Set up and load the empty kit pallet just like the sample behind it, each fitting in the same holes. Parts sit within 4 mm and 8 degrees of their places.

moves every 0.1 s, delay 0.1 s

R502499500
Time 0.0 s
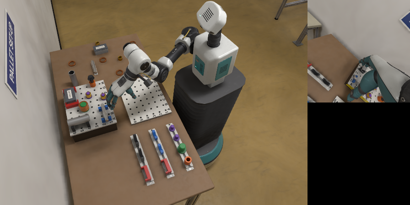C553 R466717419500600500414500449096t515488623i521606624m504606625r487607622l472604602e507730479

hold
Ri501500500r500489501l500498501
R501498500i502500500m501500500r500458494l502476507
Ri502500500m502500500r502437467l506446496
Rm502500500r503450448l507439468
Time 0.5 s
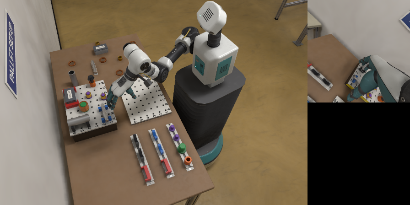C553 R466717419500600500414500449096t515488623i523605624m504606625r487577620l473589608e507730479

Rr502477457l505462455
Rl501489465
Rl500500486
Rr500500498l500502495
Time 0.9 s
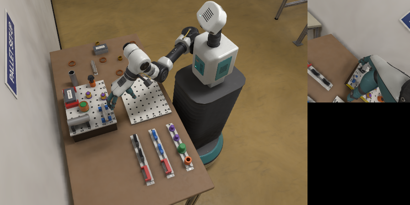C553 R466717419500600500414500449096t515488623i523606624m506606625r490539571l478538564e507729479

Rr500500498l500501497 B499502501
Rr500500498 B498508503
Rr500500498l501500499 B495517505
Rl501500499 B493525507
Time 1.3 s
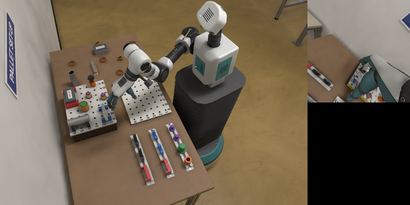C553 R468717417501600500414500449096t515488623i523606624m506606625r490539568l478539560e508729478

B490533510
Rr500501499 B488540513
B486547515
Rr500501499 B485551516
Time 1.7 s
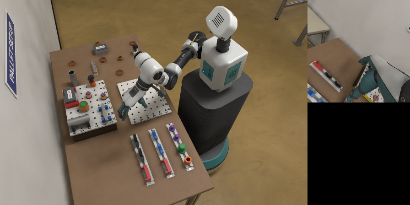C553 R483717403500600500416500446096t515488623i523606624m506606625r490540567l479539560e519729466

B484556517
B483558519
B482559519
B482559519
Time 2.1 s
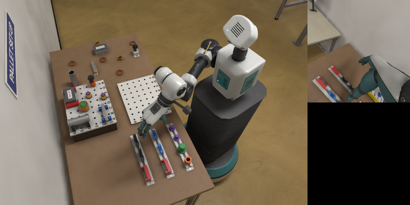C553 R506717381500600500419500442096t515488623i523606624m506606625r490540566l479539560e538729447

B483559518
B484557518
B485552517
B486548515
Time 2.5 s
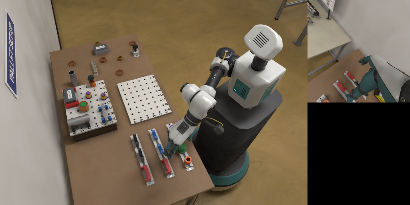C553 R534717358500600500422500437096t515488623i523606624m506606625r490540566l479539560e565729424

B488541513
B490534511
B492527509
B494519506
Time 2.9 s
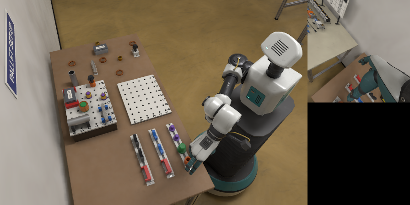C553 R551717346500600500424500435096t515488623i523606624m506606625r490540566l479539560e579729413

B497511503
hold
hold
hold
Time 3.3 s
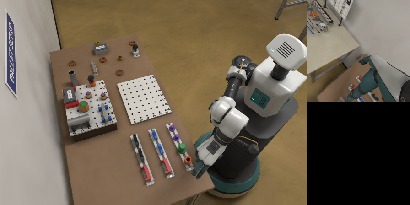C553 R554717344500600500425500434096t515488623i523606624m506606625r490540566l479539560e582729411

hold
hold
hold
hold
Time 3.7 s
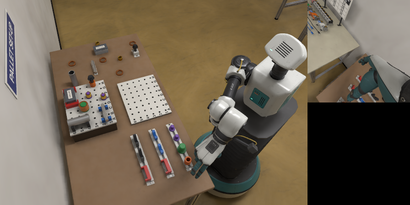C553 R553717344500600500425500434096t515488623i523606624m506606625r490540566l479539560e582729411

hold
R501498501
R502493501e500495501
R503486501e501487502
R503477501e501477504
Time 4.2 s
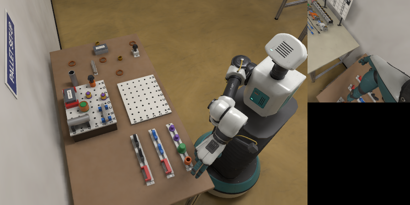C553 R553715344500600500425500434096t515488623i523606624m506606625r490540566l479539560e582727411

R502471501e501470505
R502468501e500467506
R501474500e501471505
R501476500e501474505
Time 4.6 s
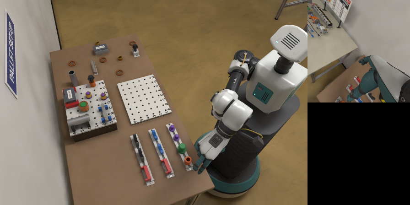C553 R554705344500600500425500434096t515488623i523606624m506606625r490540566l479539560e582718412

R500479500e502477504
R501476500e502475504
R501476500e502474504
R502474500e502472504
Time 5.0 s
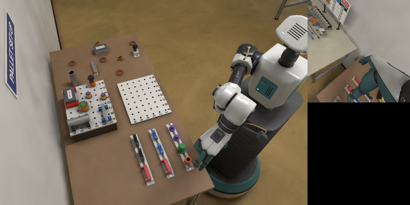C553 R553696344500600500425500434096t515488623i523606624m506606625r490540566l479539560e583708414

R501476500e502474503
R501477499e502475503
R501481499e502479502
R501487499e502485502
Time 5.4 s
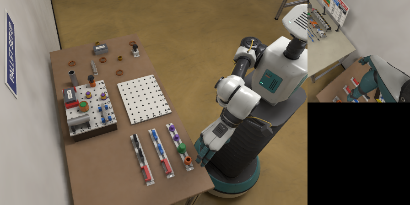C553 R553686344500600500425500434096t515488623i523606624m506606625r490540566l479539560e584695416

hold
hold
hold
hold
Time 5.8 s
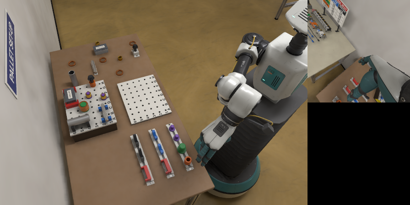C553 R553686344500600500425500434096t515488623i523606624m506606625r490540566l479539560e584694416

hold
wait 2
R501499501
R500502502500501500500
R498506503500502499500
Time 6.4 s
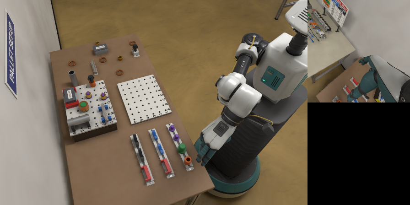C553 R553685344500600500425500434096t515488623i523606624m506606625r490540566l479539560e584693416

R497509503500503497500
R495513504500504497500
R494516505500505496500
R493519507500506496500
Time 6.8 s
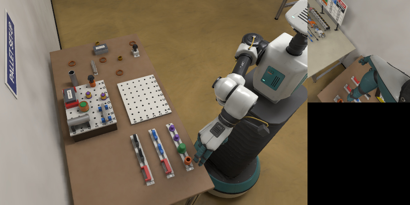C553 R552689345503600500422502437096t515488623i523606624m506606625r490540566l479539560e583696416

R492522508500506495500
R492526509500507495500
R491529510500508494500
R490532512499509494500
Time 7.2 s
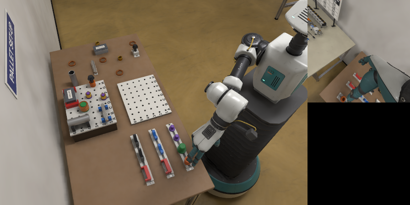C553 R548700348510599499417508445096t515488623i523606624m506606625r490540566l479539560e582706418

R489533513499510494500
R488534513497512495500
R486532512495514497500
R482531511492516500500
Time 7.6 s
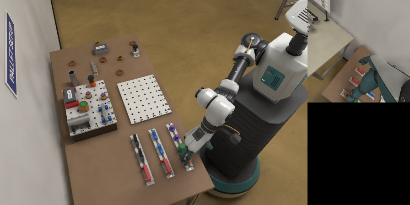C553 R543713353517598494411513457096t515488623i523606624m506606625r490540566l479539560e581717423

R479524508488518503500
R474517507483521507500
R471508507479523510500
R470500510476523513500
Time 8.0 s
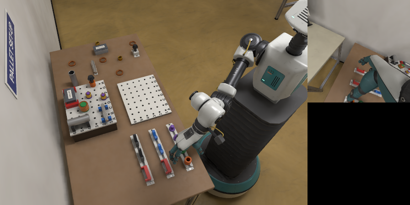C553 R533722355509596473402503479096t515488623i523606624m506606625r490540566l479539560e583730428

R471493514473523515500
R474487519471522515500
R477481523468522515500
R481477525466521514500
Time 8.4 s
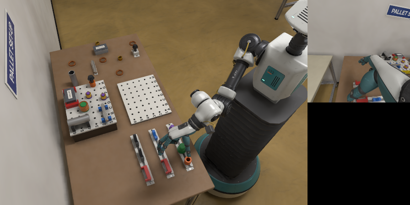C553 R522720359484582446401485507096t515488623i523606624m506606625r490540566l479539560e587740433

R486477523466518511500
R490478519467515508500
R492478516467512506500
R493478515467510506500
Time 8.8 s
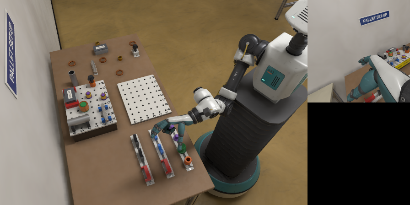C553 R514709368455543422411484542096t515488623i523606624m506606625r490540566l479539560e594752441

R492475517467509508500
R492470520468508513500
R492462523472507520500
R495458525480506526500
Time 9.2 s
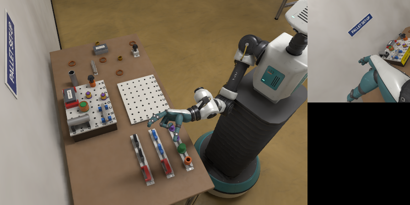C553 R509698374443501418418494557096t515488623i523606624m506606625r490540566l479539560e595756445

R500455523488505531500
R507456519495504534500
R513460513500502536500
R520464508504501536500
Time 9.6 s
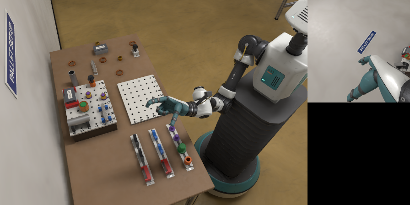C553 R509682382444470423426476563096t515488623i523606624m506606625r490540566l479539560e594757449

R525472502508499535500
R529479497511497533500
R531488492514495532500
R532496488516494530500e493502512
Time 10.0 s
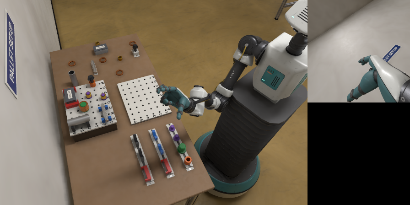C553 R518671384464455419445440558096t515488623i523606624m506606625r490540566l479539560e591759453

R532505485519493528500e494502511
R531514483522492526500
R527522483524491523500
R523530484526492520500
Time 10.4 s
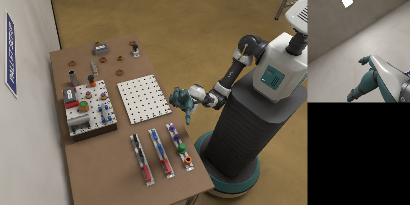C553 R530673378487466407469412536096t515488623i523606624m506606625r490540566l479539560e588759458

R519537486528493517500
R514543489530494515500
R509547493531494512500
R505550497531495510500
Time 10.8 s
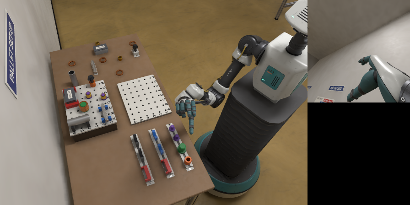C553 R538688372500500400491400500096t515488623i523606624m506606625r490540566l479539560e586760462

R501552502532497507500
R498552508532499506500
R495551513531500504500
R493549517530501502500
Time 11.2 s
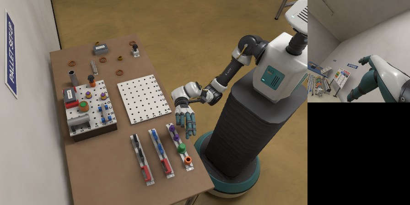C553 R538710373503541409502409459096t515488623i523606624m506606625r490540566l479539560e584760466

R491546521529503501500
R490543525528504500500
R490540528527505499500
R490536530526506498500
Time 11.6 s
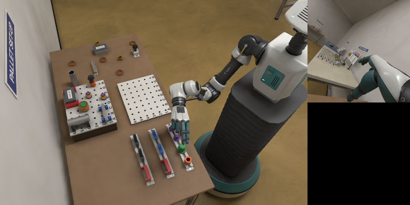C553 R533733383499575434501434425096t515488623i523606624m506606625r490540566l479539560e581761471

R490532531524507498500
R491528531523507498500
R492524531521507497500
R493520531519507497500
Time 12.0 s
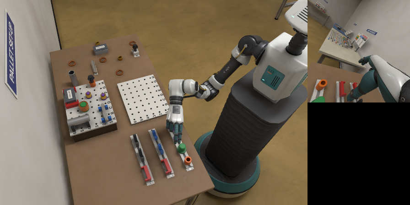C553 R529745394497590457493457410096t515488623i523606624m506606625r490540566l479539560e581761473

R495517529517507497500
R496514527516507498500
R497511525514507498500
R497509522512506498500
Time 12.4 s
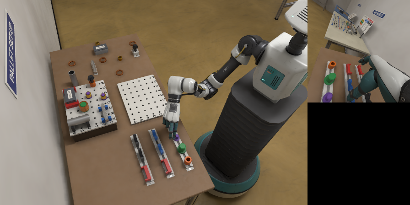C553 R526753407498598480483480403096t515488623i523606624m506606625r490540566l479539560e579760475

R498507520511505498500
R499505517509504498500
R500503514507504499500
R500502510505503500500
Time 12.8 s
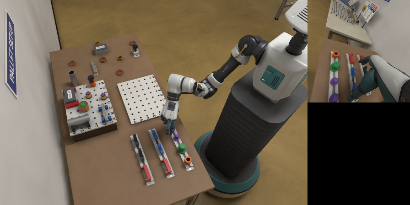C553 R525757415500600495476495403096t515488623i523606624m506606625r490540566l479539560e579760477

R501501506504502500500
R501499503
hold
hold
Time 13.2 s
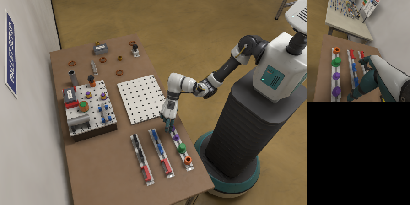C553 R525758418500600500473500404096t515488623i523606624m506606625r490540566l479539560e579760477

hold
hold
hold
R503497499
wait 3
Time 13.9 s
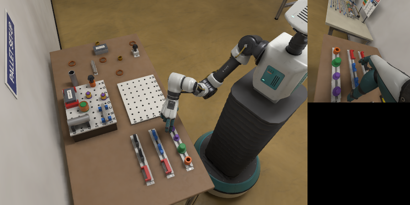C553 R525757418500600500473500404096t515488623i523606624m506606625r490540566l479539560e579760476

R505500495500498500500
R510504488500494500500
R519515475500488500500
R527526464500483500500
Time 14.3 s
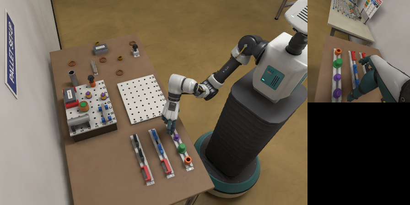C553 R527759416500600500477500403096t515488623i523606624m506606625r490540566l479539560e580760474

R531537458500479500500
R531540458500479500500
R524533468500484500500
R517522479500490500500
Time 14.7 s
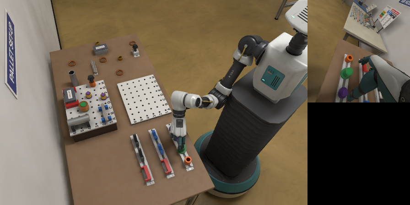C553 R539774399501600500505500400096t515488623i523606624m506606625r490540566l479539560e594762458

R508510491500495501500
hold
hold
hold
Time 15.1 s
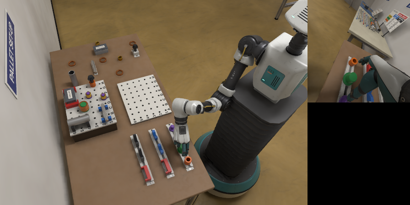C553 R541777397500600500510500401096t515488623i523606624m506606625r490540566l479539560e596762457

R503501499t500511501i500485501m500488500
R503504499499500500500
R503508499t500514501i501487500m500488500
R502510500t500512500i501489500m500488500
R502512500t500512500i500488500m500488500
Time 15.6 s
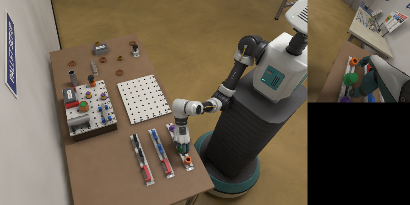C553 R541779397500600500510500400078t515500624i523590625m506594625r490540566l479539560e597763457

R501512500t500511500i500495500m500488500
R501511500t500504500i500496500m500495500
R501510500t500503500m500496500
R501509500
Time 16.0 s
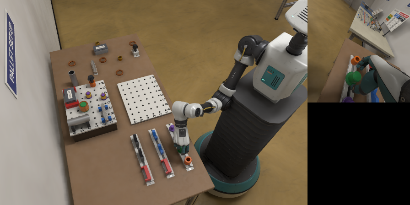C553 R541784397500600500510500401053t515512625i524581625m506581625r490540566l479539560e598764459

R501508500t500511499i499494499m500494499r500500498l500500498
R501505500t500503500i500498500m500498500r500500499l500499500
Rt500499500i500501500m500501500
Rt500496500r500500501l500500501
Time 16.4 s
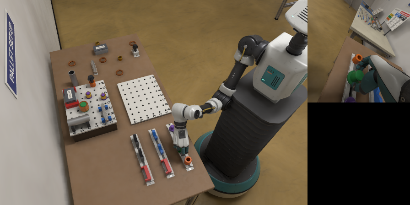C553 R541788397500600499510499401043t515518624i524576625m506577625r490540565l479539559e599765460

hold
hold
Rt500505500i500495500m500495500
hold
Rt500505500i500495500m500495500
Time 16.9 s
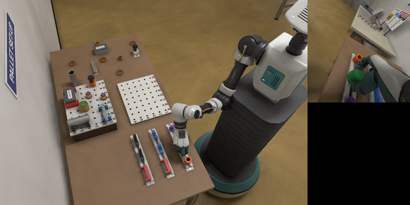C553 R541788397500600499510499401047t515516624i524578625m506578625r490540566l478539560e599765460

Rt500504500i500495500m500495500
Rt500504500i500495500m500495500
Ri500495500m500495500
Rt500504500i500495500m500495500
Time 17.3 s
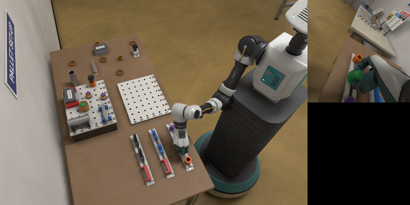C553 R541788397500600499510499401034t515522624i524570625m506571625r490540566l478539560e599765460

Rt500504500i500495500m500495500
Rt499500500i500499500m500499500
Rt500506499i499497499m500498499r500500499l500500499
Rt501513497i499495498m500495498r500500497l501500497
Rt502518496i499492498m500493497
Rm500493497r500500497l501501497
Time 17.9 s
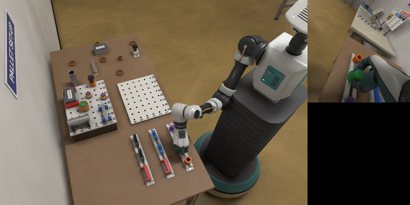C553 R541788397500600499510499401027t515524624i524567625m506567625r490540564l479539558e599765460

R502493500t501517496i499491498m500491497r500500497l501500498
R501485500l500500498
R499472502r500500497l500500498
R496464507l500500498
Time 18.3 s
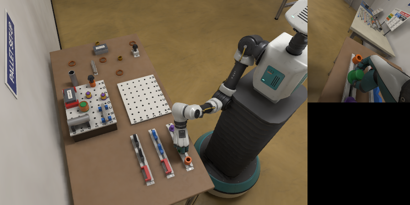C553 R541785397500600499510499400027t515525624i524566625m506566625r490540561l479539555e598764459

R489466518r500501497l500501498
R481475529
R472487540
R467494548r500501498l500501498
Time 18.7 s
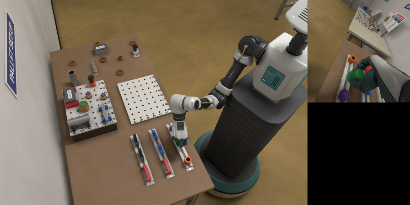C553 R536774405500600499510499400027t515525624i524566625m506566625r490541558l478540553e587763468

R465498552
R465498552
R465498552r499501499
R465498551
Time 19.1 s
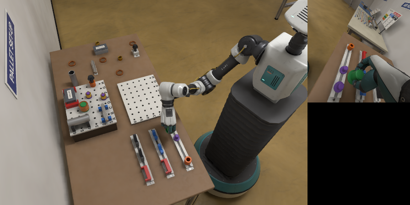C553 R521774424500600499510500401027t515525624i524566625m506566625r490541556l478541551e573757493

R464498552
R464498552
R464498552
R465498551
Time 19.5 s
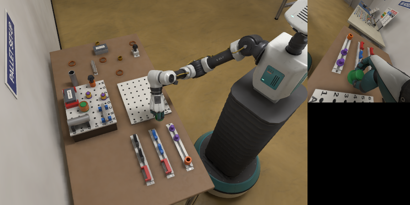C553 R509774442500600499510499401027t515525624i524566625m506566625r490542556l478541551e566749508

R464498552
R464498552
R465499551
R467502548
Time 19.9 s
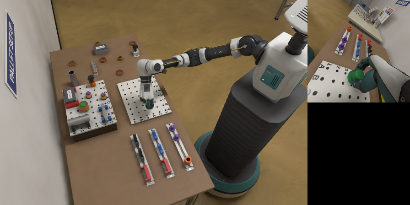C553 R494774462500600499510499401027t515525624i524566625m506566625r490542556l478541551e560738518

R473511539
R480519529
R491522516
R497517507
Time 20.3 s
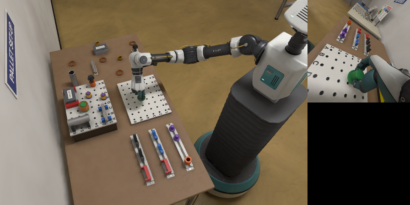C553 R483778478500600499510499400027t515525624i524566625m506566625r490542556l478541551e555732515

R501509502501500501500
hold
hold
hold
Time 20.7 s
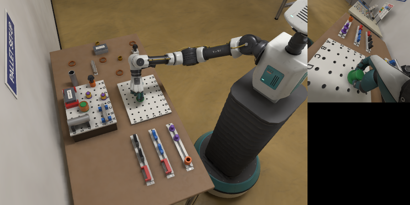C553 R481783480500600500510500401027t515525624i524566625m506566625r490542556l478541551e555733513

R503499499500500501500
R504500499499500501500
R504503500
R503505501
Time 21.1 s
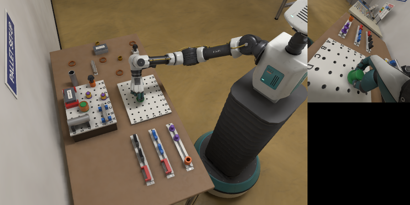C553 R482784479499600499510499401027t515525624i524566625m506566625r490542556l478541551e555734514

R502506500
R502505499
R502503499t502517495r500501500
R502502500
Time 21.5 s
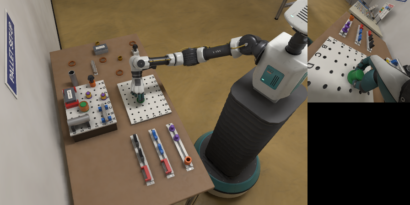C553 R482787479499600499510499401026t515525624i524566625m506566625r490542556l478541551e556734513

hold
hold
hold
R502497500t501509498i499496499m500496499
Rt500501500i500499500m500499500
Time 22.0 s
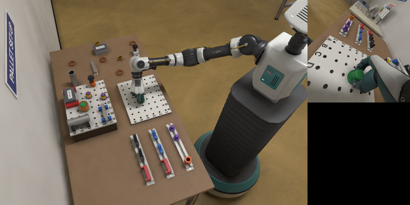C553 R482787479499600499510499401027t516525624i524566625m506566625r490543556l478541551e555734513

Rt500498500i500502500m500502500
R502497500t500496500i500504500m500504500
Rt500490500i500512500m500512500r500499502l500499501
Rt500480500i500521500m500521500r500500504l501497503
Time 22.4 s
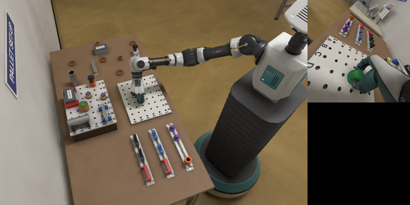C553 R482787479499600499510499401032t516522624i524568626m506569625r490543556l478541551e556734513

Rt499485500i500517500m500517500r500499503l501498505
R502497500t499492500r500498506
R502491500r500498505
R502484500r500499505l500500502
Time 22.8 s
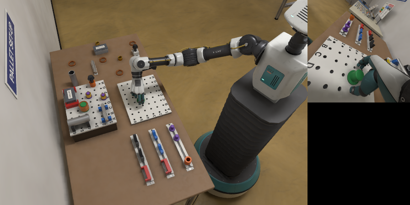C553 R482787479499600499510499401068t515505624i524588626m506588626r490541561l479539555e556734513

R502473499r500500502
R503468498r500500502l500500502
R505472491500499500500
R508483481500498500500l501500502
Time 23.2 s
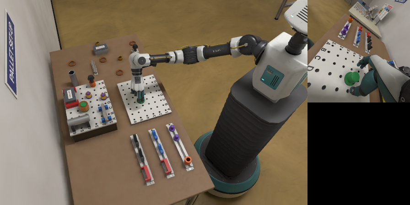C553 R482779479499600499510499401069t515505625i524589626m506589626r490540565l478539557e555732516

R514492465500497500500
R518496452500496500500
R522499442500495500500
R523499437500494500500
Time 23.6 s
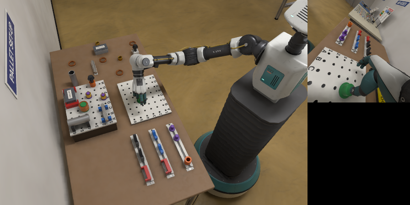C553 R486775468499600499514499401069t515505625i524589626m506589626r490540566l479539559e556735513

R524498436500494500500
R524497437500494500500
R524498437500494500500
R524498436500494500500
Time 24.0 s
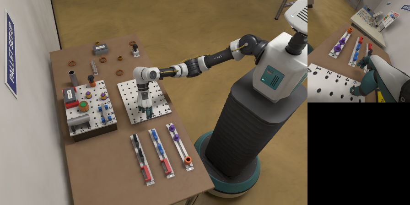C553 R495775444499600499521499402069t515505625i524589626m506589626r490540566l479539559e558743497

R524498436500495500500
R524498437501495499500
R524498438501494500500
R523499440500494500500
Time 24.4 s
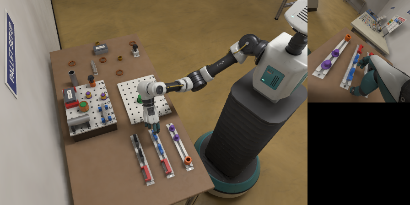C553 R505775417500600500529500404069t515505625i524589626m506589626r490540566l479539559e564746470

R520503447500495500500
R516508459500496500500
R510513475
R506514488
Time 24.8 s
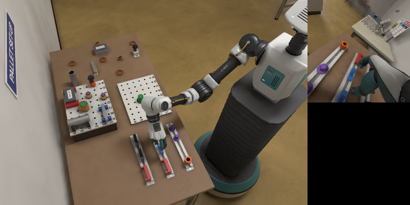C553 R511777399501600500535500406069t515505625i524589626m506589626r490540566l479539559e567744458

R502509497
hold
R502499500
hold
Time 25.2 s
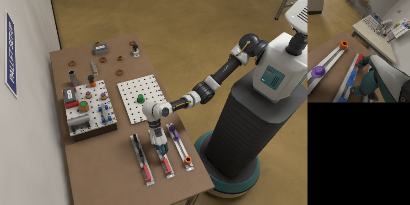C553 R512781396500600500536500407069t515505625i524589626m506589626r490540566l479539559e568744456

hold
R501503500
R501509500
R501518500
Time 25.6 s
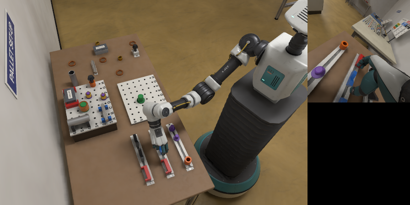C553 R512782396500600500536500407069t515505625i524589626m506589626r490540566l479539559e569744456

R501521500500500501500
R501517500
R501509500
hold
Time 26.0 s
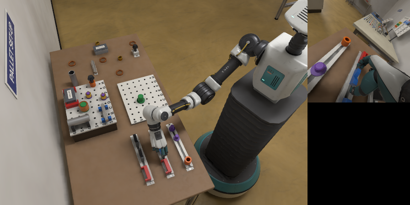C553 R512789396500600500535500407069t515505625i524589626m506589626r490540566l479539559e569745456

R502500500
hold
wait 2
Rt500504500i500496500m500495500
hold
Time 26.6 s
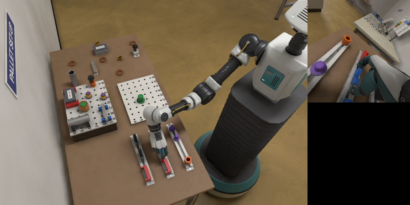C553 R512790396500600500536500407068t515505625i524589626m506589626r490540566l479539559e570746456

Ri500496500m500495500
Rt500504500i500496500m500495500
Ri500496500m500495500
Rt500504500i500495500m500494500
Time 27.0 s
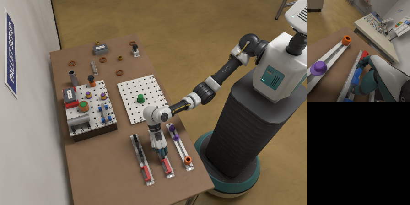C553 R512790396500600500536500407057t515510625i524583626m506582626r490540566l479539559e570746456

Rt500504500i500495500m500494500
Rt500504500i500495500m500494500
Rt500499500i500495500m500500499
Ri500498500
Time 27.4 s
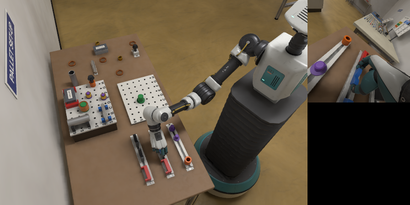C553 R512790396500600500536500407051t515511625i524578626m506577626r490540566l479539559e570746456

Rt500507499i499497499m500496498r500500499
Rt501515499i499495499m500492499r500500497l500500498
Rt501520497i499492498m500490498l501500497
Ri499492499r500500497
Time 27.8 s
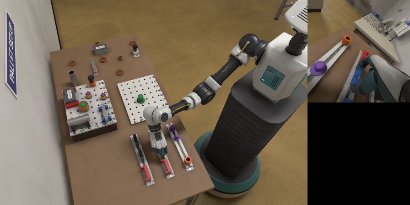C553 R512790396500600500535500407049t515512624i524576625m506576625r490540564l479539557e570746456

R501495500i499491499m500490498r500500497l501501497
R501489500r500500497
R501480501500501500500r500500497l500500498
R502472504500503500500r500500497l500500498
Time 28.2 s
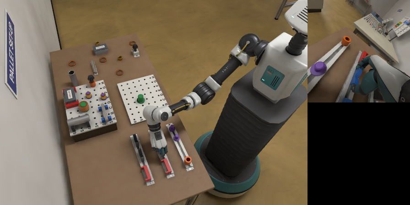C553 R512788396500600500535500406048t515513624i524576625m506576625r490540561l479540555e570745456

R502473512500508500500
R503481523500516500500
R504491535500524500500r500501498l500501498
R505496545500531500500
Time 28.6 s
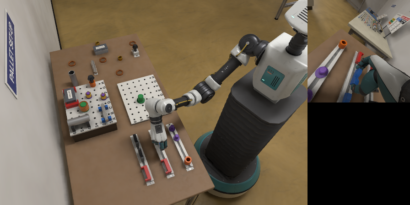C553 R513780404499600500517500401048t515513624i524576625m506576625r490540558l479540553e572752465

R505498550500535500500
R505499552500537499500r500501499l500501499
R505499552500537499500
R505499552500537499500
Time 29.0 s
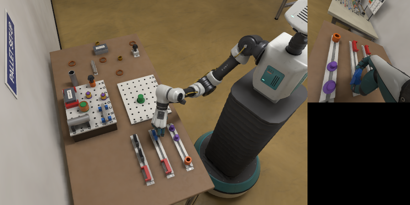C553 R514780421500600500476500403048t515513624i524576625m506576625r490541557l478541551e578761482

R505499552500537500500r499501499
R505498552500537500500
R505498551500536500500
R505498550501536500500
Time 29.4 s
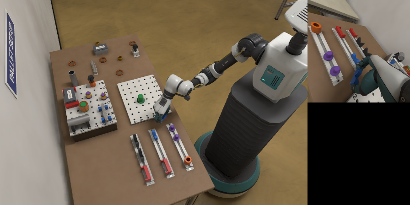C553 R515780444500600499429499430048t515513624i524576625m506576625r490542556l478542551e587763510

R504502546501533500500
R503506537500527500500
R502510525500519499500
R502513514501511499500
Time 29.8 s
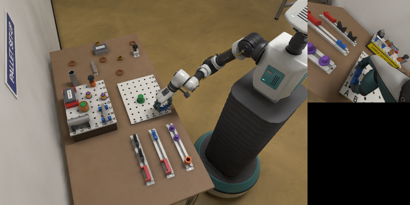C553 R516781458500600499409499458048t515513624i524576625m506576625r490542556l478542551e590760522

R501511505501505500500
R501507501
hold
hold
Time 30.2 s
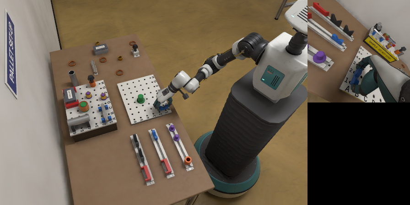C553 R516785461500600500406500465048t515513624i524576625m506576625r490542556l478542551e593760524

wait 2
Rm499489497r500501500
R500499498
hold
R500499498
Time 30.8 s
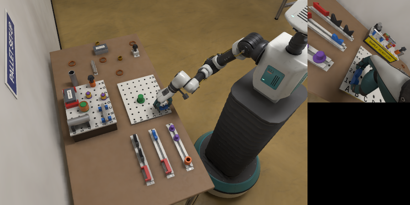C553 R516785461500600500406500465047t515513624i524574625m505576625r490543556l478542551e593761524

hold
Rt499518498i500498500m501488497
hold
R500499498500498500500
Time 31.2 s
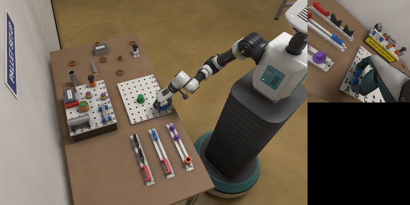C553 R516785460500600500406500465045t515514624i524572625m505577626r490543556l478542551e593761523

R499502497501494499500
R499504497501493499500
R499506498501495500500
R500507499
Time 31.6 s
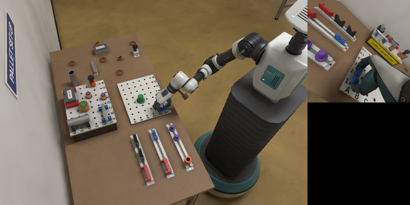C553 R516787460501600501409501459045t515514624i524572625m505577626r490543556l478542551e592760524

R501507499
R501506499
R500505499
R500502499
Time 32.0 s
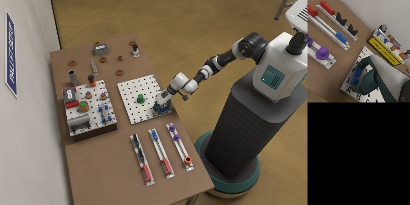C553 R516789460500600501409501458045t515514624i524572625m505577626r490543556l478542551e594761523

hold
hold
R500499499t499509499i499499499m501493498
Rt500499500i500499500m500499500
Rt500498500i500502500m500502500
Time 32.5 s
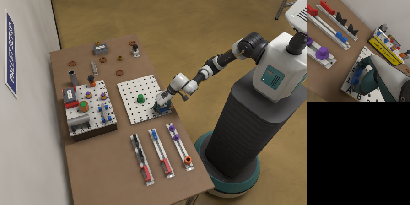C553 R516790460500600501409501458046t515514624i524572625m506577625r490543556l478542551e594761523

Rt500496500i500505500m500504500
R501498499t500491500i500516500m500511500r500499502l500499501
Rt500490500i500519500r500498504l501498505
Rt500496500i499512500m501506500r500499503l500499504
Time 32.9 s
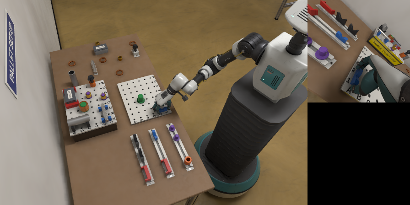C553 R515790460500600501409501458057t515509625i525578625m505582626r490543556l478541551e594761523

Ri499503500r500499506l501498504
Rt500502500l501499504
R501498499r500499505l501499504
R501492499t500501500i500499500r500500502
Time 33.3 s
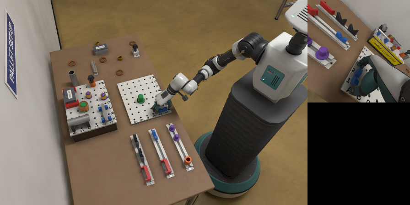C553 R515790460500600501409501458069t515504625i524589625m506588626r490541563l479539557e594761523

R500484499r500500502
R499474497
R496470493
R489476483500501500500
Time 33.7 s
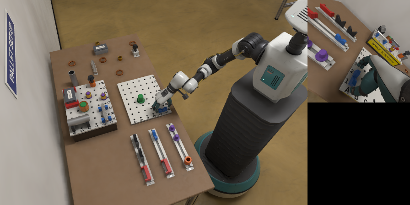C553 R515783459500600501409501458068t515505625i524588625m506588626r490540566l479539559e590759523

R480486471
R471495458500502500500
R464497448500502500500
R462499443500503500500
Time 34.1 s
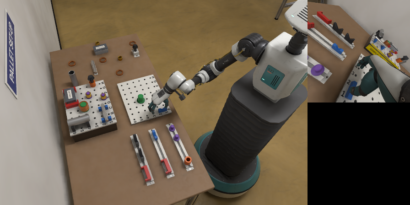C553 R508779450500600501409501459068t515505625i524588625m506588626r490540566l479539559e586764506

R460498442
R460499443500502501500
R461498445500502502500
R464498448500503502500
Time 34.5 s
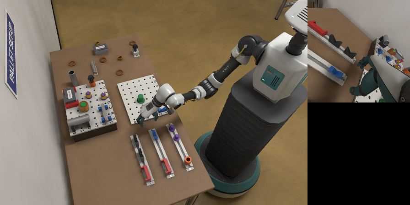C553 R491779426502600500407502462068t515505625i524588625m506588626r490540566l479539559e577757468

R467498453
R475498465499502501500
R484498477
R493499490
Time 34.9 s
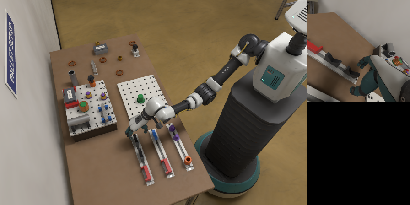C553 R480778410501600500407501464068t515505625i524588625m506588626r490540566l479539559e571747456

hold
hold
hold
hold
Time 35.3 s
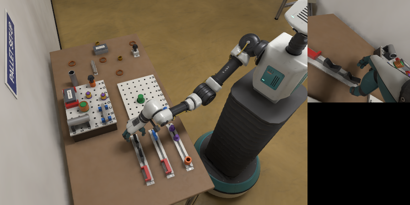C553 R478779407501600500406500465068t515505625i524588625m506588626r490540566l479539559e570744454

hold
hold
R502498501
R502498502
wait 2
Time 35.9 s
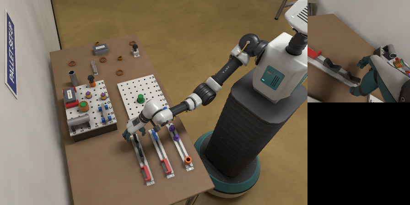C553 R478779408500600500406500465068t515505625i524588625m506588626r490540566l479539559e570745454

hold
R501502499t500505500i500494500m500494500
R501507499501500501500t500511500i500488500m500488500
R501516499t500511500i500488500m500488500
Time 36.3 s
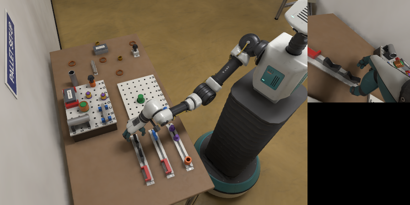C553 R478780407500600500406500465058t515510625i524583625m506583626r490540566l479539559e570745454

R501521499t500510500i500489500m500489500
R502522500t500508500i500495500
R502519500t500503500i500496500
R502513500t500503500
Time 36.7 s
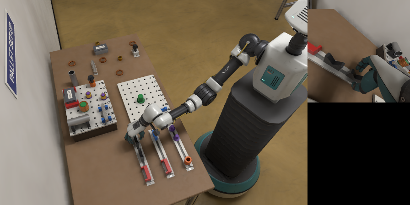C553 R478789407500600501406500465037t515520625i524573625m506572626r490540566l479539559e571746454

R501506500t500502499i500498500m500498499
R501501500t500507498i500496499m500496498r500500498l500501499
Rt500501500i500501500m500500499r500500501l500500501
Ri500501500m500501500r500500501l500500501
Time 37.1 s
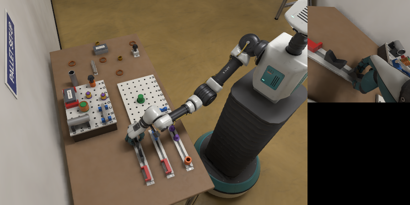C553 R478791407500600500406500465030t515524623i524569625m506569624r490540565l479539559e571746454

Rm500502501r500500501
hold
Rt500505500i500496500m500496500
hold
Rt500505500i500496500m500495500
Rt500504500i500496500m500496500
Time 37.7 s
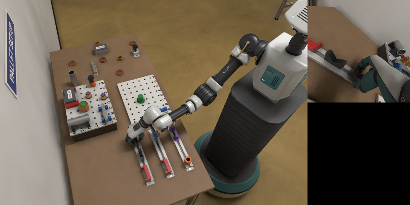C553 R478791407500600501406500465026t515527624i524568625m506567625r490540566l479539560e571746454

Rt500504500i500496500m500496500
Rt500504500i500496500m500496500
Rt500504500i500495500m500496500
Rt500504500i500495500m500496500
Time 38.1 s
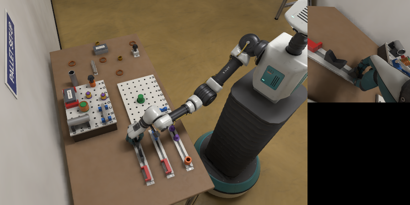C553 R478791407500600501406500465018t515531624i524564625m506563625r490540566l479539560e571746454

Rt500504500i500495500m500495500
Rt500503499i500499500m500499500
Rt501512496i499496498m500496498r500500498l500501498
Rt502520493i498492497m499493496r500500497l501500497
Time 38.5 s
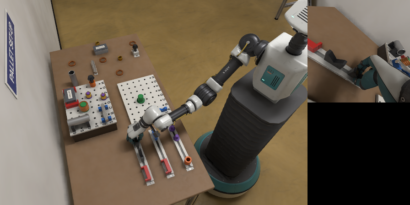C553 R478791407500600500406500465013t515532625i524560626m507560626r490540566l479539560e571746454

R501495500t502521492i498490496m499491495r500500497l501501497
R501489500i498489496m499490495r500500497l501501497
R501482502r500500497
R501478505r500500497l500500498
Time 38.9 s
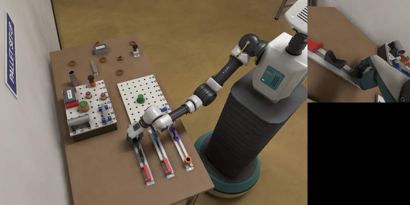C553 R478790407500600501406500465011t516534624i523560625m506560625r490540563l479540556e571746454

R500482513r500500497l500500498
R498489525
R496496540r500501497l500501498
R493497553
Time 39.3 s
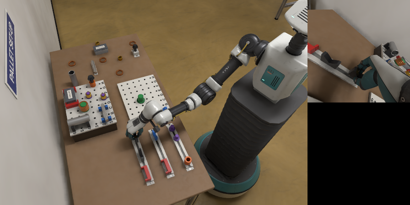C553 R477784414499600501406500465011t516534624i523560625m506560625r490540559l479540553e570749461

R493498560
R492498563t501520493r500501498l500501498
R494498558
R495498549
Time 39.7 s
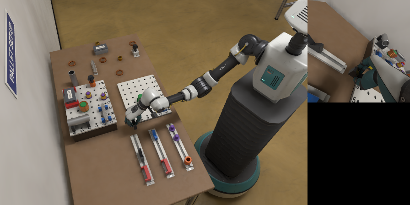C553 R474784433499600500406500465011t515534624i523560625m506560625r490541557l478541552e569752475

R497500535499500499500
R498504521
R500505510
R501503503
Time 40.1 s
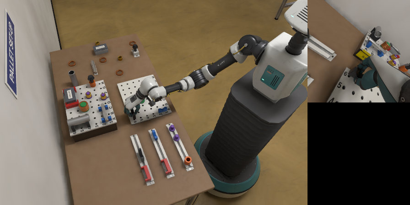C553 R472785448500600500406500465011t515534624i523560625m506560625r490542556l478542551e567753488

hold
hold
hold
R501500500501500501500
R501502499502500502500
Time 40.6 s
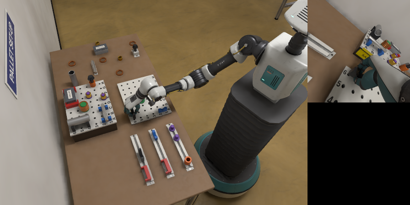C553 R472786449500600500406500465011t515534624i523560625m506560625r490542556l478542551e567753489

R502505499
R502505499
R502506500500501501500
R501505500
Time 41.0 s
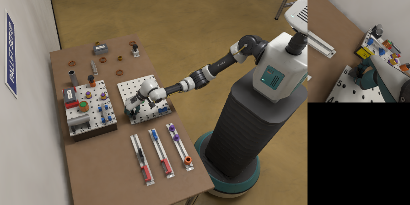C553 R472788449499600501406499465011t515534624i523560625m506560625r490542556l478542551e568754488

R501505501
R501502501
hold
hold
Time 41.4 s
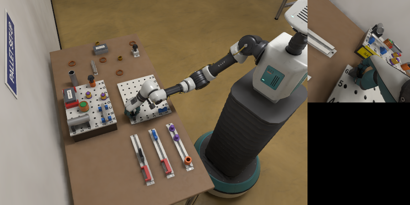C553 R472791449498600501406499466011t515534624i523560625m506560625r490542556l478542551e569754488

Rt501515495i499492497m500493497r500501500
R501498500t500505498i500497499m500497499
R501497500t500499500i500501500m500501500r500499500
Rt500497500i500503500m500503500r500499500
Rt500496500i500505500m500505500
Rt500489500i500511500m500511500r500500503l500498503
Rt500491500i500508500m500508500r500499504l500499503
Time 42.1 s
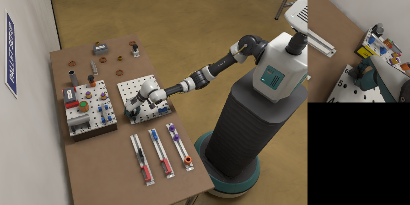C553 R472790449498600501406499466019t515530624i524564625m506564625r490542556l478542551e569754488

R502497500r500499507l501498506
R502491500l501499503
R501484500r500500503l500500502
R501471500r500500502l500500502
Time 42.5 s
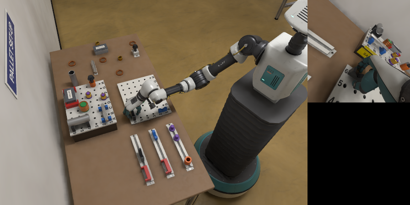C553 R472789449498600501406499466034t515522624i524571625m506571625r491540563l479539556e569754488

R502464498r499500502
R503467493
R505479484r500500502l500500502
R508489468
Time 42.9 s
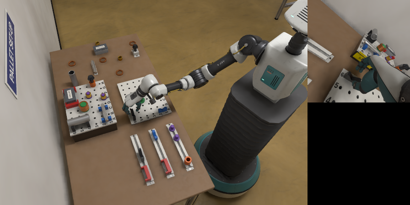C553 R472777447498600501406498466034t515522624i524571625m506571625r490540565l478539558e566752487

R511496453
R514498441500500499500
R515498435
R516498433
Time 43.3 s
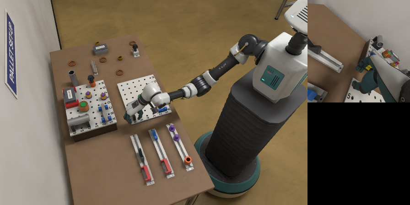C553 R477777427499600501406500466034t515522624i524571625m506571625r490540566l478539559e569751469

R516498433499500500500
R516498434
R515498435
R514498442
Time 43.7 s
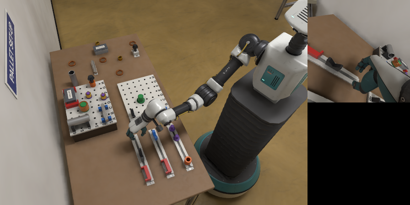C553 R482777404500600500406500466034t515522624i524571625m506571625r490540566l478539559e572747454

R513498451500499500500
R509502468
R506505481
R503505493
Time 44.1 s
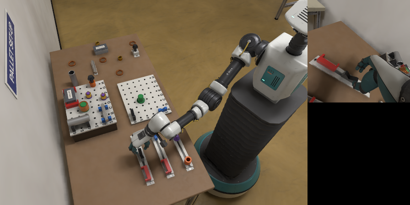C553 R486777387500600501406500465034t515522624i524571625m506571625r490540566l478539559e574738441

hold
hold
hold
R501505501
R501513501499499500500
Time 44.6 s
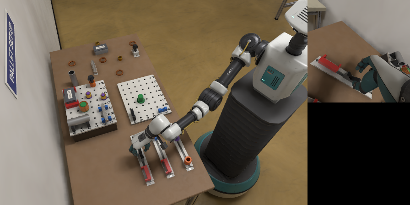C553 R486779386500600500406500465034t515522624i524571625m506571625r490540566l478539559e575738440

R501524502
R501528501
R502524501
R502514500500500500500
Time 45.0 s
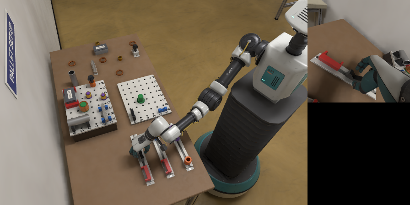C553 R486788386500600500407500464034t515522624i524571625m506571625r490540566l478539559e575739441

R502505500
hold
R501498500
hold
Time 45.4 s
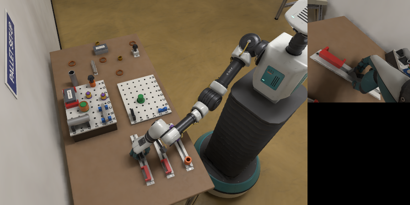C553 R486791386500600500407500464034t515522624i524571625m506571625r490540566l478539559e575739441

hold
Rt500504500i500496500m500496500
hold
Rt500504500i500496500m500496500
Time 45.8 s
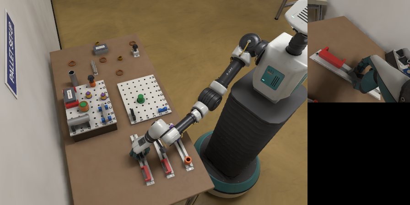C553 R486791386500600500407500464030t515524624i524569625m506569625r490540566l478539559e575739441

Rt500504500i500496500m500496500
Ri500496500m500496500
Rt500503500i500496500m500496500
Rt500504500i500496500m500496500
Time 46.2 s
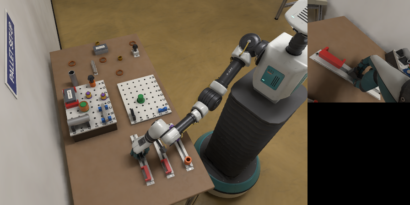C553 R486791386500600500407500464020t515529624i524564625m506564625r490540566l478539559e575739441

Ri500496500m500496500
Rt500504500i500496500m500496500
Rt500504500i500495500m500496500
Rt500501500i500499500m500499500
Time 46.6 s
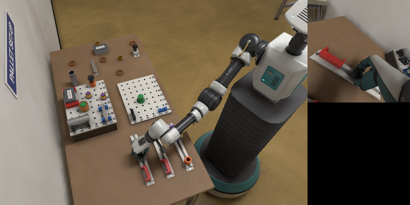C553 R486791386500600500407500464014t515531624i524560625m506560625r490540566l478539559e575739441

Rt500508497i499497498m500497498r500500498l501500499
Rt501517494i498493497m500493496r500500497l501500497
Rt502521492i498490496m499491495
R502495500m499491496r500500497l501500497
R502488500r500500497
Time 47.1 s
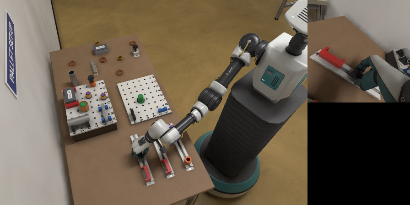C553 R486791386500600500407500464011t515534624i523559625m506559625r490540563l479539557e575739441

R502482502l500500498
R502479505r500500497l500500498
R503483515
R503489529r500500497l500501498
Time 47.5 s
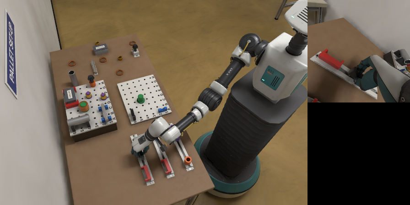C553 R486785388500600499407500464011t515534624i523559625m506559625r491540560l479540554e575741443

R504496544
R505498556
R506498562t502518494r499501499l500501499
R506498565
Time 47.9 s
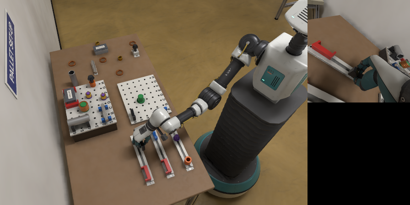C553 R487784402500600499407500464011t515534624i523559625m506559625r491540558l479540552e577750452

R506498565
R506498565m500491496r500501499l500501499
R505498565
R505498564
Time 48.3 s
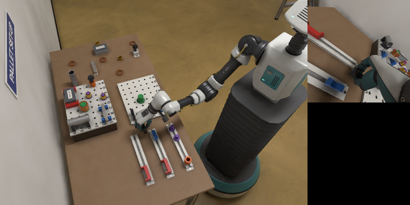C553 R489784430500600499407500464011t515534624i523559625m506559625r490541557l478542551e578760480

R505498560r500502499
R505498551
R504500537
R503504523
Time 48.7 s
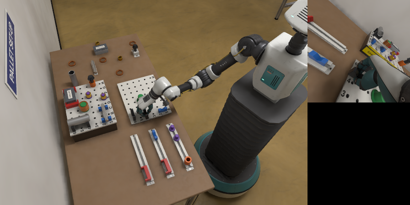C553 R490784450500600500407500464011t515534624i523559625m507559625r490543556l478542551e578760499

R502506511501501500500
hold
hold
hold
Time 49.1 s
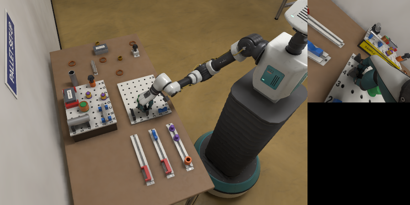C553 R491786457500600500406500465011t515533624i523559625m507559625r490543556l478542551e579759507

hold
R501500499499500501500
R501502499498500502500
R501505499
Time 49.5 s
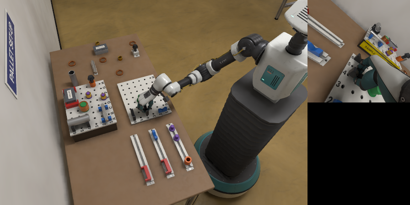C553 R491787456499600499406499465011t515534624i523559625m507559625r490543556l478542551e579759508

R501506500
R501507500
R501506500
R501504499
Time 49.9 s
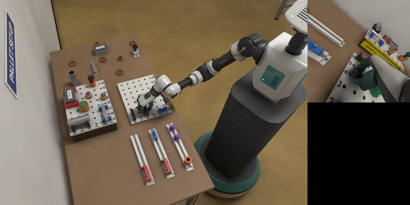C553 R490789456498600498406498465011t515534624i523559625m507559625r490543556l478542551e580760508

R501502499
hold
R501499500
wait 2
Rt501510497i499495498m499495498
R501498500t499500500i500499500m500499500
Rt500498500i500502500m500502500
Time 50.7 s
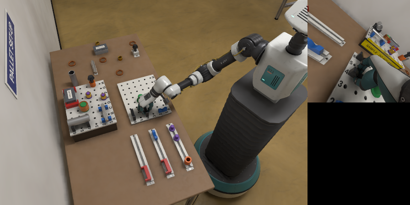C553 R490791456498600498406498465011t515533624i523560625m506559625r490543556l478542551e581760507

Rt500496500i500504500m500504500
Rt500490500i500511500m500511500r500499502l500499501
Rt500477500i500522500m500522500r500496504l501498505
Rt500469500i500530500m500531500r500499505l500499503
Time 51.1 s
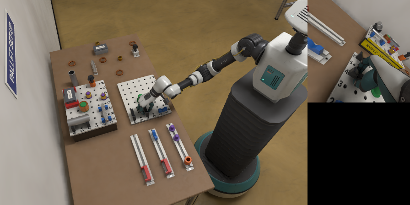C553 R490791456498600499406498465035t515521624i524572625m507572625r490542558l478541553e581760507

R501497499t500474500i500526500m500527500r500499503l501498505
R501491499m500516500r500501504l500499504
R501483499i500506500
R501471500r500501503
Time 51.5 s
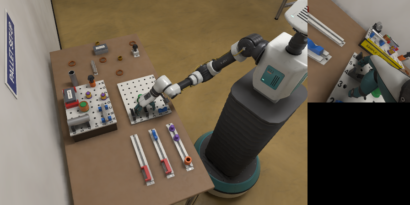C553 R490789456498600498406498465087t515496624i524597625m507598625r490541562l478539558e580760507

R502464499r500500502l501500501
R503468493500496500500
R506479485500492500500r500499501l500500501
R511490469500484500500r500499501l500500501
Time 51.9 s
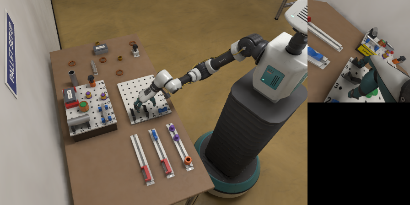C553 R491778455498600498407498463088t515495624i524598626m507598625r490541565l479539559e577757509

R516495455500477500500
R520498443501470500500
R522498437501466500500
R523498435500465500500
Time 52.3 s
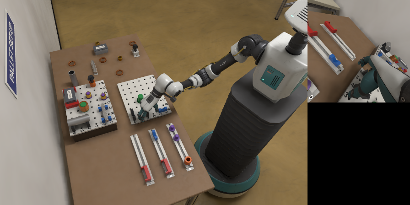C553 R497777438499600499424498435088t515495624i524598626m507598625r490540566l479539560e577760497

R523498435500465499500
R523499436500466500500
R523498435500465500500
R523498436500465500500
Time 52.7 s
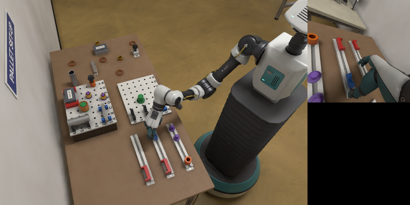C553 R506777413500600499461499408088t515495624i524598626m507598625r490540566l479539560e577759476

R523497435500465500500
R523498435500465500500
R523498437500466501500
R520501446500471501500
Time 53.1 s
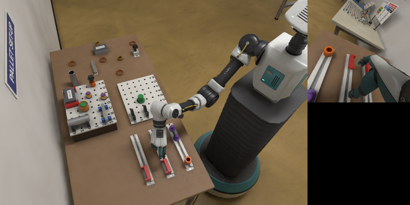C553 R514777388501600500506500400088t515495624i524598626m507598625r490540566l479539560e575749454

R517505457500477501500
R511510474500485500500
R506512486500492500500
R502509496
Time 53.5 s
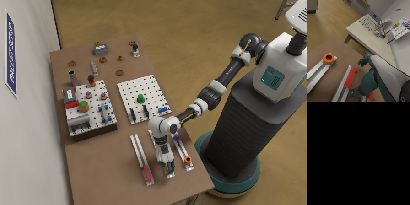C553 R520781373501600501535500406088t515495624i524598626m507598625r490540566l479539560e572735440

hold
hold
hold
R503504500499500501500
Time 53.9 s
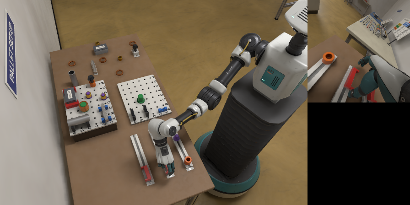C553 R520782372500600500535500406088t515495624i524598626m507598625r490540566l479539560e572734439

R503509500
R503517500
R501519500
R502517500
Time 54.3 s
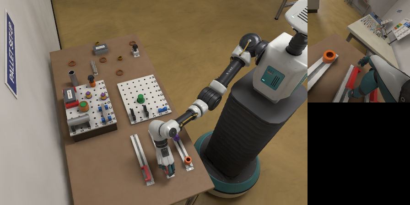C553 R520787372500600499535500406088t515495624i524598626m507598625r490540566l479539560e573735440

R501510500
hold
hold
hold
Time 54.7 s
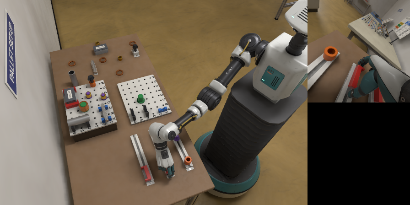C553 R520791372500600499535500406088t515495624i524598626m507598625r490540566l479539560e573735440

hold
Rt500505500i500496500m500495500
hold
Rt500505500i500496500m500495500
Rt500505500i500496500m500495500
Rt500505500i500496500m500495500
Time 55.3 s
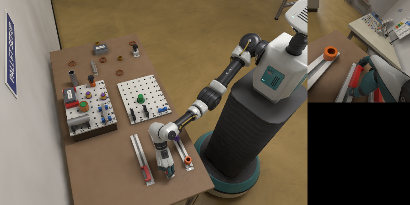C553 R520791372500600499535500406079t515500624i524594626m507594625r490540566l479539560e573735440

Rt500505500i500496500m500495500
Rt499500500i500496500m499500500
Ri500496500
Rt500508500i500498500m500496499l500500499
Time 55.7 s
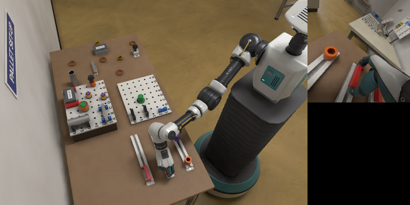C553 R520791372500600499535500406072t515503624i524590626m506590625r490540566l479539560e573735440

Rt501519500i500495500m500492499r500500497l500500497
R502497500t502526498i499491500m500489499l501500497
R502492500t502523498r500500497
R501484501t502523498i499488500m500487499r500500497l501501498
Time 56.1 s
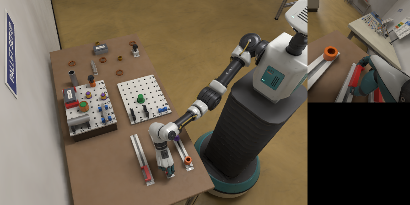C553 R520791372500600499535500406069t515506624i524590625m506590625r490540563l479539557e573735440

R500471504500501500500t501522498l500500498
R497461509500503500500r500500497l500500498
R492458520500508500500r500500497l500500498
R486462533501513500500
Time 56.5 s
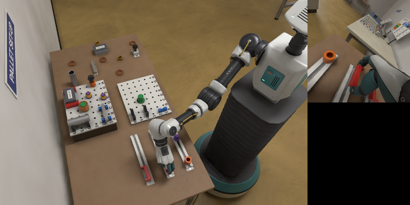C553 R519782373500600499533499406069t516506624i523589625m506589625r490540560l479540555e573737441

R479475546501518500500r500501498l500501498
R475486553500521500500
R473495557500522499500
R473497558500523499500r499501498l500501499
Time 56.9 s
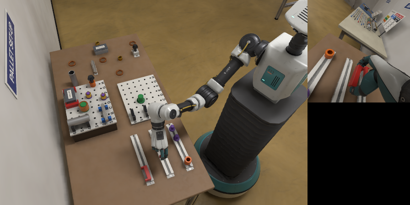C553 R512772389499600500513500401069t516506624i523589625m506589625r491541558l479541552e571744452

R474498557500523500500
R473499558500524500500
R473498558500523500500r500502499l500500499
R473498558501523500500
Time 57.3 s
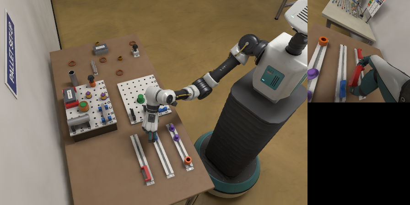C553 R499771414500600499478499403069t516506624i523589625m506589625r490542556l478542551e567751476

R473498558501523500500
R473499558501523500500
R473499558500523500500
R474498558500523500500
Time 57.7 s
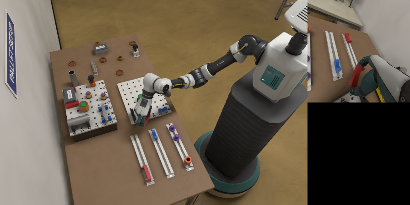C553 R489771434500600500453500412069t516506624i523589625m506589625r490543556l478541551e565751490

R473497559500524501500
R474497557500523501500
R473498557500523500500
R473500557500523500500
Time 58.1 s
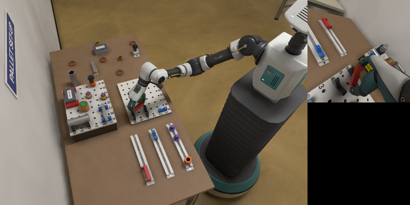C553 R477771459500600500425500433069t516506624i523589625m506589625r490543556l478541551e563744511

R474505556501522500500
R477512551501521500500
R482523541501517500500
R488532529500512501500
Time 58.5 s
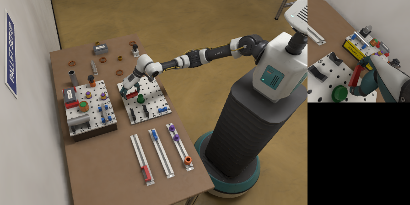C553 R467775479501600500409501458069t516506624i523589625m506589625r490543556l478541551e562740518

R494530515500506501500
R498521506
R501509500
hold
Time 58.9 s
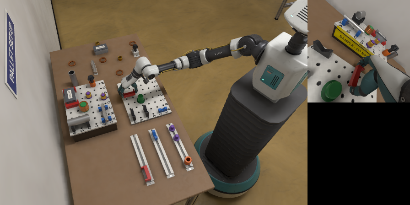C553 R464785485500600499406500465069t516506624i523589625m506589625r490543556l478541551e563742517

hold
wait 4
R502497499
hold
hold
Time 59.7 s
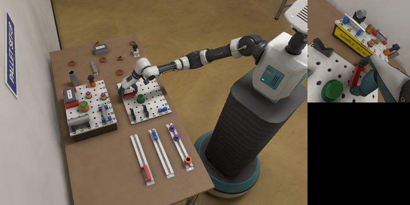C553 R464786485500600500406500465069t516506624i523589625m506589625r490543556l478541551e564743517

hold
R501500499
R501502499501500501500
R501505499
R502506499t499523498i500489500
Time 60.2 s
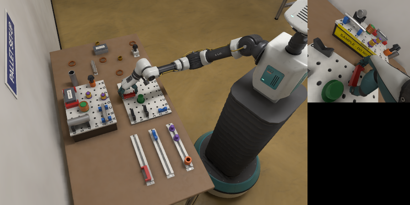C553 R464787485499600500406500465069t516506624i523589625m506589625r490543556l478541551e564743516

R502507500
R502506500
R501504500
R501501500
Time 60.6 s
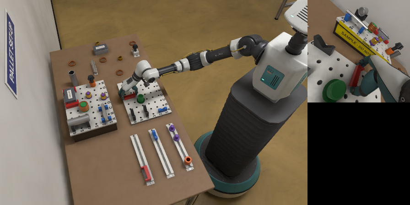C553 R464790485499600501406500465069t514506624i524589625m506589625r490543556l478541551e564745515

R501499500
Rt502523498
hold
hold
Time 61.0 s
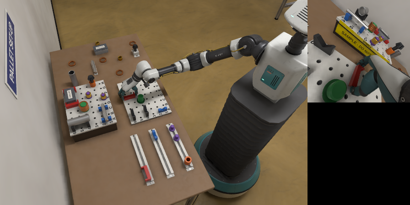C553 R464790485499600501406499465069t515506624i524589625m506589625r490543556l478541551e564745515

Rt500512500i500494500m500494499
Rt499500500i500499500m500500501
R502497500t499498500i500502500m500502500
Rt500496500i500504500m500504500
Rt500490500i500508501m500509500r500499502l500499501
Ri500508500m500508500r500496504l501498505
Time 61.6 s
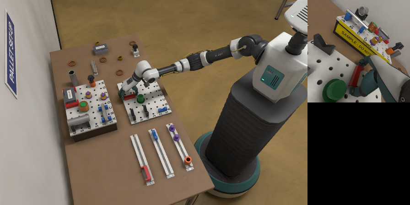C553 R464790485499600501406500465076t515502624i524593625m506593625r490543556l478541551e564745515

R501498499t500495500i499504500m500504500r500499505l500499504
R501497499r500499503l500499503
R501492499t500501500r500501504l501499504
R502484500i500499500r500500504l501499504
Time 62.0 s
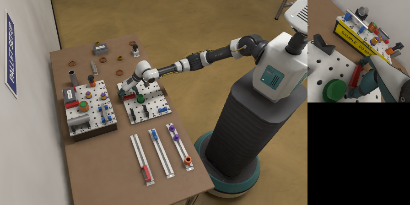C553 R464790485499600501406500465089t515494624i524599626m506599626r490541561l478540555e564745515

R503471499500499500500
R505461496500498500500r500500502
R512460488500495500500l500500501
R521467480500492500500r500499501
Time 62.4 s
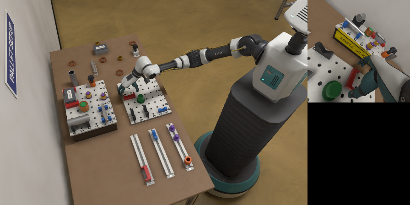C553 R465779484499600501407499463088t515495624i524598626m506599626r490541565l479539559e563742518

R532480469500487500500r500499501
R540489460500484500500
R545496455500481499500r500500501
R546498454499481499500
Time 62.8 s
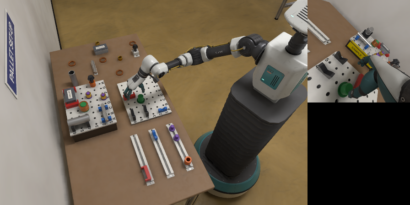C553 R477772472498600501415499448088t515495624i524598626m506599626r490540566l478539560e566741523

R546499454499480499500
R546499453500481499500
R546499453500480499500
R546498452500480499500
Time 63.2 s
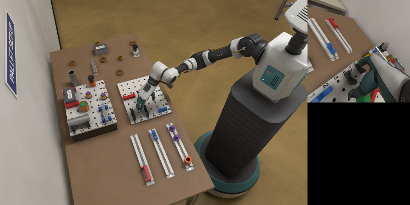C553 R495773454499600501431500428088t515495624i524598626m506599626r490540566l479539560e570748520

R546498453499480499500
R545498453499481500500
R545499454500481500500
R546499453500481500500
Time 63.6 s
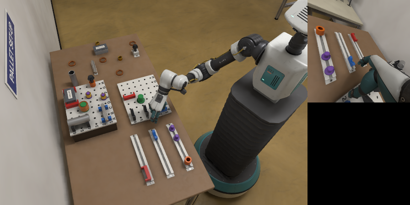C553 R512772437499600500452499412088t515495624i524598626m506599626r490540566l479539560e576758507

R545499454500481499500
R543500456500482499500
R536507464500485499500
R528514472500488500500
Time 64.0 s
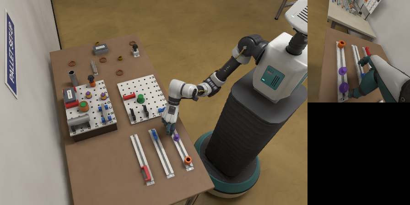C553 R529773420500600500475500403088t515495624i524598626m506599626r490540566l479539560e586765484

R517518484500493500500
R509516493
R503509499500499500500
hold
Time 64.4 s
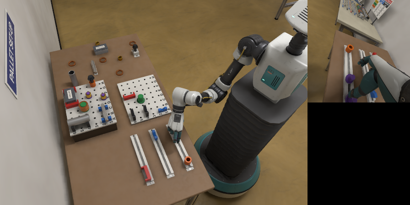C553 R535780414500600500483500401088t515495624i524598626m506599626r490540566l479539560e595768476

hold
hold
R502500499t500512500i500489500m500489500
R502502499
R502506500t500511500i500490500m500489500
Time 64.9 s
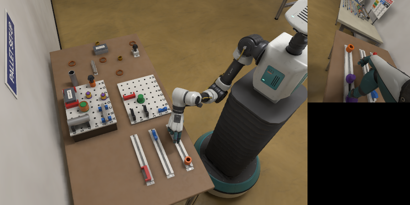C553 R535780414500600500484500401083t515498625i524595626m506596626r490540566l479539560e595768476

R501509500t500510500i500490500m500488500
R501511500t500511500i500490500m500488500
R501510500t500510500i500490500m500488500
R501509500t500509500m500494500
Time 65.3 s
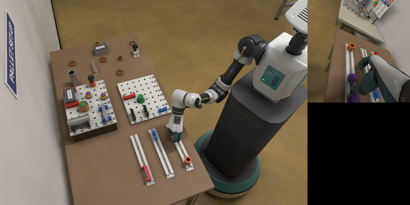C553 R535784414500600500484500401052t515513625i524580626m506580626r490540566l479539560e596768476

R501509500t500502500i500494500m500496500
R501508499t500503500
R501506500t500502499i500496499m500497499
R501503499t501508499i500495499m500495499r500500498l500501498
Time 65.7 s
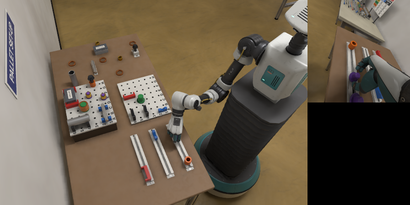C553 R535788414500600500484500401037t515520625i524572626m506573626r490540566l479539560e598769477

R501502500t500501500i500501500m500499500r499500500l501500500
Ri500502500m500501500r500500501
Rr500500501l500500501
hold
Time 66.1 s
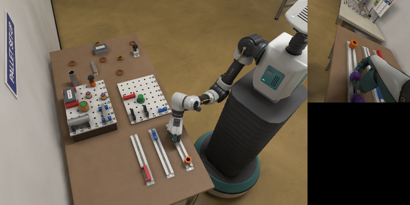C553 R535789414500600500484500401032t515523624i524571625m506570625r490540566l479539559e598769477

hold
Rt500506500i500496500m500496500
hold
Ri500496500m500496500
Rt500505500i500496500m500495500
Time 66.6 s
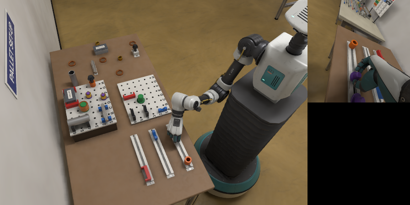C553 R535789414500600500484500401026t515527624i524568625m506568625r490540566l478539560e598769477

Rt500504500i500496500
Rt500504500i500496500m500495500
Rt500505500i500496500m500495500
Ri500496500m500495500
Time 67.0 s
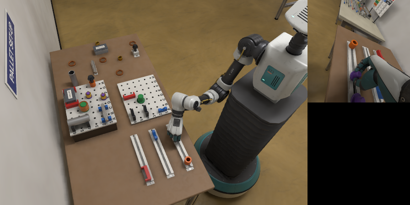C553 R535789414500600500484500401016t515532625i524563625m506562625r490540566l478539560e598769477

Rt500500499i500495500m500501500
Rt500504499i500499500m500498499
Rt501510497i499498499m500496498r500500498l501500498
Rt501512497r500500497
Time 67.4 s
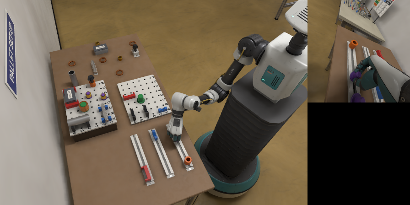C553 R535789414500600500484500401015t515532625i524562626m506561625r490540566l478539560e598769477

R502495500t501510497i499497498r500500497l501500497
R502489500i499495498m500495498r500500497
R500479501r500500497l501500497
R498468504r500500497
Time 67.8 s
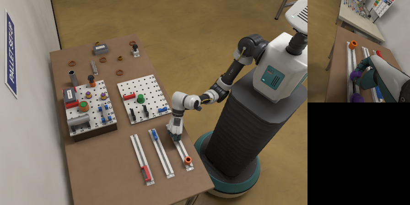C553 R535787414500600500484500401013t515534624i523562625m507561625r490540562l479539556e598769477

R493465513501499500500
R487470524501498500500t500510497r500500497l500500498
R480481537500497500500m499494498l500500498
R475490547500496500500t501511497i499494499r500501497
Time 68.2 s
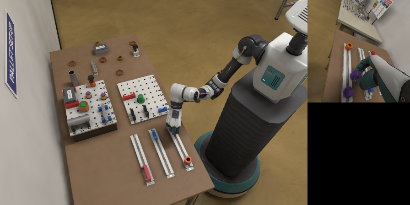C553 R531776420500600501485501401013t515534624i523562625m507561625r490540559l479539554e590767481

R472496554500495500500t501512497l500501499
R471498556500495499500t501513496m500494497l500501499
R470499556499495499500r499501499
R470499555499496500500t501512496l500501499
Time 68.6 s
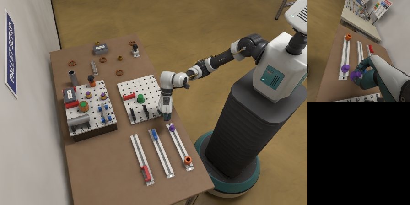C553 R520775441500600501492501400012t515534624i523562626m506561625r490541557l479540552e575756511

R470498555500496500500i499493498r499501499
R469498555500495500500
R469498555500495500500
R469498555500495500500i499494498r500502499l500501500
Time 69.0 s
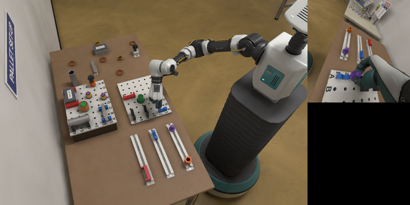C553 R507775462500600500498500400012t515534624i523562625m506561625r490542556l478541551e568735534

R470498555500496500500
R470498555500495500500
R470499555500495500500
R471500553500495500500
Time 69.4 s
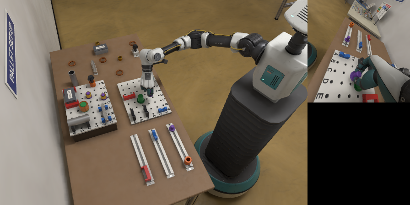C553 R495775483500600500504500400012t515534624i523562625m506561625r490543556l478542551e564722540

R475507546500496500500
R482517536501497500500
R489523523501498500500
R496521511
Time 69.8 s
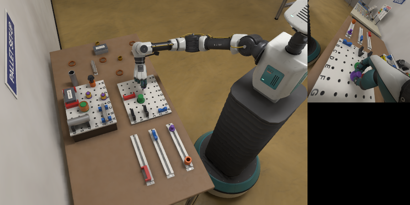C553 R485780501501600499509499400012t515534624i523562625m506561625r490543556l478542551e558725530

R500513502
R502505499
hold
hold
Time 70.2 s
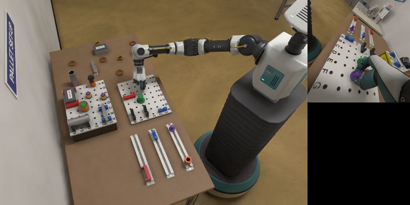C553 R484784502500600500509500400012t515534624i523562625m506561625r490543556l478542551e557727527

R502500501501500500500
R502503502
R502505501
R502506500
R502506499
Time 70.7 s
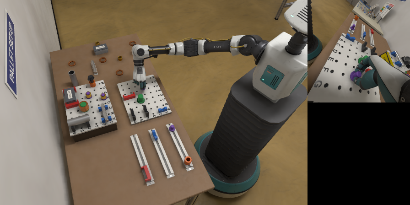C553 R484786503501600500509500400012t515534624i523562625m506561625r490543556l478542551e557727526

R502505499
R502503499
R502502500
hold
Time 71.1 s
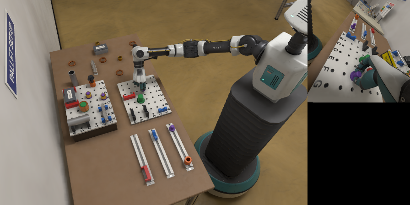C553 R484788502501600500510500400012t515534624i523562625m506561625r490543556l478542551e557728524

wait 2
Rt500506498i500497499m500497499
R502497499t501500500i500500501m500499500
Rt500498500i500502500m500502500
Rt500496500i500504500m500504500
Rt500489500i500511499m500511500r500499502l500499501
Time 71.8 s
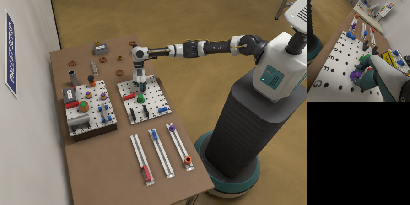C553 R484789502501600500509500400015t515532624i524563626m506562625r490543556l478542551e557729524

Rt500478500i500522500m500522500r501496504l501498505
Rt500477500i500522500m500522500r500499505l500499503
R502497500i500514500m500515500r500499503l501499505
R502492500r500501504l501499504
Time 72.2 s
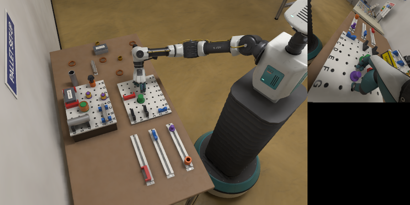C553 R484789502501600500509500400055t515513625i524583626m506582625r490541559l478540554e557729524

R502484500
R503472499r500501503l500499502
R504464497r500500502
R505467487500499500500l500500501
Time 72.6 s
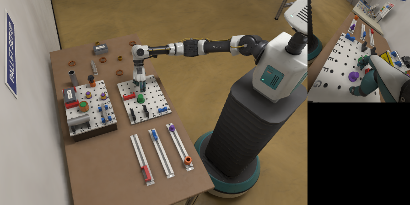C553 R484784502501600501509500400068t515505624i524588626m506588625r490542563l479539558e557727526

R508476476500498500500r500499501
R511487459500496500500r500499501
R513494448500495500500
R515498439499495500500
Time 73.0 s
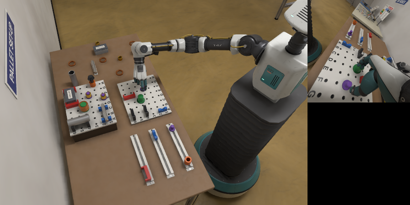C553 R486774494500600501512501401068t515505624i524588626m506588625r490541565l478539559e558725530

R515498436499495500500r500500501
R516499436500494500500
R516498436500494500500
R516498436500494500500
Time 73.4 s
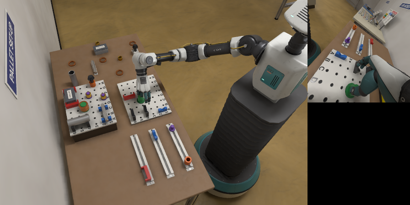C553 R492774471500600501519500402068t515505624i524588626m506588625r490540566l478539559e558735519

R515498437499495500500
R515499436499495500500
R516498437500495501500
R516498437500494501500
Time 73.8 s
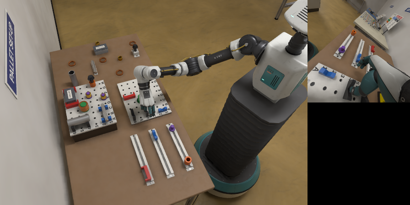C553 R497774447501600500526500403068t515505624i524588626m506588625r490540566l478539559e558743500

R515499440500494501500
R513505449500495500500
R511511460500497500500
R507515477500498500500
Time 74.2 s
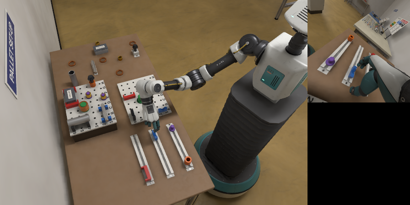C553 R503775424500600500533500406068t515505624i524588626m506588625r490540566l478539559e561745478

R504514489
R502509497
hold
hold
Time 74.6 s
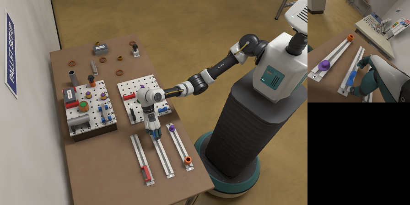C553 R504781417500600500535500406068t515505624i524588626m506588625r490540566l478539559e563746472

hold
R502503500
R502509500
R502517500
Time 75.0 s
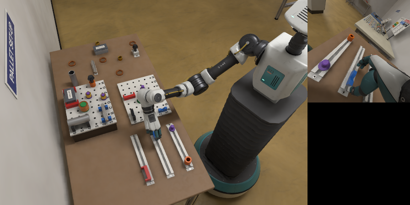C553 R504782417500600500535500406068t515505624i524588626m506588625r490540566l478539559e563746472

R501520500
R501517500500500501500
R501510500
R502503500
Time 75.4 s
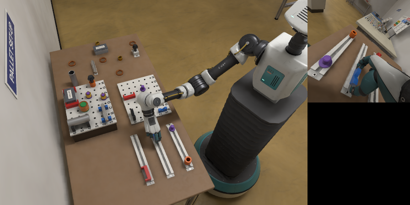C553 R504790417500600500535500406068t515505624i524588626m506588625r490540566l478539559e564747472

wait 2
R501498500
hold
Rt500505500i500496500m500495500
hold
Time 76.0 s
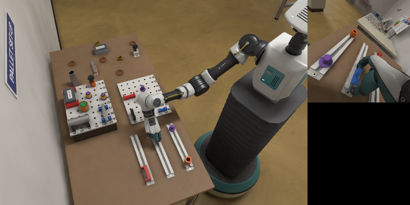C553 R504790417500600500535500406066t515506624i524587626m506587625r490540566l478539559e564747472

Rt500505500i500495500m500495500
Rt500504500i500495500m500495500
Rt500504500i500495500m500495500
Rt500504500i500495500m500495500
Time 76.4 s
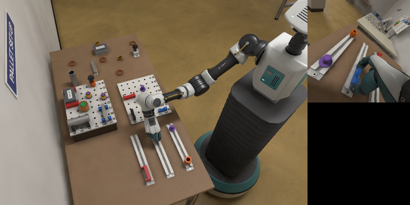C553 R504790417500600500535500406053t515512624i524581626m506580625r490540566l479539559e564747472

Rt500504500i500495500m500495500
Rt500499500i500495500m500501500
Rt500506500i500498500m500498500r500500499
Rt500514498i499496499m500495498r500500497l500500497
Rt501520497i499493499m500491498l501500497
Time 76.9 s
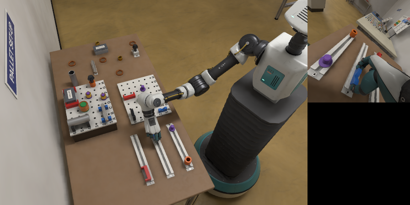C553 R504790417500600500535500406050t515513624i524578626m506578625r490541565l478539559e564747472

Rr500500497
R501495500i499490499m500490498r500500497l501501498
R502488500l501501498
R501476501500502500500r500500497l500500498
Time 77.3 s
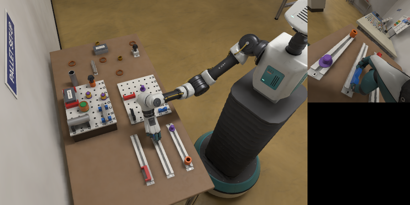C553 R504789417500600500535500406049t515514624i524578626m506578625r490540561l479540555e564747472

R500464504500504500500r500500497l500500498
R498454512500510500500
R495450523500518500500t501518497r499501497l500501498
R492456535500527500500
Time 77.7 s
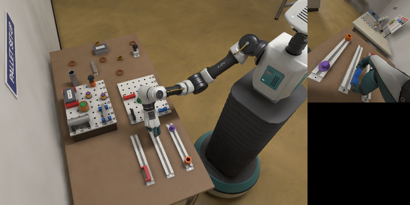C553 R503776420499600500527500404049t515514624i524578626m506578625r491540559l479540553e563747475

R490467543500534500500
R490480545499537499500r500501499l500501499
R490490542499535499500
R492496534500529500500
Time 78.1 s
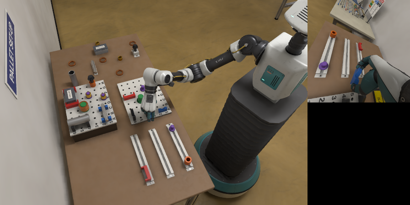C553 R498765438500600500477500403049t515514624i524578626m506578625r490542557l478542552e563748501

R495498523500520500500r500501499l500500499
R498498512500511500500
R500498505500505500500
hold
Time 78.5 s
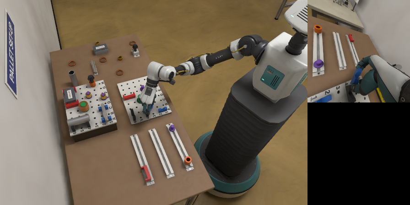C553 R497765445500600500459500409049t515514624i524578626m506578625r490543556l478542551e565747509

hold
hold
B496502500
B485507499
B471514498
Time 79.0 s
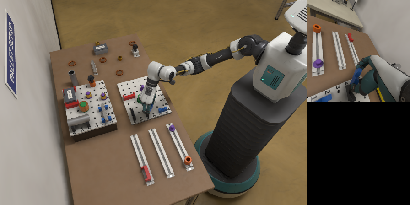C553 R497765445500600500459500409049t515514624i524578626m506578625r490543556l478542551e567747510

B461519497
B459519497
B467515497
B483508498
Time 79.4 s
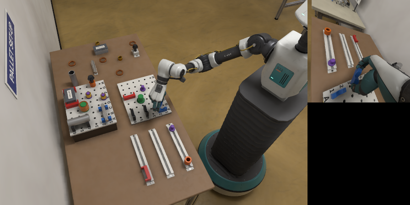C553 R513764450500600500458500409049t515514624i524578626m506578625r490543556l478542551e581747516

hold
R490505495
hold
hold
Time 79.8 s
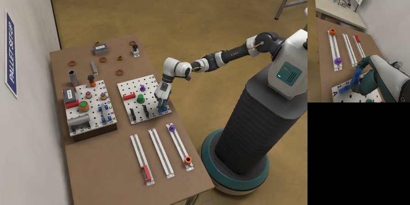C553 R516765452500600500458500409049t515514624i524578626m506578625r490543556l478542551e585747515

hold
hold
hold
hold
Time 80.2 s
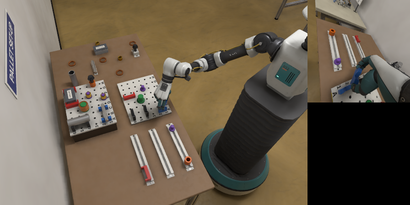C553 R517764452500600500458500409049t515514624i524578626m506578625r490543556l478542551e585747516

hold
hold
R500498504500504500500
R499498510500508500500
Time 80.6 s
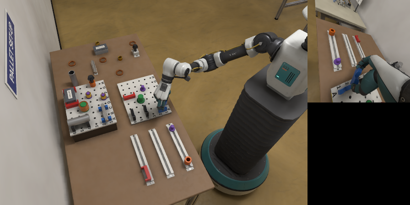C553 R516765452500600500458500409049t515514624i524578626m506578625r490543556l478542551e585747516

R497500521500517500500
R494505531500524500500
R491517539500532500500
R490528543500535500500
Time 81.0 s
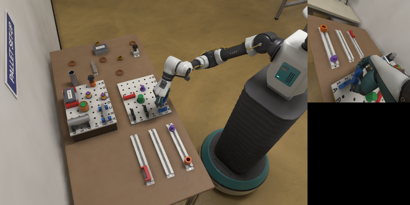C553 R514766459500600500441500419049t515514624i524578626m506578625r490543556l478542551e587746524

R490538542500534500500
R491540537501530501500
R494533527501523501500
R497522517501515500500
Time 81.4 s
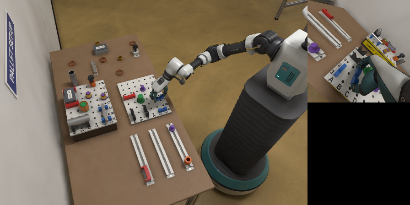C553 R510779475500600499412500452049t515514624i524578626m506578625r490543556l478542551e594746534

R499510507500507500500
R500504502
hold
hold
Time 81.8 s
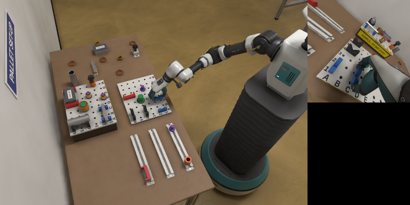C553 R509785479500600500407500464049t515514624i524578626m506578625r490543556l478542551e597748534

hold
R500499499
R500501499
R500504499
R501506499
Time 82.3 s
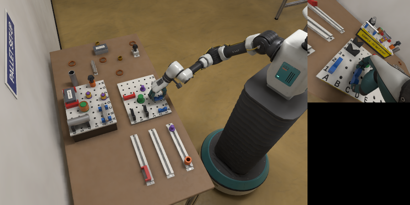C553 R509786479500600500407500464049t515514624i524578626m506578625r490543556l478542551e597749534

R501506499
R501506500
R501504500
R501502500
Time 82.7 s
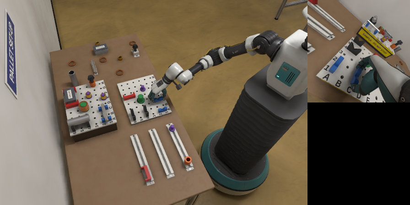C553 R508789479500600500407500464049t515514624i524578626m506578625r490543556l478542551e598750532

R501500499
hold
hold
hold
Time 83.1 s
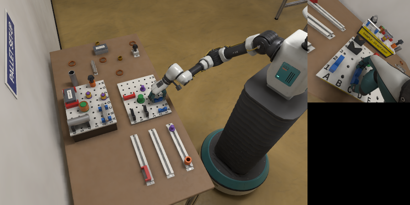C553 R509790479500600500407500464049t515513624i524578625m506578625r490543556l478542551e598751532

Rt501509499i500495499m500495499
R501497499t501500500i500499500m500499500
Rt500498500i500502500m500502500
Rt500496500i500504500m500504500
Rt499492500i500511500m500510500r500499502l500499501
Rr500497503l501498505
Rt500496500i500506500r500498506l501499504
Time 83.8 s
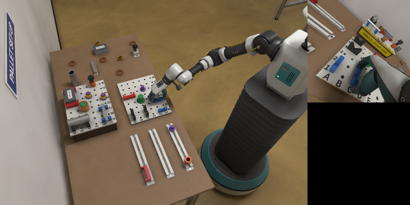C553 R509789479500600500407500464059t515509624i524583626m507583625r490542556l478541551e598751532

R501498500i500501500r500499504l501498504
R501493500r500500503l500499504
R501486499r500500502l500499504
R501478498500499500500r500500502l500501503
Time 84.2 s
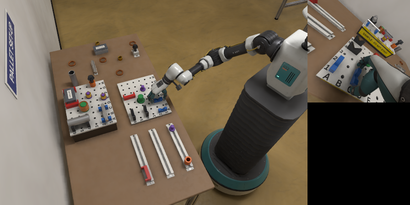C553 R509788479500600500407500464069t515505624i524589626m507589625r490540562l478539557e598750533

R502474496500498500500r500500502l501500502
R506479488500494500500r500500502
R510487477500490500500r500500502
R516495463500484500500
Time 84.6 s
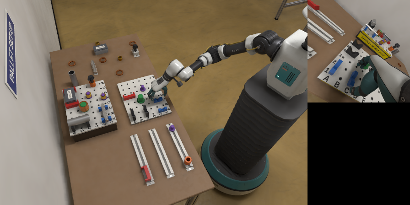C553 R509781477500600500408500461069t515505624i524589626m507589625r490540564l479539560e595747535

R519498452500479500500
R522499444500475500500
R523499442500475500500
R524498441500474500500
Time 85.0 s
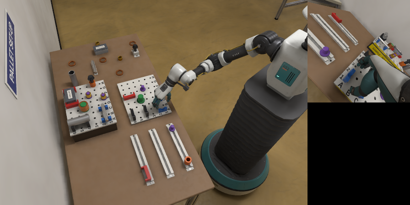C553 R517780458500600500423500436069t515505624i524589626m507589625r490540566l479539560e597757516

R524498443500474500500
R522498447500476500500
R519498454500480500500
R515498466500485500500
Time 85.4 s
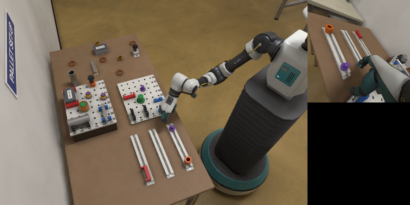C553 R526780437500600500448500415069t515505624i524589626m507589625r490540566l479539560e599761496

R510498478500490500500
R506499490
hold
R501498500
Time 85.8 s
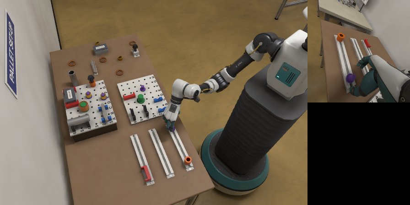C553 R529780429500600500459500409069t515505624i524589626m507589625r490540566l479539560e599761490

hold
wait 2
R502501500500499501500t500507500i500495500m500494500
R502505501t500513500i500489500m500488500
R502512501t500512500i500489500m500488500
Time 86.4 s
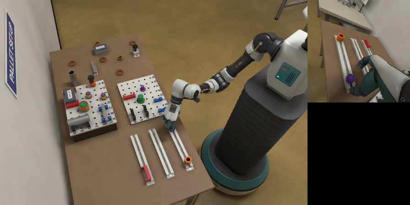C553 R529780429500600500459500409066t515506624i524588626m507587625r490540566l479539560e599762490

R501516500t500511500i500488500m500489500
R502517500t500502500i500499500m500499500
R502514500t500508499i499496499m500496499r500501498l500501498
R502509500t500499500i500498500m500499500r500500501l500501500
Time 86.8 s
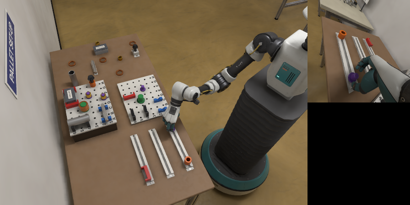C553 R529787429500600500459500409041t515519624i524576626m507575625r490540566l479539560e602763491

R501504499t500505499i500494499m500495499r500500499l500500499
R501501499t500500501i500498500m500499500r500500501l500500501
Rt500505500i500498500m500498500l500500499
Rt500498500i500501500m500501500l500500501
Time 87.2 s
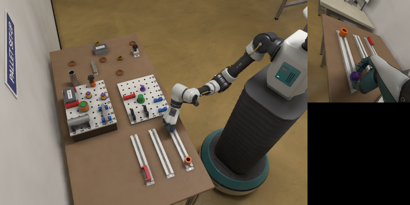C553 R529789429500600500459500409033t515523624i524571625m506571625r490540565l479539559e602763491

Rt500499500i500501500
Rm500501500
Rt500504500i500496500m500496500
hold
Rt500504500i500496500
Rt500504500i500496500m500496500
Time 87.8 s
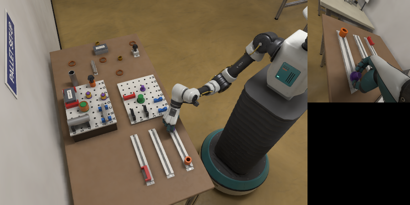C553 R529789429500600500459500409027t515526624i524568625m506568625r490540566l478539560e602763491

Ri500496500
Rt499503500i500496500m500496500
Rt499504500i500496500m500496500
Ri500496500m500496500
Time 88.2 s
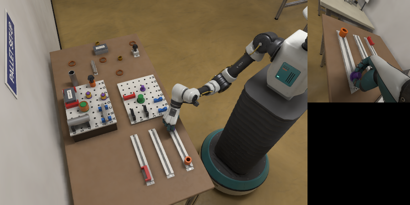C553 R529789429500600500459500409018t515530624i524563625m506564625r490540566l478539560e602763491

Rt500504500i500496500m500496500
Rt500499500i500495500m500496500
Rt500501500i500499500m499500500
Rt501507498i499498499m500499499r500500499l500500499
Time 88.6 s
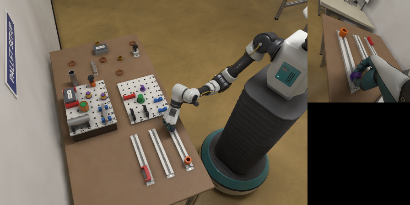C553 R529789429500600500459500409015t515530625i524559626m506561625r490540566l478539560e602763491

Rt501513496i499498498m500497498r500500497l501500497
Ri499496498m500496498
R501495500t501508498i499496499r500500497l501501497
R501490500r500500497l501500497
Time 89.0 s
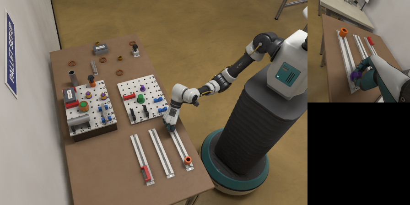C553 R529789429500600500459500409013t515533624i524561625m506561625r490540563l479539557e602763491

R501479501l500500498
R500469504500499500500r500500497l500500498
R497464513499496500500
R493469525500492500500r500501497l500501498
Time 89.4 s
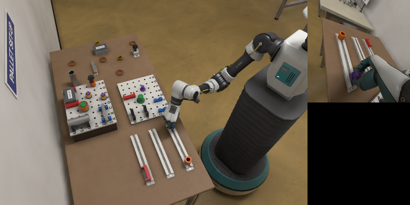C553 R528780431499600500461500408013t515533624i523560625m506561625r491540559l479540554e598761493

R490480539500488500500
R486490549500484500500t501509497i499495498l500501498
R484496557500482500500t501510497m500495498r499501498
R482497559500481499500t501511497i499494498
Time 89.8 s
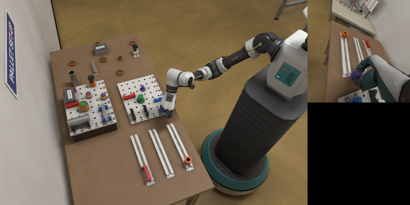C553 R523775448499600500480500402013t515533624i523560625m506561625r490541557l478541552e589751514

R483498559500481499500r499501499l500501499
R483498558500481500500r500502499
R483498559500481500500
R482497559500481500500t500509498i500495499
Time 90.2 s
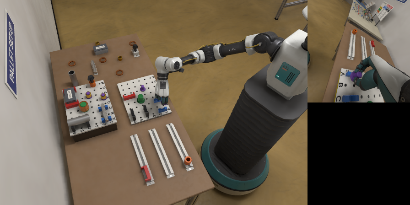C553 R515775471499600500505500400013t515533624i523560625m506561625r490543556l478542551e582737529

R483498558500482500500t500507498i500496499m500496499
R483501556500482500500
R486507548500484500500t501509498
R490516538501487500500t501510497i499496498m499495498
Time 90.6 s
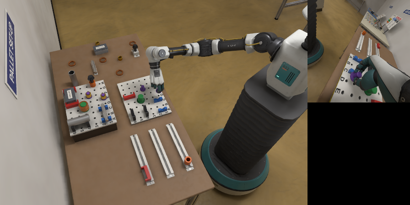C553 R509775491500600499525499403013t514533624i524560625m506561625r490543555l478542551e578731530

R495522524501492500500t501511496i499495498
R499521511501496500500m500494497
R501513503501498500500t501511497i499494499m500493498
hold
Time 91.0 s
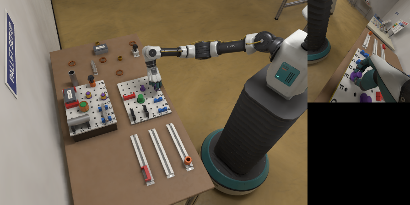C553 R506783499500600499535499406012t515533624i524560625m506561625r490543555l478542551e574729522

hold
hold
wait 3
R503498500
hold
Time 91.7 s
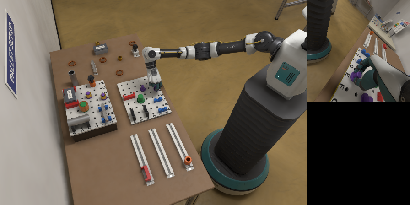C553 R506784499500600500535500407012t514533624i524559625m506560625r490543555l478542551e573729520

hold
hold
R503500500499500501500
R504502501
R504504501t502512497m500494497
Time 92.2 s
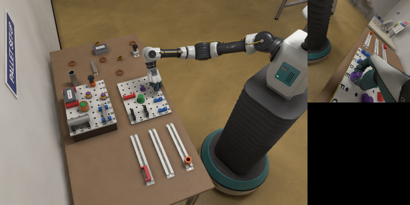C553 R506785500500600499536500407012t514533624i524559625m506560625r490543555l478542551e573729521

R503505500499500500500
R502506499
R502506499
R502504499
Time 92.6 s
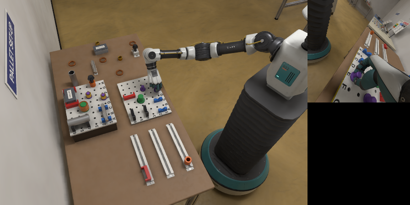C553 R506788500500600498535498407012t515533624i524559625m506560625r490543555l478542551e574730520

R503502500
hold
hold
Rt501506498i499497499m500497499
R502497500t501500500i500501500m500499500
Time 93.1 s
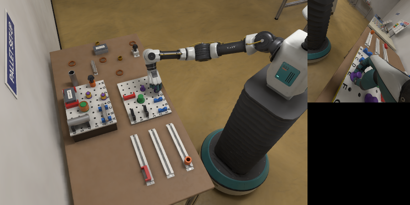C553 R507789500500600498536499407012t515532624i524559625m506560625r490543555l478542551e573730519

Rt500498500i500502500m500502500
Rt500496500i500504500m500504500
Rt500490500i500511500m500511500r500499502l500499501
Rt500483500i500519500m500519500r500496504l500500503
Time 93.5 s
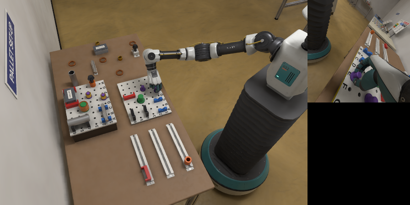C553 R506789500500600498536499407019t515529625i524563625m506564625r490543556l478542551e573730519

Rt500486500m500515500r500499505l500499503
R503497499i500509500m500508500r500499503l501498506
R503492499r500501505
R503485500l500500503
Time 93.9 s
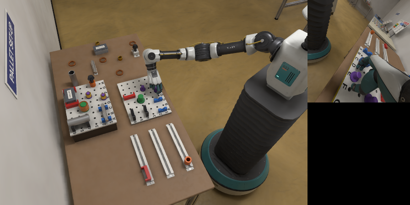C553 R506788500500600498536499407051t515514625i524580626m506580625r490541561l478540556e573730519

R503475500l500500502
R503470497r500500502
R505475490
R509486479t500501500r500499501
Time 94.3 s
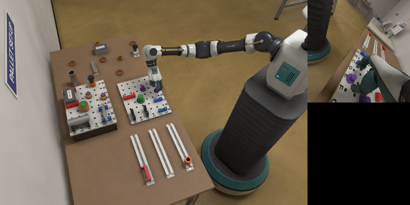C553 R507780499499600499536499407052t515513625i524580626m506580625r490541565l478539559e574729523

R514494464r500499501
R518497451
R521498442500500500500
R522498438
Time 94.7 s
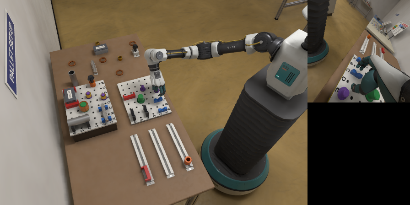C553 R512778485499600499536499407051t515514625i524580626m506580625r490540566l478539559e577732525

R522498437
R522498438
R522498437500500500500
R522498438
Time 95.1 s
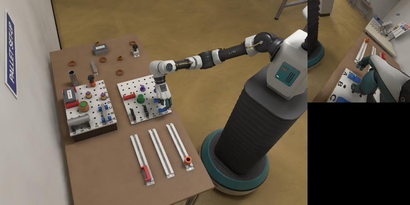C553 R520778461500600499535499406051t515514625i524580626m506580625r490540566l478539559e580742516

R522498437
R522499438
R522498438
R522498438
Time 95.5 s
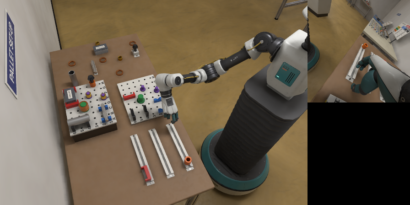C553 R528778437500600499535499407051t515514625i524580626m506580625r490540566l478539559e584749497

R522498438
R522498438
R522498438500500500500
R522498438
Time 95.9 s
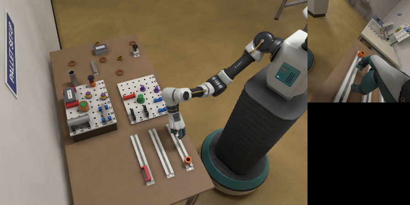C553 R537778410500600499535499406051t515514625i524580626m506580625r490540566l478539559e592751469

R522498439
R521498439
R519498446
R516499456501500501500
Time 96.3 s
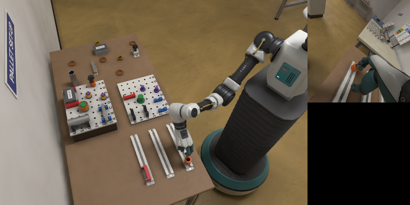C553 R545778387500600500536499407051t515514625i524580626m506580625r490540566l478539559e598745452

R511503471
R507506484
hold
R502501499
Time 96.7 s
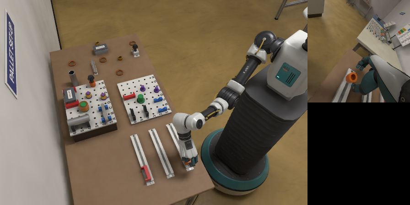C553 R548780379500600501536501407051t515514625i524580626m506580625r490540566l478539559e599742446

hold
hold
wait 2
R501499500
hold
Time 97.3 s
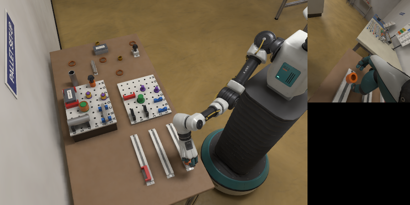C553 R548780379500600500536500407051t515514625i524580626m506580625r490540566l478539559e600742446

hold
R501498500
hold
R501498500
R501501500
R502505501
R502512502499500499500
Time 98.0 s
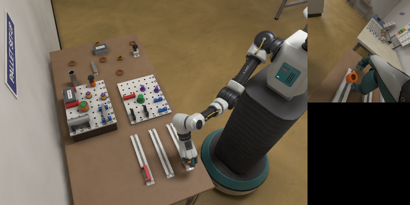C553 R548781379500600500535500406051t515514625i524580626m506580625r490540566l478539559e600742446

R502519501
R501520501
R501513500
R501505500500501501500
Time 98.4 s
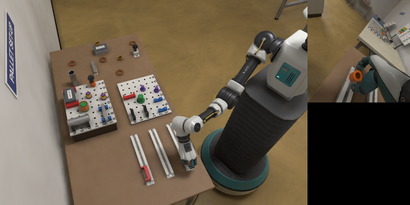C553 R548789380501600500535499406051t515514625i524580626m506580625r490540566l478539559e600744448

hold
hold
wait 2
Rt500505500i500495500m500495500
hold
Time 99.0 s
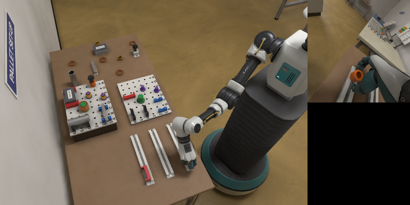C553 R548789380500600500535500406051t515514625i524580626m506580625r490540566l478539559e600744448

Rt500505500i500494500m500495500
Rt500504500i500494500m500495500
Rt500504500i500494500m500495500
Rt500504500i500494500m500495500
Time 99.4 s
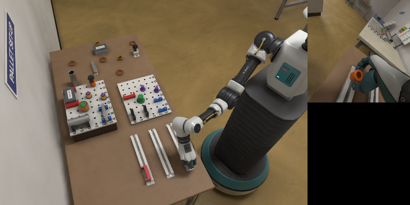C553 R548789380500600500535500406037t515520625i524572626m506573625r490540566l478539559e600744448

Rt500505500i500494500m500495500
Rt500505500i500493500m500495500
Rt500501500i499498500m500499500
R501499500t500508498i499496498m500497498r500500499
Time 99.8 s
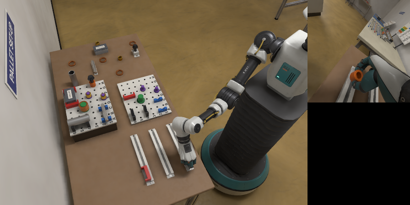C553 R548789380500600500535499406031t515522625i525567626m506568626r490540566l478539559e600744448

Rt501515496i499493497m500495497r500500497l501500498
Rt502520495i499491497m500492497
R501495500r500500497l501501497
R501488500t502518496i498491498r500500497
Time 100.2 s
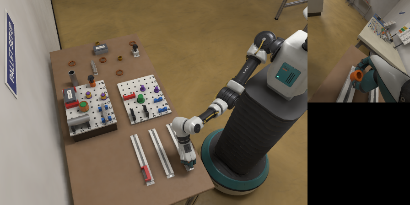C553 R548789380500600500535500406029t515524624i524567625m507568625r490540564l479539558e600744448

R501478502500501500500r500500497l500500498
R500467506500503500500r500500497l500500498
R495465515500508500500
R489471528500516500500r500501497l500501498
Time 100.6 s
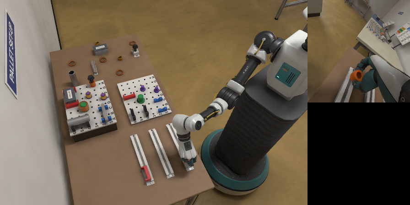C553 R547782381500600499533499406029t515524624i524567626m507568625r490540560l479540555e600744448

R484482542501524500500
R480491554501530500500
R477497559500534500500r499501498l500501498
R476499561500535500500
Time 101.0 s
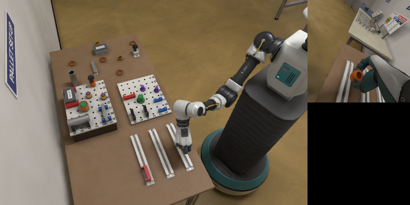C553 R540774398500600500500500400029t515524624i524567626m507568625r490541557l479541553e601755463

R476498561500535500500
R476498560500534500500r500502499
R476499560500535500500
R477499560501535500500
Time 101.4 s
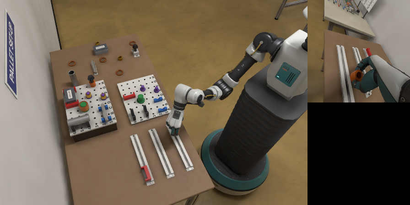C553 R530774421500600499455499411029t515524624i524567626m507568625r490543556l478542551e600761483

R476498561501535500500
R476498560500535500500
R476498561500535500500
R477498561500535500500
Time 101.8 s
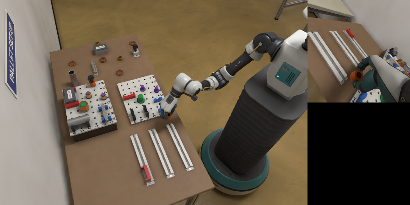C553 R521774442500600499423500436029t515524624i524567626m507568625r490543555l478542551e599761497

R476498561501535500500
R476499560501535500500
R476499560501535500500
R476498561501535500500
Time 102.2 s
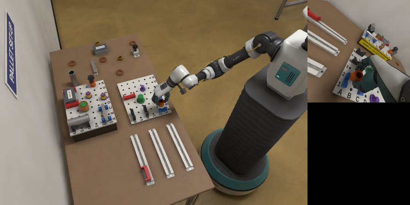C553 R512775465500600500403500477029t515524624i524567626m507568625r490543555l478542551e596757514

R476497560500535500500
R476498560500535500500
R476499560501535500500
R475498561501535501500
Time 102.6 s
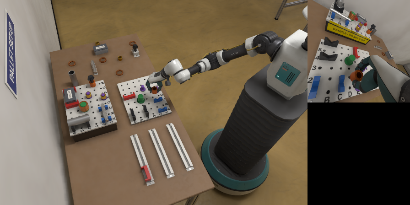C553 R502775488501600499403501523028t515524624i524567626m507568625r490543555l478542551e592750524

R476498560501535501500
R477499558501534500500
R480506551501530500500
R484516540500524500500
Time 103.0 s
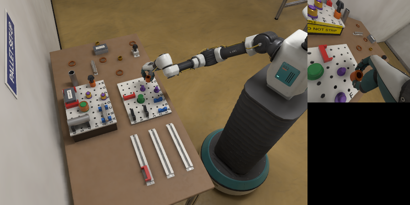C553 R492775512500600500423500564028t515524624i524567626m507568625r490543555l478542551e586744524

R490523526500516500500
R496522513501508500500
R500514504501503501500
hold
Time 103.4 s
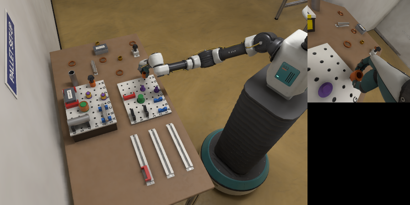C553 R486782524501600500441501581028t515524624i524567626m507568625r490543555l478542551e581742518

R502500499
hold
hold
R501500499
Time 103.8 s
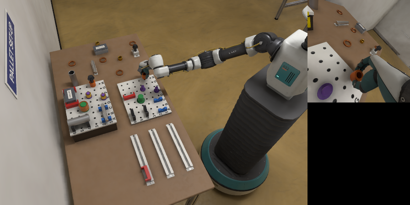C553 R486784524500600500442500581028t515524624i524567626m507568625r490543555l478542551e582743518

R501502498
R501504498
R501505499
R501506500
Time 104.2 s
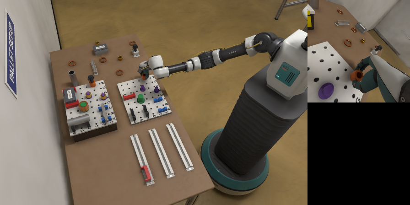C553 R486785524500600500442500581028t515524624i524567626m507568625r490543555l478542551e582743517

R501506500
R502504500
R502502500
hold
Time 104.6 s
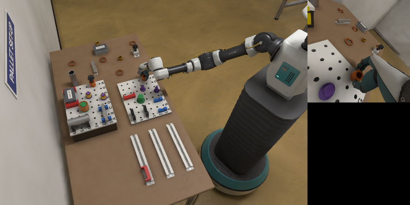C553 R486789524500600500442500581028t515524624i524567626m507568625r490543555l478542551e582744516

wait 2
Rt501509498i500495499m499496499
R501498499t500501500i500499500m500499500
Rt500498500i500502500m500502500
Rt500496500i499504500m501504500
Rt500490500i500512500m500511500r500499502l500499501
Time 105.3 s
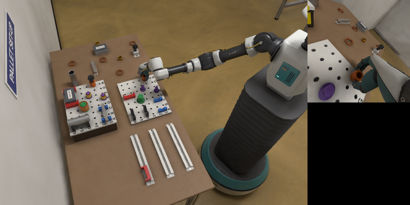C553 R486789524500600500442500581033t515522625i524569626m507571625r490543555l478542551e582744515

R502497500t500479500i500523500m500523500r500496503l500500503
R502497500t500476500i500526500m500525500r500499505l500499503
R502496500i500518499r500499504l501498506
R501492500r500500507
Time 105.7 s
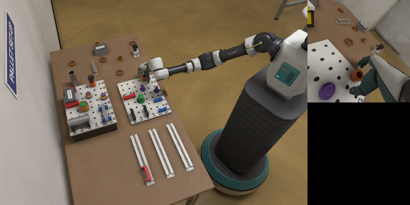C553 R486789524500600500442500581080t515500625i524595626m507595626r490541560l478541554e582744516

R501484500m499502500r500499505l500500503
R502471499r500500504l500500502
R503463496500502501500
R505463486500508500500
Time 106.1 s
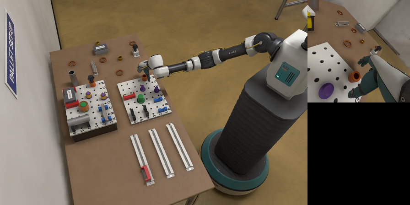C553 R486780523499600500442499582089t515495625i524599625m506599625r490540566l478540559e581742518

R507472473500515500500
R510485457499523499500
R512494446500530499500
R513498442500532499500
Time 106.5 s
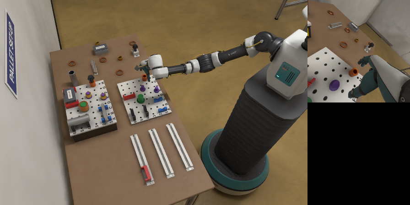C553 R490773510500600499467501594089t515495625i524599625m506599625r490540566l478539559e577741501

R512498446501529500500
R510498461501522500500
R508498475500514500500
R505498489500507500500
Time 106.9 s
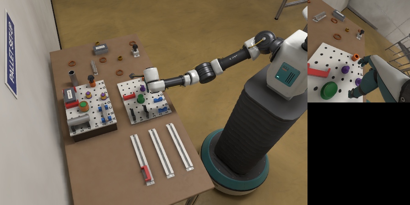C553 R493773493500600500498500600089t515495625i524599625m506599625r490540566l478539559e573735483

hold
hold
hold
hold
B502502502
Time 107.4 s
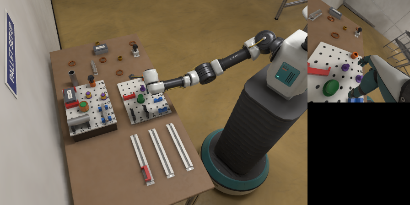C553 R493773492500600500500500600089t515495625i524599625m506599625r490540566l478539559e573734482

B507506507
B515513516
B524521524
B532527532
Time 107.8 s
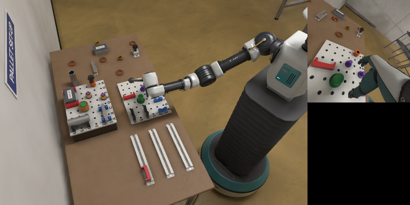C553 R492773479499600500496500600089t515495625i524599625m506599625r490540566l478539559e571734470

B537533538
B541537543
B544540546
R502497502 B546541548
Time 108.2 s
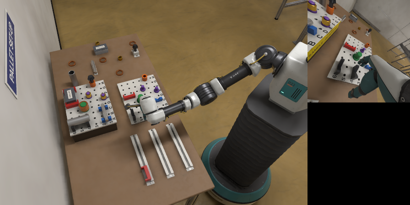C553 R488773440500600500485500599089t515495625i524599625m506599625r490540566l478539559e569734446

B545540547
B542538544
B539535541
B534530535
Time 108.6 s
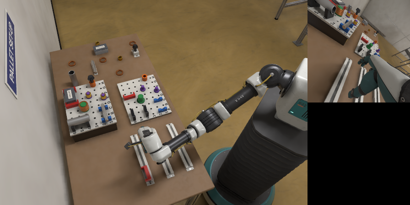C553 R490773391500600500473499596089t515495625i524599625m506599625r490540566l478539559e569734407

B528524529
B521517521
B512510513
hold
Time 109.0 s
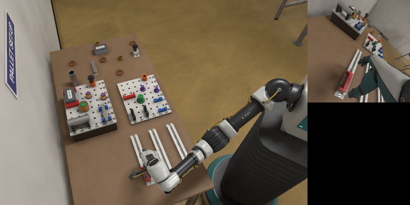C553 R494773362500600501465499594089t515495625i524599625m506599625r490540566l478539559e573734381

hold
hold
hold
hold
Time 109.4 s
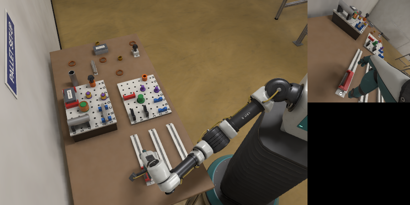C553 R494773364500600500465500594089t515495625i524599625m506599625r490540566l478539559e573734381

hold
hold
hold
hold
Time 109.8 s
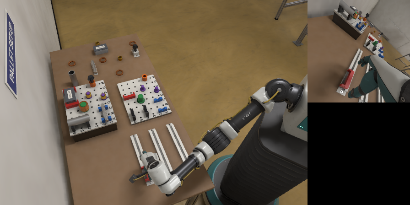C553 R494773363500600500465500594089t515495625i524599625m506599625r490540566l478539559e573734380

hold
hold
R501504500
R500512500
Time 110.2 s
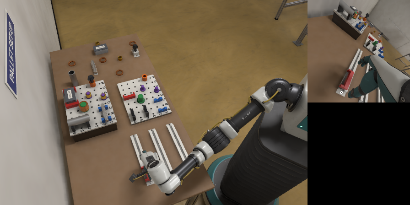C553 R494773363500600500465500594089t515495625i524599625m506599625r490540566l478539559e573734380

R500523500
R500530500
R501532501
R502528501
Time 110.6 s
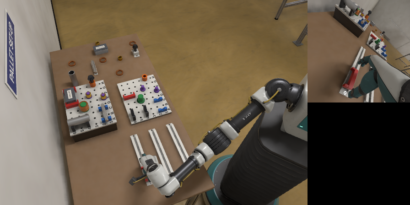C553 R494785363500600500465500594089t515495625i524599625m506599625r490540566l478539559e574734379

R502519501
R502510500
hold
hold
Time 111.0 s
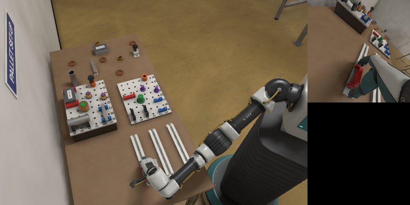C553 R494791363500600500465500594089t515495625i524599625m506599625r490540566l478539559e574733378

hold
R502498501
hold
Rt500504500i500494500m500495500
hold
Rt500504500i500495500m500495500
Rt500503500i500494500m500495500
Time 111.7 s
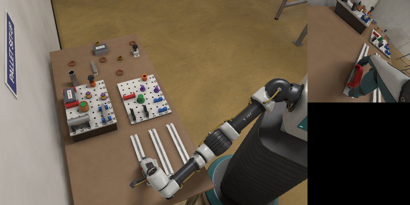C553 R494791363500600500465500594080t515499625i524593625m506594625r490540566l478539559e574733377

Rt500504500i500494500m500495500
Ri500494500m500495500
Rt500503500i500499500m500495500
Rt500498500m500495500
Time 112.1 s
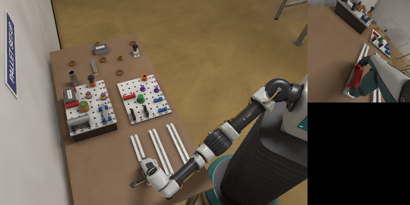C553 R494791363500600500465500594072t515501625i524588625m506589625r490540566l478539559e574733377

Rt500503500i500497500m500499500
Rt500512500i499493500m500496499r500500498l501500499
Rt501522500i499490500m500492499r500500497l501500497
Rt501523500i499489500m500490499
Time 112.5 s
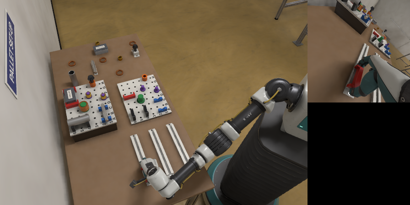C553 R494791363500600500465500594069t515503624i524587625m506587625r490540564l479540558e574733377

R502494501t501524499i499487499m500488498r500500497
R502489501t501523499r500500497l500500498
R502478502500498500500l500500498
R501466502500497500500i499487500r500500497l500501498
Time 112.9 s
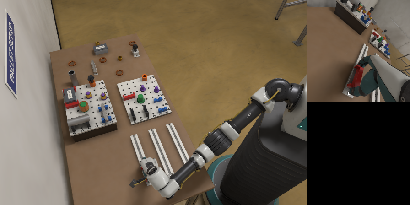C553 R494789363500600500465500594069t515503625i524586625m506587625r490540561l479540555e574734378

R498456503500492500500
R494451505500484500500m500489499r500501497l500501498
R489455508500476500500
R486464510500469500500
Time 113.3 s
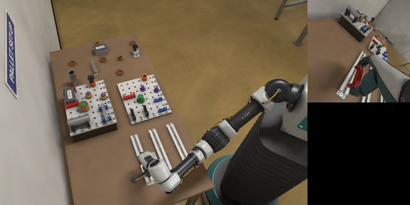C553 R492773364499600500451500587069t515503625i524586625m506587625r490541558l478541553e573736383

R484476512500465500500r500501498l500501498
R483487512500462500500
R484494511500464500500
R485497510500466500500r499502499
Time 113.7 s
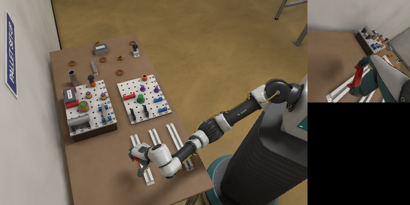C553 R484765368500600500414500551069t515503625i524586626m506587625r490542556l478542551e570741400

R489498508500473500500
R493498505500482500500
R497498503500490501500
hold
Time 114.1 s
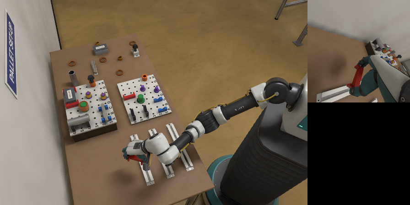C553 R481765370500600501404500527069t515503625i524586626m506587625r490543556l478542551e568741409

R501498501
R501497500499500500500
hold
hold
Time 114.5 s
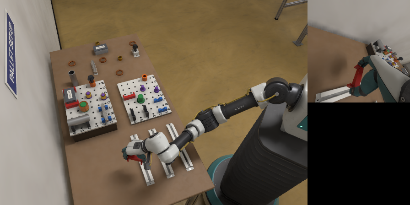C553 R480765371500600500403500524069t515503625i524586626m506587625r490543556l478542551e567741411

hold
B498497498
B495493493
B492488488
B488482483
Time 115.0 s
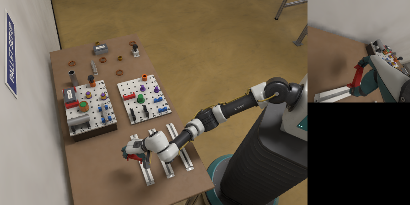C553 R479765374500600500403500526069t515503625i524586626m506587625r490543556l478542551e566741416

B484477479
B481473475
B479470471
B477467468
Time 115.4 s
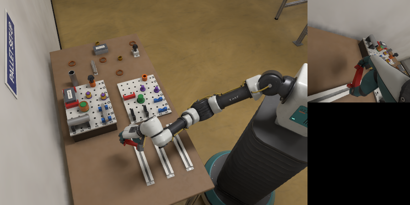C553 R473765394500600500405500531069t515503625i524586626m506587625r490543556l478542551e563741429

B475465466
B474464465
B474463465
B474463465
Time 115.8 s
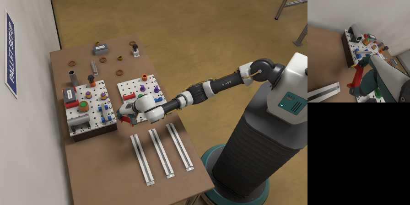C553 R466765434500600500409500541069t515503625i524586626m506587625r490543556l478542551e559741462

B475464465
B476467467
B479470471
B481472474
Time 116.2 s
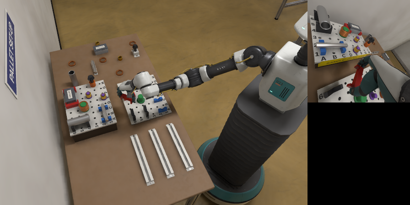C553 R463765466500600500413500549069t515503625i524586626m506587625r490543556l478542551e558741482

B484476477
B486481481
B490486486
B494491491
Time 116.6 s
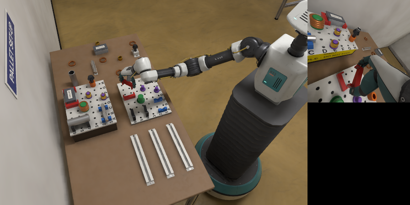C553 R463765491500600500416500554069t515503625i524586626m506587625r490543556l478542551e559741501

B498496496
hold
hold
hold
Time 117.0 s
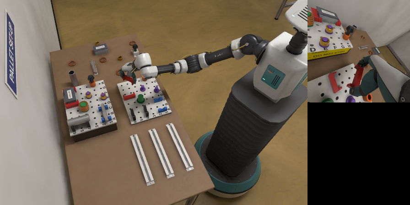C553 R464765497500600500417500556069t515503625i524586626m506587625r490543556l478542551e559741505

hold
hold
hold
hold
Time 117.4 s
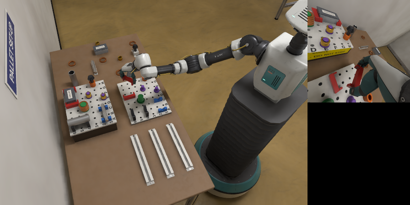C553 R463765497500600500417500556069t515503625i524586626m506587625r490543556l478542551e559741505

hold
R500498501500497500500
R499497504500492500500
R496497509500484500500
R494498512500477500500
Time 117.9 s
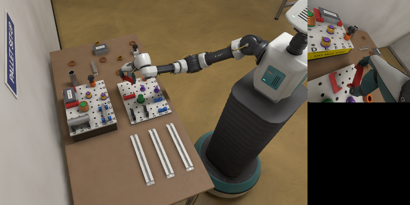C553 R463765498500600500414500550069t515503625i524586626m506587625r490543556l478542551e559740509

R492501515500471500500
R491506516500467500500
R490517517500465501500
R490528517499465501500
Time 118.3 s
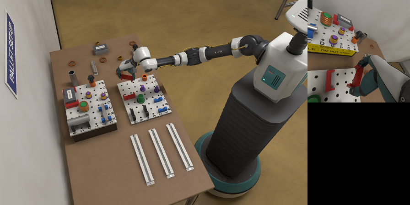C553 R459767503501600500401501514069t515503625i524586626m506587625r490543556l478542551e560735521

R491537516499468501500
R491539514500472500500
R494532510500479501500
R497521505500486501500
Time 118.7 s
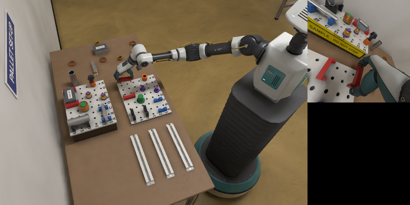C553 R455779509501600500403501477069t515503625i524586626m506587625r490543556l478542551e559733521

R500509502500493501500
hold
hold
hold
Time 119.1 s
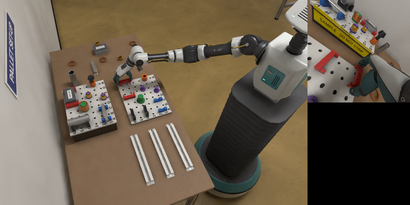C553 R454786510500600500407500464069t515503625i524586626m506587625r490543556l478542551e556731517

hold
hold
R503497500
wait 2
Rt500523499i500488500
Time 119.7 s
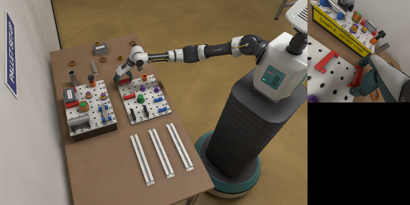C553 R454786510500600500406500465069t515503625i524586626m506587625r490543556l478542551e557732517

hold
hold
R502500499
R501502499499501501500
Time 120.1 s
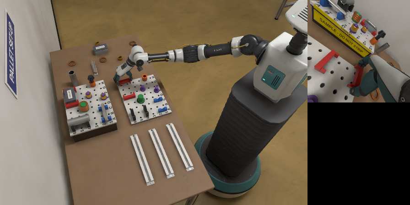C553 R454786511500600500406500465069t514503625i525586626m506587625r490543556l478542551e557732517

R502504498
R502505499
R502506499
R502505499
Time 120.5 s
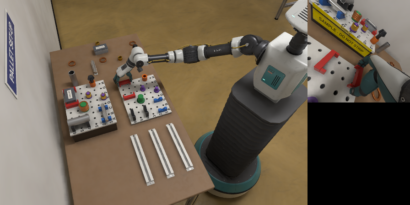C553 R454788510499600499406499465069t514503625i525586626m506587626r490543556l478542551e557732516

R503504500
R503502500
hold
Rt502523499i499488499
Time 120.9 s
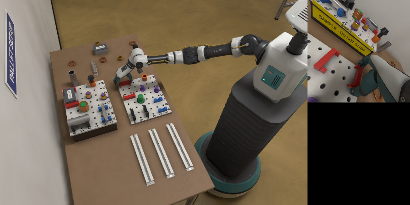C553 R454790510499600499406499465069t514503625i525586626m506587626r490543556l478542551e556732515

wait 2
Rt501512500i499494500m500494499
R502497500t499500500i500500501m500500501
Rt500498500i500502500m500502500
Rt500496500i500504500m500504500
Rt500492500i500511499m500511499r500499502l500499501
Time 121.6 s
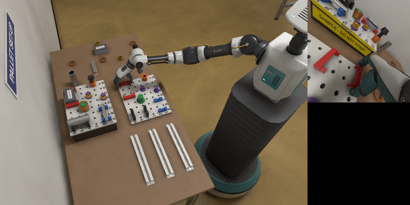C553 R454790510499600499406499465074t515500624i525589626m506589626r490543556l478542551e556732514

Rr501496504l501497503
Rt500498500i499506500m500506500r500499505l500499504
R503496499r500499503l500499503
R503492499r500501505l500501504
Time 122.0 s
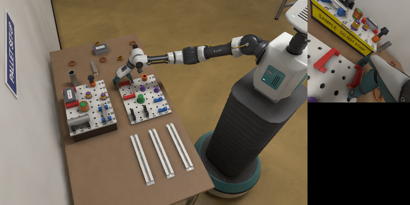C553 R454790510499600499406499465089t515494625i524599625m506599625r490541560l478540554e556732514

R503486499l501499504
R502475499l501499504
R502468496r500500502
R502468489500501500500
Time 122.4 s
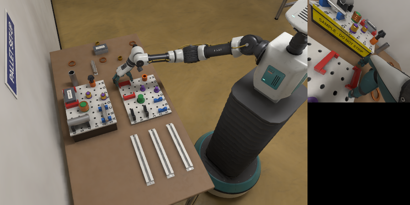C553 R454784510499600499406499465088t515495625i524598626m506599626r490541564l479539559e557732517

R503475480500502500500r500499501
R503485469500504500500r500499501
R502493464501505499500
R502498468501504499500
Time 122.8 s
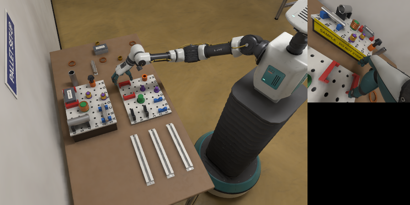C553 R454777502499600499405499469088t515495625i524598626m506599626r490540566l479539559e557732518

R501498478
R502498490500501500500
hold
hold
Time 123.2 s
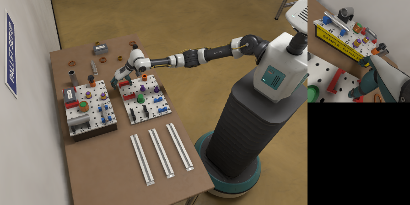C553 R454777494500600500404500472088t515495625i524598626m506599626r490540566l479539559e557735511

R502498500
hold
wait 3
R501499499
hold
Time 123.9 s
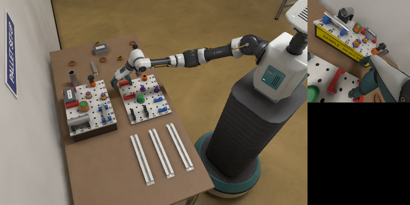C553 R454777494500600500404500472088t515495625i524598626m506599626r490540566l479539559e557735511

hold
hold
hold
B499496498
B498489494
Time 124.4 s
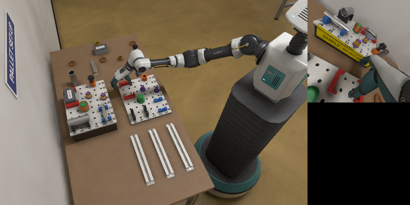C553 R454777494500600500404500472088t515495625i524598626m506599626r490540566l479539559e557735511

R502498502 B498481490
B497474486
B495468483
B494462480
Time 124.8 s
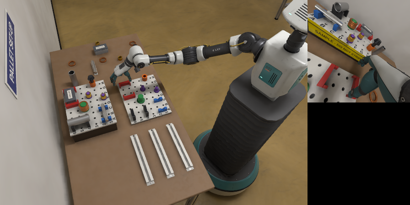C553 R451777505500600500403500474088t515495625i524598626m506599626r490540566l479539559e554735519

B493458478
B493456477
B493455477
B493456477
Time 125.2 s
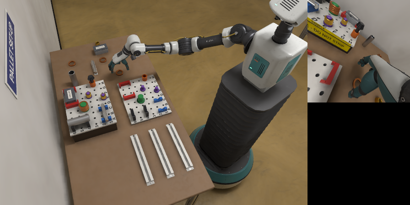C553 R446777532500600500402500480088t515495625i524598626m506599626r490540566l479539559e550735540

B493457477
B494461479
B495466482
R502497498 B496472486
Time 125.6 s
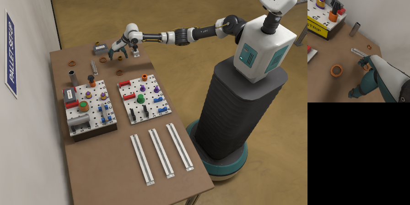C553 R441777564500600500401500487088t515495625i524598626m506599626r490540566l479539559e545735566

B497479489
B498487493
hold
hold
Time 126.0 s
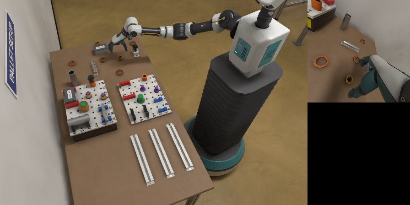C553 R440777576500600500401500490088t515495625i524598626m506599626r490540566l479539559e545735574

hold
hold
hold
hold
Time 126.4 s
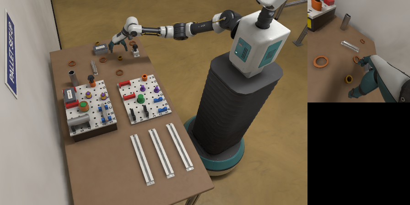C553 R440777575500600500401500490088t515495625i524598626m506599626r490540566l479539559e544735573

hold
hold
R502498499
R503502499t500511500i500489500m500489500
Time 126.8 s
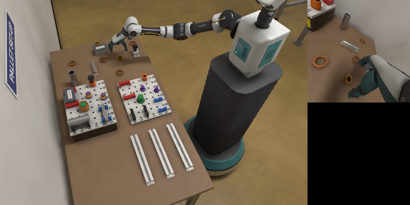C553 R440777576500600500401500490088t515495625i524598626m506599626r490540566l479539559e544735573

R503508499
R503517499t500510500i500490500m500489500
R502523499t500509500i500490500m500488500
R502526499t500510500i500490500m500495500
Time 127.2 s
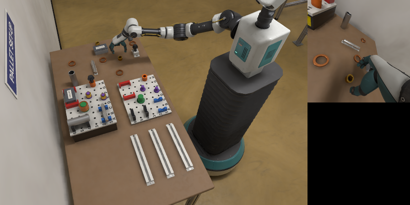C553 R440780575500600500401500490067t515506625i524587626m506588626r490540566l479539559e545736573

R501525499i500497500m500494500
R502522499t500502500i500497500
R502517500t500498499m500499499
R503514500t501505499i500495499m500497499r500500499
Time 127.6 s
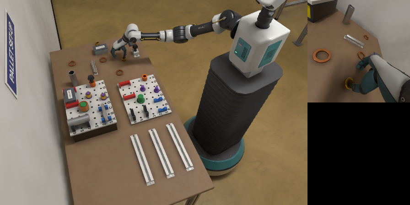C553 R440790575500600500401500490050t515514625i524579626m506579626r490540566l479539559e544738568

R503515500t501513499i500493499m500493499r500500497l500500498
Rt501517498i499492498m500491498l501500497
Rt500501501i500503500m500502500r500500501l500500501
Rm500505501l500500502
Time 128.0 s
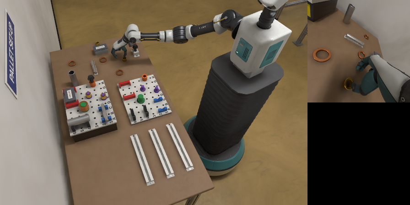C553 R441791576501600500401501490039t515517624i523571624m506572624r490540563l479539557e542737567

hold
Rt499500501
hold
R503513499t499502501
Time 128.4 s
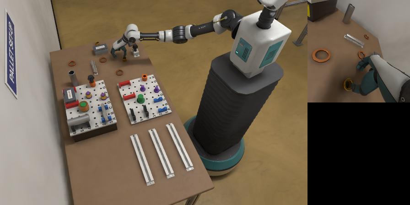C553 R440790575501600500401501490049t515514624i524578625m506578625r490540566l479539560e542736567

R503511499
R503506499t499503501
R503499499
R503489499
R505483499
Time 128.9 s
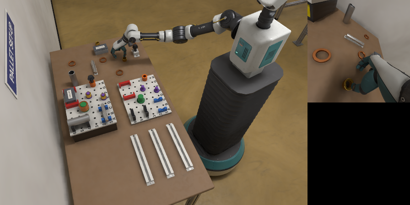C553 R440790575501600500401501490047t515516625i524578625m506578625r490540566l479539560e543737568

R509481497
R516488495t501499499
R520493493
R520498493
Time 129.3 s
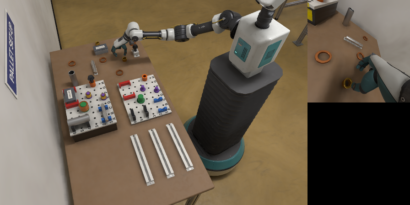C553 R443785575500600500401500490046t514517625i524578625m506578625r490540566l479539560e548739574

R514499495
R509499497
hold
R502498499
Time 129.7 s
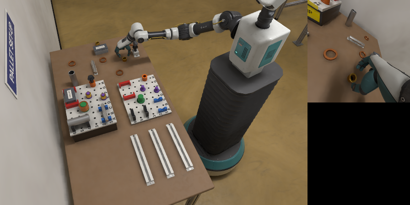C553 R448786573500600500401500490047t515516624i524578625m506578625r490540566l479539560e553741580

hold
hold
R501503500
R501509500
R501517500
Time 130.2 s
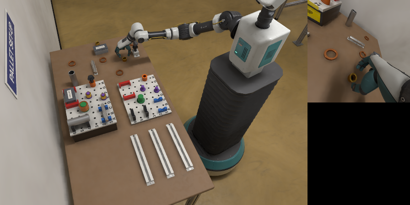C553 R448787573500600500401500490047t515516624i524578625m506578625r490540566l479539560e553741579

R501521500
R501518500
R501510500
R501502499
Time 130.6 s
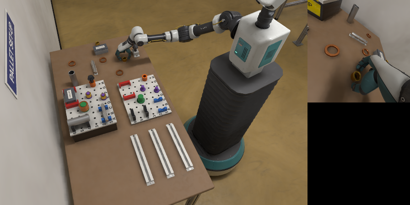C553 R448794573500600500401500490047t515516624i524578625m506578625r490540566l479539560e553743576

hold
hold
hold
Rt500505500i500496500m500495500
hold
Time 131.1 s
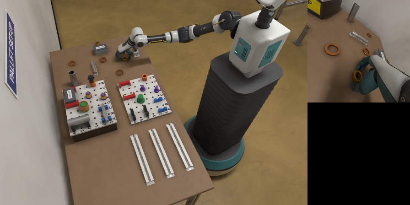C553 R448795573500600500401500490047t515516624i524578625m506578625r490540566l479539560e553743576

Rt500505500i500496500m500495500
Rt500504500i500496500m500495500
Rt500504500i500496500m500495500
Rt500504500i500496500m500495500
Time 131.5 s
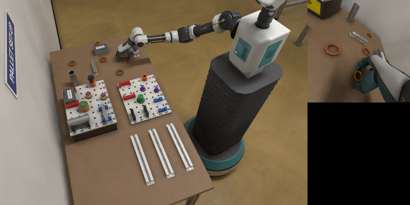C553 R448795573500600500401500490034t515522624i524572625m506570625r490540566l479539560e553743576

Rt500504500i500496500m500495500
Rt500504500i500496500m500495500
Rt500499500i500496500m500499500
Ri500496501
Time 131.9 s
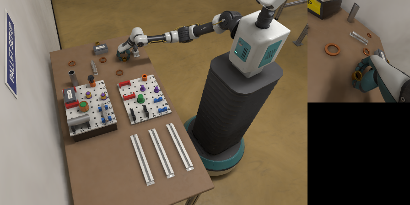C553 R448795573500600500401500490027t515525625i524567625m506566626r490540566l479539560e553743576

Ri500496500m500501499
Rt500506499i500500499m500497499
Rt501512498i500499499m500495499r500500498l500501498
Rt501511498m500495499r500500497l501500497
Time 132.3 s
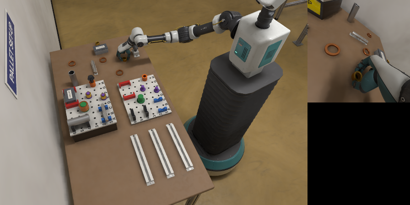C553 R448795573500600500401500490028t515523624i524565625m506566625r490540566l479539560e553743576

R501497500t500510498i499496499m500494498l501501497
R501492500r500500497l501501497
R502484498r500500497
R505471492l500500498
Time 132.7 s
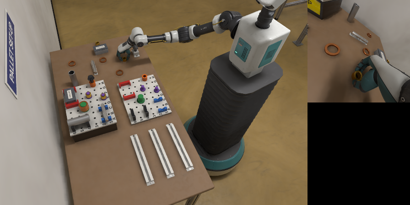C553 R448794573500600500401500490025t516526624i524566625m507566625r490540562l479540556e553743576

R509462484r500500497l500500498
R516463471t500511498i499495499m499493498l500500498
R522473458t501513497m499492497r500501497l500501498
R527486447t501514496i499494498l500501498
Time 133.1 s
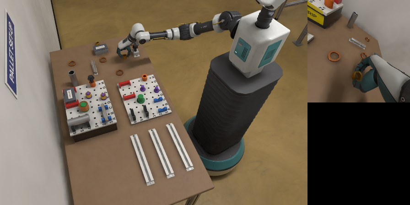C553 R451783568500600500401500490025t515526624i523565625m506566625r491540559l479540553e555742581

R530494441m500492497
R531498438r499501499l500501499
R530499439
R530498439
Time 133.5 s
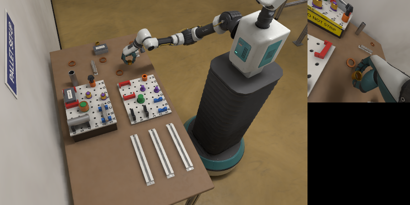C553 R462780547499600500400500490024t516526624i523565625m506565625r490541557l478541551e560750576

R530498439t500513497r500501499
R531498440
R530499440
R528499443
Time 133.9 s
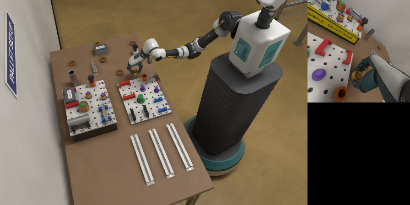C553 R473779524500600500400500490024t516526624i523565625m506565625r490542556l478542551e566762555

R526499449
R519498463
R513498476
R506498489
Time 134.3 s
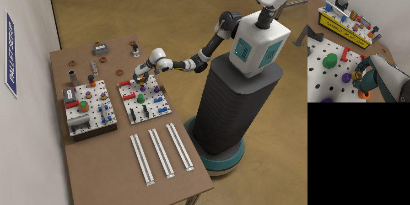C553 R483780504500600500401500490024t516526624i523565625m506565625r490543556l478542551e574767533

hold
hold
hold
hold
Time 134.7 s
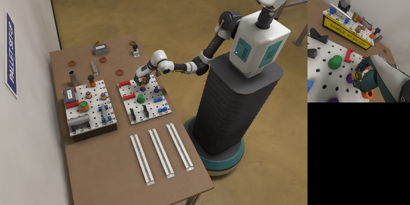C553 R484780502500600500401500490024t516526624i523565625m506565625r490543556l478542551e575767529

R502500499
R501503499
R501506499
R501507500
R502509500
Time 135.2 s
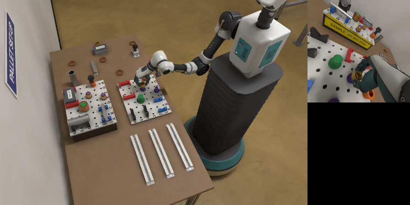C553 R484782502500600500401500490024t516526624i523565625m506565625r490543556l478542551e576767530

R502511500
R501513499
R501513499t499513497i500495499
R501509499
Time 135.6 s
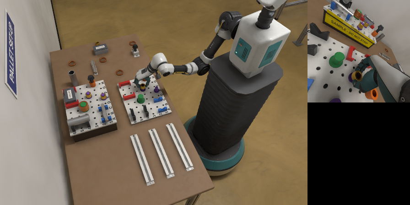C553 R484787502500600500401500490024t516526624i523565625m506565625r490543556l478542551e578768530

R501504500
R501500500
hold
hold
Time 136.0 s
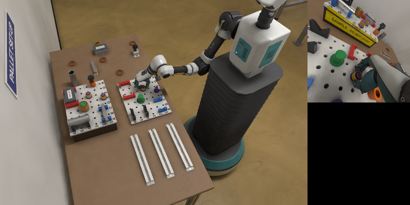C553 R484789502500600500401500490024t515526624i524565625m506565625r490543556l478542551e578768531

hold
hold
R501499500
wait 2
Rt500507499i499498500m500496499
R501498500t500499500i500500501m500499500
Rt500498500i500502500m500502500
Rt500496500i500504500m500504500
Rt500490500i500511500m500512500r500499502l500499501
Rt500488500i500514500m500515500r500497503l500500503
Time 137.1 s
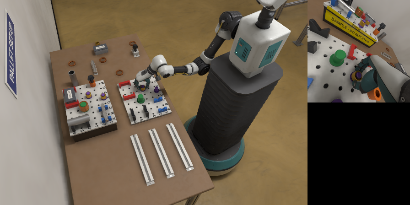C553 R484789502500600500401500490035t515520624i524570626m506571626r490542556l478542551e578768531

Rt500492500m500511500r500498506l500499504
R501497499r500499504
R501492499r500500503l501498505
R501485500r500500502l501498503
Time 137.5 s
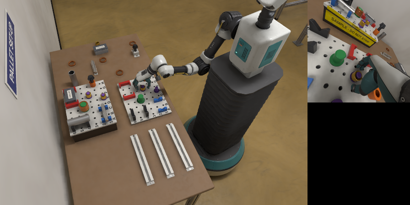C553 R484788502500600500401500490054t514512624i524581625m506582626r490540562l478540556e578768531

R501473501500501500500r500500502l501499503
R500464504501502500500r500500502
R498464513501505500500r500500502
R497471525501508500500r500500502l500500501
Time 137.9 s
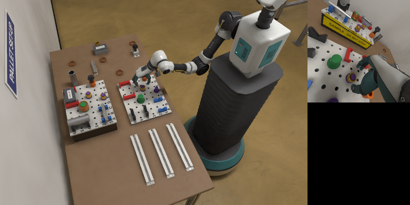C553 R484778503500600500400500492054t514512624i524581625m506582626r490540564l479539559e575767530

R495482540500513500500
R492491552501517501500
R491497559501520501500
R491498561501521501500
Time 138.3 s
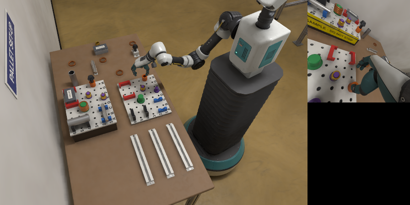C553 R481773519499600501400499510054t515512624i524581625m506582626r490540566l479539560e570765541

R491498560501521501500
R490498561502521501500
R490498561502521501500
R490498561502520501500
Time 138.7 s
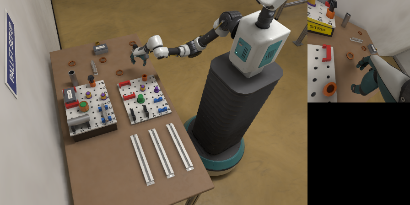C553 R476773543499600503407498537054t514512624i524581625m506582626r490540566l479539560e566760562

R490498561502520501500
R490498562502521501500
R490498561502521501500
R490498560502521500500
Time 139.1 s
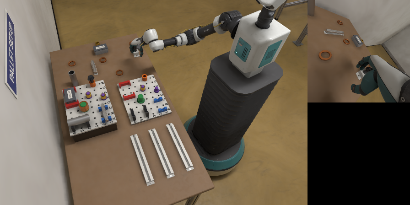C553 R472773567499600505421496561054t514512624i524581625m506582626r490540566l479539560e564750579

R491498555502519500500
R492497549502517500500
R495498535502512501500
R497498522501508501500
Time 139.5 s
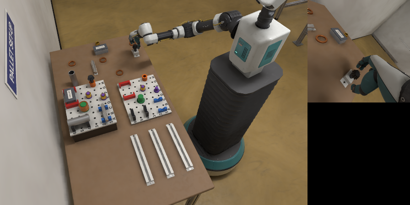C553 R468773588501600507438495578054t514512624i524581625m506582626r490540566l479539560e561742587

R499498510
hold
hold
hold
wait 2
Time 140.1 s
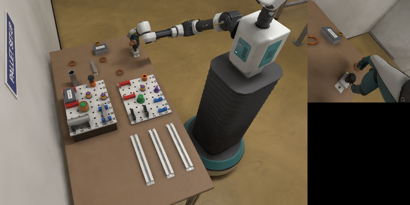C553 R467773592500600508442494581054t514512624i524581625m506582626r490540566l479539560e560740588

hold
R501498498
hold
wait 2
R501503499501501499500
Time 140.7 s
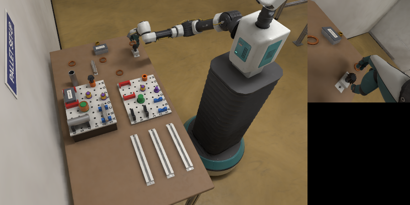C553 R467773592500600508442494581054t514512624i524581625m506582626r490540566l479539560e560740588

R500509499
R500519499
R501525500
R501528500
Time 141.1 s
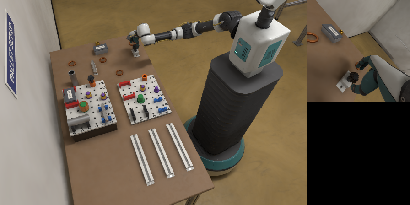C553 R467778592501600508442494582054t514512624i524581625m506582626r490540566l479539560e560743585

R501525500
R501516499
R501508499
hold
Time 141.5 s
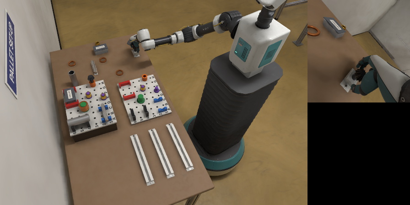C553 R467787592501600508442494582054t514512624i524581625m506582626r490540566l479539560e561747582

hold
hold
Rt501505500i500495500m500495500
hold
Rt500505500i500495500m500495500
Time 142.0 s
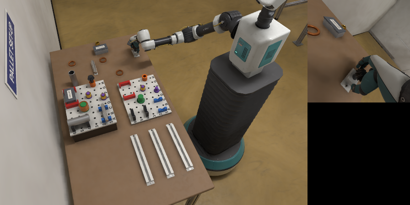C553 R467787592501600508442494582047t515516624i524577625m506578626r490540566l479539560e561747581

Rt500504500i500495500m500494500
Rt500504500i500495500m500495500
Rt500504500i500495500m500494500
Rt500504500i500495500m500494500
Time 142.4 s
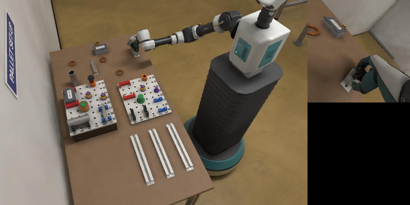C553 R467787592501600508442494582038t515520625i524572625m506573626r490540566l479539560e561747581

Rt500504500i500495500m500494500
Rt500504500i500495500m500494500
Rt500505500i500495500m500494500
Rt500505500i500495500m500494500
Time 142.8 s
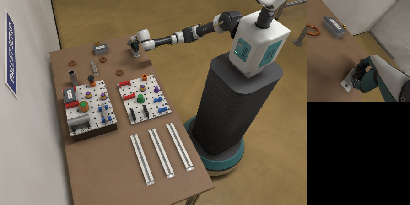C553 R467787592501600508442494582025t515525625i524565625m506564626r490540566l479539560e561747581

Rt500505500i500495500m500494500
Rt500505500i500495500m500494500
Rt499500500i499500500m500497500
Rt500506498i499497499m500497498
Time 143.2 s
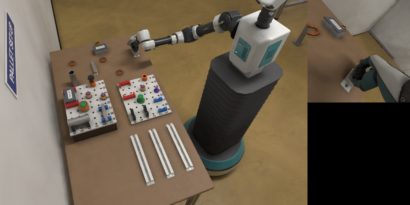C553 R467787592501600509442494581018t515528625i524562626m506559627r490540566l479539560e561747581

Rt501512497i499495498m500495497r500500498l500500497
R501497499t502516495i499493497m500493496r500500497l501500497
R501491499i499493498r500500497
R501483499i499493498m500492496r500500497l501501498
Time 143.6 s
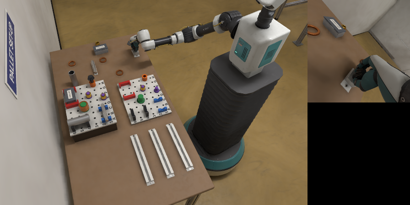C553 R467787592501600509442494582014t516531624i524561625m506559626r490540563l479539557e561747582

R502469498t500512497r500500497l500500498
R503458495r500500497l500500498
R505456485500499500500r500500497l500500498
R508465473500497500500
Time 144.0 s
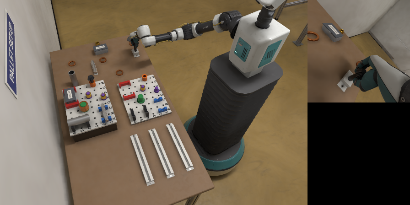C553 R468774590501600509442493581014t516531624i524561625m507559625r490540560l479540554e560742585

R512479458501495500500r500501498l500501498
R515490447501494500500
R517496438501493499500
R518497436502493499500r499501498l500501498
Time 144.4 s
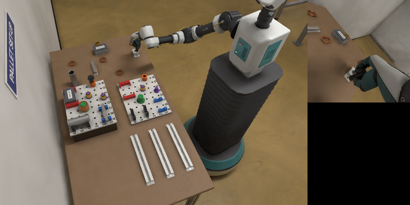C553 R473769572500600510436493577014t516531624i524560625m507559625r490540558l479541552e560750575

R518498435502493499500
R519498435501493500500
R518498436501493500500r500502499
R518498437501492500500
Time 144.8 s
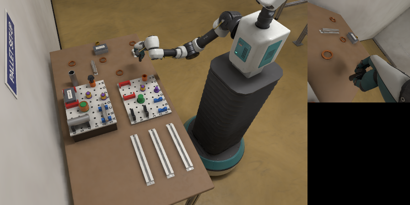C553 R480769547499599512429491570014t516531624i524560625m507559625r490542556l478542551e563761550

R517498441501493500500
R516498448501494500500
R512498461501496500500
R508499475500497500500
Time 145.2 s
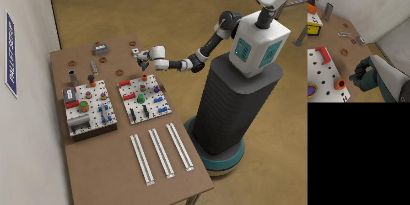C553 R485769528499599513424490564014t516531624i524560625m507559625r490543556l478542551e568764533

R504498488
hold
R502497500500500500500
R502497500
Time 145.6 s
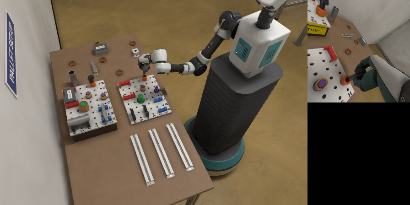C553 R486770524498599513423490563014t516531624i524560625m507559625r490543556l478542551e571765526

hold
R501500499
R501506500499500500500
R502511501
R502511501
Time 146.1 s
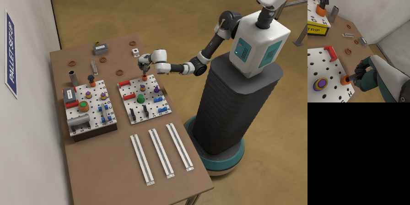C553 R486771524499599513423491563014t516531624i524560625m507559625r490543556l478542551e571765526

R501509500
R501507499
R501507499
R502509499
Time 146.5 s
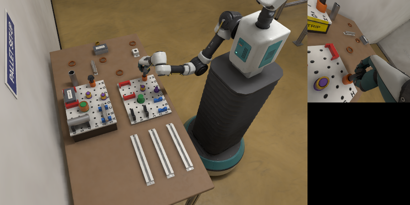C553 R486776524499599513423491563014t516531624i524560625m507559625r490543556l478542551e573766528

R502512500
R502513500
R501510500
R501505499
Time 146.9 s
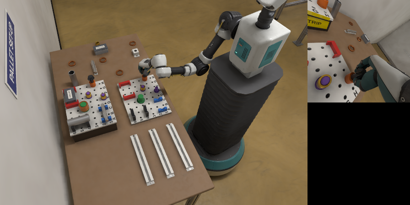C553 R486781524499599513423491563014t516531624i524560625m507559625r490543556l478542551e575767529

R501502499
hold
hold
Rt501509498i499496499m499493497
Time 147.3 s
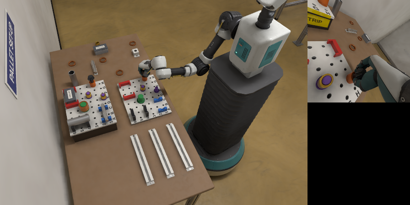C553 R486783524499599513423491563014t516531624i524560625m506559625r490543556l478542551e576767529

R501498500t500503499i500499500m500498499
Rt500499500i500501500m500501500
Rt500497500i500503500m500503500
Rt500495500i500505500m500505500
Rt500483500i501517500m500521499r500498504l500499504
Rt500483500i500518500m500520500r500499504l500499503
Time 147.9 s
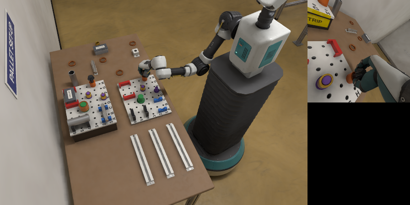C553 R486783524499599513423491563023t515526624i524565625m506564625r490543556l478541551e575767529

R502497500t500489500i499513500m500514500r500498507l501498506
R502492500l500500503
R501484500r500500504l500500503
R501472499r500500502l500500502
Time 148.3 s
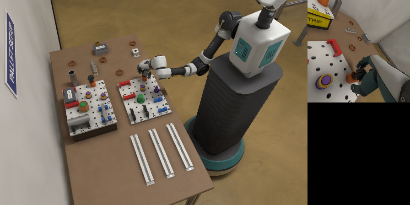C553 R487782524499599513423491563054t515512624i524581625m506581625r490540563l478540556e575767529

R501463499r500500502
R501464499
R501471500r500500501l501500501
R500483504r500500501
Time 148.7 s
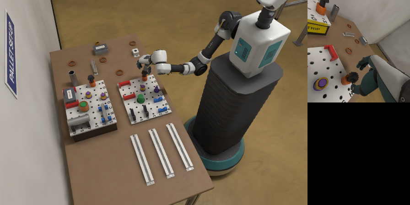C553 R486770524498599512423491563054t515512624i523581625m506581625r490540565l478540558e571765527

R498491510500501500500
R495497523499502500500l500499501
R492499536499503500500
R489498549498504500500
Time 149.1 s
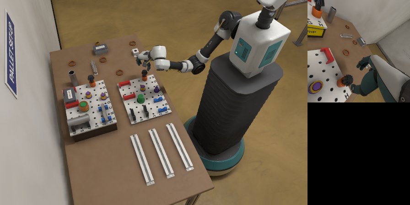C553 R485766528499599512424491564054t515512624i523581625m506581625r490540566l479539559e568764530

R486498557498504500500
R485497562498505500500
R485498562498505500500
R485497562498505501500
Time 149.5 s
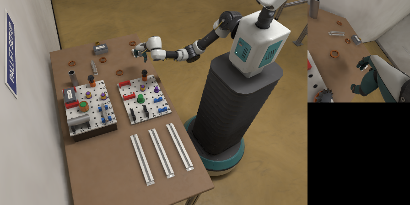C553 R479767549500600510427493568054t515512624i523581625m506581625r490540566l479539560e562760555

R485497562498505501500
R485497562498505501500
R485498561498505500500
R484503562498505500500
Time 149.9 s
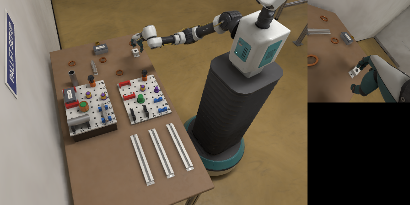C553 R472767575500600506432495574054t515512624i523581625m506581625r490540566l479539560e561742587

R484510562498505501500
R484524562497505501500
R484535561498505501500
R486543556498504501500
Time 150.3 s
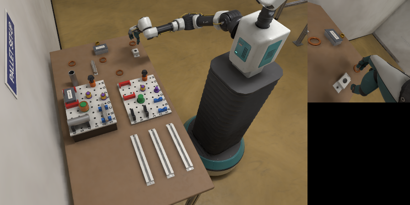C553 R466771597500600503437498578054t515512624i523581625m506581625r490540566l479539560e561732596

R487544550499504502500
R492535536
R495524522500502501500
R499511509
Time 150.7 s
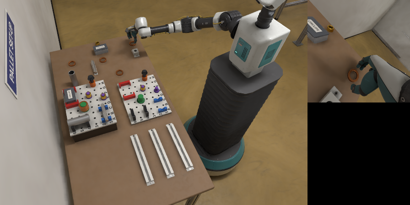C553 R460788618499600500441500581054t515512624i523581625m506581625r490540566l479539560e557736589

hold
hold
R501499498
hold
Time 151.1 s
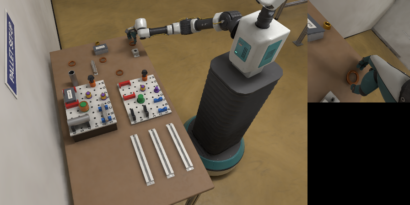C553 R460790619499600500442499581054t515512624i523581625m506581625r490540566l479539560e557737588

hold
Rt500499501i500501501m500499500
Rt499494501i498507501m499489495
Rt499486501i495516501m498471479
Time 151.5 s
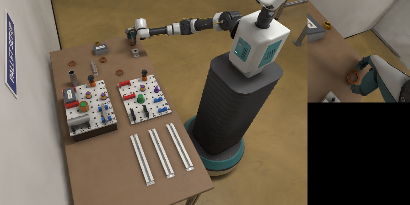C553 R460790619499600500442499581055t515511624i523582626m506581625r490540566l479539560e556737588

Rt500480499i494517499m499465460
Rt501482498i494516497m501476458
Rm501491475
Rt500496499m501498491
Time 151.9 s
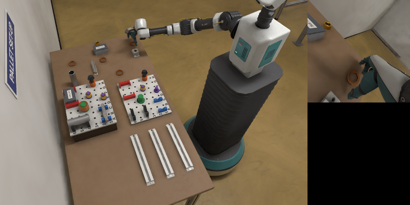C553 R460790619499600501442499581069t515490624i516603625m506544581r490540566l479539560e556737588

Rm501500495
hold
R502498499t500511502i500488502
R503500500501499499500
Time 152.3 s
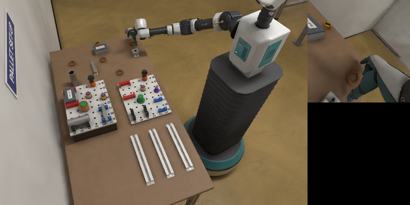C553 R460790619499600500442499581071t515488623i515605624m507543574r490540566l479539560e557737588

R503502500t500513501i500488501
R502505499t500509497i500489492
R502507499t500509493i500490490
R502508499t500506492i500496492
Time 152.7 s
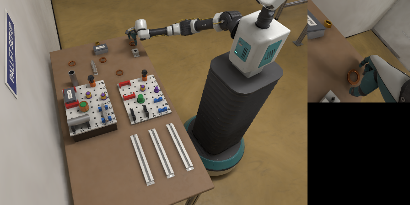C553 R460793619500600501441499581043t516506622i516584619m507543574r490540566l479539560e556738587

R502508499i499500496
R501507499t500501498i500499499
R501506499t502500498i500500499
R501506499t499501498
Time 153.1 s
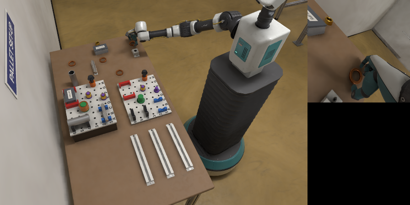C553 R460796619500600501441499581039t516509617i515583616m507543574r490540566l479539560e556739584

R502505499
R502504499
R502503500
hold
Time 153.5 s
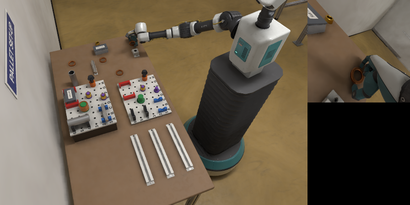C553 R460798619500600501441499581038t515510615i515584615m507543574r490540566l479539560e555740583

R502503500
hold
hold
R502505500t501505493i501495493
R502507500
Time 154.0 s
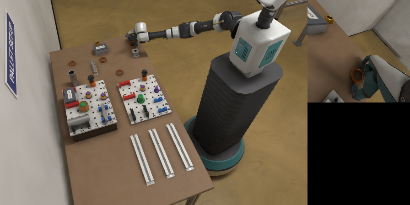C553 R460798619500600501441499581039t515510615i515584615m507543574r490540566l479539560e555740583

R502507500t501505494i500495494
Rt501503497i500495498
Rt501502500i500498500
Rt500505500i500495500m500500498r500500498l500501498
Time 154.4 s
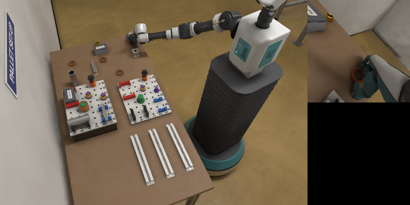C553 R460800619500600501441499581030t516516607i516579608m507543574r490540566l479539560e555740582

R502496499t500508500i501491499m500500497r500500497l501500497
R502492498t500509499m500500497l501501497
R502486499i501491498m500500497r500500497l501501497
R502478497m500500497r500500497
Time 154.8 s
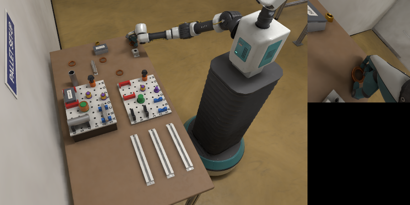C553 R460800619500600501441499581029t516517608i516578609m507543571r490540563l479539557e555740583

R503466491500498501500m500500497r500500497l500500498
R504454479500495501500m500500497r500500497l500500498
R506446464500490500500
R509446450500486499500m500500497r500501497l500501498
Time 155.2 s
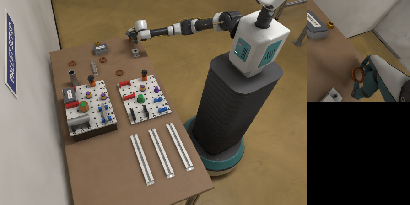C553 R461789616499600502439498579029t516517608i516578609m507544568r490540560l479540554e559737590

R511453439499483499500
R511462432499482499500
R511476430499482499500m500501498r499501499l500501498
R510488430499482499500
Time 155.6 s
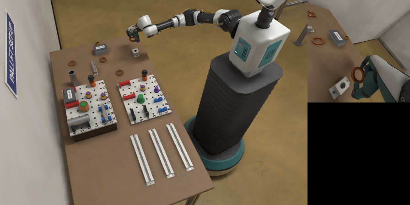C553 R464771595499600502425498566029t516517608i516578609m507544565r490541557l479541552e563726601

R510495430499481500500
R510498430499481500500m500501499r500501499
R510498431500481500500
R510498431500482500500
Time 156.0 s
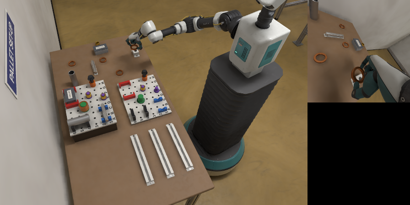C553 R468769569499600501411499545029t516517608i516578609m507545563r490542557l478542551e563739592

R510498431500482500500
R510499431500482500500
R510499431500482500500
R511498432500482500500
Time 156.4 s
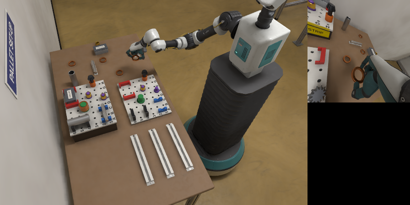C553 R473769539499600501402499520030t516517608i516578609m507545563r490542556l478542551e562758562

R511498432499481500500
R511498432499481500500
R511498431499481500500
R511499431500482500500
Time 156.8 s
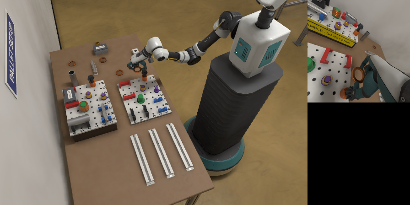C553 R476769517499600500400499498030t516517608i516578609m507545563r490542556l478542551e564762543

R511501434500483500500
R510505436500483500500
R509516447500485500500
R507526460499489500500
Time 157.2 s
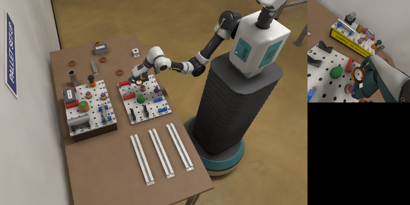C553 R480770491499600500403499475030t516517608i516578609m507545563r490542556l478542551e568762520

R505529477499494500500
R503522490
R502512497500499501500
hold
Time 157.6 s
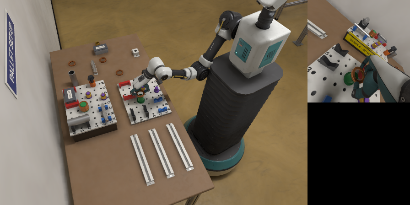C553 R482780480500600500406499465030t516517608i516578609m507545563r490542556l478542551e573762514

hold
R501498500
hold
hold
hold
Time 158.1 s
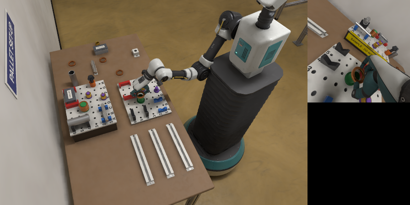C553 R482781480499600500407499464030t516517608i516578609m507545563r490542556l478542551e573763514

R501498501
hold
hold
hold
R502500500499500500500
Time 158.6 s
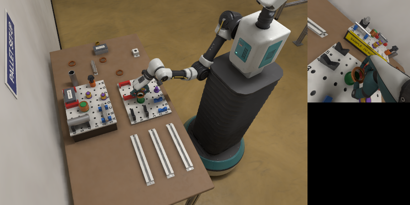C553 R482781480499600500407499464030t516517608i516578609m507545563r490542556l478542551e573763515

R503502500499500501500
R503505500499500501500
R502506500
R501508499
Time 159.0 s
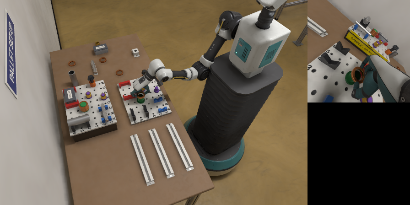C553 R482783480498600499407498464030t516517608i516578609m507545563r490542556l478542551e574764515

R501510500t499508498i502491497
R501512500
R501511500
R501507499
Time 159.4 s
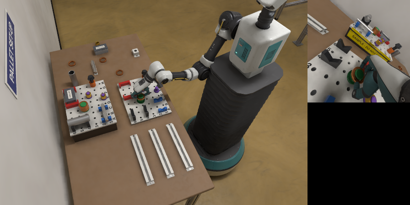C553 R482788480498600498407498464030t514517607i517577608m507545563r490542556l478542551e576765517

R501503499
hold
hold
R502498500
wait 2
Rt500504499i500496499
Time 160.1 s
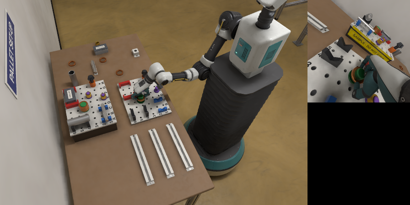C553 R482790480498600498407498464030t514517607i517577608m507545563r490542556l478542551e576765517

R501497500t501500500i500499500
Rt500498502i500502501
Rt499496507i500504504
Rt499495508i500504507m500499503r500499502l500499501
Rt500496504i499504506m500499506r500497503l501498505
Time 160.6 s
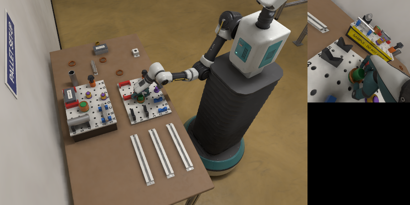C553 R482789480498600498407498464033t514514610i516580610m507545563r490542556l478542551e576765517

Rt501498501r500498506l500499504
R501497499m500500506r500499504l501498504
R502492499m499501504r500500503l500499504
R502485499m499500504r500500502l501499504
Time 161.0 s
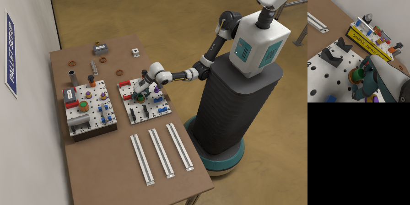C553 R482789480498600498407498464039t515511615i515584616m507544569r490540561l478540555e576765517

R501475500t500499500m500499504r500500502
R500470502r500500502
R495475509r500500502l500500501
R489485518r500500502
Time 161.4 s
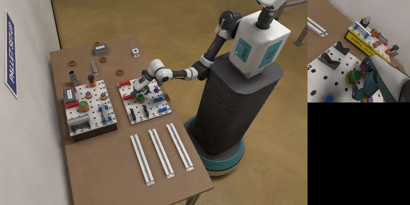C553 R482782480498600498407498464039t515510615i515584616m506544574r490540564l479539559e574763516

R480493532
R474497544
R468498553
R467498555
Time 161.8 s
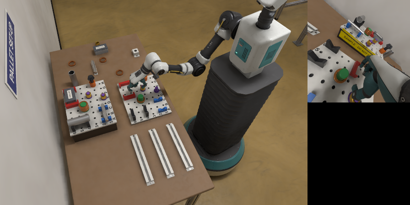C553 R473778493498600499407498464039t515510615i515584616m506543575r490540566l479539560e564762531

R466497556
R466497556501500500500
R465497556
R466498555
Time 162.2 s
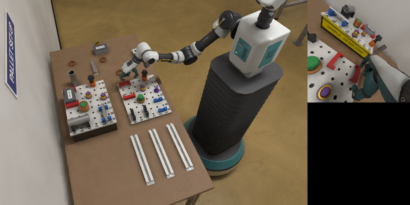C553 R459778515499600499407499464039t515510615i515584616m506543575r490540566l479539560e553754548

R467501554
R469505552
R475516542
R482525531
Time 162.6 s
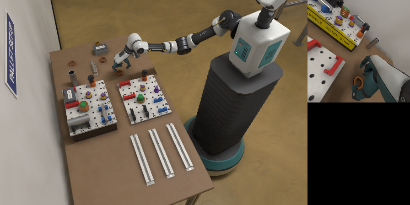C553 R448779533499600499407499464039t515510615i515584616m506543575r490540566l479539560e548747556

R491527517
R496520507
R500511501501500500500
hold
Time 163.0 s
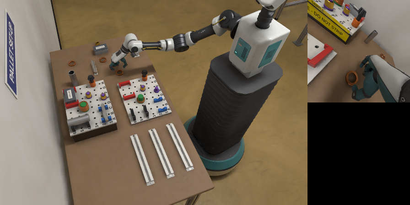C553 R442790542499600499407499464039t515510615i515584616m506543575r490540566l479539560e545744556

hold
hold
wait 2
R502497498
hold
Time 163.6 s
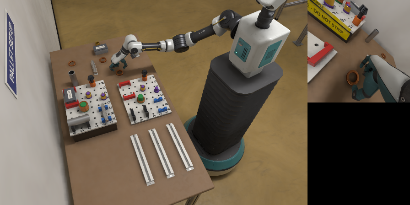C553 R442790542499600500407499464039t515510615i515584616m506543575r490540566l479539560e544744555

hold
R502498500
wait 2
R502503500500501501500
R502509500
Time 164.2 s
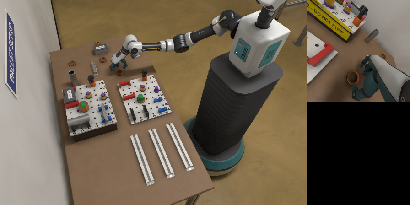C553 R442790542499600500407499464039t515510615i515584616m506543575r490540566l479539560e545744556

R502518500
R502521500
R502517499
R502509499
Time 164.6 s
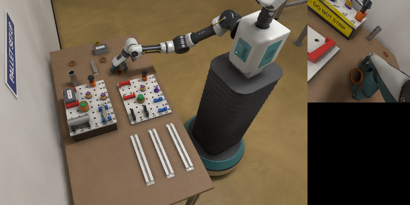C553 R442797542499600500406499465039t515510615i515584616m506543575r490540566l479539560e545745554

hold
R502503500
R501503500
Rt501500501
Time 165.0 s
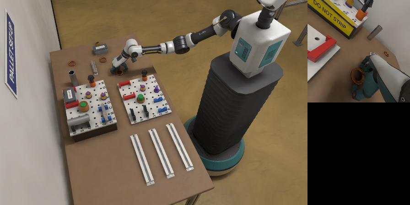C553 R442798542499600500406499465039t515510614i515584616m506543575r490540566l479539560e545745553

hold
R502504499t501505493i500495492
R502507499
R501507499t501505494i501496494
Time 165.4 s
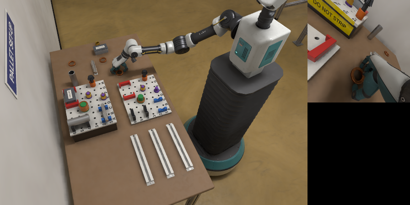C553 R442800542499600500406499465032t516514609i516579610m506543575r490540566l479539560e545745553

Rt501505498i501495498
R502501499t500502500i500498500m500500499
Rt500505500i500494500m500500497r500501498l500501498
R502498499t500508499i501491498r500500497l501500497
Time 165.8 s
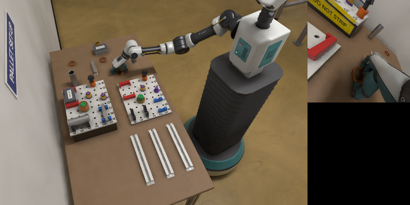C553 R442800542499600500406499465030t516516607i516579608m506543574r490540566l479539559e545745553

R502495499t500509499m500500497r500500497l501501497
R502490500t501509499m500500497r500500497l501501497
R501484500t501509498i501491497m500500497r500500497
R504474496m500500497r500500497l500500498
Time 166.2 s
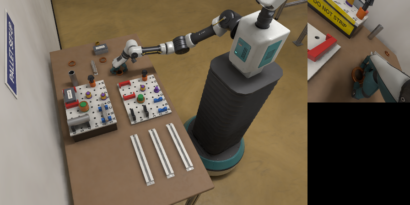C553 R442799542499600500406499465029t516517607i516578608m506544570r490540562l479540556e545746553

R508463489m500500497r500500497l500500498
R515455478
R522454466m500500497r500501497l500501498
R530464454
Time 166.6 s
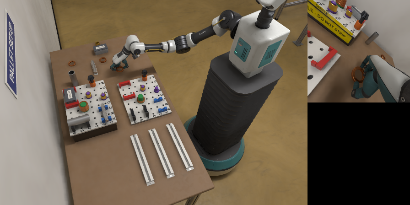C553 R445785537498600500406498465029t516517607i516578608m506544567r490540559l479540553e547747556

R534476447
R536488443m500501498r500501499l500501499
R536495443
R536498444
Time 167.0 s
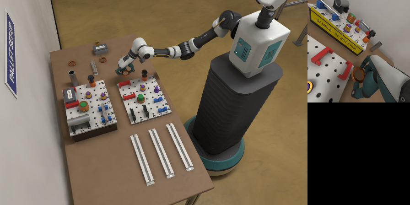C553 R460778514498600500406498465029t516517607i516578608m506544563r490542557l478542551e555756546

R536498444r499501499
R536498444500499499500
R535498445
R533499449
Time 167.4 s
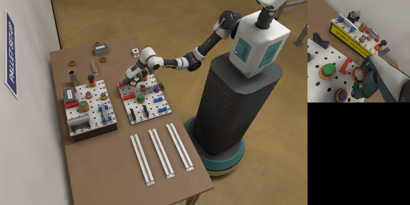C553 R473778493499600500406499465029t516517607i516578608m506545563r490542556l478542551e565762527

R528501457
R520504469
R512508482
R506508492
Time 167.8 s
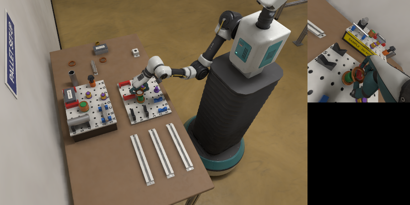C553 R481779480499600500406499465029t516517607i516578608m506545563r490542556l478542551e573762515

R503505498
hold
hold
hold
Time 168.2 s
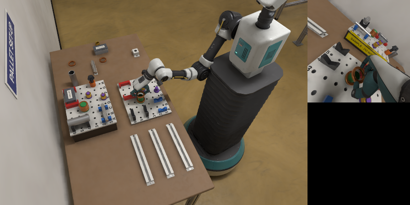C553 R482781480499600500407499465029t516517607i516578608m506545563r490542556l478542551e574763514

R501500499
R501503500501500500500
R502506500
R502507500
R502508500
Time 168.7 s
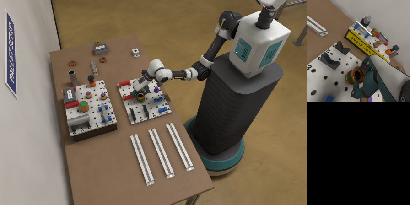C553 R482783480499600501407500465029t516517607i516578608m506545563r490542556l478542551e574763515

R501509500
R501511500
R501511499
R501507499
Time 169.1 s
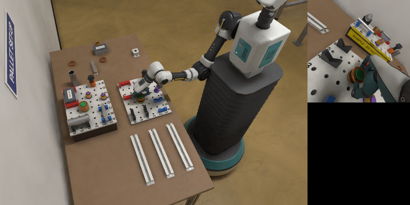C553 R482788480499600501407500465029t516517607i516578608m506545563r490542556l478542551e575764515

R501503500
hold
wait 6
Rt500504499i501495498
Rt500500499i500499500
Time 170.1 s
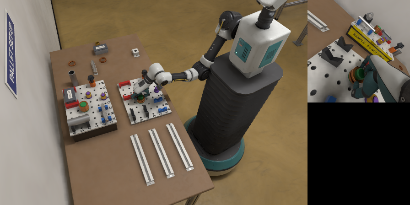C553 R482790480499600501407499465029t516517607i516578608m506545563r490542556l478542551e576764516

Rt500498501i500502504
Rt499495503i499504507
R501498500t498492508i499505507m500500502r500499502l500499501
Rt499495506m500499506r501497503l501498505
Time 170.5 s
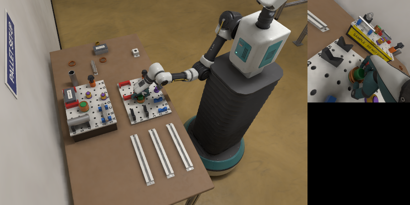C553 R482789480499600501407499465032t516515608i515580612m506545563r490542556l478542551e576764516

Rr500499506l500499503
R502497499t500500501i500501500m500499510r500499504l501498503
R502492499m500500510r500500503l501498503
R502484499m499501510r500500502
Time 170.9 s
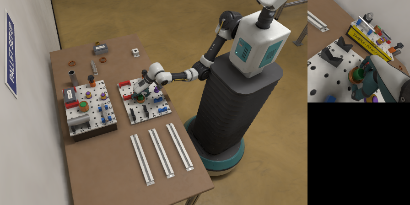C553 R482789480499600501406499465038t515510614i515583616m507543569r490540561l478540555e575764516

R501471500m499501503r500500502l500500502
R501462500m500500498r500500502l500500502
R501463500r500500502
R501473499m500500497r500500502l500500501
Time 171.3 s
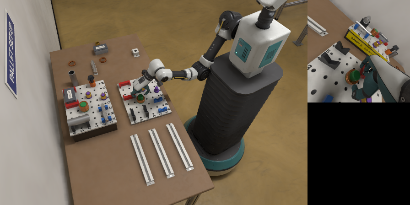C553 R482778480499600500406499465039t515510615i515584616m506544576r490540564l479538559e572762513

R501486499
R501493499
hold
hold
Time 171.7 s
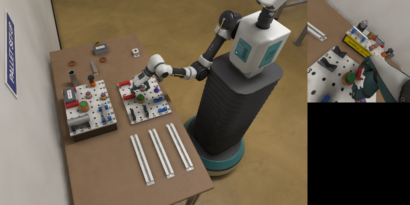C553 R482774480499600501406499465039t515510615i515584616m506544574r490540566l478539559e571761513

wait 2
B500497501
B501491502
B502483503
B504475505
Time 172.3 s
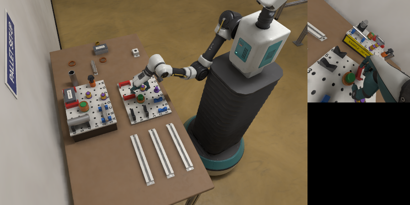C553 R481773481499600501407499464039t515510615i515584616m506544574r490540566l478539559e569761515

B505469507
B505463508
B506457509
B507452510
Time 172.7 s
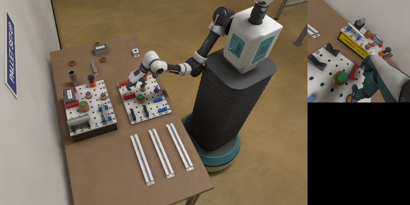C553 R474774487499600501407499463039t515510615i515584616m506544574r490540566l478539559e562761522

B508447511
B508443512
B509440513
B509437513
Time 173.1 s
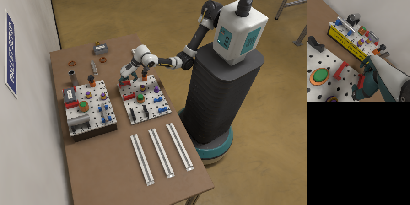C553 R459774501499600501409499459039t515510615i515584616m506544574r490540566l478539559e544761541

B509436514
B509435514
B510435514
R502498499 B510435514
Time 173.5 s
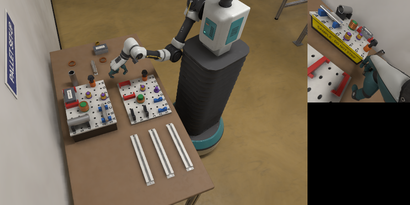C553 R444774514499600501410500456039t515510615i515584616m506544574r490540566l478539559e530761554

B509437513
B509439513
B508443512
B508446512
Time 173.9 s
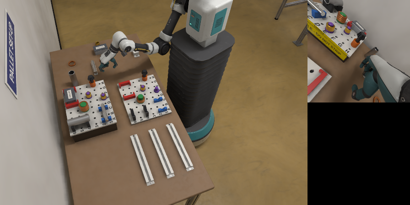C553 R427774527499600500412500453039t515510615i515584616m506544574r490540566l478539559e512761570

B507450511
B507455509
B505461508
B504467507
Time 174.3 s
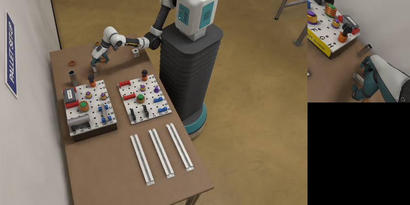C553 R412774538499600500414500450039t515510615i515584616m506544574r490540566l478539559e493761585

B504474506
B503481504
B502488502
hold
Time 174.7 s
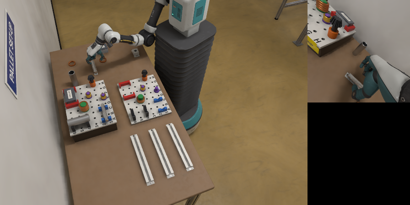C553 R405774542499600500414499449039t515510615i515584616m506544574r490540566l478539559e488761589

hold
hold
hold
hold
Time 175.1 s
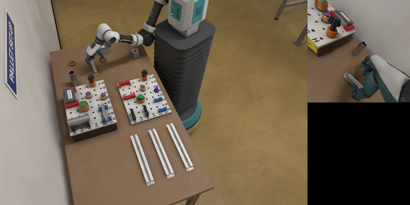C553 R405773542499600501414499448039t515510615i515584616m506544574r490540566l478539559e487761590

R494499503500501500500
R487498506
R473497511500503500500
R460498517500504500500
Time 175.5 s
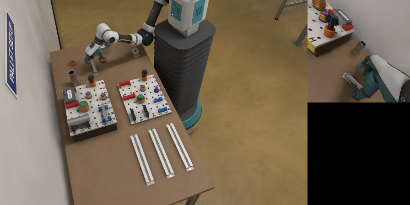C553 R401774544499600501414500449039t515510615i515584616m506544574r490540566l478539559e482760593

R448499522499506500500
R442500525499506501500
R440506526499507501500
R441515525500507501500
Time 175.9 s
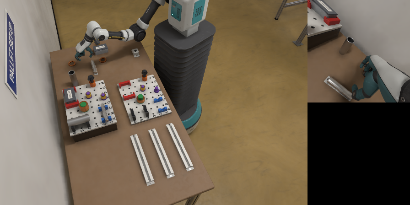C553 R384774551500600500411500455039t515510615i515584616m506544574r490540566l478539559e470755598

R446526523500506501500
R453533520499505501500
R465532515499504501500
R476524510
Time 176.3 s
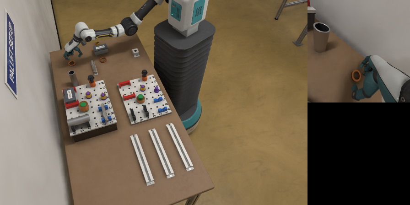C553 R360785561500600500407500463039t515510615i515584616m506544574r490540566l478539559e456742600

R488513505500501501500
hold
R501499500
hold
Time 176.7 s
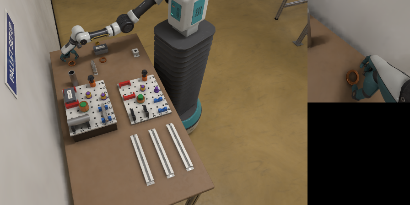C553 R355790563500600499407500464039t515510615i515584616m506544574r490540566l478539559e453739599

hold
hold
R502503499500501501500
R502509498
R503517498
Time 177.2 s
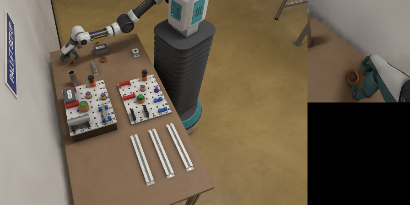C553 R355791563499600499407499465039t515510615i515584616m506544574r490540566l478539559e454739599

R502519499
R502516500
R502509500
hold
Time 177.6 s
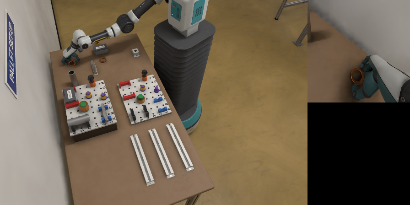C553 R355798562499600499406499465039t515510614i515584616m506544574r490540566l478539559e453738597

hold
R502503500t500499501
hold
hold
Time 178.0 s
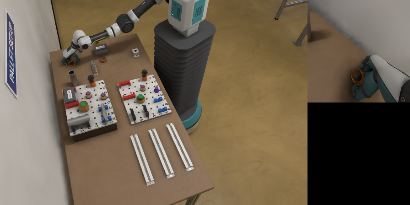C553 R355798562499600499406499465039t515510614i515584616m506544574r490540566l478539559e453737596

R503506500t501505493i501495492
R503508500i501495493
R502507500t501505494i501496494
R501503500i501496498
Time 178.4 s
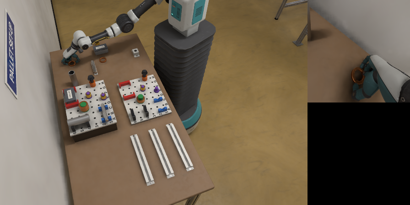C553 R355800562499600500406499465032t515514609i516579610m506544574r490540566l478539559e453737596

Rt500503500i500498500
Rt500506500i500495500m501500498r500501498l501501498
R503497500t501509499i501491499m501500497r500500497
R503493500t501509499m500500497r500500497l501501497
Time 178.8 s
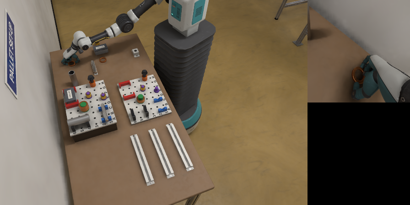C553 R355800562499600499406499465030t515516607i516578608m506544573r490540565l479539558e453737596

R502488500i501491498m500500497r500500497
R502481500m500500497r500500497l500500498
R508470501m500500497r500500497l500500498
R515461502
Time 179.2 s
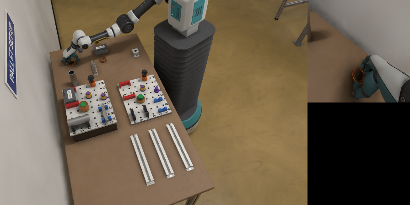C553 R355797562499600499406499465029t516516608i516578609m506544569r490540561l479540556e454739597

R525457504m500500497r500501497l500501498
R532458505
R537462506m500500497r500501498l500501498
R540465506
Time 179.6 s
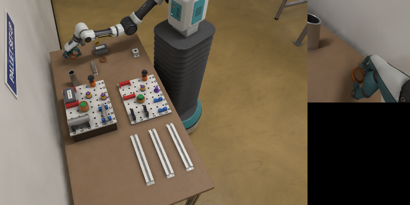C553 R363783563498600499406498465029t516516608i516577609m506544566r490541558l479541553e459748604

R538473505t500509498m500501498r499501498l500501498
R530483504
R519491502
R509497501
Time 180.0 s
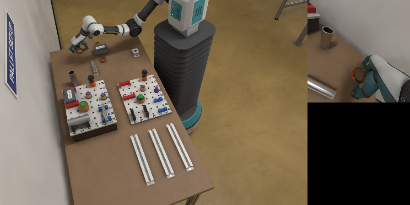C553 R377772565498600499406498465029t516517607i516578609m506545564r490542556l478542551e466755609

hold
hold
hold
hold
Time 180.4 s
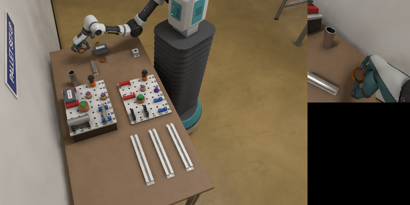C553 R378772566499600499406499465029t516517607i516577609m506545563r490542556l478542551e467756609

B497502506
B491505516
B484508529
B478511541
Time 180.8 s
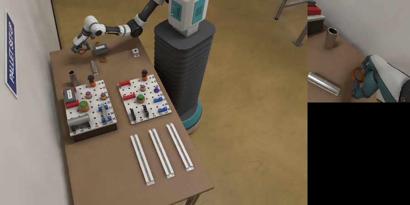C553 R381773561499600499407499462029t516517607i516577609m506545563r490542556l478542551e470756607

B471515553
B465517562
B461519570
B458520576
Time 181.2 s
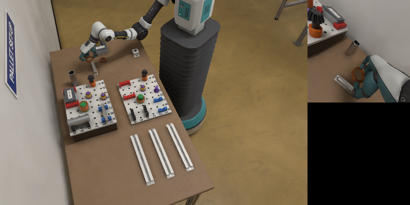C553 R399772542499600499413499450029t516517607i516577609m506545563r490542556l478542551e479756600

B456521580
B454521582
B455521581
B457521578
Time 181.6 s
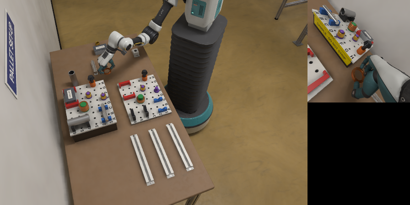C553 R432772516499600499426499432029t516517607i516577609m506545563r490542556l478542551e497756590

B460519572
B464518565
B469515556
B475513545
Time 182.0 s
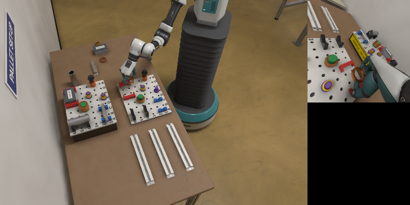C553 R472772498499600499444499417029t516517607i516577609m506545563r490542556l478542551e520756584

B481510535
B489506521
hold
hold
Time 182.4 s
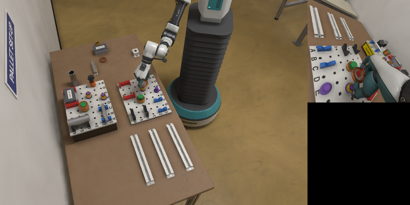C553 R488772494499600499451498413029t516517607i516577609m506545563r490542556l478542551e526756584

hold
hold
hold
hold
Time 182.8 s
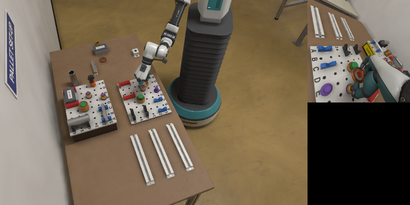C553 R487773493500600499451499413029t516517607i516577609m506545563r490542556l478542551e526756584

hold
hold
hold
R499498496500502500500
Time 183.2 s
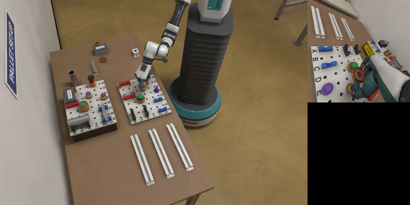C553 R488772494500600499451499413029t516517607i516577609m506545563r490542556l478542551e526756584

R497497490500504500500
R492498480500508500500
R488502473500510500500
R488511471500511500500
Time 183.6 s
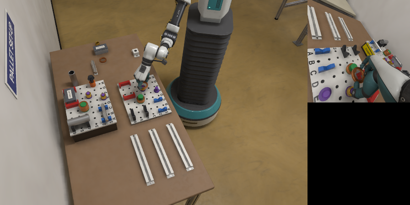C553 R486772490500600499447499415029t516517607i516577609m506545563r490542556l478542551e527753580

R490519476500509501500
R495520486500505501500
R498515495
R500508500499501501500
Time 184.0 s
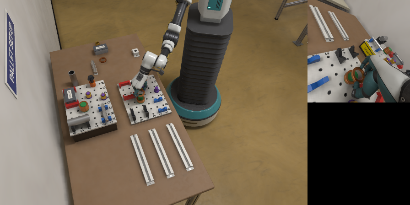C553 R482779480500600500438500422029t516517607i516578609m506545563r490542556l478542551e530747571

hold
Rt500507499i502491496m500500499r500501500
R501498501
hold
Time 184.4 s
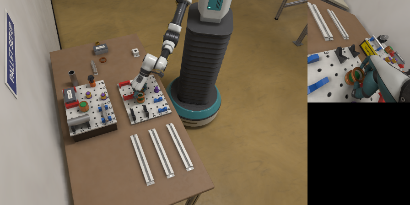C553 R482781480499600499437499422029t516517607i516577609m506545563r490542556l478542551e530747571

R501499501498500501500
R502501502494500503500
R503503502493500504500
R503504501
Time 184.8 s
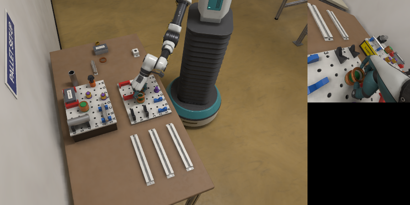C553 R482782480497600495437494423029t515517607i516577608m506545562r490543556l478542551e531750574

R502506500
R501509500
R501510501
R501509501
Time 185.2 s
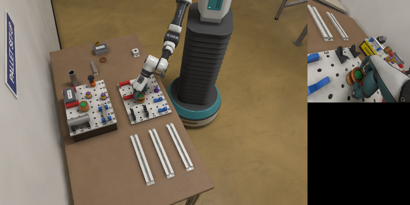C553 R482786480495600493437491423029t515517607i517577608m506545562r490543556l478542551e531751575

R501507501
R501504501
hold
hold
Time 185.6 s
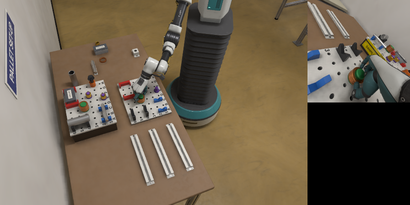C553 R482789480496600493437491423029t515517607i517577608m506545562r490543556l478542551e532752575

hold
Rt500504499i500496499
R501497501t500499500i500499500
Rt500498501i500502501
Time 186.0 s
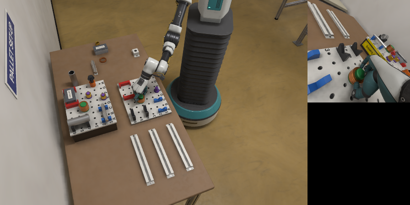C553 R482789480496600493437491423029t515517607i516577608m506545562r490543556l478542551e532752575

Rt499496503i500504504
Rt499492508i499508509m500499503r500499502l500499501
Rt499494506i499505506m500499507r500497503l501497503
Rt500497504m500498507r500498506l501498505
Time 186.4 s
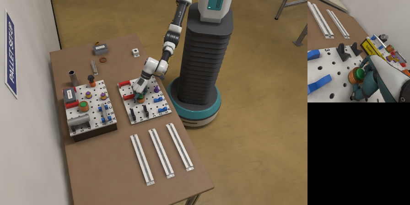C553 R482789480495600493437491423039t515510613i516584615m506544564r490542557l478541551e532752575

R501497501m500499507r500499504
R502491501t501501500m500500505r500500503l500500502
R502485501r500500502l500500502
R501476501m500501502r500500502
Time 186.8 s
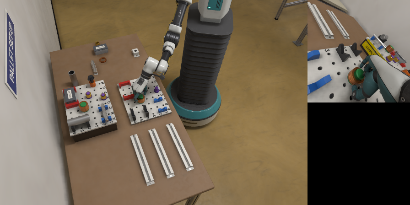C553 R482786480495600492437491423039t515510615i515584616m506543573r490540562l478539556e531751575

R499472503500501500500r500500502
R494476510500505500500r500500502l500500502
R488486519501509500500r500500502
R478494532501515500500r500500502
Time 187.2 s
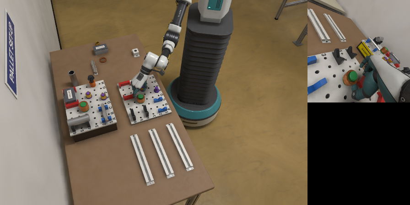C553 R480779483495600493433491426039t516510615i515584616m506544574r490540565l478539559e530751576

R469497541501519499500l501500501
R464498548501523499500
R462498551501525499500
R462498552501525499500
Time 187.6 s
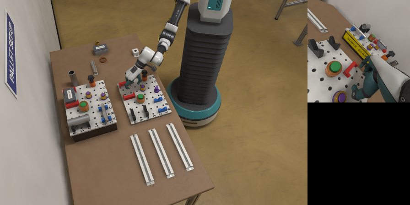C553 R466778500495600495415493448039t516510615i515584616m506544574r490540566l479539559e522755585

R462498552501525499500
R461498552501525499500
R461498552501525499500
R461498551501525499500
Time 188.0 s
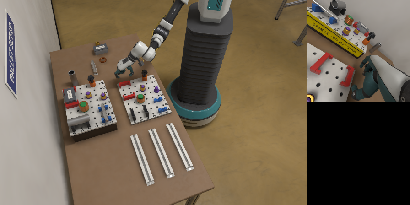C553 R451778520495600498402495479039t515510615i515584616m506544574r490540566l479539559e511754596

R462498551501525499500
R462498551501525499500
R462498552501525499500
R462497552500525499500
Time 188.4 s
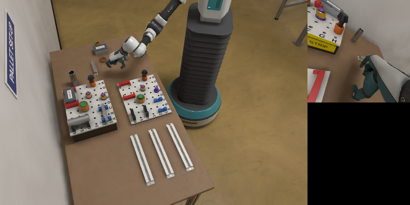C553 R435778539496600500401497512039t515510615i515584616m506544574r490540566l479539559e500749606

R462498552500525499500
R462501552500524499500
R462506552500524499500
R464516549500523499500
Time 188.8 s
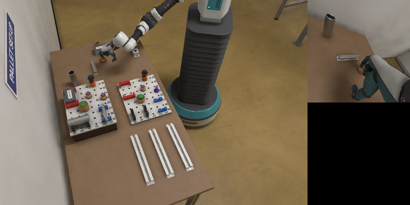C553 R422779556498600500408498540039t515510615i515584616m506544574r490540566l479539559e492743613

R468525543500521499500
R478526531500515500500
R487519520500509500500
R495510510501504500500
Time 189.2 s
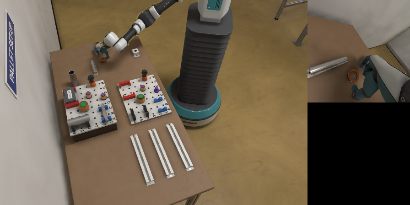C553 R410788571499600500421500561039t515510615i515584616m506544574r490540566l479539559e489739614

hold
R502499500500500501500
hold
hold
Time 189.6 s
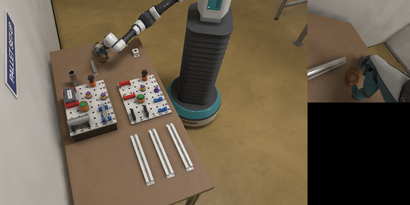C553 R409790573499600501422499563039t515510615i515584616m506544574r490540566l479539559e489740612

R501497500500500500500
hold
hold
hold
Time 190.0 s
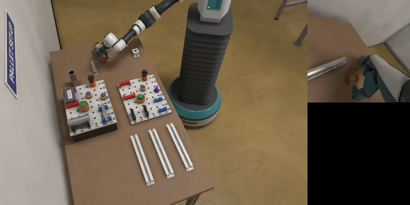C553 R409790572499600501422499563039t515510615i515584616m506544574r490540566l479539559e490740612

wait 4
R503503501
R503508502
R503517502
R502520501
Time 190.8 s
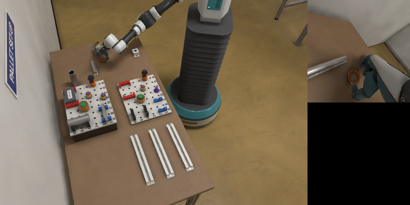C553 R409793573499600501422499563039t515510615i515584616m506544574r490540566l479539559e490740612

R502517500
R501509500
hold
hold
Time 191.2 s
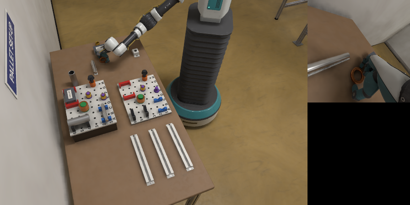C553 R410798572499600500422499563039t515510614i515584616m506544574r490540566l479539559e492742609

Ri500499500
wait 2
R502505501t501505493i500495492
R502507501
R502506502t501505494i501496494
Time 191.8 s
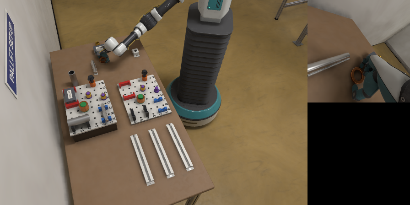C553 R410798572500600500422500563037t515511613i515582614m506544574r490540566l479539559e492742609

R502502501t501504498i500501502
Ri500497500r500500499
R502500501t500506500i500493499m500500497r500500497l500500498
R502497501t500509499i501490497
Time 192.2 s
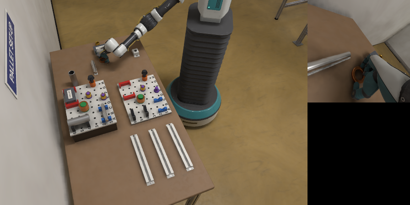C553 R409800572499600501422499563030t516516607i516579609m506544574r490540566l479539559e493742608

R502492501i501491498m500500497r500500497l501500497
R502486501i501491498m500500497r500500497
R502479500m500500497r500500497l501501498
R507468494500499500500m500500497r500500497l500500498
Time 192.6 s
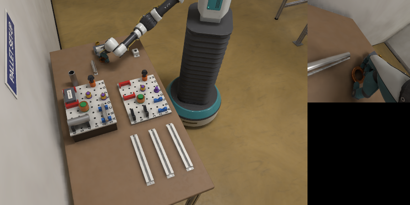C553 R410798573499600501422499563029t516517608i516578608m506544570r490540562l479539556e492742611

R513460486500497500500
R522460474500493500500m500500497r500501497l500500498
R530467463500491500500
R537480454500489500500m500500497r500501498l500501498
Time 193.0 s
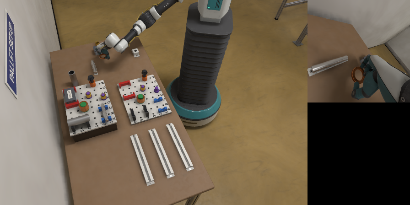C553 R415784566499600501419499559029t515517608i516578608m506544566r490540559l479540554e491741612

R540490449500488499500
R541497448500487499500m500501498r500501498l500501498
R542498447500487500500
R542498448500487500500
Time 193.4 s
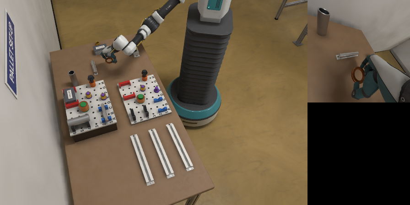C553 R430781547499600501411499545030t515516608i516578608m506545564r490541557l478541552e500747600

R541498448500487500500m500500499r499502499l500501500
R541498448500487500500
R541498448499487500500
R541498449499488500500
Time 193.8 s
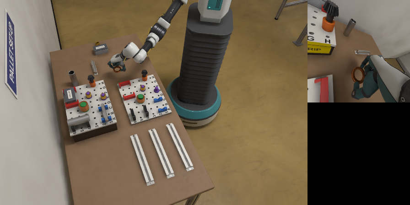C553 R446781526499600501404499529030t515516608i516577608m506545563r490543556l478542551e513749585

R541498449499488500500
R541498449500487500500
R541498449500487500500
R541498449499487500500
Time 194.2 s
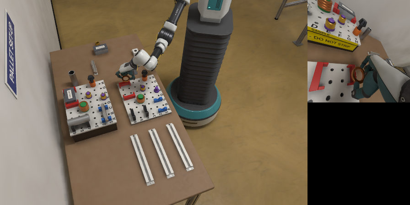C553 R461781506500600501401499512030t515516608i516577608m506545562r490543556l478542551e525746572

R541498449499488500500
R538498453499488501500
R534497458500489501500
R526498469500492500500
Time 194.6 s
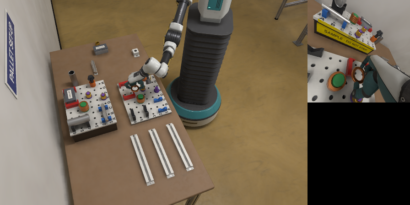C553 R474781489499600500400499498030t515516608i516577608m506545562r490543556l478542551e533740563

R517497481499495500500
R508498492
hold
hold
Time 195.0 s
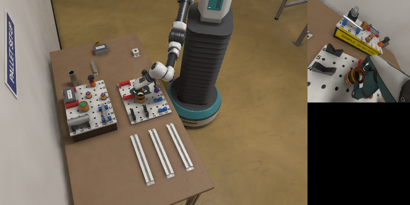C553 R482781480499600500401499490030t515516608i516577608m506545562r490543556l478542551e538734558

hold
R501501502501500497500
R501504502501500495500
R501505502501500496500
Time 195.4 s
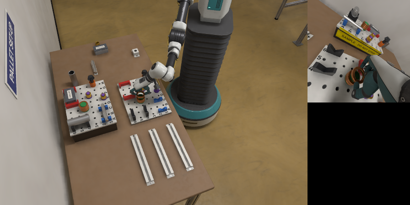C553 R482782480501600501401501490030t515516608i516577608m506545562r490543556l478542551e537732557

R501506501
R501507501
R501508501
R502506501
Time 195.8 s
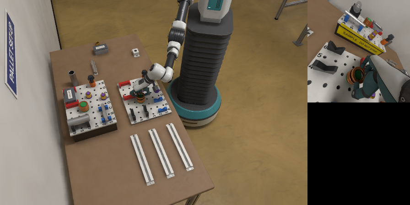C553 R482785480504600501401504490030t515516608i516577608m506545562r490543556l478542551e537731557

R502502501
hold
hold
Rt501507499i501494499
R501497502t500502500i500498500
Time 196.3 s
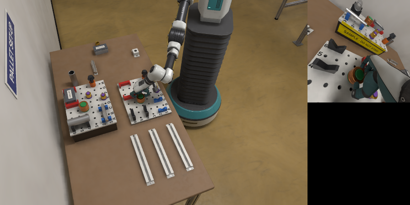C553 R482787480504600501401504490030t515516608i516578608m506545562r490543556l478542551e537731557

Rt500499502i500501502
Rt499498504i499503505
Rt499496506i500502506
R501498501i500502505
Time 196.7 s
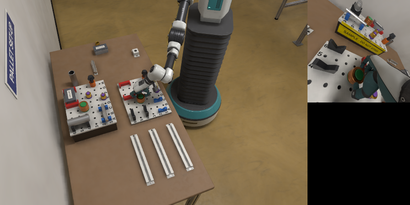C553 R482787480503600501401504490032t515515610i515580611m506545562r490543556l478542551e537732557

Rm500500502r500499501l500499501
R501496501t501499501i500502501m500499506r500499502l500500503
R501491501t501499500m500498507r500498506l500499504
R501484502m500499507r500499504l501497504
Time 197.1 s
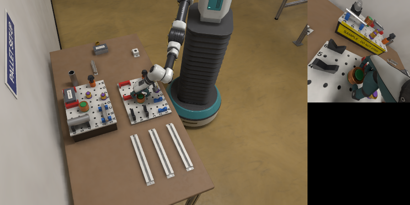C553 R482787480504600501401504490037t515512615i515582616m506544565r490542557l478541552e537731557

R501476502t500499500m500500506r500499507l501498505
R500471504500501500500
R496476510500503500500r500499503
R489485520500506500500i500501500r500500502l501500501
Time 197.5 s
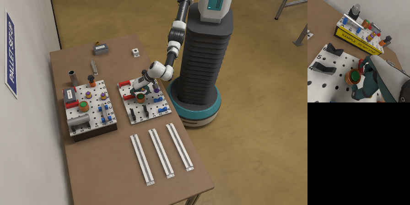C553 R481778480503600501401504491038t515510615i515583616m506543573r490541565l478539558e536733558

R479495534501510500500m500500501
R471497545500513500500
R466498552500516500500
R465498555500517501500
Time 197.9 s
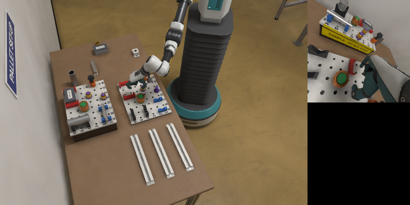C553 R474776491504600501400504502038t515510615i515584616m506543574r490540566l479539559e532739563

R465497555501517501500
R465498556501517501500
R464497556500518500500
R464498556500518500500
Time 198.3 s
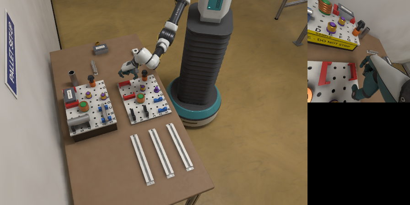C553 R458776514502600500404502527038t515510615i515584616m506543574r490540566l479539559e518747578

R464498556500517501500
R464498556501517501500
R464498555501517501500
R464497555501517500500
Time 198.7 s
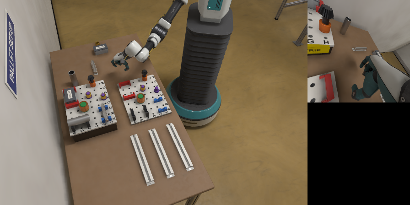C553 R446776533502600499411502546038t515510615i515584616m506543574r490540566l479539559e508748589

R464498556501517500500
R465497556500517500500
R465497556500517501500
R465497556500517501500
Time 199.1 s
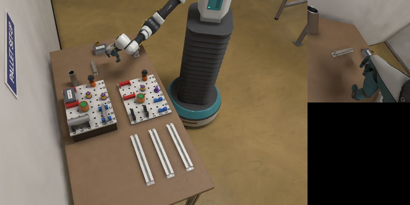C553 R431776554502600499424502565038t515510615i515584616m506543574r490540566l479539559e496744603

R464498556501518501500
R464498556501517500500
R465498554501517500500
R466497553500516501500
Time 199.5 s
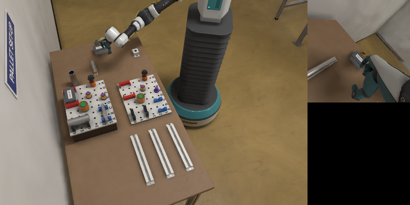C553 R417776575501600499441501580038t515510615i515584616m506543574r490540566l479539559e486735616

R471501546500514501500
R478505537501511501500
R488510522501507500500
R496512511
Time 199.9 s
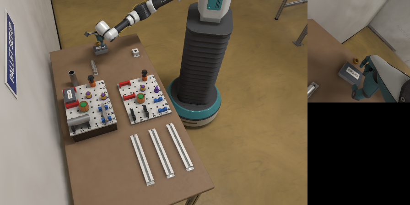C553 R404777593500600500457501590038t515510615i515584616m506543574r490540566l479539559e482729619

R501509503500501501500
hold
hold
hold
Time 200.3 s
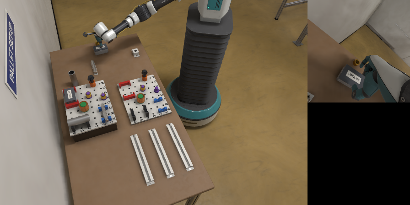C553 R402781595500600500460500592038t515510615i515584616m506543574r490540566l479539559e483730616

R502498501
hold
Rt500499501i500501501
Rt500495504i501506505m499501511
Rt503488508i504514508m498514534
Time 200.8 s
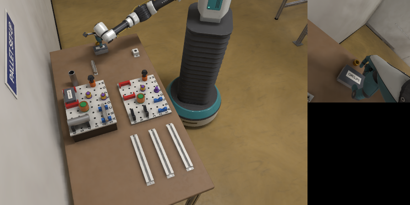C553 R402781595500600500460500592039t515510615i515584616m506543574r490540566l479539559e483730616

Rt499482507i505515507m499537546
Rt497485504i506511504m501557537
Rt500491501i505504501m502543516
Rt500496500i503504500m501525502
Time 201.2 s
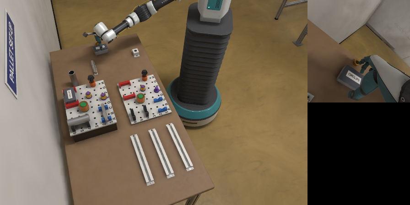C553 R402781595500600500460500592083t515492623i520602625m505578623r490540566l479539559e483730616

Rt501498500m500512499
Rm500507500
hold
R503500502t500511501i500486501m500488500
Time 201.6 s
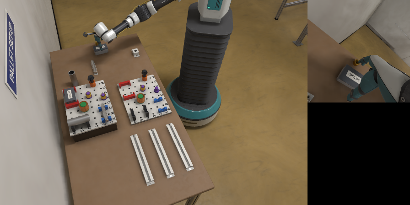C553 R402781595500600500460500592096t515488623i523605624m506606625r490540566l479539559e483730616

R504505502t500515501m500488500
R504512502t500510501i500493501m500488500
R504519502t500505500i500497500
R503519501t500503500i500497500m500499500
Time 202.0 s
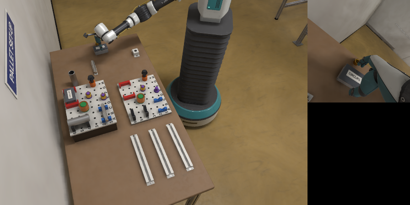C553 R403784596500600500460500592077t515501624i523593625m506594625r490540566l479539559e483731616

R503513501t500509501i500494500m500498500r500500498l500500499
R502506500t500503500i501500500r500499500l500500501
Rt500498500m500499500
Ri500502500r500500501l500500501
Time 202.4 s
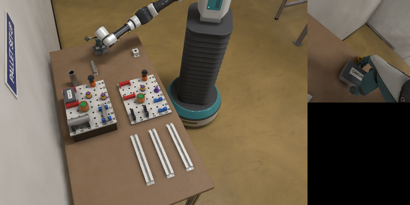C553 R403790596500600500460500592068t515507625i523589626m506591625r490540565l479539559e485733613

hold
hold
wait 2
R503497502
R504497502
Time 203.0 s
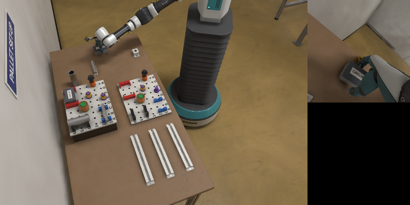C553 R403790596500600500460500592073t515503625i524591626m506591625r490540566l478539560e485733612

hold
hold
hold
Rt500504500i500496500m500495500
hold
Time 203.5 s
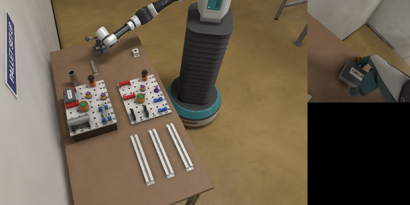C553 R403790596500600500460500592073t515503625i524591626m506591625r490540566l478539560e485733613

Ri500496500m500495500
Rt500504500i500496500m500495500
Ri500496500m500495500
Rt500504500i500496500m500495500
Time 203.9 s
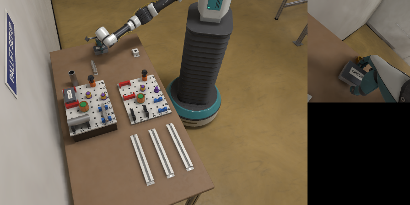C553 R403790596500600500460500592062t515508625i523585626m506584625r490540566l478539560e485733613

Rt500503500i500496500m500495500
Rt500504500i500495500m500495500
Rt500504500i500495500m500495500
Rt499499500i500495500m500500499
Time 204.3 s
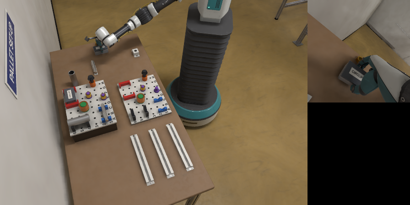C553 R403790596500600500460500592054t516510625i523580626m506579626r490540566l478539560e485733613

Rt499501500i500499500m500499500
Rt500512499i500496500m500494499r500500498l501500498
Rt502525496i499491498m500488497r500500497l501500497
Rt502531494i499486498m500486496r500500497
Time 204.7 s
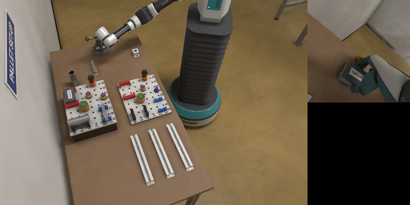C553 R403790596500600500460500592052t515511625i524578626m506578626r490540565l479539559e485733613

R503494501i499486497r500500497l501500497
R503488501t502530493i499484497m500483495r500500497
R504476498500499500500r500500497l501500498
R507464491500496500500t502530494r500500497l500500498
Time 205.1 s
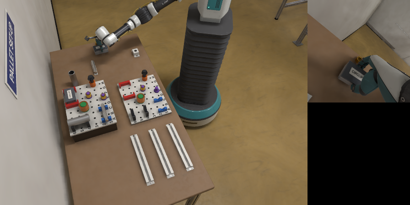C553 R403787595500600500460500592050t515513624i524578625m507578625r490540561l479539555e484732616

R514461480500491500500
R522467467500485500500r500501497l500500498
R528479455500480499500
R532489447500476499500
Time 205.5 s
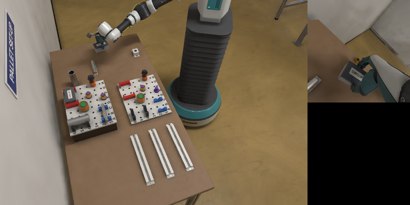C553 R410775584500600500444499583050t515512624i524577625m507577625r490540558l479539553e482730621

R534496442500474499500t503531494r500501499l500501499
R534498441500474500500
R534499442500474500500
R533498442499474500500r499501499l500501499
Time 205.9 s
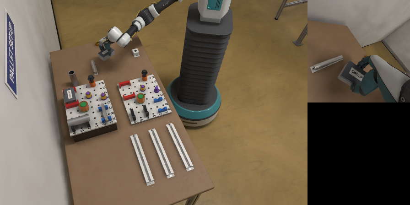C553 R423774562500600501420500560050t516512624i524577625m507577625r490541557l478540552e489740613

R533498443499474500500
R533498442499475500500
R534499442500474500500r500502499l500501499
R534499443500474500500
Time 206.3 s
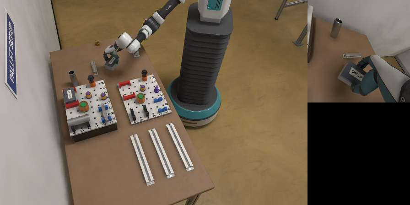C553 R434774543500600500406500533050t516512624i524577625m507577625r490542556l478541551e497745603

R534498443500474500500
R533498443499475500500
R533498443499475500500
R533498444499474500500
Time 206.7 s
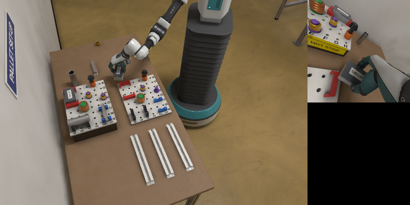C553 R448775518500600501400500495050t516512624i524577625m507577625r490543555l478542550e511748586

R531498448499476501500
R527499456499480501500
R520503468499485500500
R512508482499491500500
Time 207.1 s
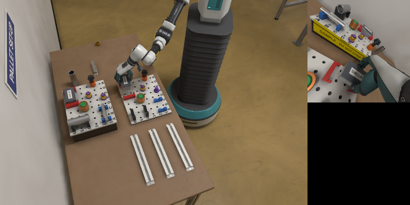C553 R457775501500600501405500470050t516512624i524577625m507577625r490543555l478542550e518747578

R505509493499496500500
hold
hold
hold
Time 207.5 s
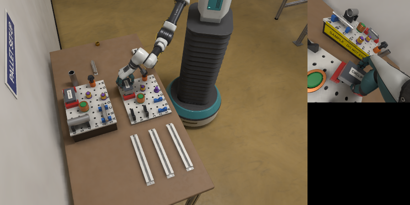C553 R459778498500600500407500464050t516512624i524577625m507577625r490543555l478542550e520747576

hold
hold
R500498501
hold
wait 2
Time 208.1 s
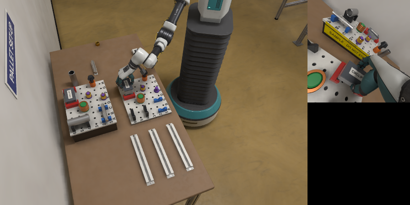C553 R459778498500600500407500465050t516512624i524577625m507577625r490543555l478542550e520747576

R500499502500499500500
R499501502499499501500
R499504502499499501500
R500505502
R501507501
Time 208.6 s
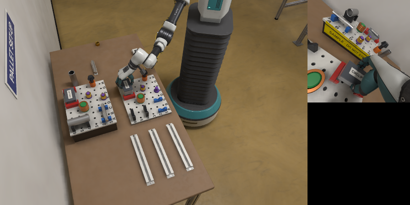C553 R458780498499600499407499463050t516512624i524577625m507577625r490543555l478542550e520747577

R501509501
R502511501
R502510501
R502507500
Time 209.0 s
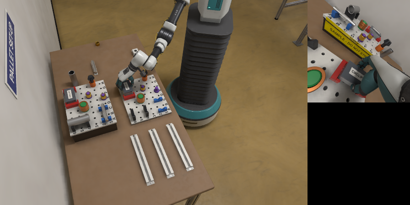C553 R458784498499600499407499463050t516512624i524577625m507577625r490543555l478542550e520748578

R501503501
hold
hold
hold
hold
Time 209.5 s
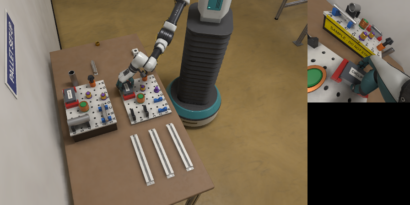C553 R458786498499600499407499463050t516512624i524577625m507577625r490543555l478542550e521748578

Rt501516498i499492499m499492498
Rt499500500i500499500m500499500
R501497501t500498500i500502500m500502500
Rt500497500i500504500m500504500
Rt500492500i500511500m500511500r500499502l500499501
Rt500490500i500512500m500513500r500496504l501498505
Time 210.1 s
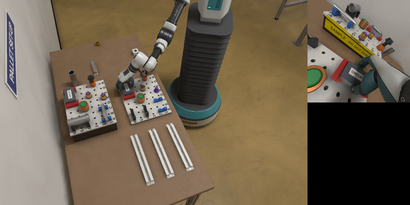C553 R458786498499600499407499463060t516507625i524583625m507582625r490543556l478542551e520748578

Rt499494500i500508500m500509500r500499505l501499504
Rt499499500m500503500r500499503l501498504
Rr500501504l500499504
R501497501t500502500r500500504l500499504
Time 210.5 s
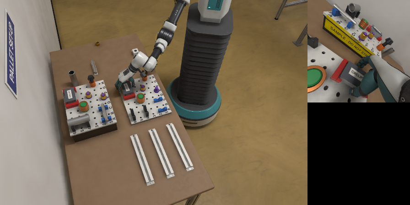C553 R458786498499600499407499463074t515501625i524591625m507591625r490541561l478539555e520748578

R501492501t500501500
R501484501r500500502l501500502
R501473500
R502465500r500499501
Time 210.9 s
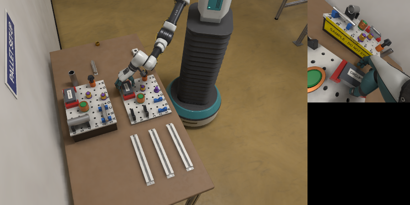C553 R458783498499600499407499463073t515502625i524591625m507591625r490541565l479539559e520748578

R502466501r500499501
R502475501
R501487501
hold
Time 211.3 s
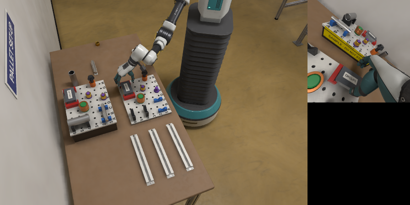C553 R458772498499600499407499463073t515502625i524591625m507591625r490540566l479539560e519746576

hold
hold
B499499497
B497497487
B494493472
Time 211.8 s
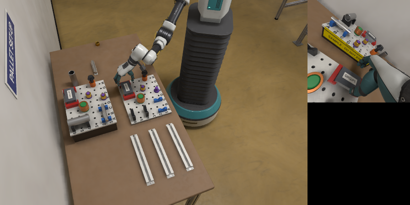C553 R457772499499600499407499464073t515502625i524591625m507591625r490540566l479539560e518746578

B490489457
B487486445
B485484434
B483482426
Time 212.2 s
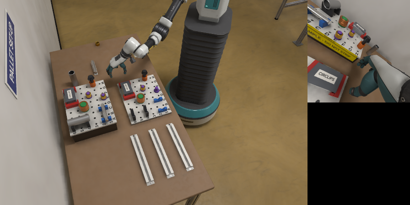C553 R442772519499600499403499474073t515502625i524591625m507591625r490540566l479539560e510746590

B482481423
B482481424
B483482427
B484484432
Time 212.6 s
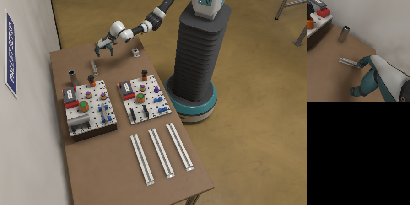C553 R415772570499600499400499498073t515502625i524591625m507591625r490540566l479539560e498746626

B486486441
B489489454
B493492469
B497496484
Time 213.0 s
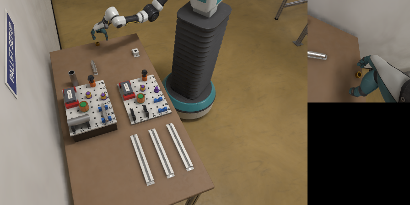C553 R405772603499600499401499512073t515502625i524591625m507591625r490540566l479539560e495746642

hold
hold
hold
hold
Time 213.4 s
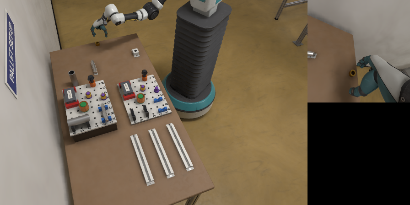C553 R403772609499600500401499515073t515502625i524591625m507591625r490540566l479539560e495746646

hold
R498499503t500508500i500492500m500492500
R493501505t500511500i500488500m500488500
R484508510t500511500i500489500m500489500
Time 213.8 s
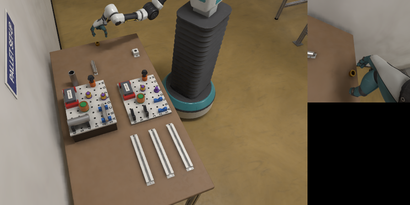C553 R403772609499600500401499515065t515506625i524586626m507587626r490540566l479539560e494745646

R478517514500501499500t500503500i499499500m500498500
R479525514t500512499i499495500m499494499r500500498l500500498
R485528510t500501500i500498500m500498500r500500501l500501500
R493523506t501511498i500491499m500492498r500500499l500500499
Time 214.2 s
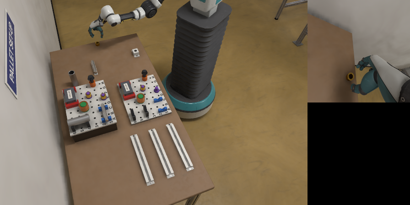C553 R395780614500600500401500516045t515518624i523578626m506578625r490540565l479539559e491741646

R498514502t500497500i500501500m500501500r500500501l500500501
R501506500i500502500
Rr500500501
hold
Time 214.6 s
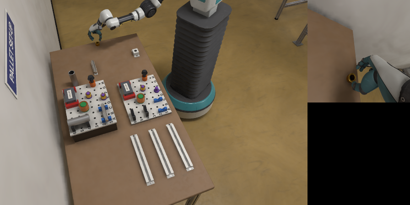C553 R393786615500600500401500516045t515517624i524577625m506577625r490540566l479539559e491741646

hold
R502503500
R503508499501500500500
R503516499
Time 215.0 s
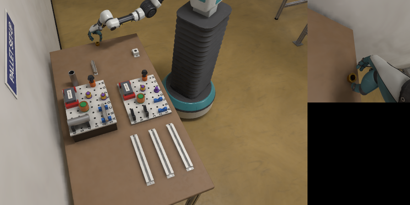C553 R393787615500600500401500516047t515516624i524578625m506578625r490540566l479539560e491741646

R502519498
R502517500
R501509500
R501502501
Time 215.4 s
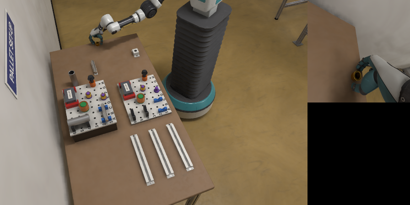C553 R393794614500600501401500516047t515516624i524578625m506578625r490540566l479539560e491741644

hold
hold
Rt500506500i500495500m500495500
hold
Ri500495500m500495500
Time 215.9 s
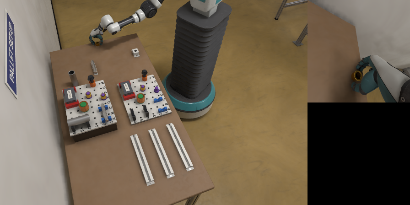C553 R393795614500600501401500516042t515519624i524575625m506575625r490540566l479539560e491741644

Rt500504500i500495500m500495500
Rt500504500i500495500m500495500
Ri500495500m500495500
Rt500504500i500495500m500495500
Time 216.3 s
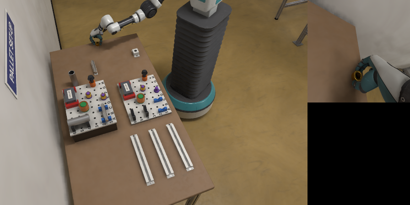C553 R393795614500600501401500516030t515524624i524569625m506569625r490540566l479539560e491741644

Rt500504500i500495500m500495500
Rt500501500i500499500m501500500
Rt500506499i500497499m500498499r500500499l500500499
Rt501512497i499495498m500496498r500500497l501500497
Rt501515496i499493498m499494498
R502497500r500500497l501501497
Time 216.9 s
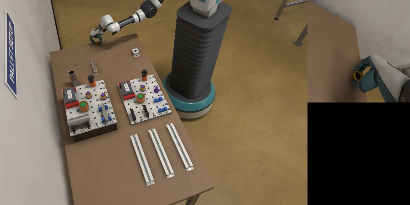C553 R393795614500600501401500516025t515526624i524566625m506566625r490540564l479539558e491741644

R502491500t501514496i499492498m500493497r500500497l501500498
R503483500l500500498
R509469498r500500497l500500498
R518457496m500493498l500500498
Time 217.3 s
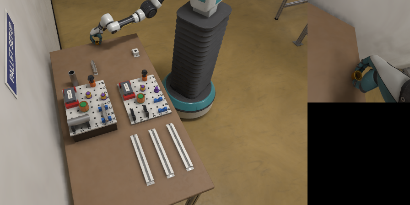C553 R394790614500600501401500516024t516526624i524566625m506566625r490540560l479540555e492742646

R532452491r500501497l500501498
R545455487
R553468484
R553480484t501514497r499501498l500501498
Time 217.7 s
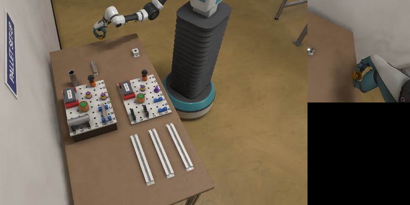C553 R406775611499600500401499516024t516526624i524566625m506566625r490541558l479540553e496747648

R543491487
R529496491
R515498496r500502499
hold
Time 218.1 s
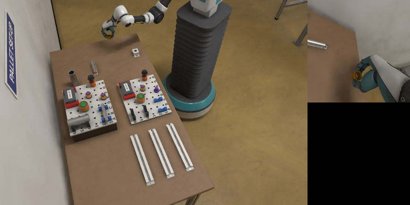C553 R421772606499600500401499516024t516526624i524566625m506566625r490542556l478541551e504754647

hold
hold
R502498499
B501501503
B504505512
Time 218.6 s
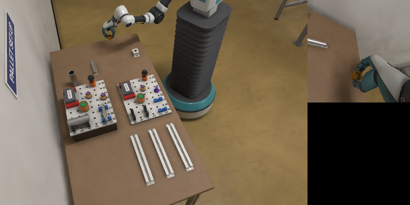C553 R421772606500600501401500516024t516526624i524566625m506566625r490543556l478541551e505755647

B509510526
B514516541
B519522554
R501499497 B522526565
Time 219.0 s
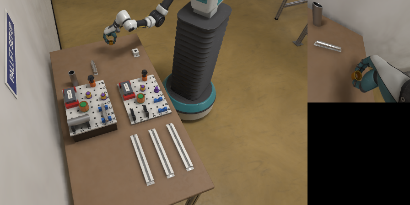C553 R426772586500600500400500507024t516526624i524566625m506566625r490543556l478541551e506755636

B524529573
B524531577
B524531576
B524530573
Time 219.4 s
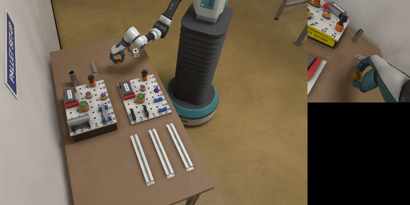C553 R449772532500600501401500484024t516526624i524566625m506566625r490543556l478541551e516755598

B522527567
B519522557
R500498502499500500500 B514517544
B510512530
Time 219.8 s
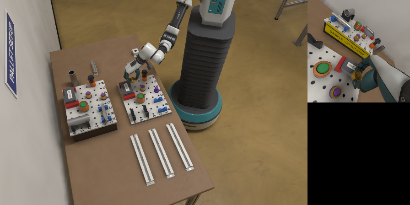C553 R473772498500600501405500468024t516526624i524566625m506566625r490543556l478541551e528755574

B505506515
hold
hold
hold
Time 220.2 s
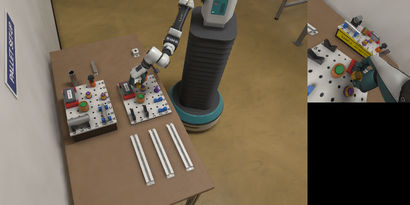C553 R477772494500600500406500465024t516526624i524566625m506566625r490543556l478541551e530755571

hold
hold
hold
hold
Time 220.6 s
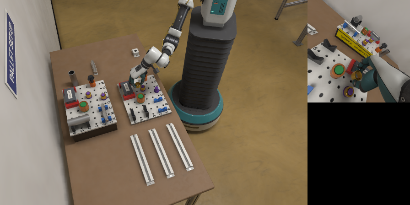C553 R477772493500600500406500465024t516526624i524566625m506566625r490543556l478541551e530755571

hold
R507498502
R515498504
R529498506
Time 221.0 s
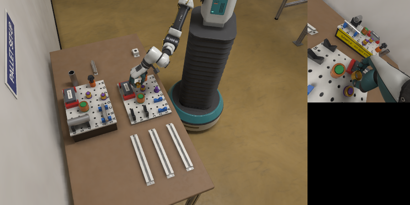C553 R478772494500600500406500465024t516526624i524566625m506566625r490543556l478541551e530755571

R540498509
R551498510
R554500512
R547507510
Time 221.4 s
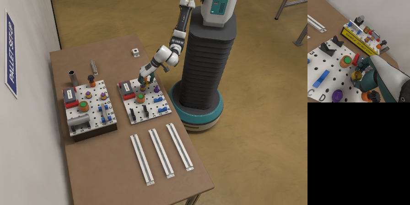C553 R496772498500600500406499465024t516526624i524566625m506566625r490543556l478541551e545761573

R535515508
R520518505
R510516503
R504508501500499500500
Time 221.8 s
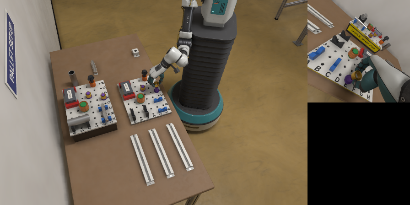C553 R506778500500600500406500465024t516526624i524566625m506566625r490543556l478541551e553764576

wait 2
R501498501
hold
R501499501500500499500
R501501500
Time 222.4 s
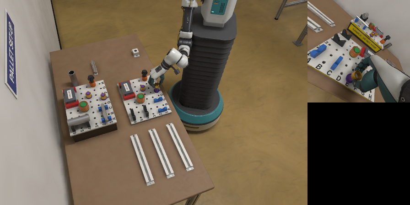C553 R506780500500600500407500465024t516526624i524566625m506566625r490543556l478541551e554765578

R501503500
R501505500
R501507501
R501510501
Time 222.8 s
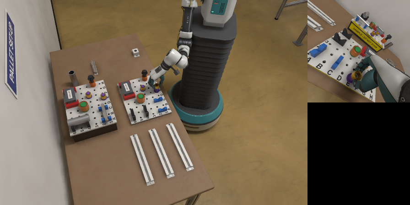C553 R506781500501600500407501465024t516526624i524566625m506566625r490543556l478541551e554765578

R501513501
R501514501
R501511501
R501506501
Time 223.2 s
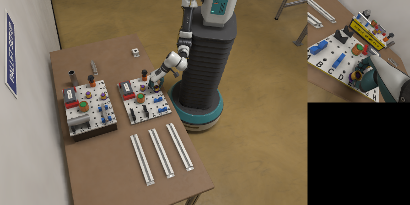C553 R506787500501600500407501465024t516526624i524566625m506566625r490543556l478541551e554766580

R501501500
hold
hold
hold
hold
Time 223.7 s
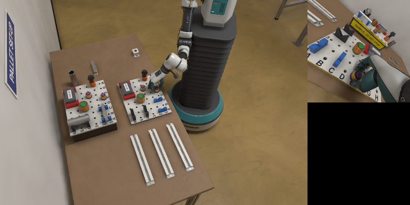C553 R506789500501600500406501465025t516526624i524566625m506566625r490543556l478541551e554766580

R501499500
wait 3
Rt501507498i499496499m500496499
Rt501500500i500499500m500499500
Rt500498500i500502500m500502500
Rt500496500i500504500m500505500
Rt500491500i500511500m500512500r500499502l500499501
Rt499490500i500511500m500511500r500496503l500498505
Rt499494500i500507500m500507500r500499505
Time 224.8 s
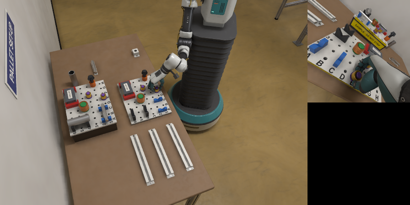C553 R506789499501600500407501465040t516519624i524574626m506574625r490542557l478541551e554766580

R501496501t500499500m500502500r500499504
R501491501t500501500r500501505l501500502
R501484501l501500502
R500474501r500501503
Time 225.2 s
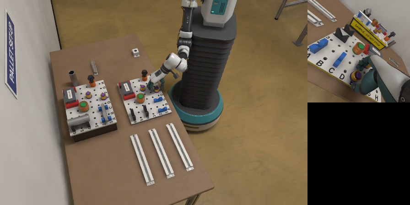C553 R506787500501600500407501465047t515516624i524578625m506578625r490541563l478539556e554766580

R497468502r500500502l500500502
R487471505500499500500l500500502
R476481508500498500500r500499501
R463491513500497500500r500499501
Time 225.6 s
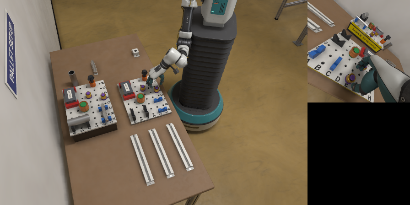C553 R504778500501600500407500464047t515516624i524578625m506578625r490541565l478539558e552764577

R455496516500497500500
R450498520500497500500
R448497521
R447497523500498501500
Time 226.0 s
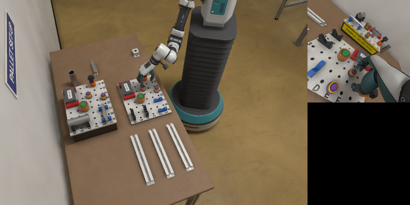C553 R488776505501600500408501461047t515516624i524578625m506578625r490540566l478539559e534763583

R445497525
R445498527
R445498528
R445498528
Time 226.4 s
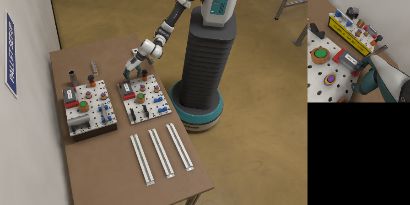C553 R466776514500600500409500459047t515516624i524578625m506578625r490540566l478539559e513757596

R444498529
R444498531
R445497531
R444497532500502500500
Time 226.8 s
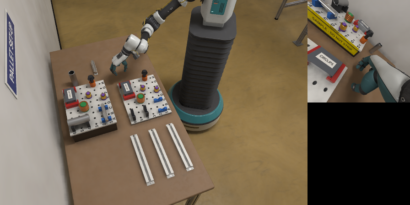C553 R442777527501600500409501459047t515516624i524578625m506578625r490540566l478539559e492740613

R444497532
R444498533500503501500
R444498534
R446499533499503501500
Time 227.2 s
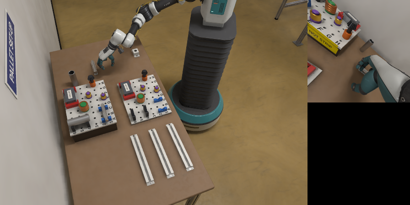C553 R420776539501600500408501461047t515516624i524578625m506578625r490540566l478539559e484727619

R448500532499503501500
R457507527500503501500
R469517520
R484521512
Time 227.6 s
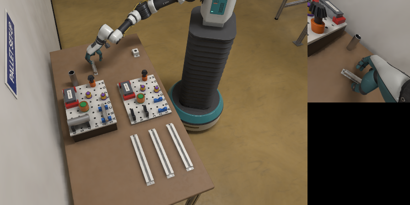C553 R402777549500600499407500464047t515516624i524578625m506578625r490540566l478539559e483726616

R495519505
R501510501
hold
hold
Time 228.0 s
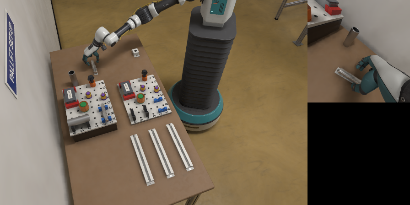C553 R397785552500600500406500465047t515516624i524578625m506578625r490540566l478539559e486730609

R503498501500501500500
hold
hold
hold
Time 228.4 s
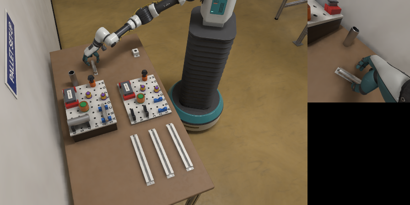C553 R397785552500600500406500465047t515516624i524578625m506578625r490540566l478539559e486730609

hold
hold
hold
R503497501
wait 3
R501503500t500505500i500495500m500495500
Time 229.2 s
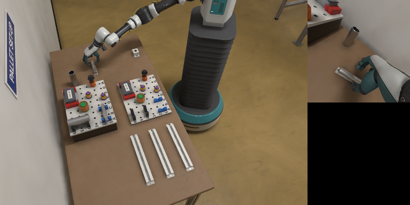C553 R397785552500600500406500465047t515516624i524578625m506578625r490540566l478539559e486730610

R501508500500501500500
R502516500t500503500i499499500m500499500
R502520500t500508499i499497499m500497499r500500499l501500499
R502517500t500502500i500498500m500498500r499500500l501500500
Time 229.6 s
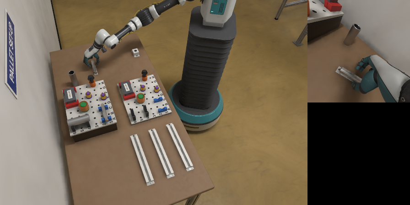C553 R397789552500600500406500466039t515520625i524574625m506575625r490540566l478539559e487731607

R502509500t500506499i500495500m500496500r500500499l500500499
R502502501t500497500i500501500m500500501r500500501l500500501
Rm500501500
Ri500502500
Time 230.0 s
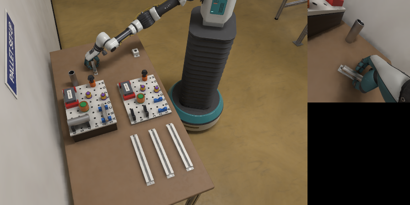C553 R397794552500600500406500466035t515522624i523572625m506572625r490540566l479539559e489733603

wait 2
Rt500505500i500496500m500495500
hold
Ri500496500m500495500
Rt500503500i500496500m500495500
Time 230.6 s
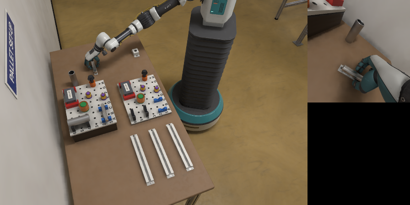C553 R397794552500600500406500466029t515525624i523569625m506568625r490540566l479539560e489734603

Rt500503500i500496500m500495500
Rt500503500i500496500m500495500
Rt500503500i500496500m500495500
Rt500503500i500496500m500495500
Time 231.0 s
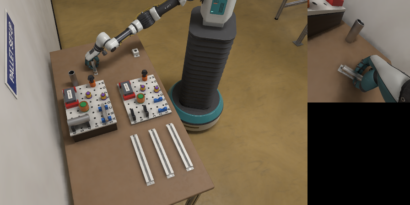C553 R397794552500600500406500466020t515528624i523565625m506563625r490540566l479539560e489734603

Rt500504500i500496500m500500499
Rt500499500i500495500m500501499
Rt500503500i500499500m500497499
Rt501511497i499496498m499492498r500500498l500500498
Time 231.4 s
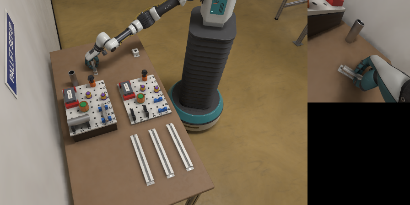C553 R397794552500600500406500466018t515529624i524561626m507563625r490540566l479539560e489733603

Rt501519494i498492497m499489497r500500497
Rt502521492i498490496m499489495l501500497
R502494502t502521493i499490497m500488495r500500497
R502488502r500500497l501501497
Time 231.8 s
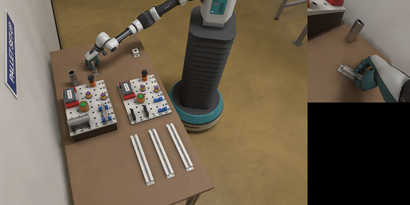C553 R397794552500600500406500466015t515531624i523561625m506561625r490540563l479539557e489733603

R504476500r500500497
R508462497r500500497l500500498
R516455491r500500497l500500498
R528458483
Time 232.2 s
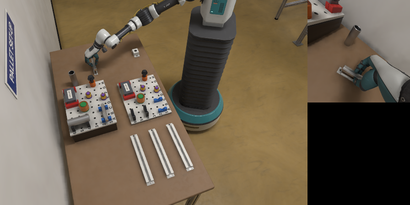C553 R398785551500600500406500466015t516531624i524560625m507561625r490540560l479540554e487731608

R540469474r500501498l500501498
R549482467
R552492463
R554497462r500501499l500501499
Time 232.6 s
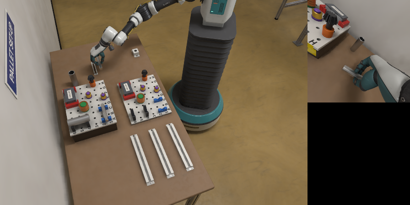C553 R416775539500600500406500466015t516531624i524560625m507560625r490541558l479541552e486730615

R554497461
R554497462
R554497462r499501499
R553497463500499500500
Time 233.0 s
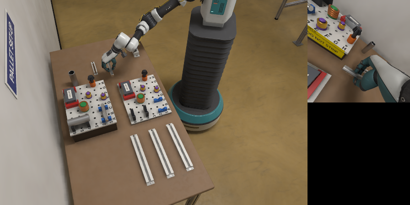C553 R436775524500600500406500466015t516531624i524560625m507560625r490542557l478542551e495743604

R553497463
R553498462
R554498462
R554498462
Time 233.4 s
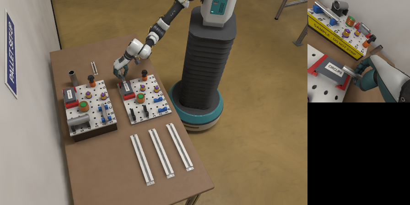C553 R453775512500600500406500466015t516531624i524560625m507560625r490542556l478542551e506751593

R553497463
R553497463
R553497464
R553498464
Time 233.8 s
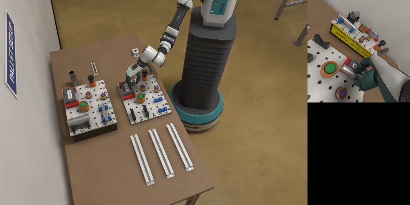C553 R474775497500600500406500466015t516531624i524560625m507560625r490542556l478542551e525756577

R553498463500499500500
R553498462
R553497463
R552497464
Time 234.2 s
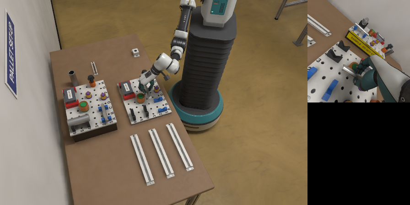C553 R494775483500600500406500465015t516531624i524560625m507560625r490542556l478542551e542754564

R547502468
R537510475
R525516484
R514516492
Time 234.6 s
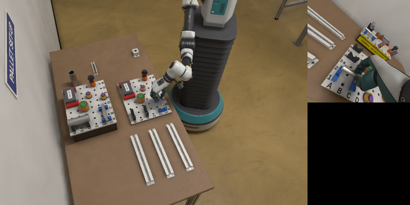C553 R511779471500600501406500465015t516531624i524560625m507560625r490542556l478542551e556748555

R506511498
R502505500
hold
hold
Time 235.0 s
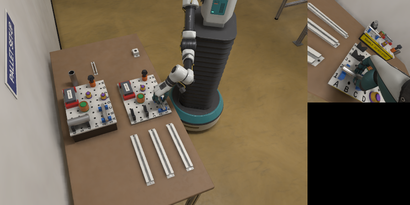C553 R512783470500600500406500465014t516531624i524560625m507560625r490542556l478542551e557748555

hold
hold
hold
R500497502
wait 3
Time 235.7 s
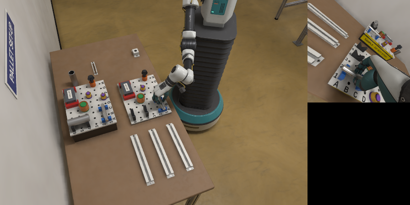C553 R512783470500600500406500465014t516531624i524560625m507560625r490542556l478542551e557748555

R501499500500499500500
R500501500
R500504500
R501505500
R501505501
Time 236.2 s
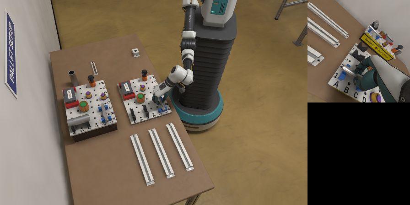C553 R512784470500600500407500464014t516531624i524560625m507560625r490542556l478542551e557748555

R501504501
R501502501m498488494r500501499
R501501501
hold
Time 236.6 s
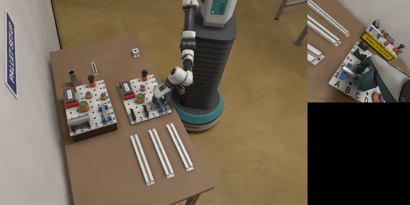C553 R512787470500600500407500464014t516531624i524560625m507560625r490542556l478542551e557749556

R501498501
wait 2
Rt501511497i499496499m500494498
Rt500501500i500500501m500499500
Rt500498500i500502500m500502500
Rt500496500i500504500m500504500
Rt500490499i500511499m500511499r500499502l500499501
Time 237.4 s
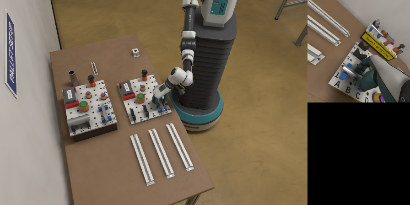C553 R512787470500600500407500464019t516528625i524562626m505562625r490543556l478542551e557749556

Rt500479500i500522500m500522500r500497503l500500503
Rt500483500r500498506l500499503
R501497501t499490500m501512500r500499504l501498506
R501491501
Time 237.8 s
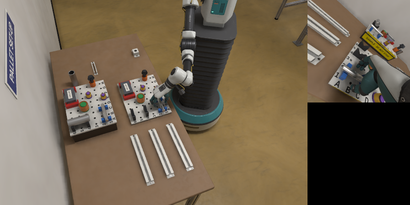C553 R512787470500600500407500464058t516510625i524583626m505583625r490540560l478541554e557749556

R501483501r500500502l500500503
R500469503498500500500r500500502l500500502
R498458507497499499500r500500502
R490456517492499497500r500500502
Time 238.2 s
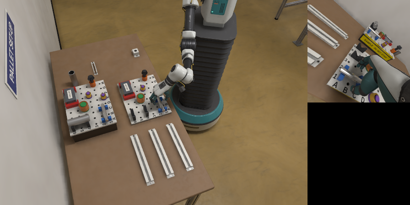C553 R512779470500600499407500464061t515509624i524584626m506585625r490540563l478539559e557748555

R482463527487498495500r500500502
R473477539482498493500r500500502
R468488546478497491500
R466496549477496490500
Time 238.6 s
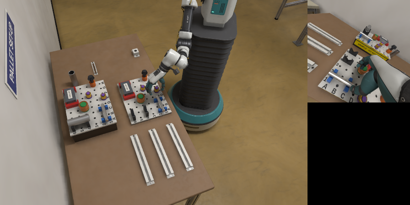C553 R502767482509597477408500462061t515509624i524584626m506585625r490540566l478539559e546759569

R467498547477496490500
R474498539481497492500
R482498529486498493500
R491498516492498496500
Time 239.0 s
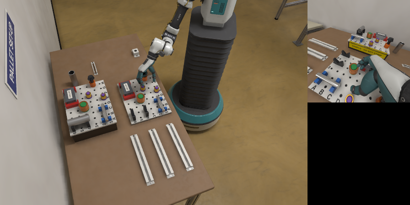C553 R492767496520587455409499458061t515509624i524584626m506585625r490540566l478539559e527764593

R497498506496499498500
hold
hold
R501499500
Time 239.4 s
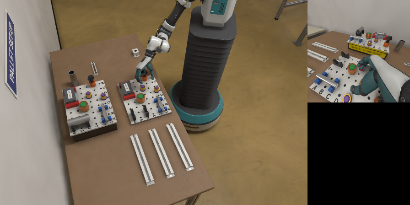C553 R491767498523584451410500457061t515509624i524584626m506585625r490540566l478539559e518762604

hold
hold
B500498499
B501491496
B503480492
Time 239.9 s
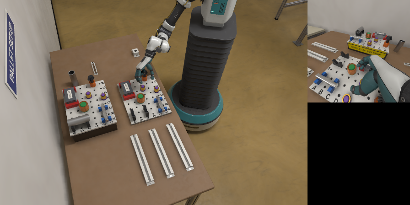C553 R490766499523584451410500457061t515509624i524584626m506585625r490540566l478539559e517762604

B505469487
B506460483
B507453480
B507448478
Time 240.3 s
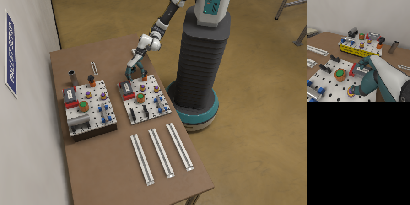C553 R468767504521584450408500461061t515509624i524584626m506585625r490540566l478539559e501762609

B507446477
B507446477
B507447477
B507451479
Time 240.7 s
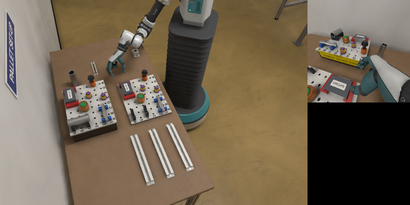C553 R442767513518584449406500467061t515509624i524584626m506585625r490540566l478539559e484762614

B506457481
B505465485
B504475489
B502485494
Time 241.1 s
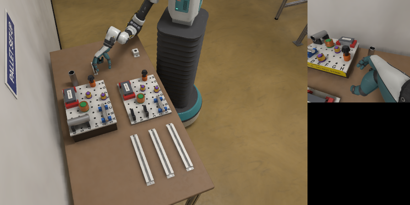C553 R419767523515584448404500472061t515509624i524584626m506585625r490540566l478539559e464763622

hold
hold
hold
hold
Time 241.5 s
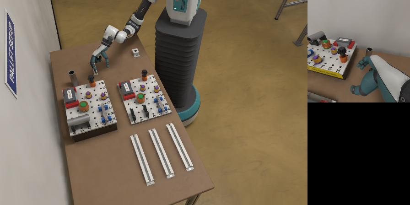C553 R419766523515584448404500472061t515509624i524584626m506585625r490540566l478539559e463763622

hold
hold
hold
hold
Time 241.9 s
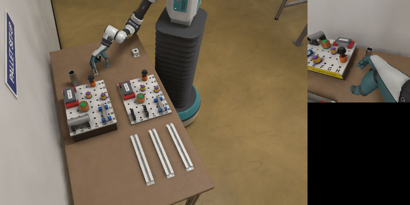C553 R418767524515584448404500472061t515509624i524584626m506585625r490540566l478539559e463762623

hold
hold
hold
R496499501499500500500
R490499502497500499500
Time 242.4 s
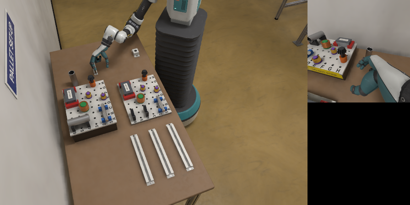C553 R418767523515584448404500472061t515509624i524584626m506585625r490540566l478539559e463762623

R479499504493499498500
R469499505490498497500
R458500507487498496500
R453500507486498496500
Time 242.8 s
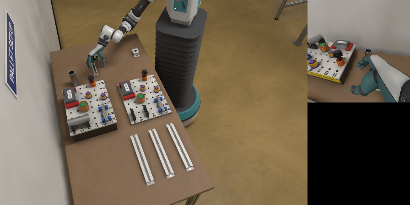C553 R411767524517580442404500471061t515509624i524584626m506585625r490540566l478539559e455757631

R451500508485498496500
R451499507485498495500
R450499507484498495500
R450500507485498495500
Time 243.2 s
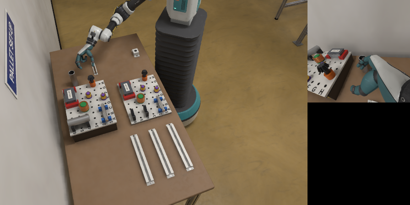C553 R392767526524566429405500468061t515509624i524584626m506585625r490540566l478539559e443745640

R456502507486499496500
R462504506488499497500
R468509505490500497500
R473517504492500498500
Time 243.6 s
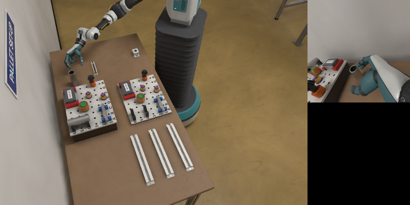C553 R375768528530550419406500465061t515509624i524584626m506585625r490540566l478539559e438740637

R481524503494500498500
R491522501
R499514500
R502506500
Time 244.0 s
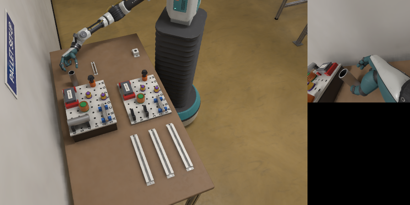C553 R366776529532542415406500465061t515509624i524584626m506585625r490540566l478539559e437739628

hold
R502498501500500500500
hold
hold
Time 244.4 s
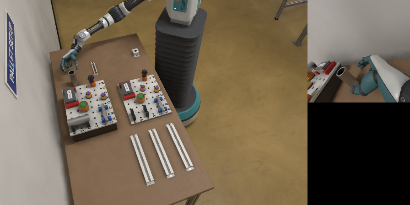C553 R366778529532542415406500465061t515509624i524584626m506585625r490540566l478539559e437739626

hold
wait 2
R503497500
hold
R503497500
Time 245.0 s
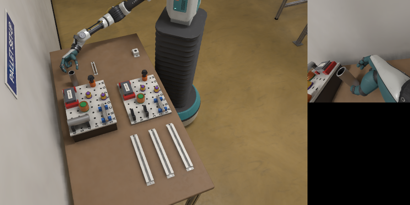C553 R366778529532542415406500465061t515509624i524584626m506585625r490540566l478539559e437739627

hold
hold
R504500497
R506503492
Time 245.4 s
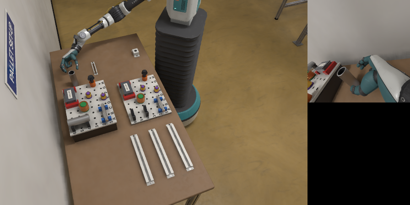C553 R367778529532542415406500465061t515509624i524584626m506585625r490540566l478539559e437739626

R510507483500499500500
R511509477
R512510475
R511509478
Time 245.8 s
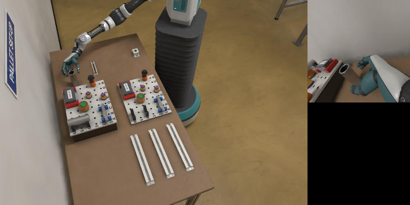C553 R370782521533542415407500464061t515509624i524584626m506585625r490540566l478539559e440742618

R508505485
R505501492
hold
R502498500
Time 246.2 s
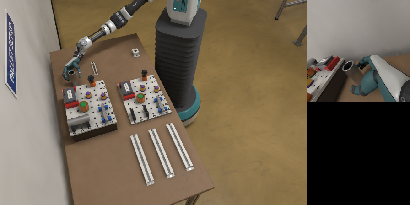C553 R372784517533542415407500464061t515509624i524584626m506585625r490540566l478539559e441743614

hold
hold
hold
Rt500505500i500495500m500495500
hold
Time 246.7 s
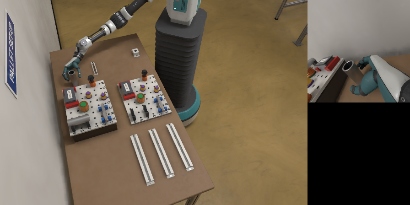C553 R371785517533542415407500464059t515510624i524584626m506584625r490540566l478539559e441743613

Rt500505500i500495500m500495500
Rt500504500i500495500m500495500
Rt500504500i500495500m500495500
Rt500504500i500495500m500495500
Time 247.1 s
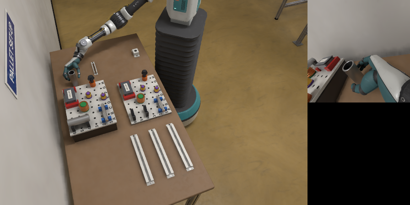C553 R371785517533542415407500464046t515516624i524576626m506577625r490540566l478539559e441743613

Rt500504500i500494500m500495500
Rt500504500i500495500m500495500
Rt500504500i500499500m500495500
Rt500504500m500501500
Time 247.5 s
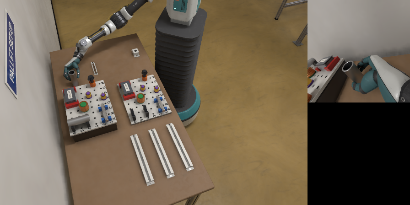C553 R371785517532542415407500464037t515520625i524573626m506572626r490540566l478539559e441743613

Rt500505499i500496499m500497499
Rt501518496i499489498m500491497r500500498l501500498
Rt503530490i498483495m499484494r500500497
Rt504533488i498481494m499483493l501501497
R502494501t504534488i498481495m499482494r500500497
R502488501r500500497l500500498
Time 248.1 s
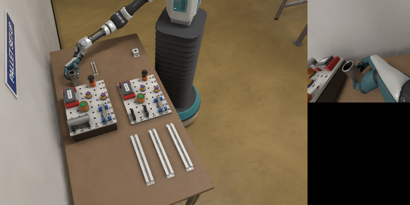C553 R371785517533542416407500464032t515523624i524570625m506570624r490540563l479540557e441743613

R505477501501499501500m500483494l500500498
R511462500503497502500r500500497l500500498
R521451499508493504500
R533444497514488507500r500501497l500501498
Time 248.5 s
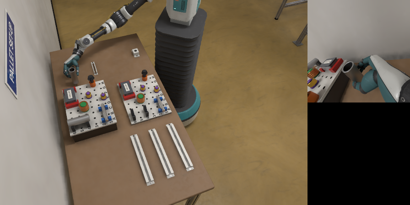C553 R375774517535547419408500460032t514522624i524569625m507569625r490540559l479540554e441744620

R545443495520483510500
R554445493523480514500
R559455493524478516500t506535487r500501498l500501498
R561466493524477519500
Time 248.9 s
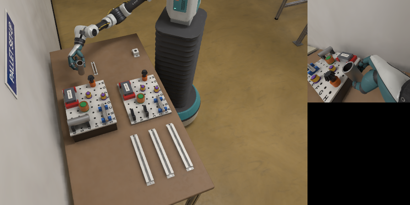C553 R391757516540570441418499443032t514522624i524569625m507569625r490541557l478541552e438741624

R560479493522477519500
R555488493518479519500r499502499
R545494495514483515500
R532496497509488511500
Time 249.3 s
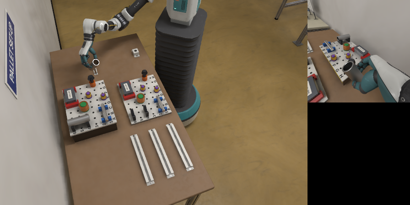C553 R411752515531591474437499423032t515522624i524570626m507569625r490543556l478542551e444745612

R519496499505492506500
R509496500502496503500
R503497500
hold
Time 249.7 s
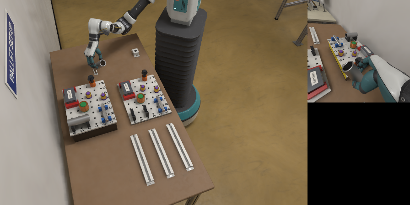C553 R417751514526595482444500417032t515522624i524570626m507569625r489543555l478542551e449748605

hold
hold
hold
B500500504
B499501516
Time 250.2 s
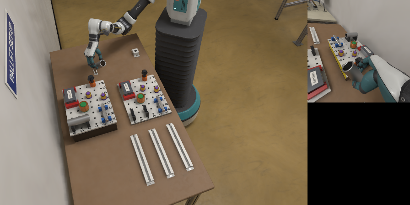C553 R418752514526595482444500417032t515522624i524570626m507569625r489543555l478542551e449748605

B499502534
B498502550
B497503562
B497504568
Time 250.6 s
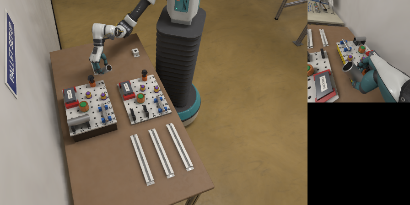C553 R430752501528595485453500412032t515522624i524570626m507569625r489543555l478542551e451748596

B497504569
B497503563
B498502552
B499501537
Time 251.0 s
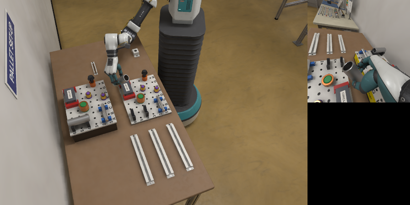C553 R458752480530595491472500404032t515522624i524570626m507569625r489543555l478542551e460748576

B499501518
hold
hold
hold
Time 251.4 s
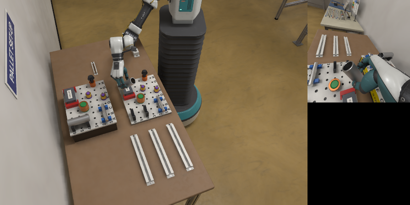C553 R462752478530595492475500403032t515522624i524570626m507569625r489543555l478542551e462748574

hold
hold
R504497498501498503500
R507497494501495507500
R514496486502490513500
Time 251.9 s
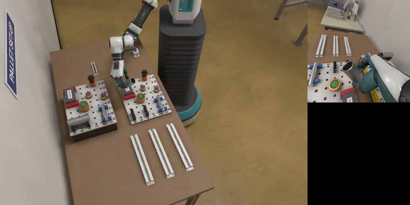C553 R463752477528596493477500403032t515522624i524570626m507569625r489543555l478542551e465749571

R520497479503486519500
R527502473503482525500
R530511470502479529500
R531525470499477531500
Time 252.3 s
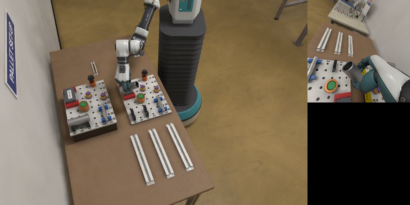C553 R469753469503600500496500400032t516522624i524570626m507569625r489543555l478542551e485748557

R530536471497477531500
R527543474495479528500
R523542478494482525500
R517533484495487518500
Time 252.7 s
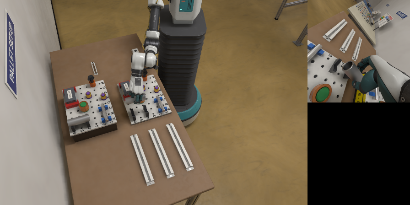C553 R478765458470595493522500402032t516522624i524570626m507569625r489543555l478542551e500749556

R512522490496491512500
R506509495497495506500
hold
hold
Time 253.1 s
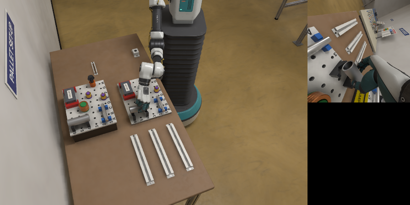C553 R482775453455588484535501406032t517522624i524570626m507569625r489543555l478542551e506752558

hold
Rt502534487m499485494
hold
R501498501
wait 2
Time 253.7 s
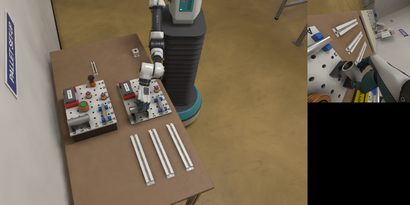C553 R482776453455588483536500407032t517523624i524570626m507569625r489543555l478542551e506752558

hold
R501498501
R501500501500499500500
R501503501t501534487
R501505501
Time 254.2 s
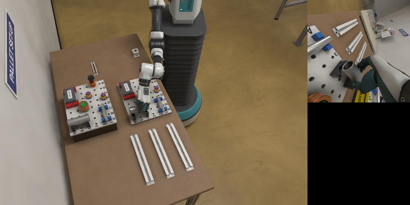C553 R482776453455588483536500407032t517523624i524570626m507569625r489543555l478542551e506752558

R501508501
R501509501
R501507501
R501502501
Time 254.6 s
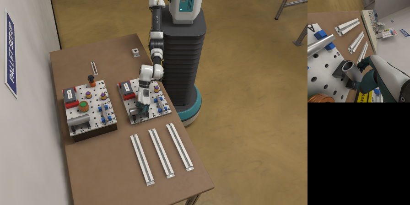C553 R482780453455588483536500407032t515523624i524570626m507569625r489543555l478542551e506753559

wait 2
R501499501t501518496i499490498m500492498
R501498501t501500500i500499500m500499500
Rt500498500i500502500m500502500
Rt500497500i500504500m500504500
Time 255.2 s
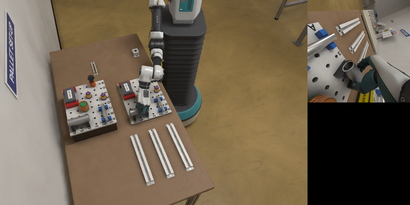C553 R482781453455588483536500407034t515521624i524570626m507570626r489543555l478542551e506753559

Rt500491499i500510499m500510499r500499502l500499501
Rt500486499i499514499m500514499r501496503l501497503
Rt500490500i499510500m500510500r500499505l500499504
Rt500496500r500499504l501499503
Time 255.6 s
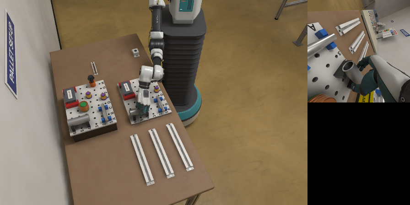C553 R482781453455588483536500407053t516512624i524580625m507580625r490542557l478541552e506753559

Rr500500507l501499506
R501497501t500502500i500499500r500499505
R501492501r500500504
R501484501
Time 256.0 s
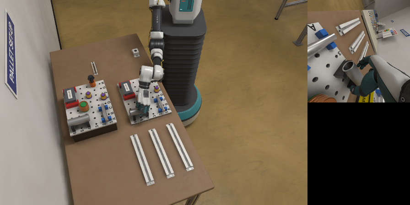C553 R482781453455588483536500407061t515508624i523585626m507585625r490540565l479539558e506753559

R502470501
R505458502500500499500
R513449505502500495500
R523447509504500490500
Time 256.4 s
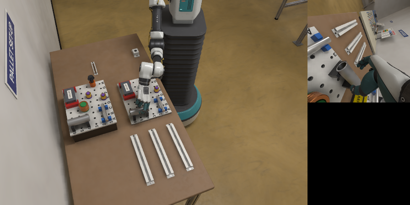C553 R482772453456588482536500407060t515509624i523584626m507584625r490541566l479539559e506751557

R537452513507500483500
R547462516509500477500
R552475517510500475500
R548487517509500477500
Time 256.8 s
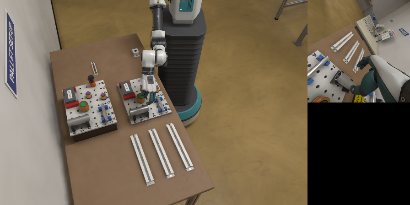C553 R497754458478597491536500407060t515509624i523584626m507584625r490541566l479539559e510745551

R537495513507500482500
R524498509505500488500
R512499505503500494500
hold
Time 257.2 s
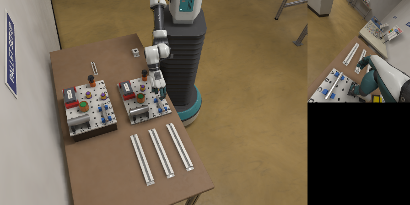C553 R511752463499600499536500407060t515509624i523584626m507584625r490541566l479539559e512744551

hold
hold
hold
hold
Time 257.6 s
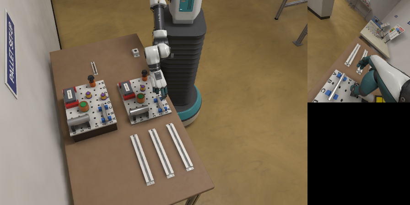C553 R511752463500600500536500407060t515509624i523584626m507584625r490541566l479539559e512744551

hold
hold
hold
hold
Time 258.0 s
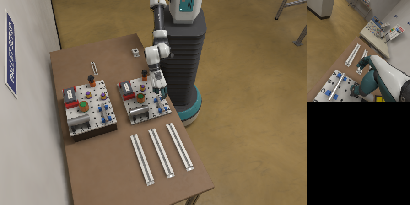C553 R511752463500600500536500407060t515509624i523584626m507584625r490541566l479539559e512744551

done
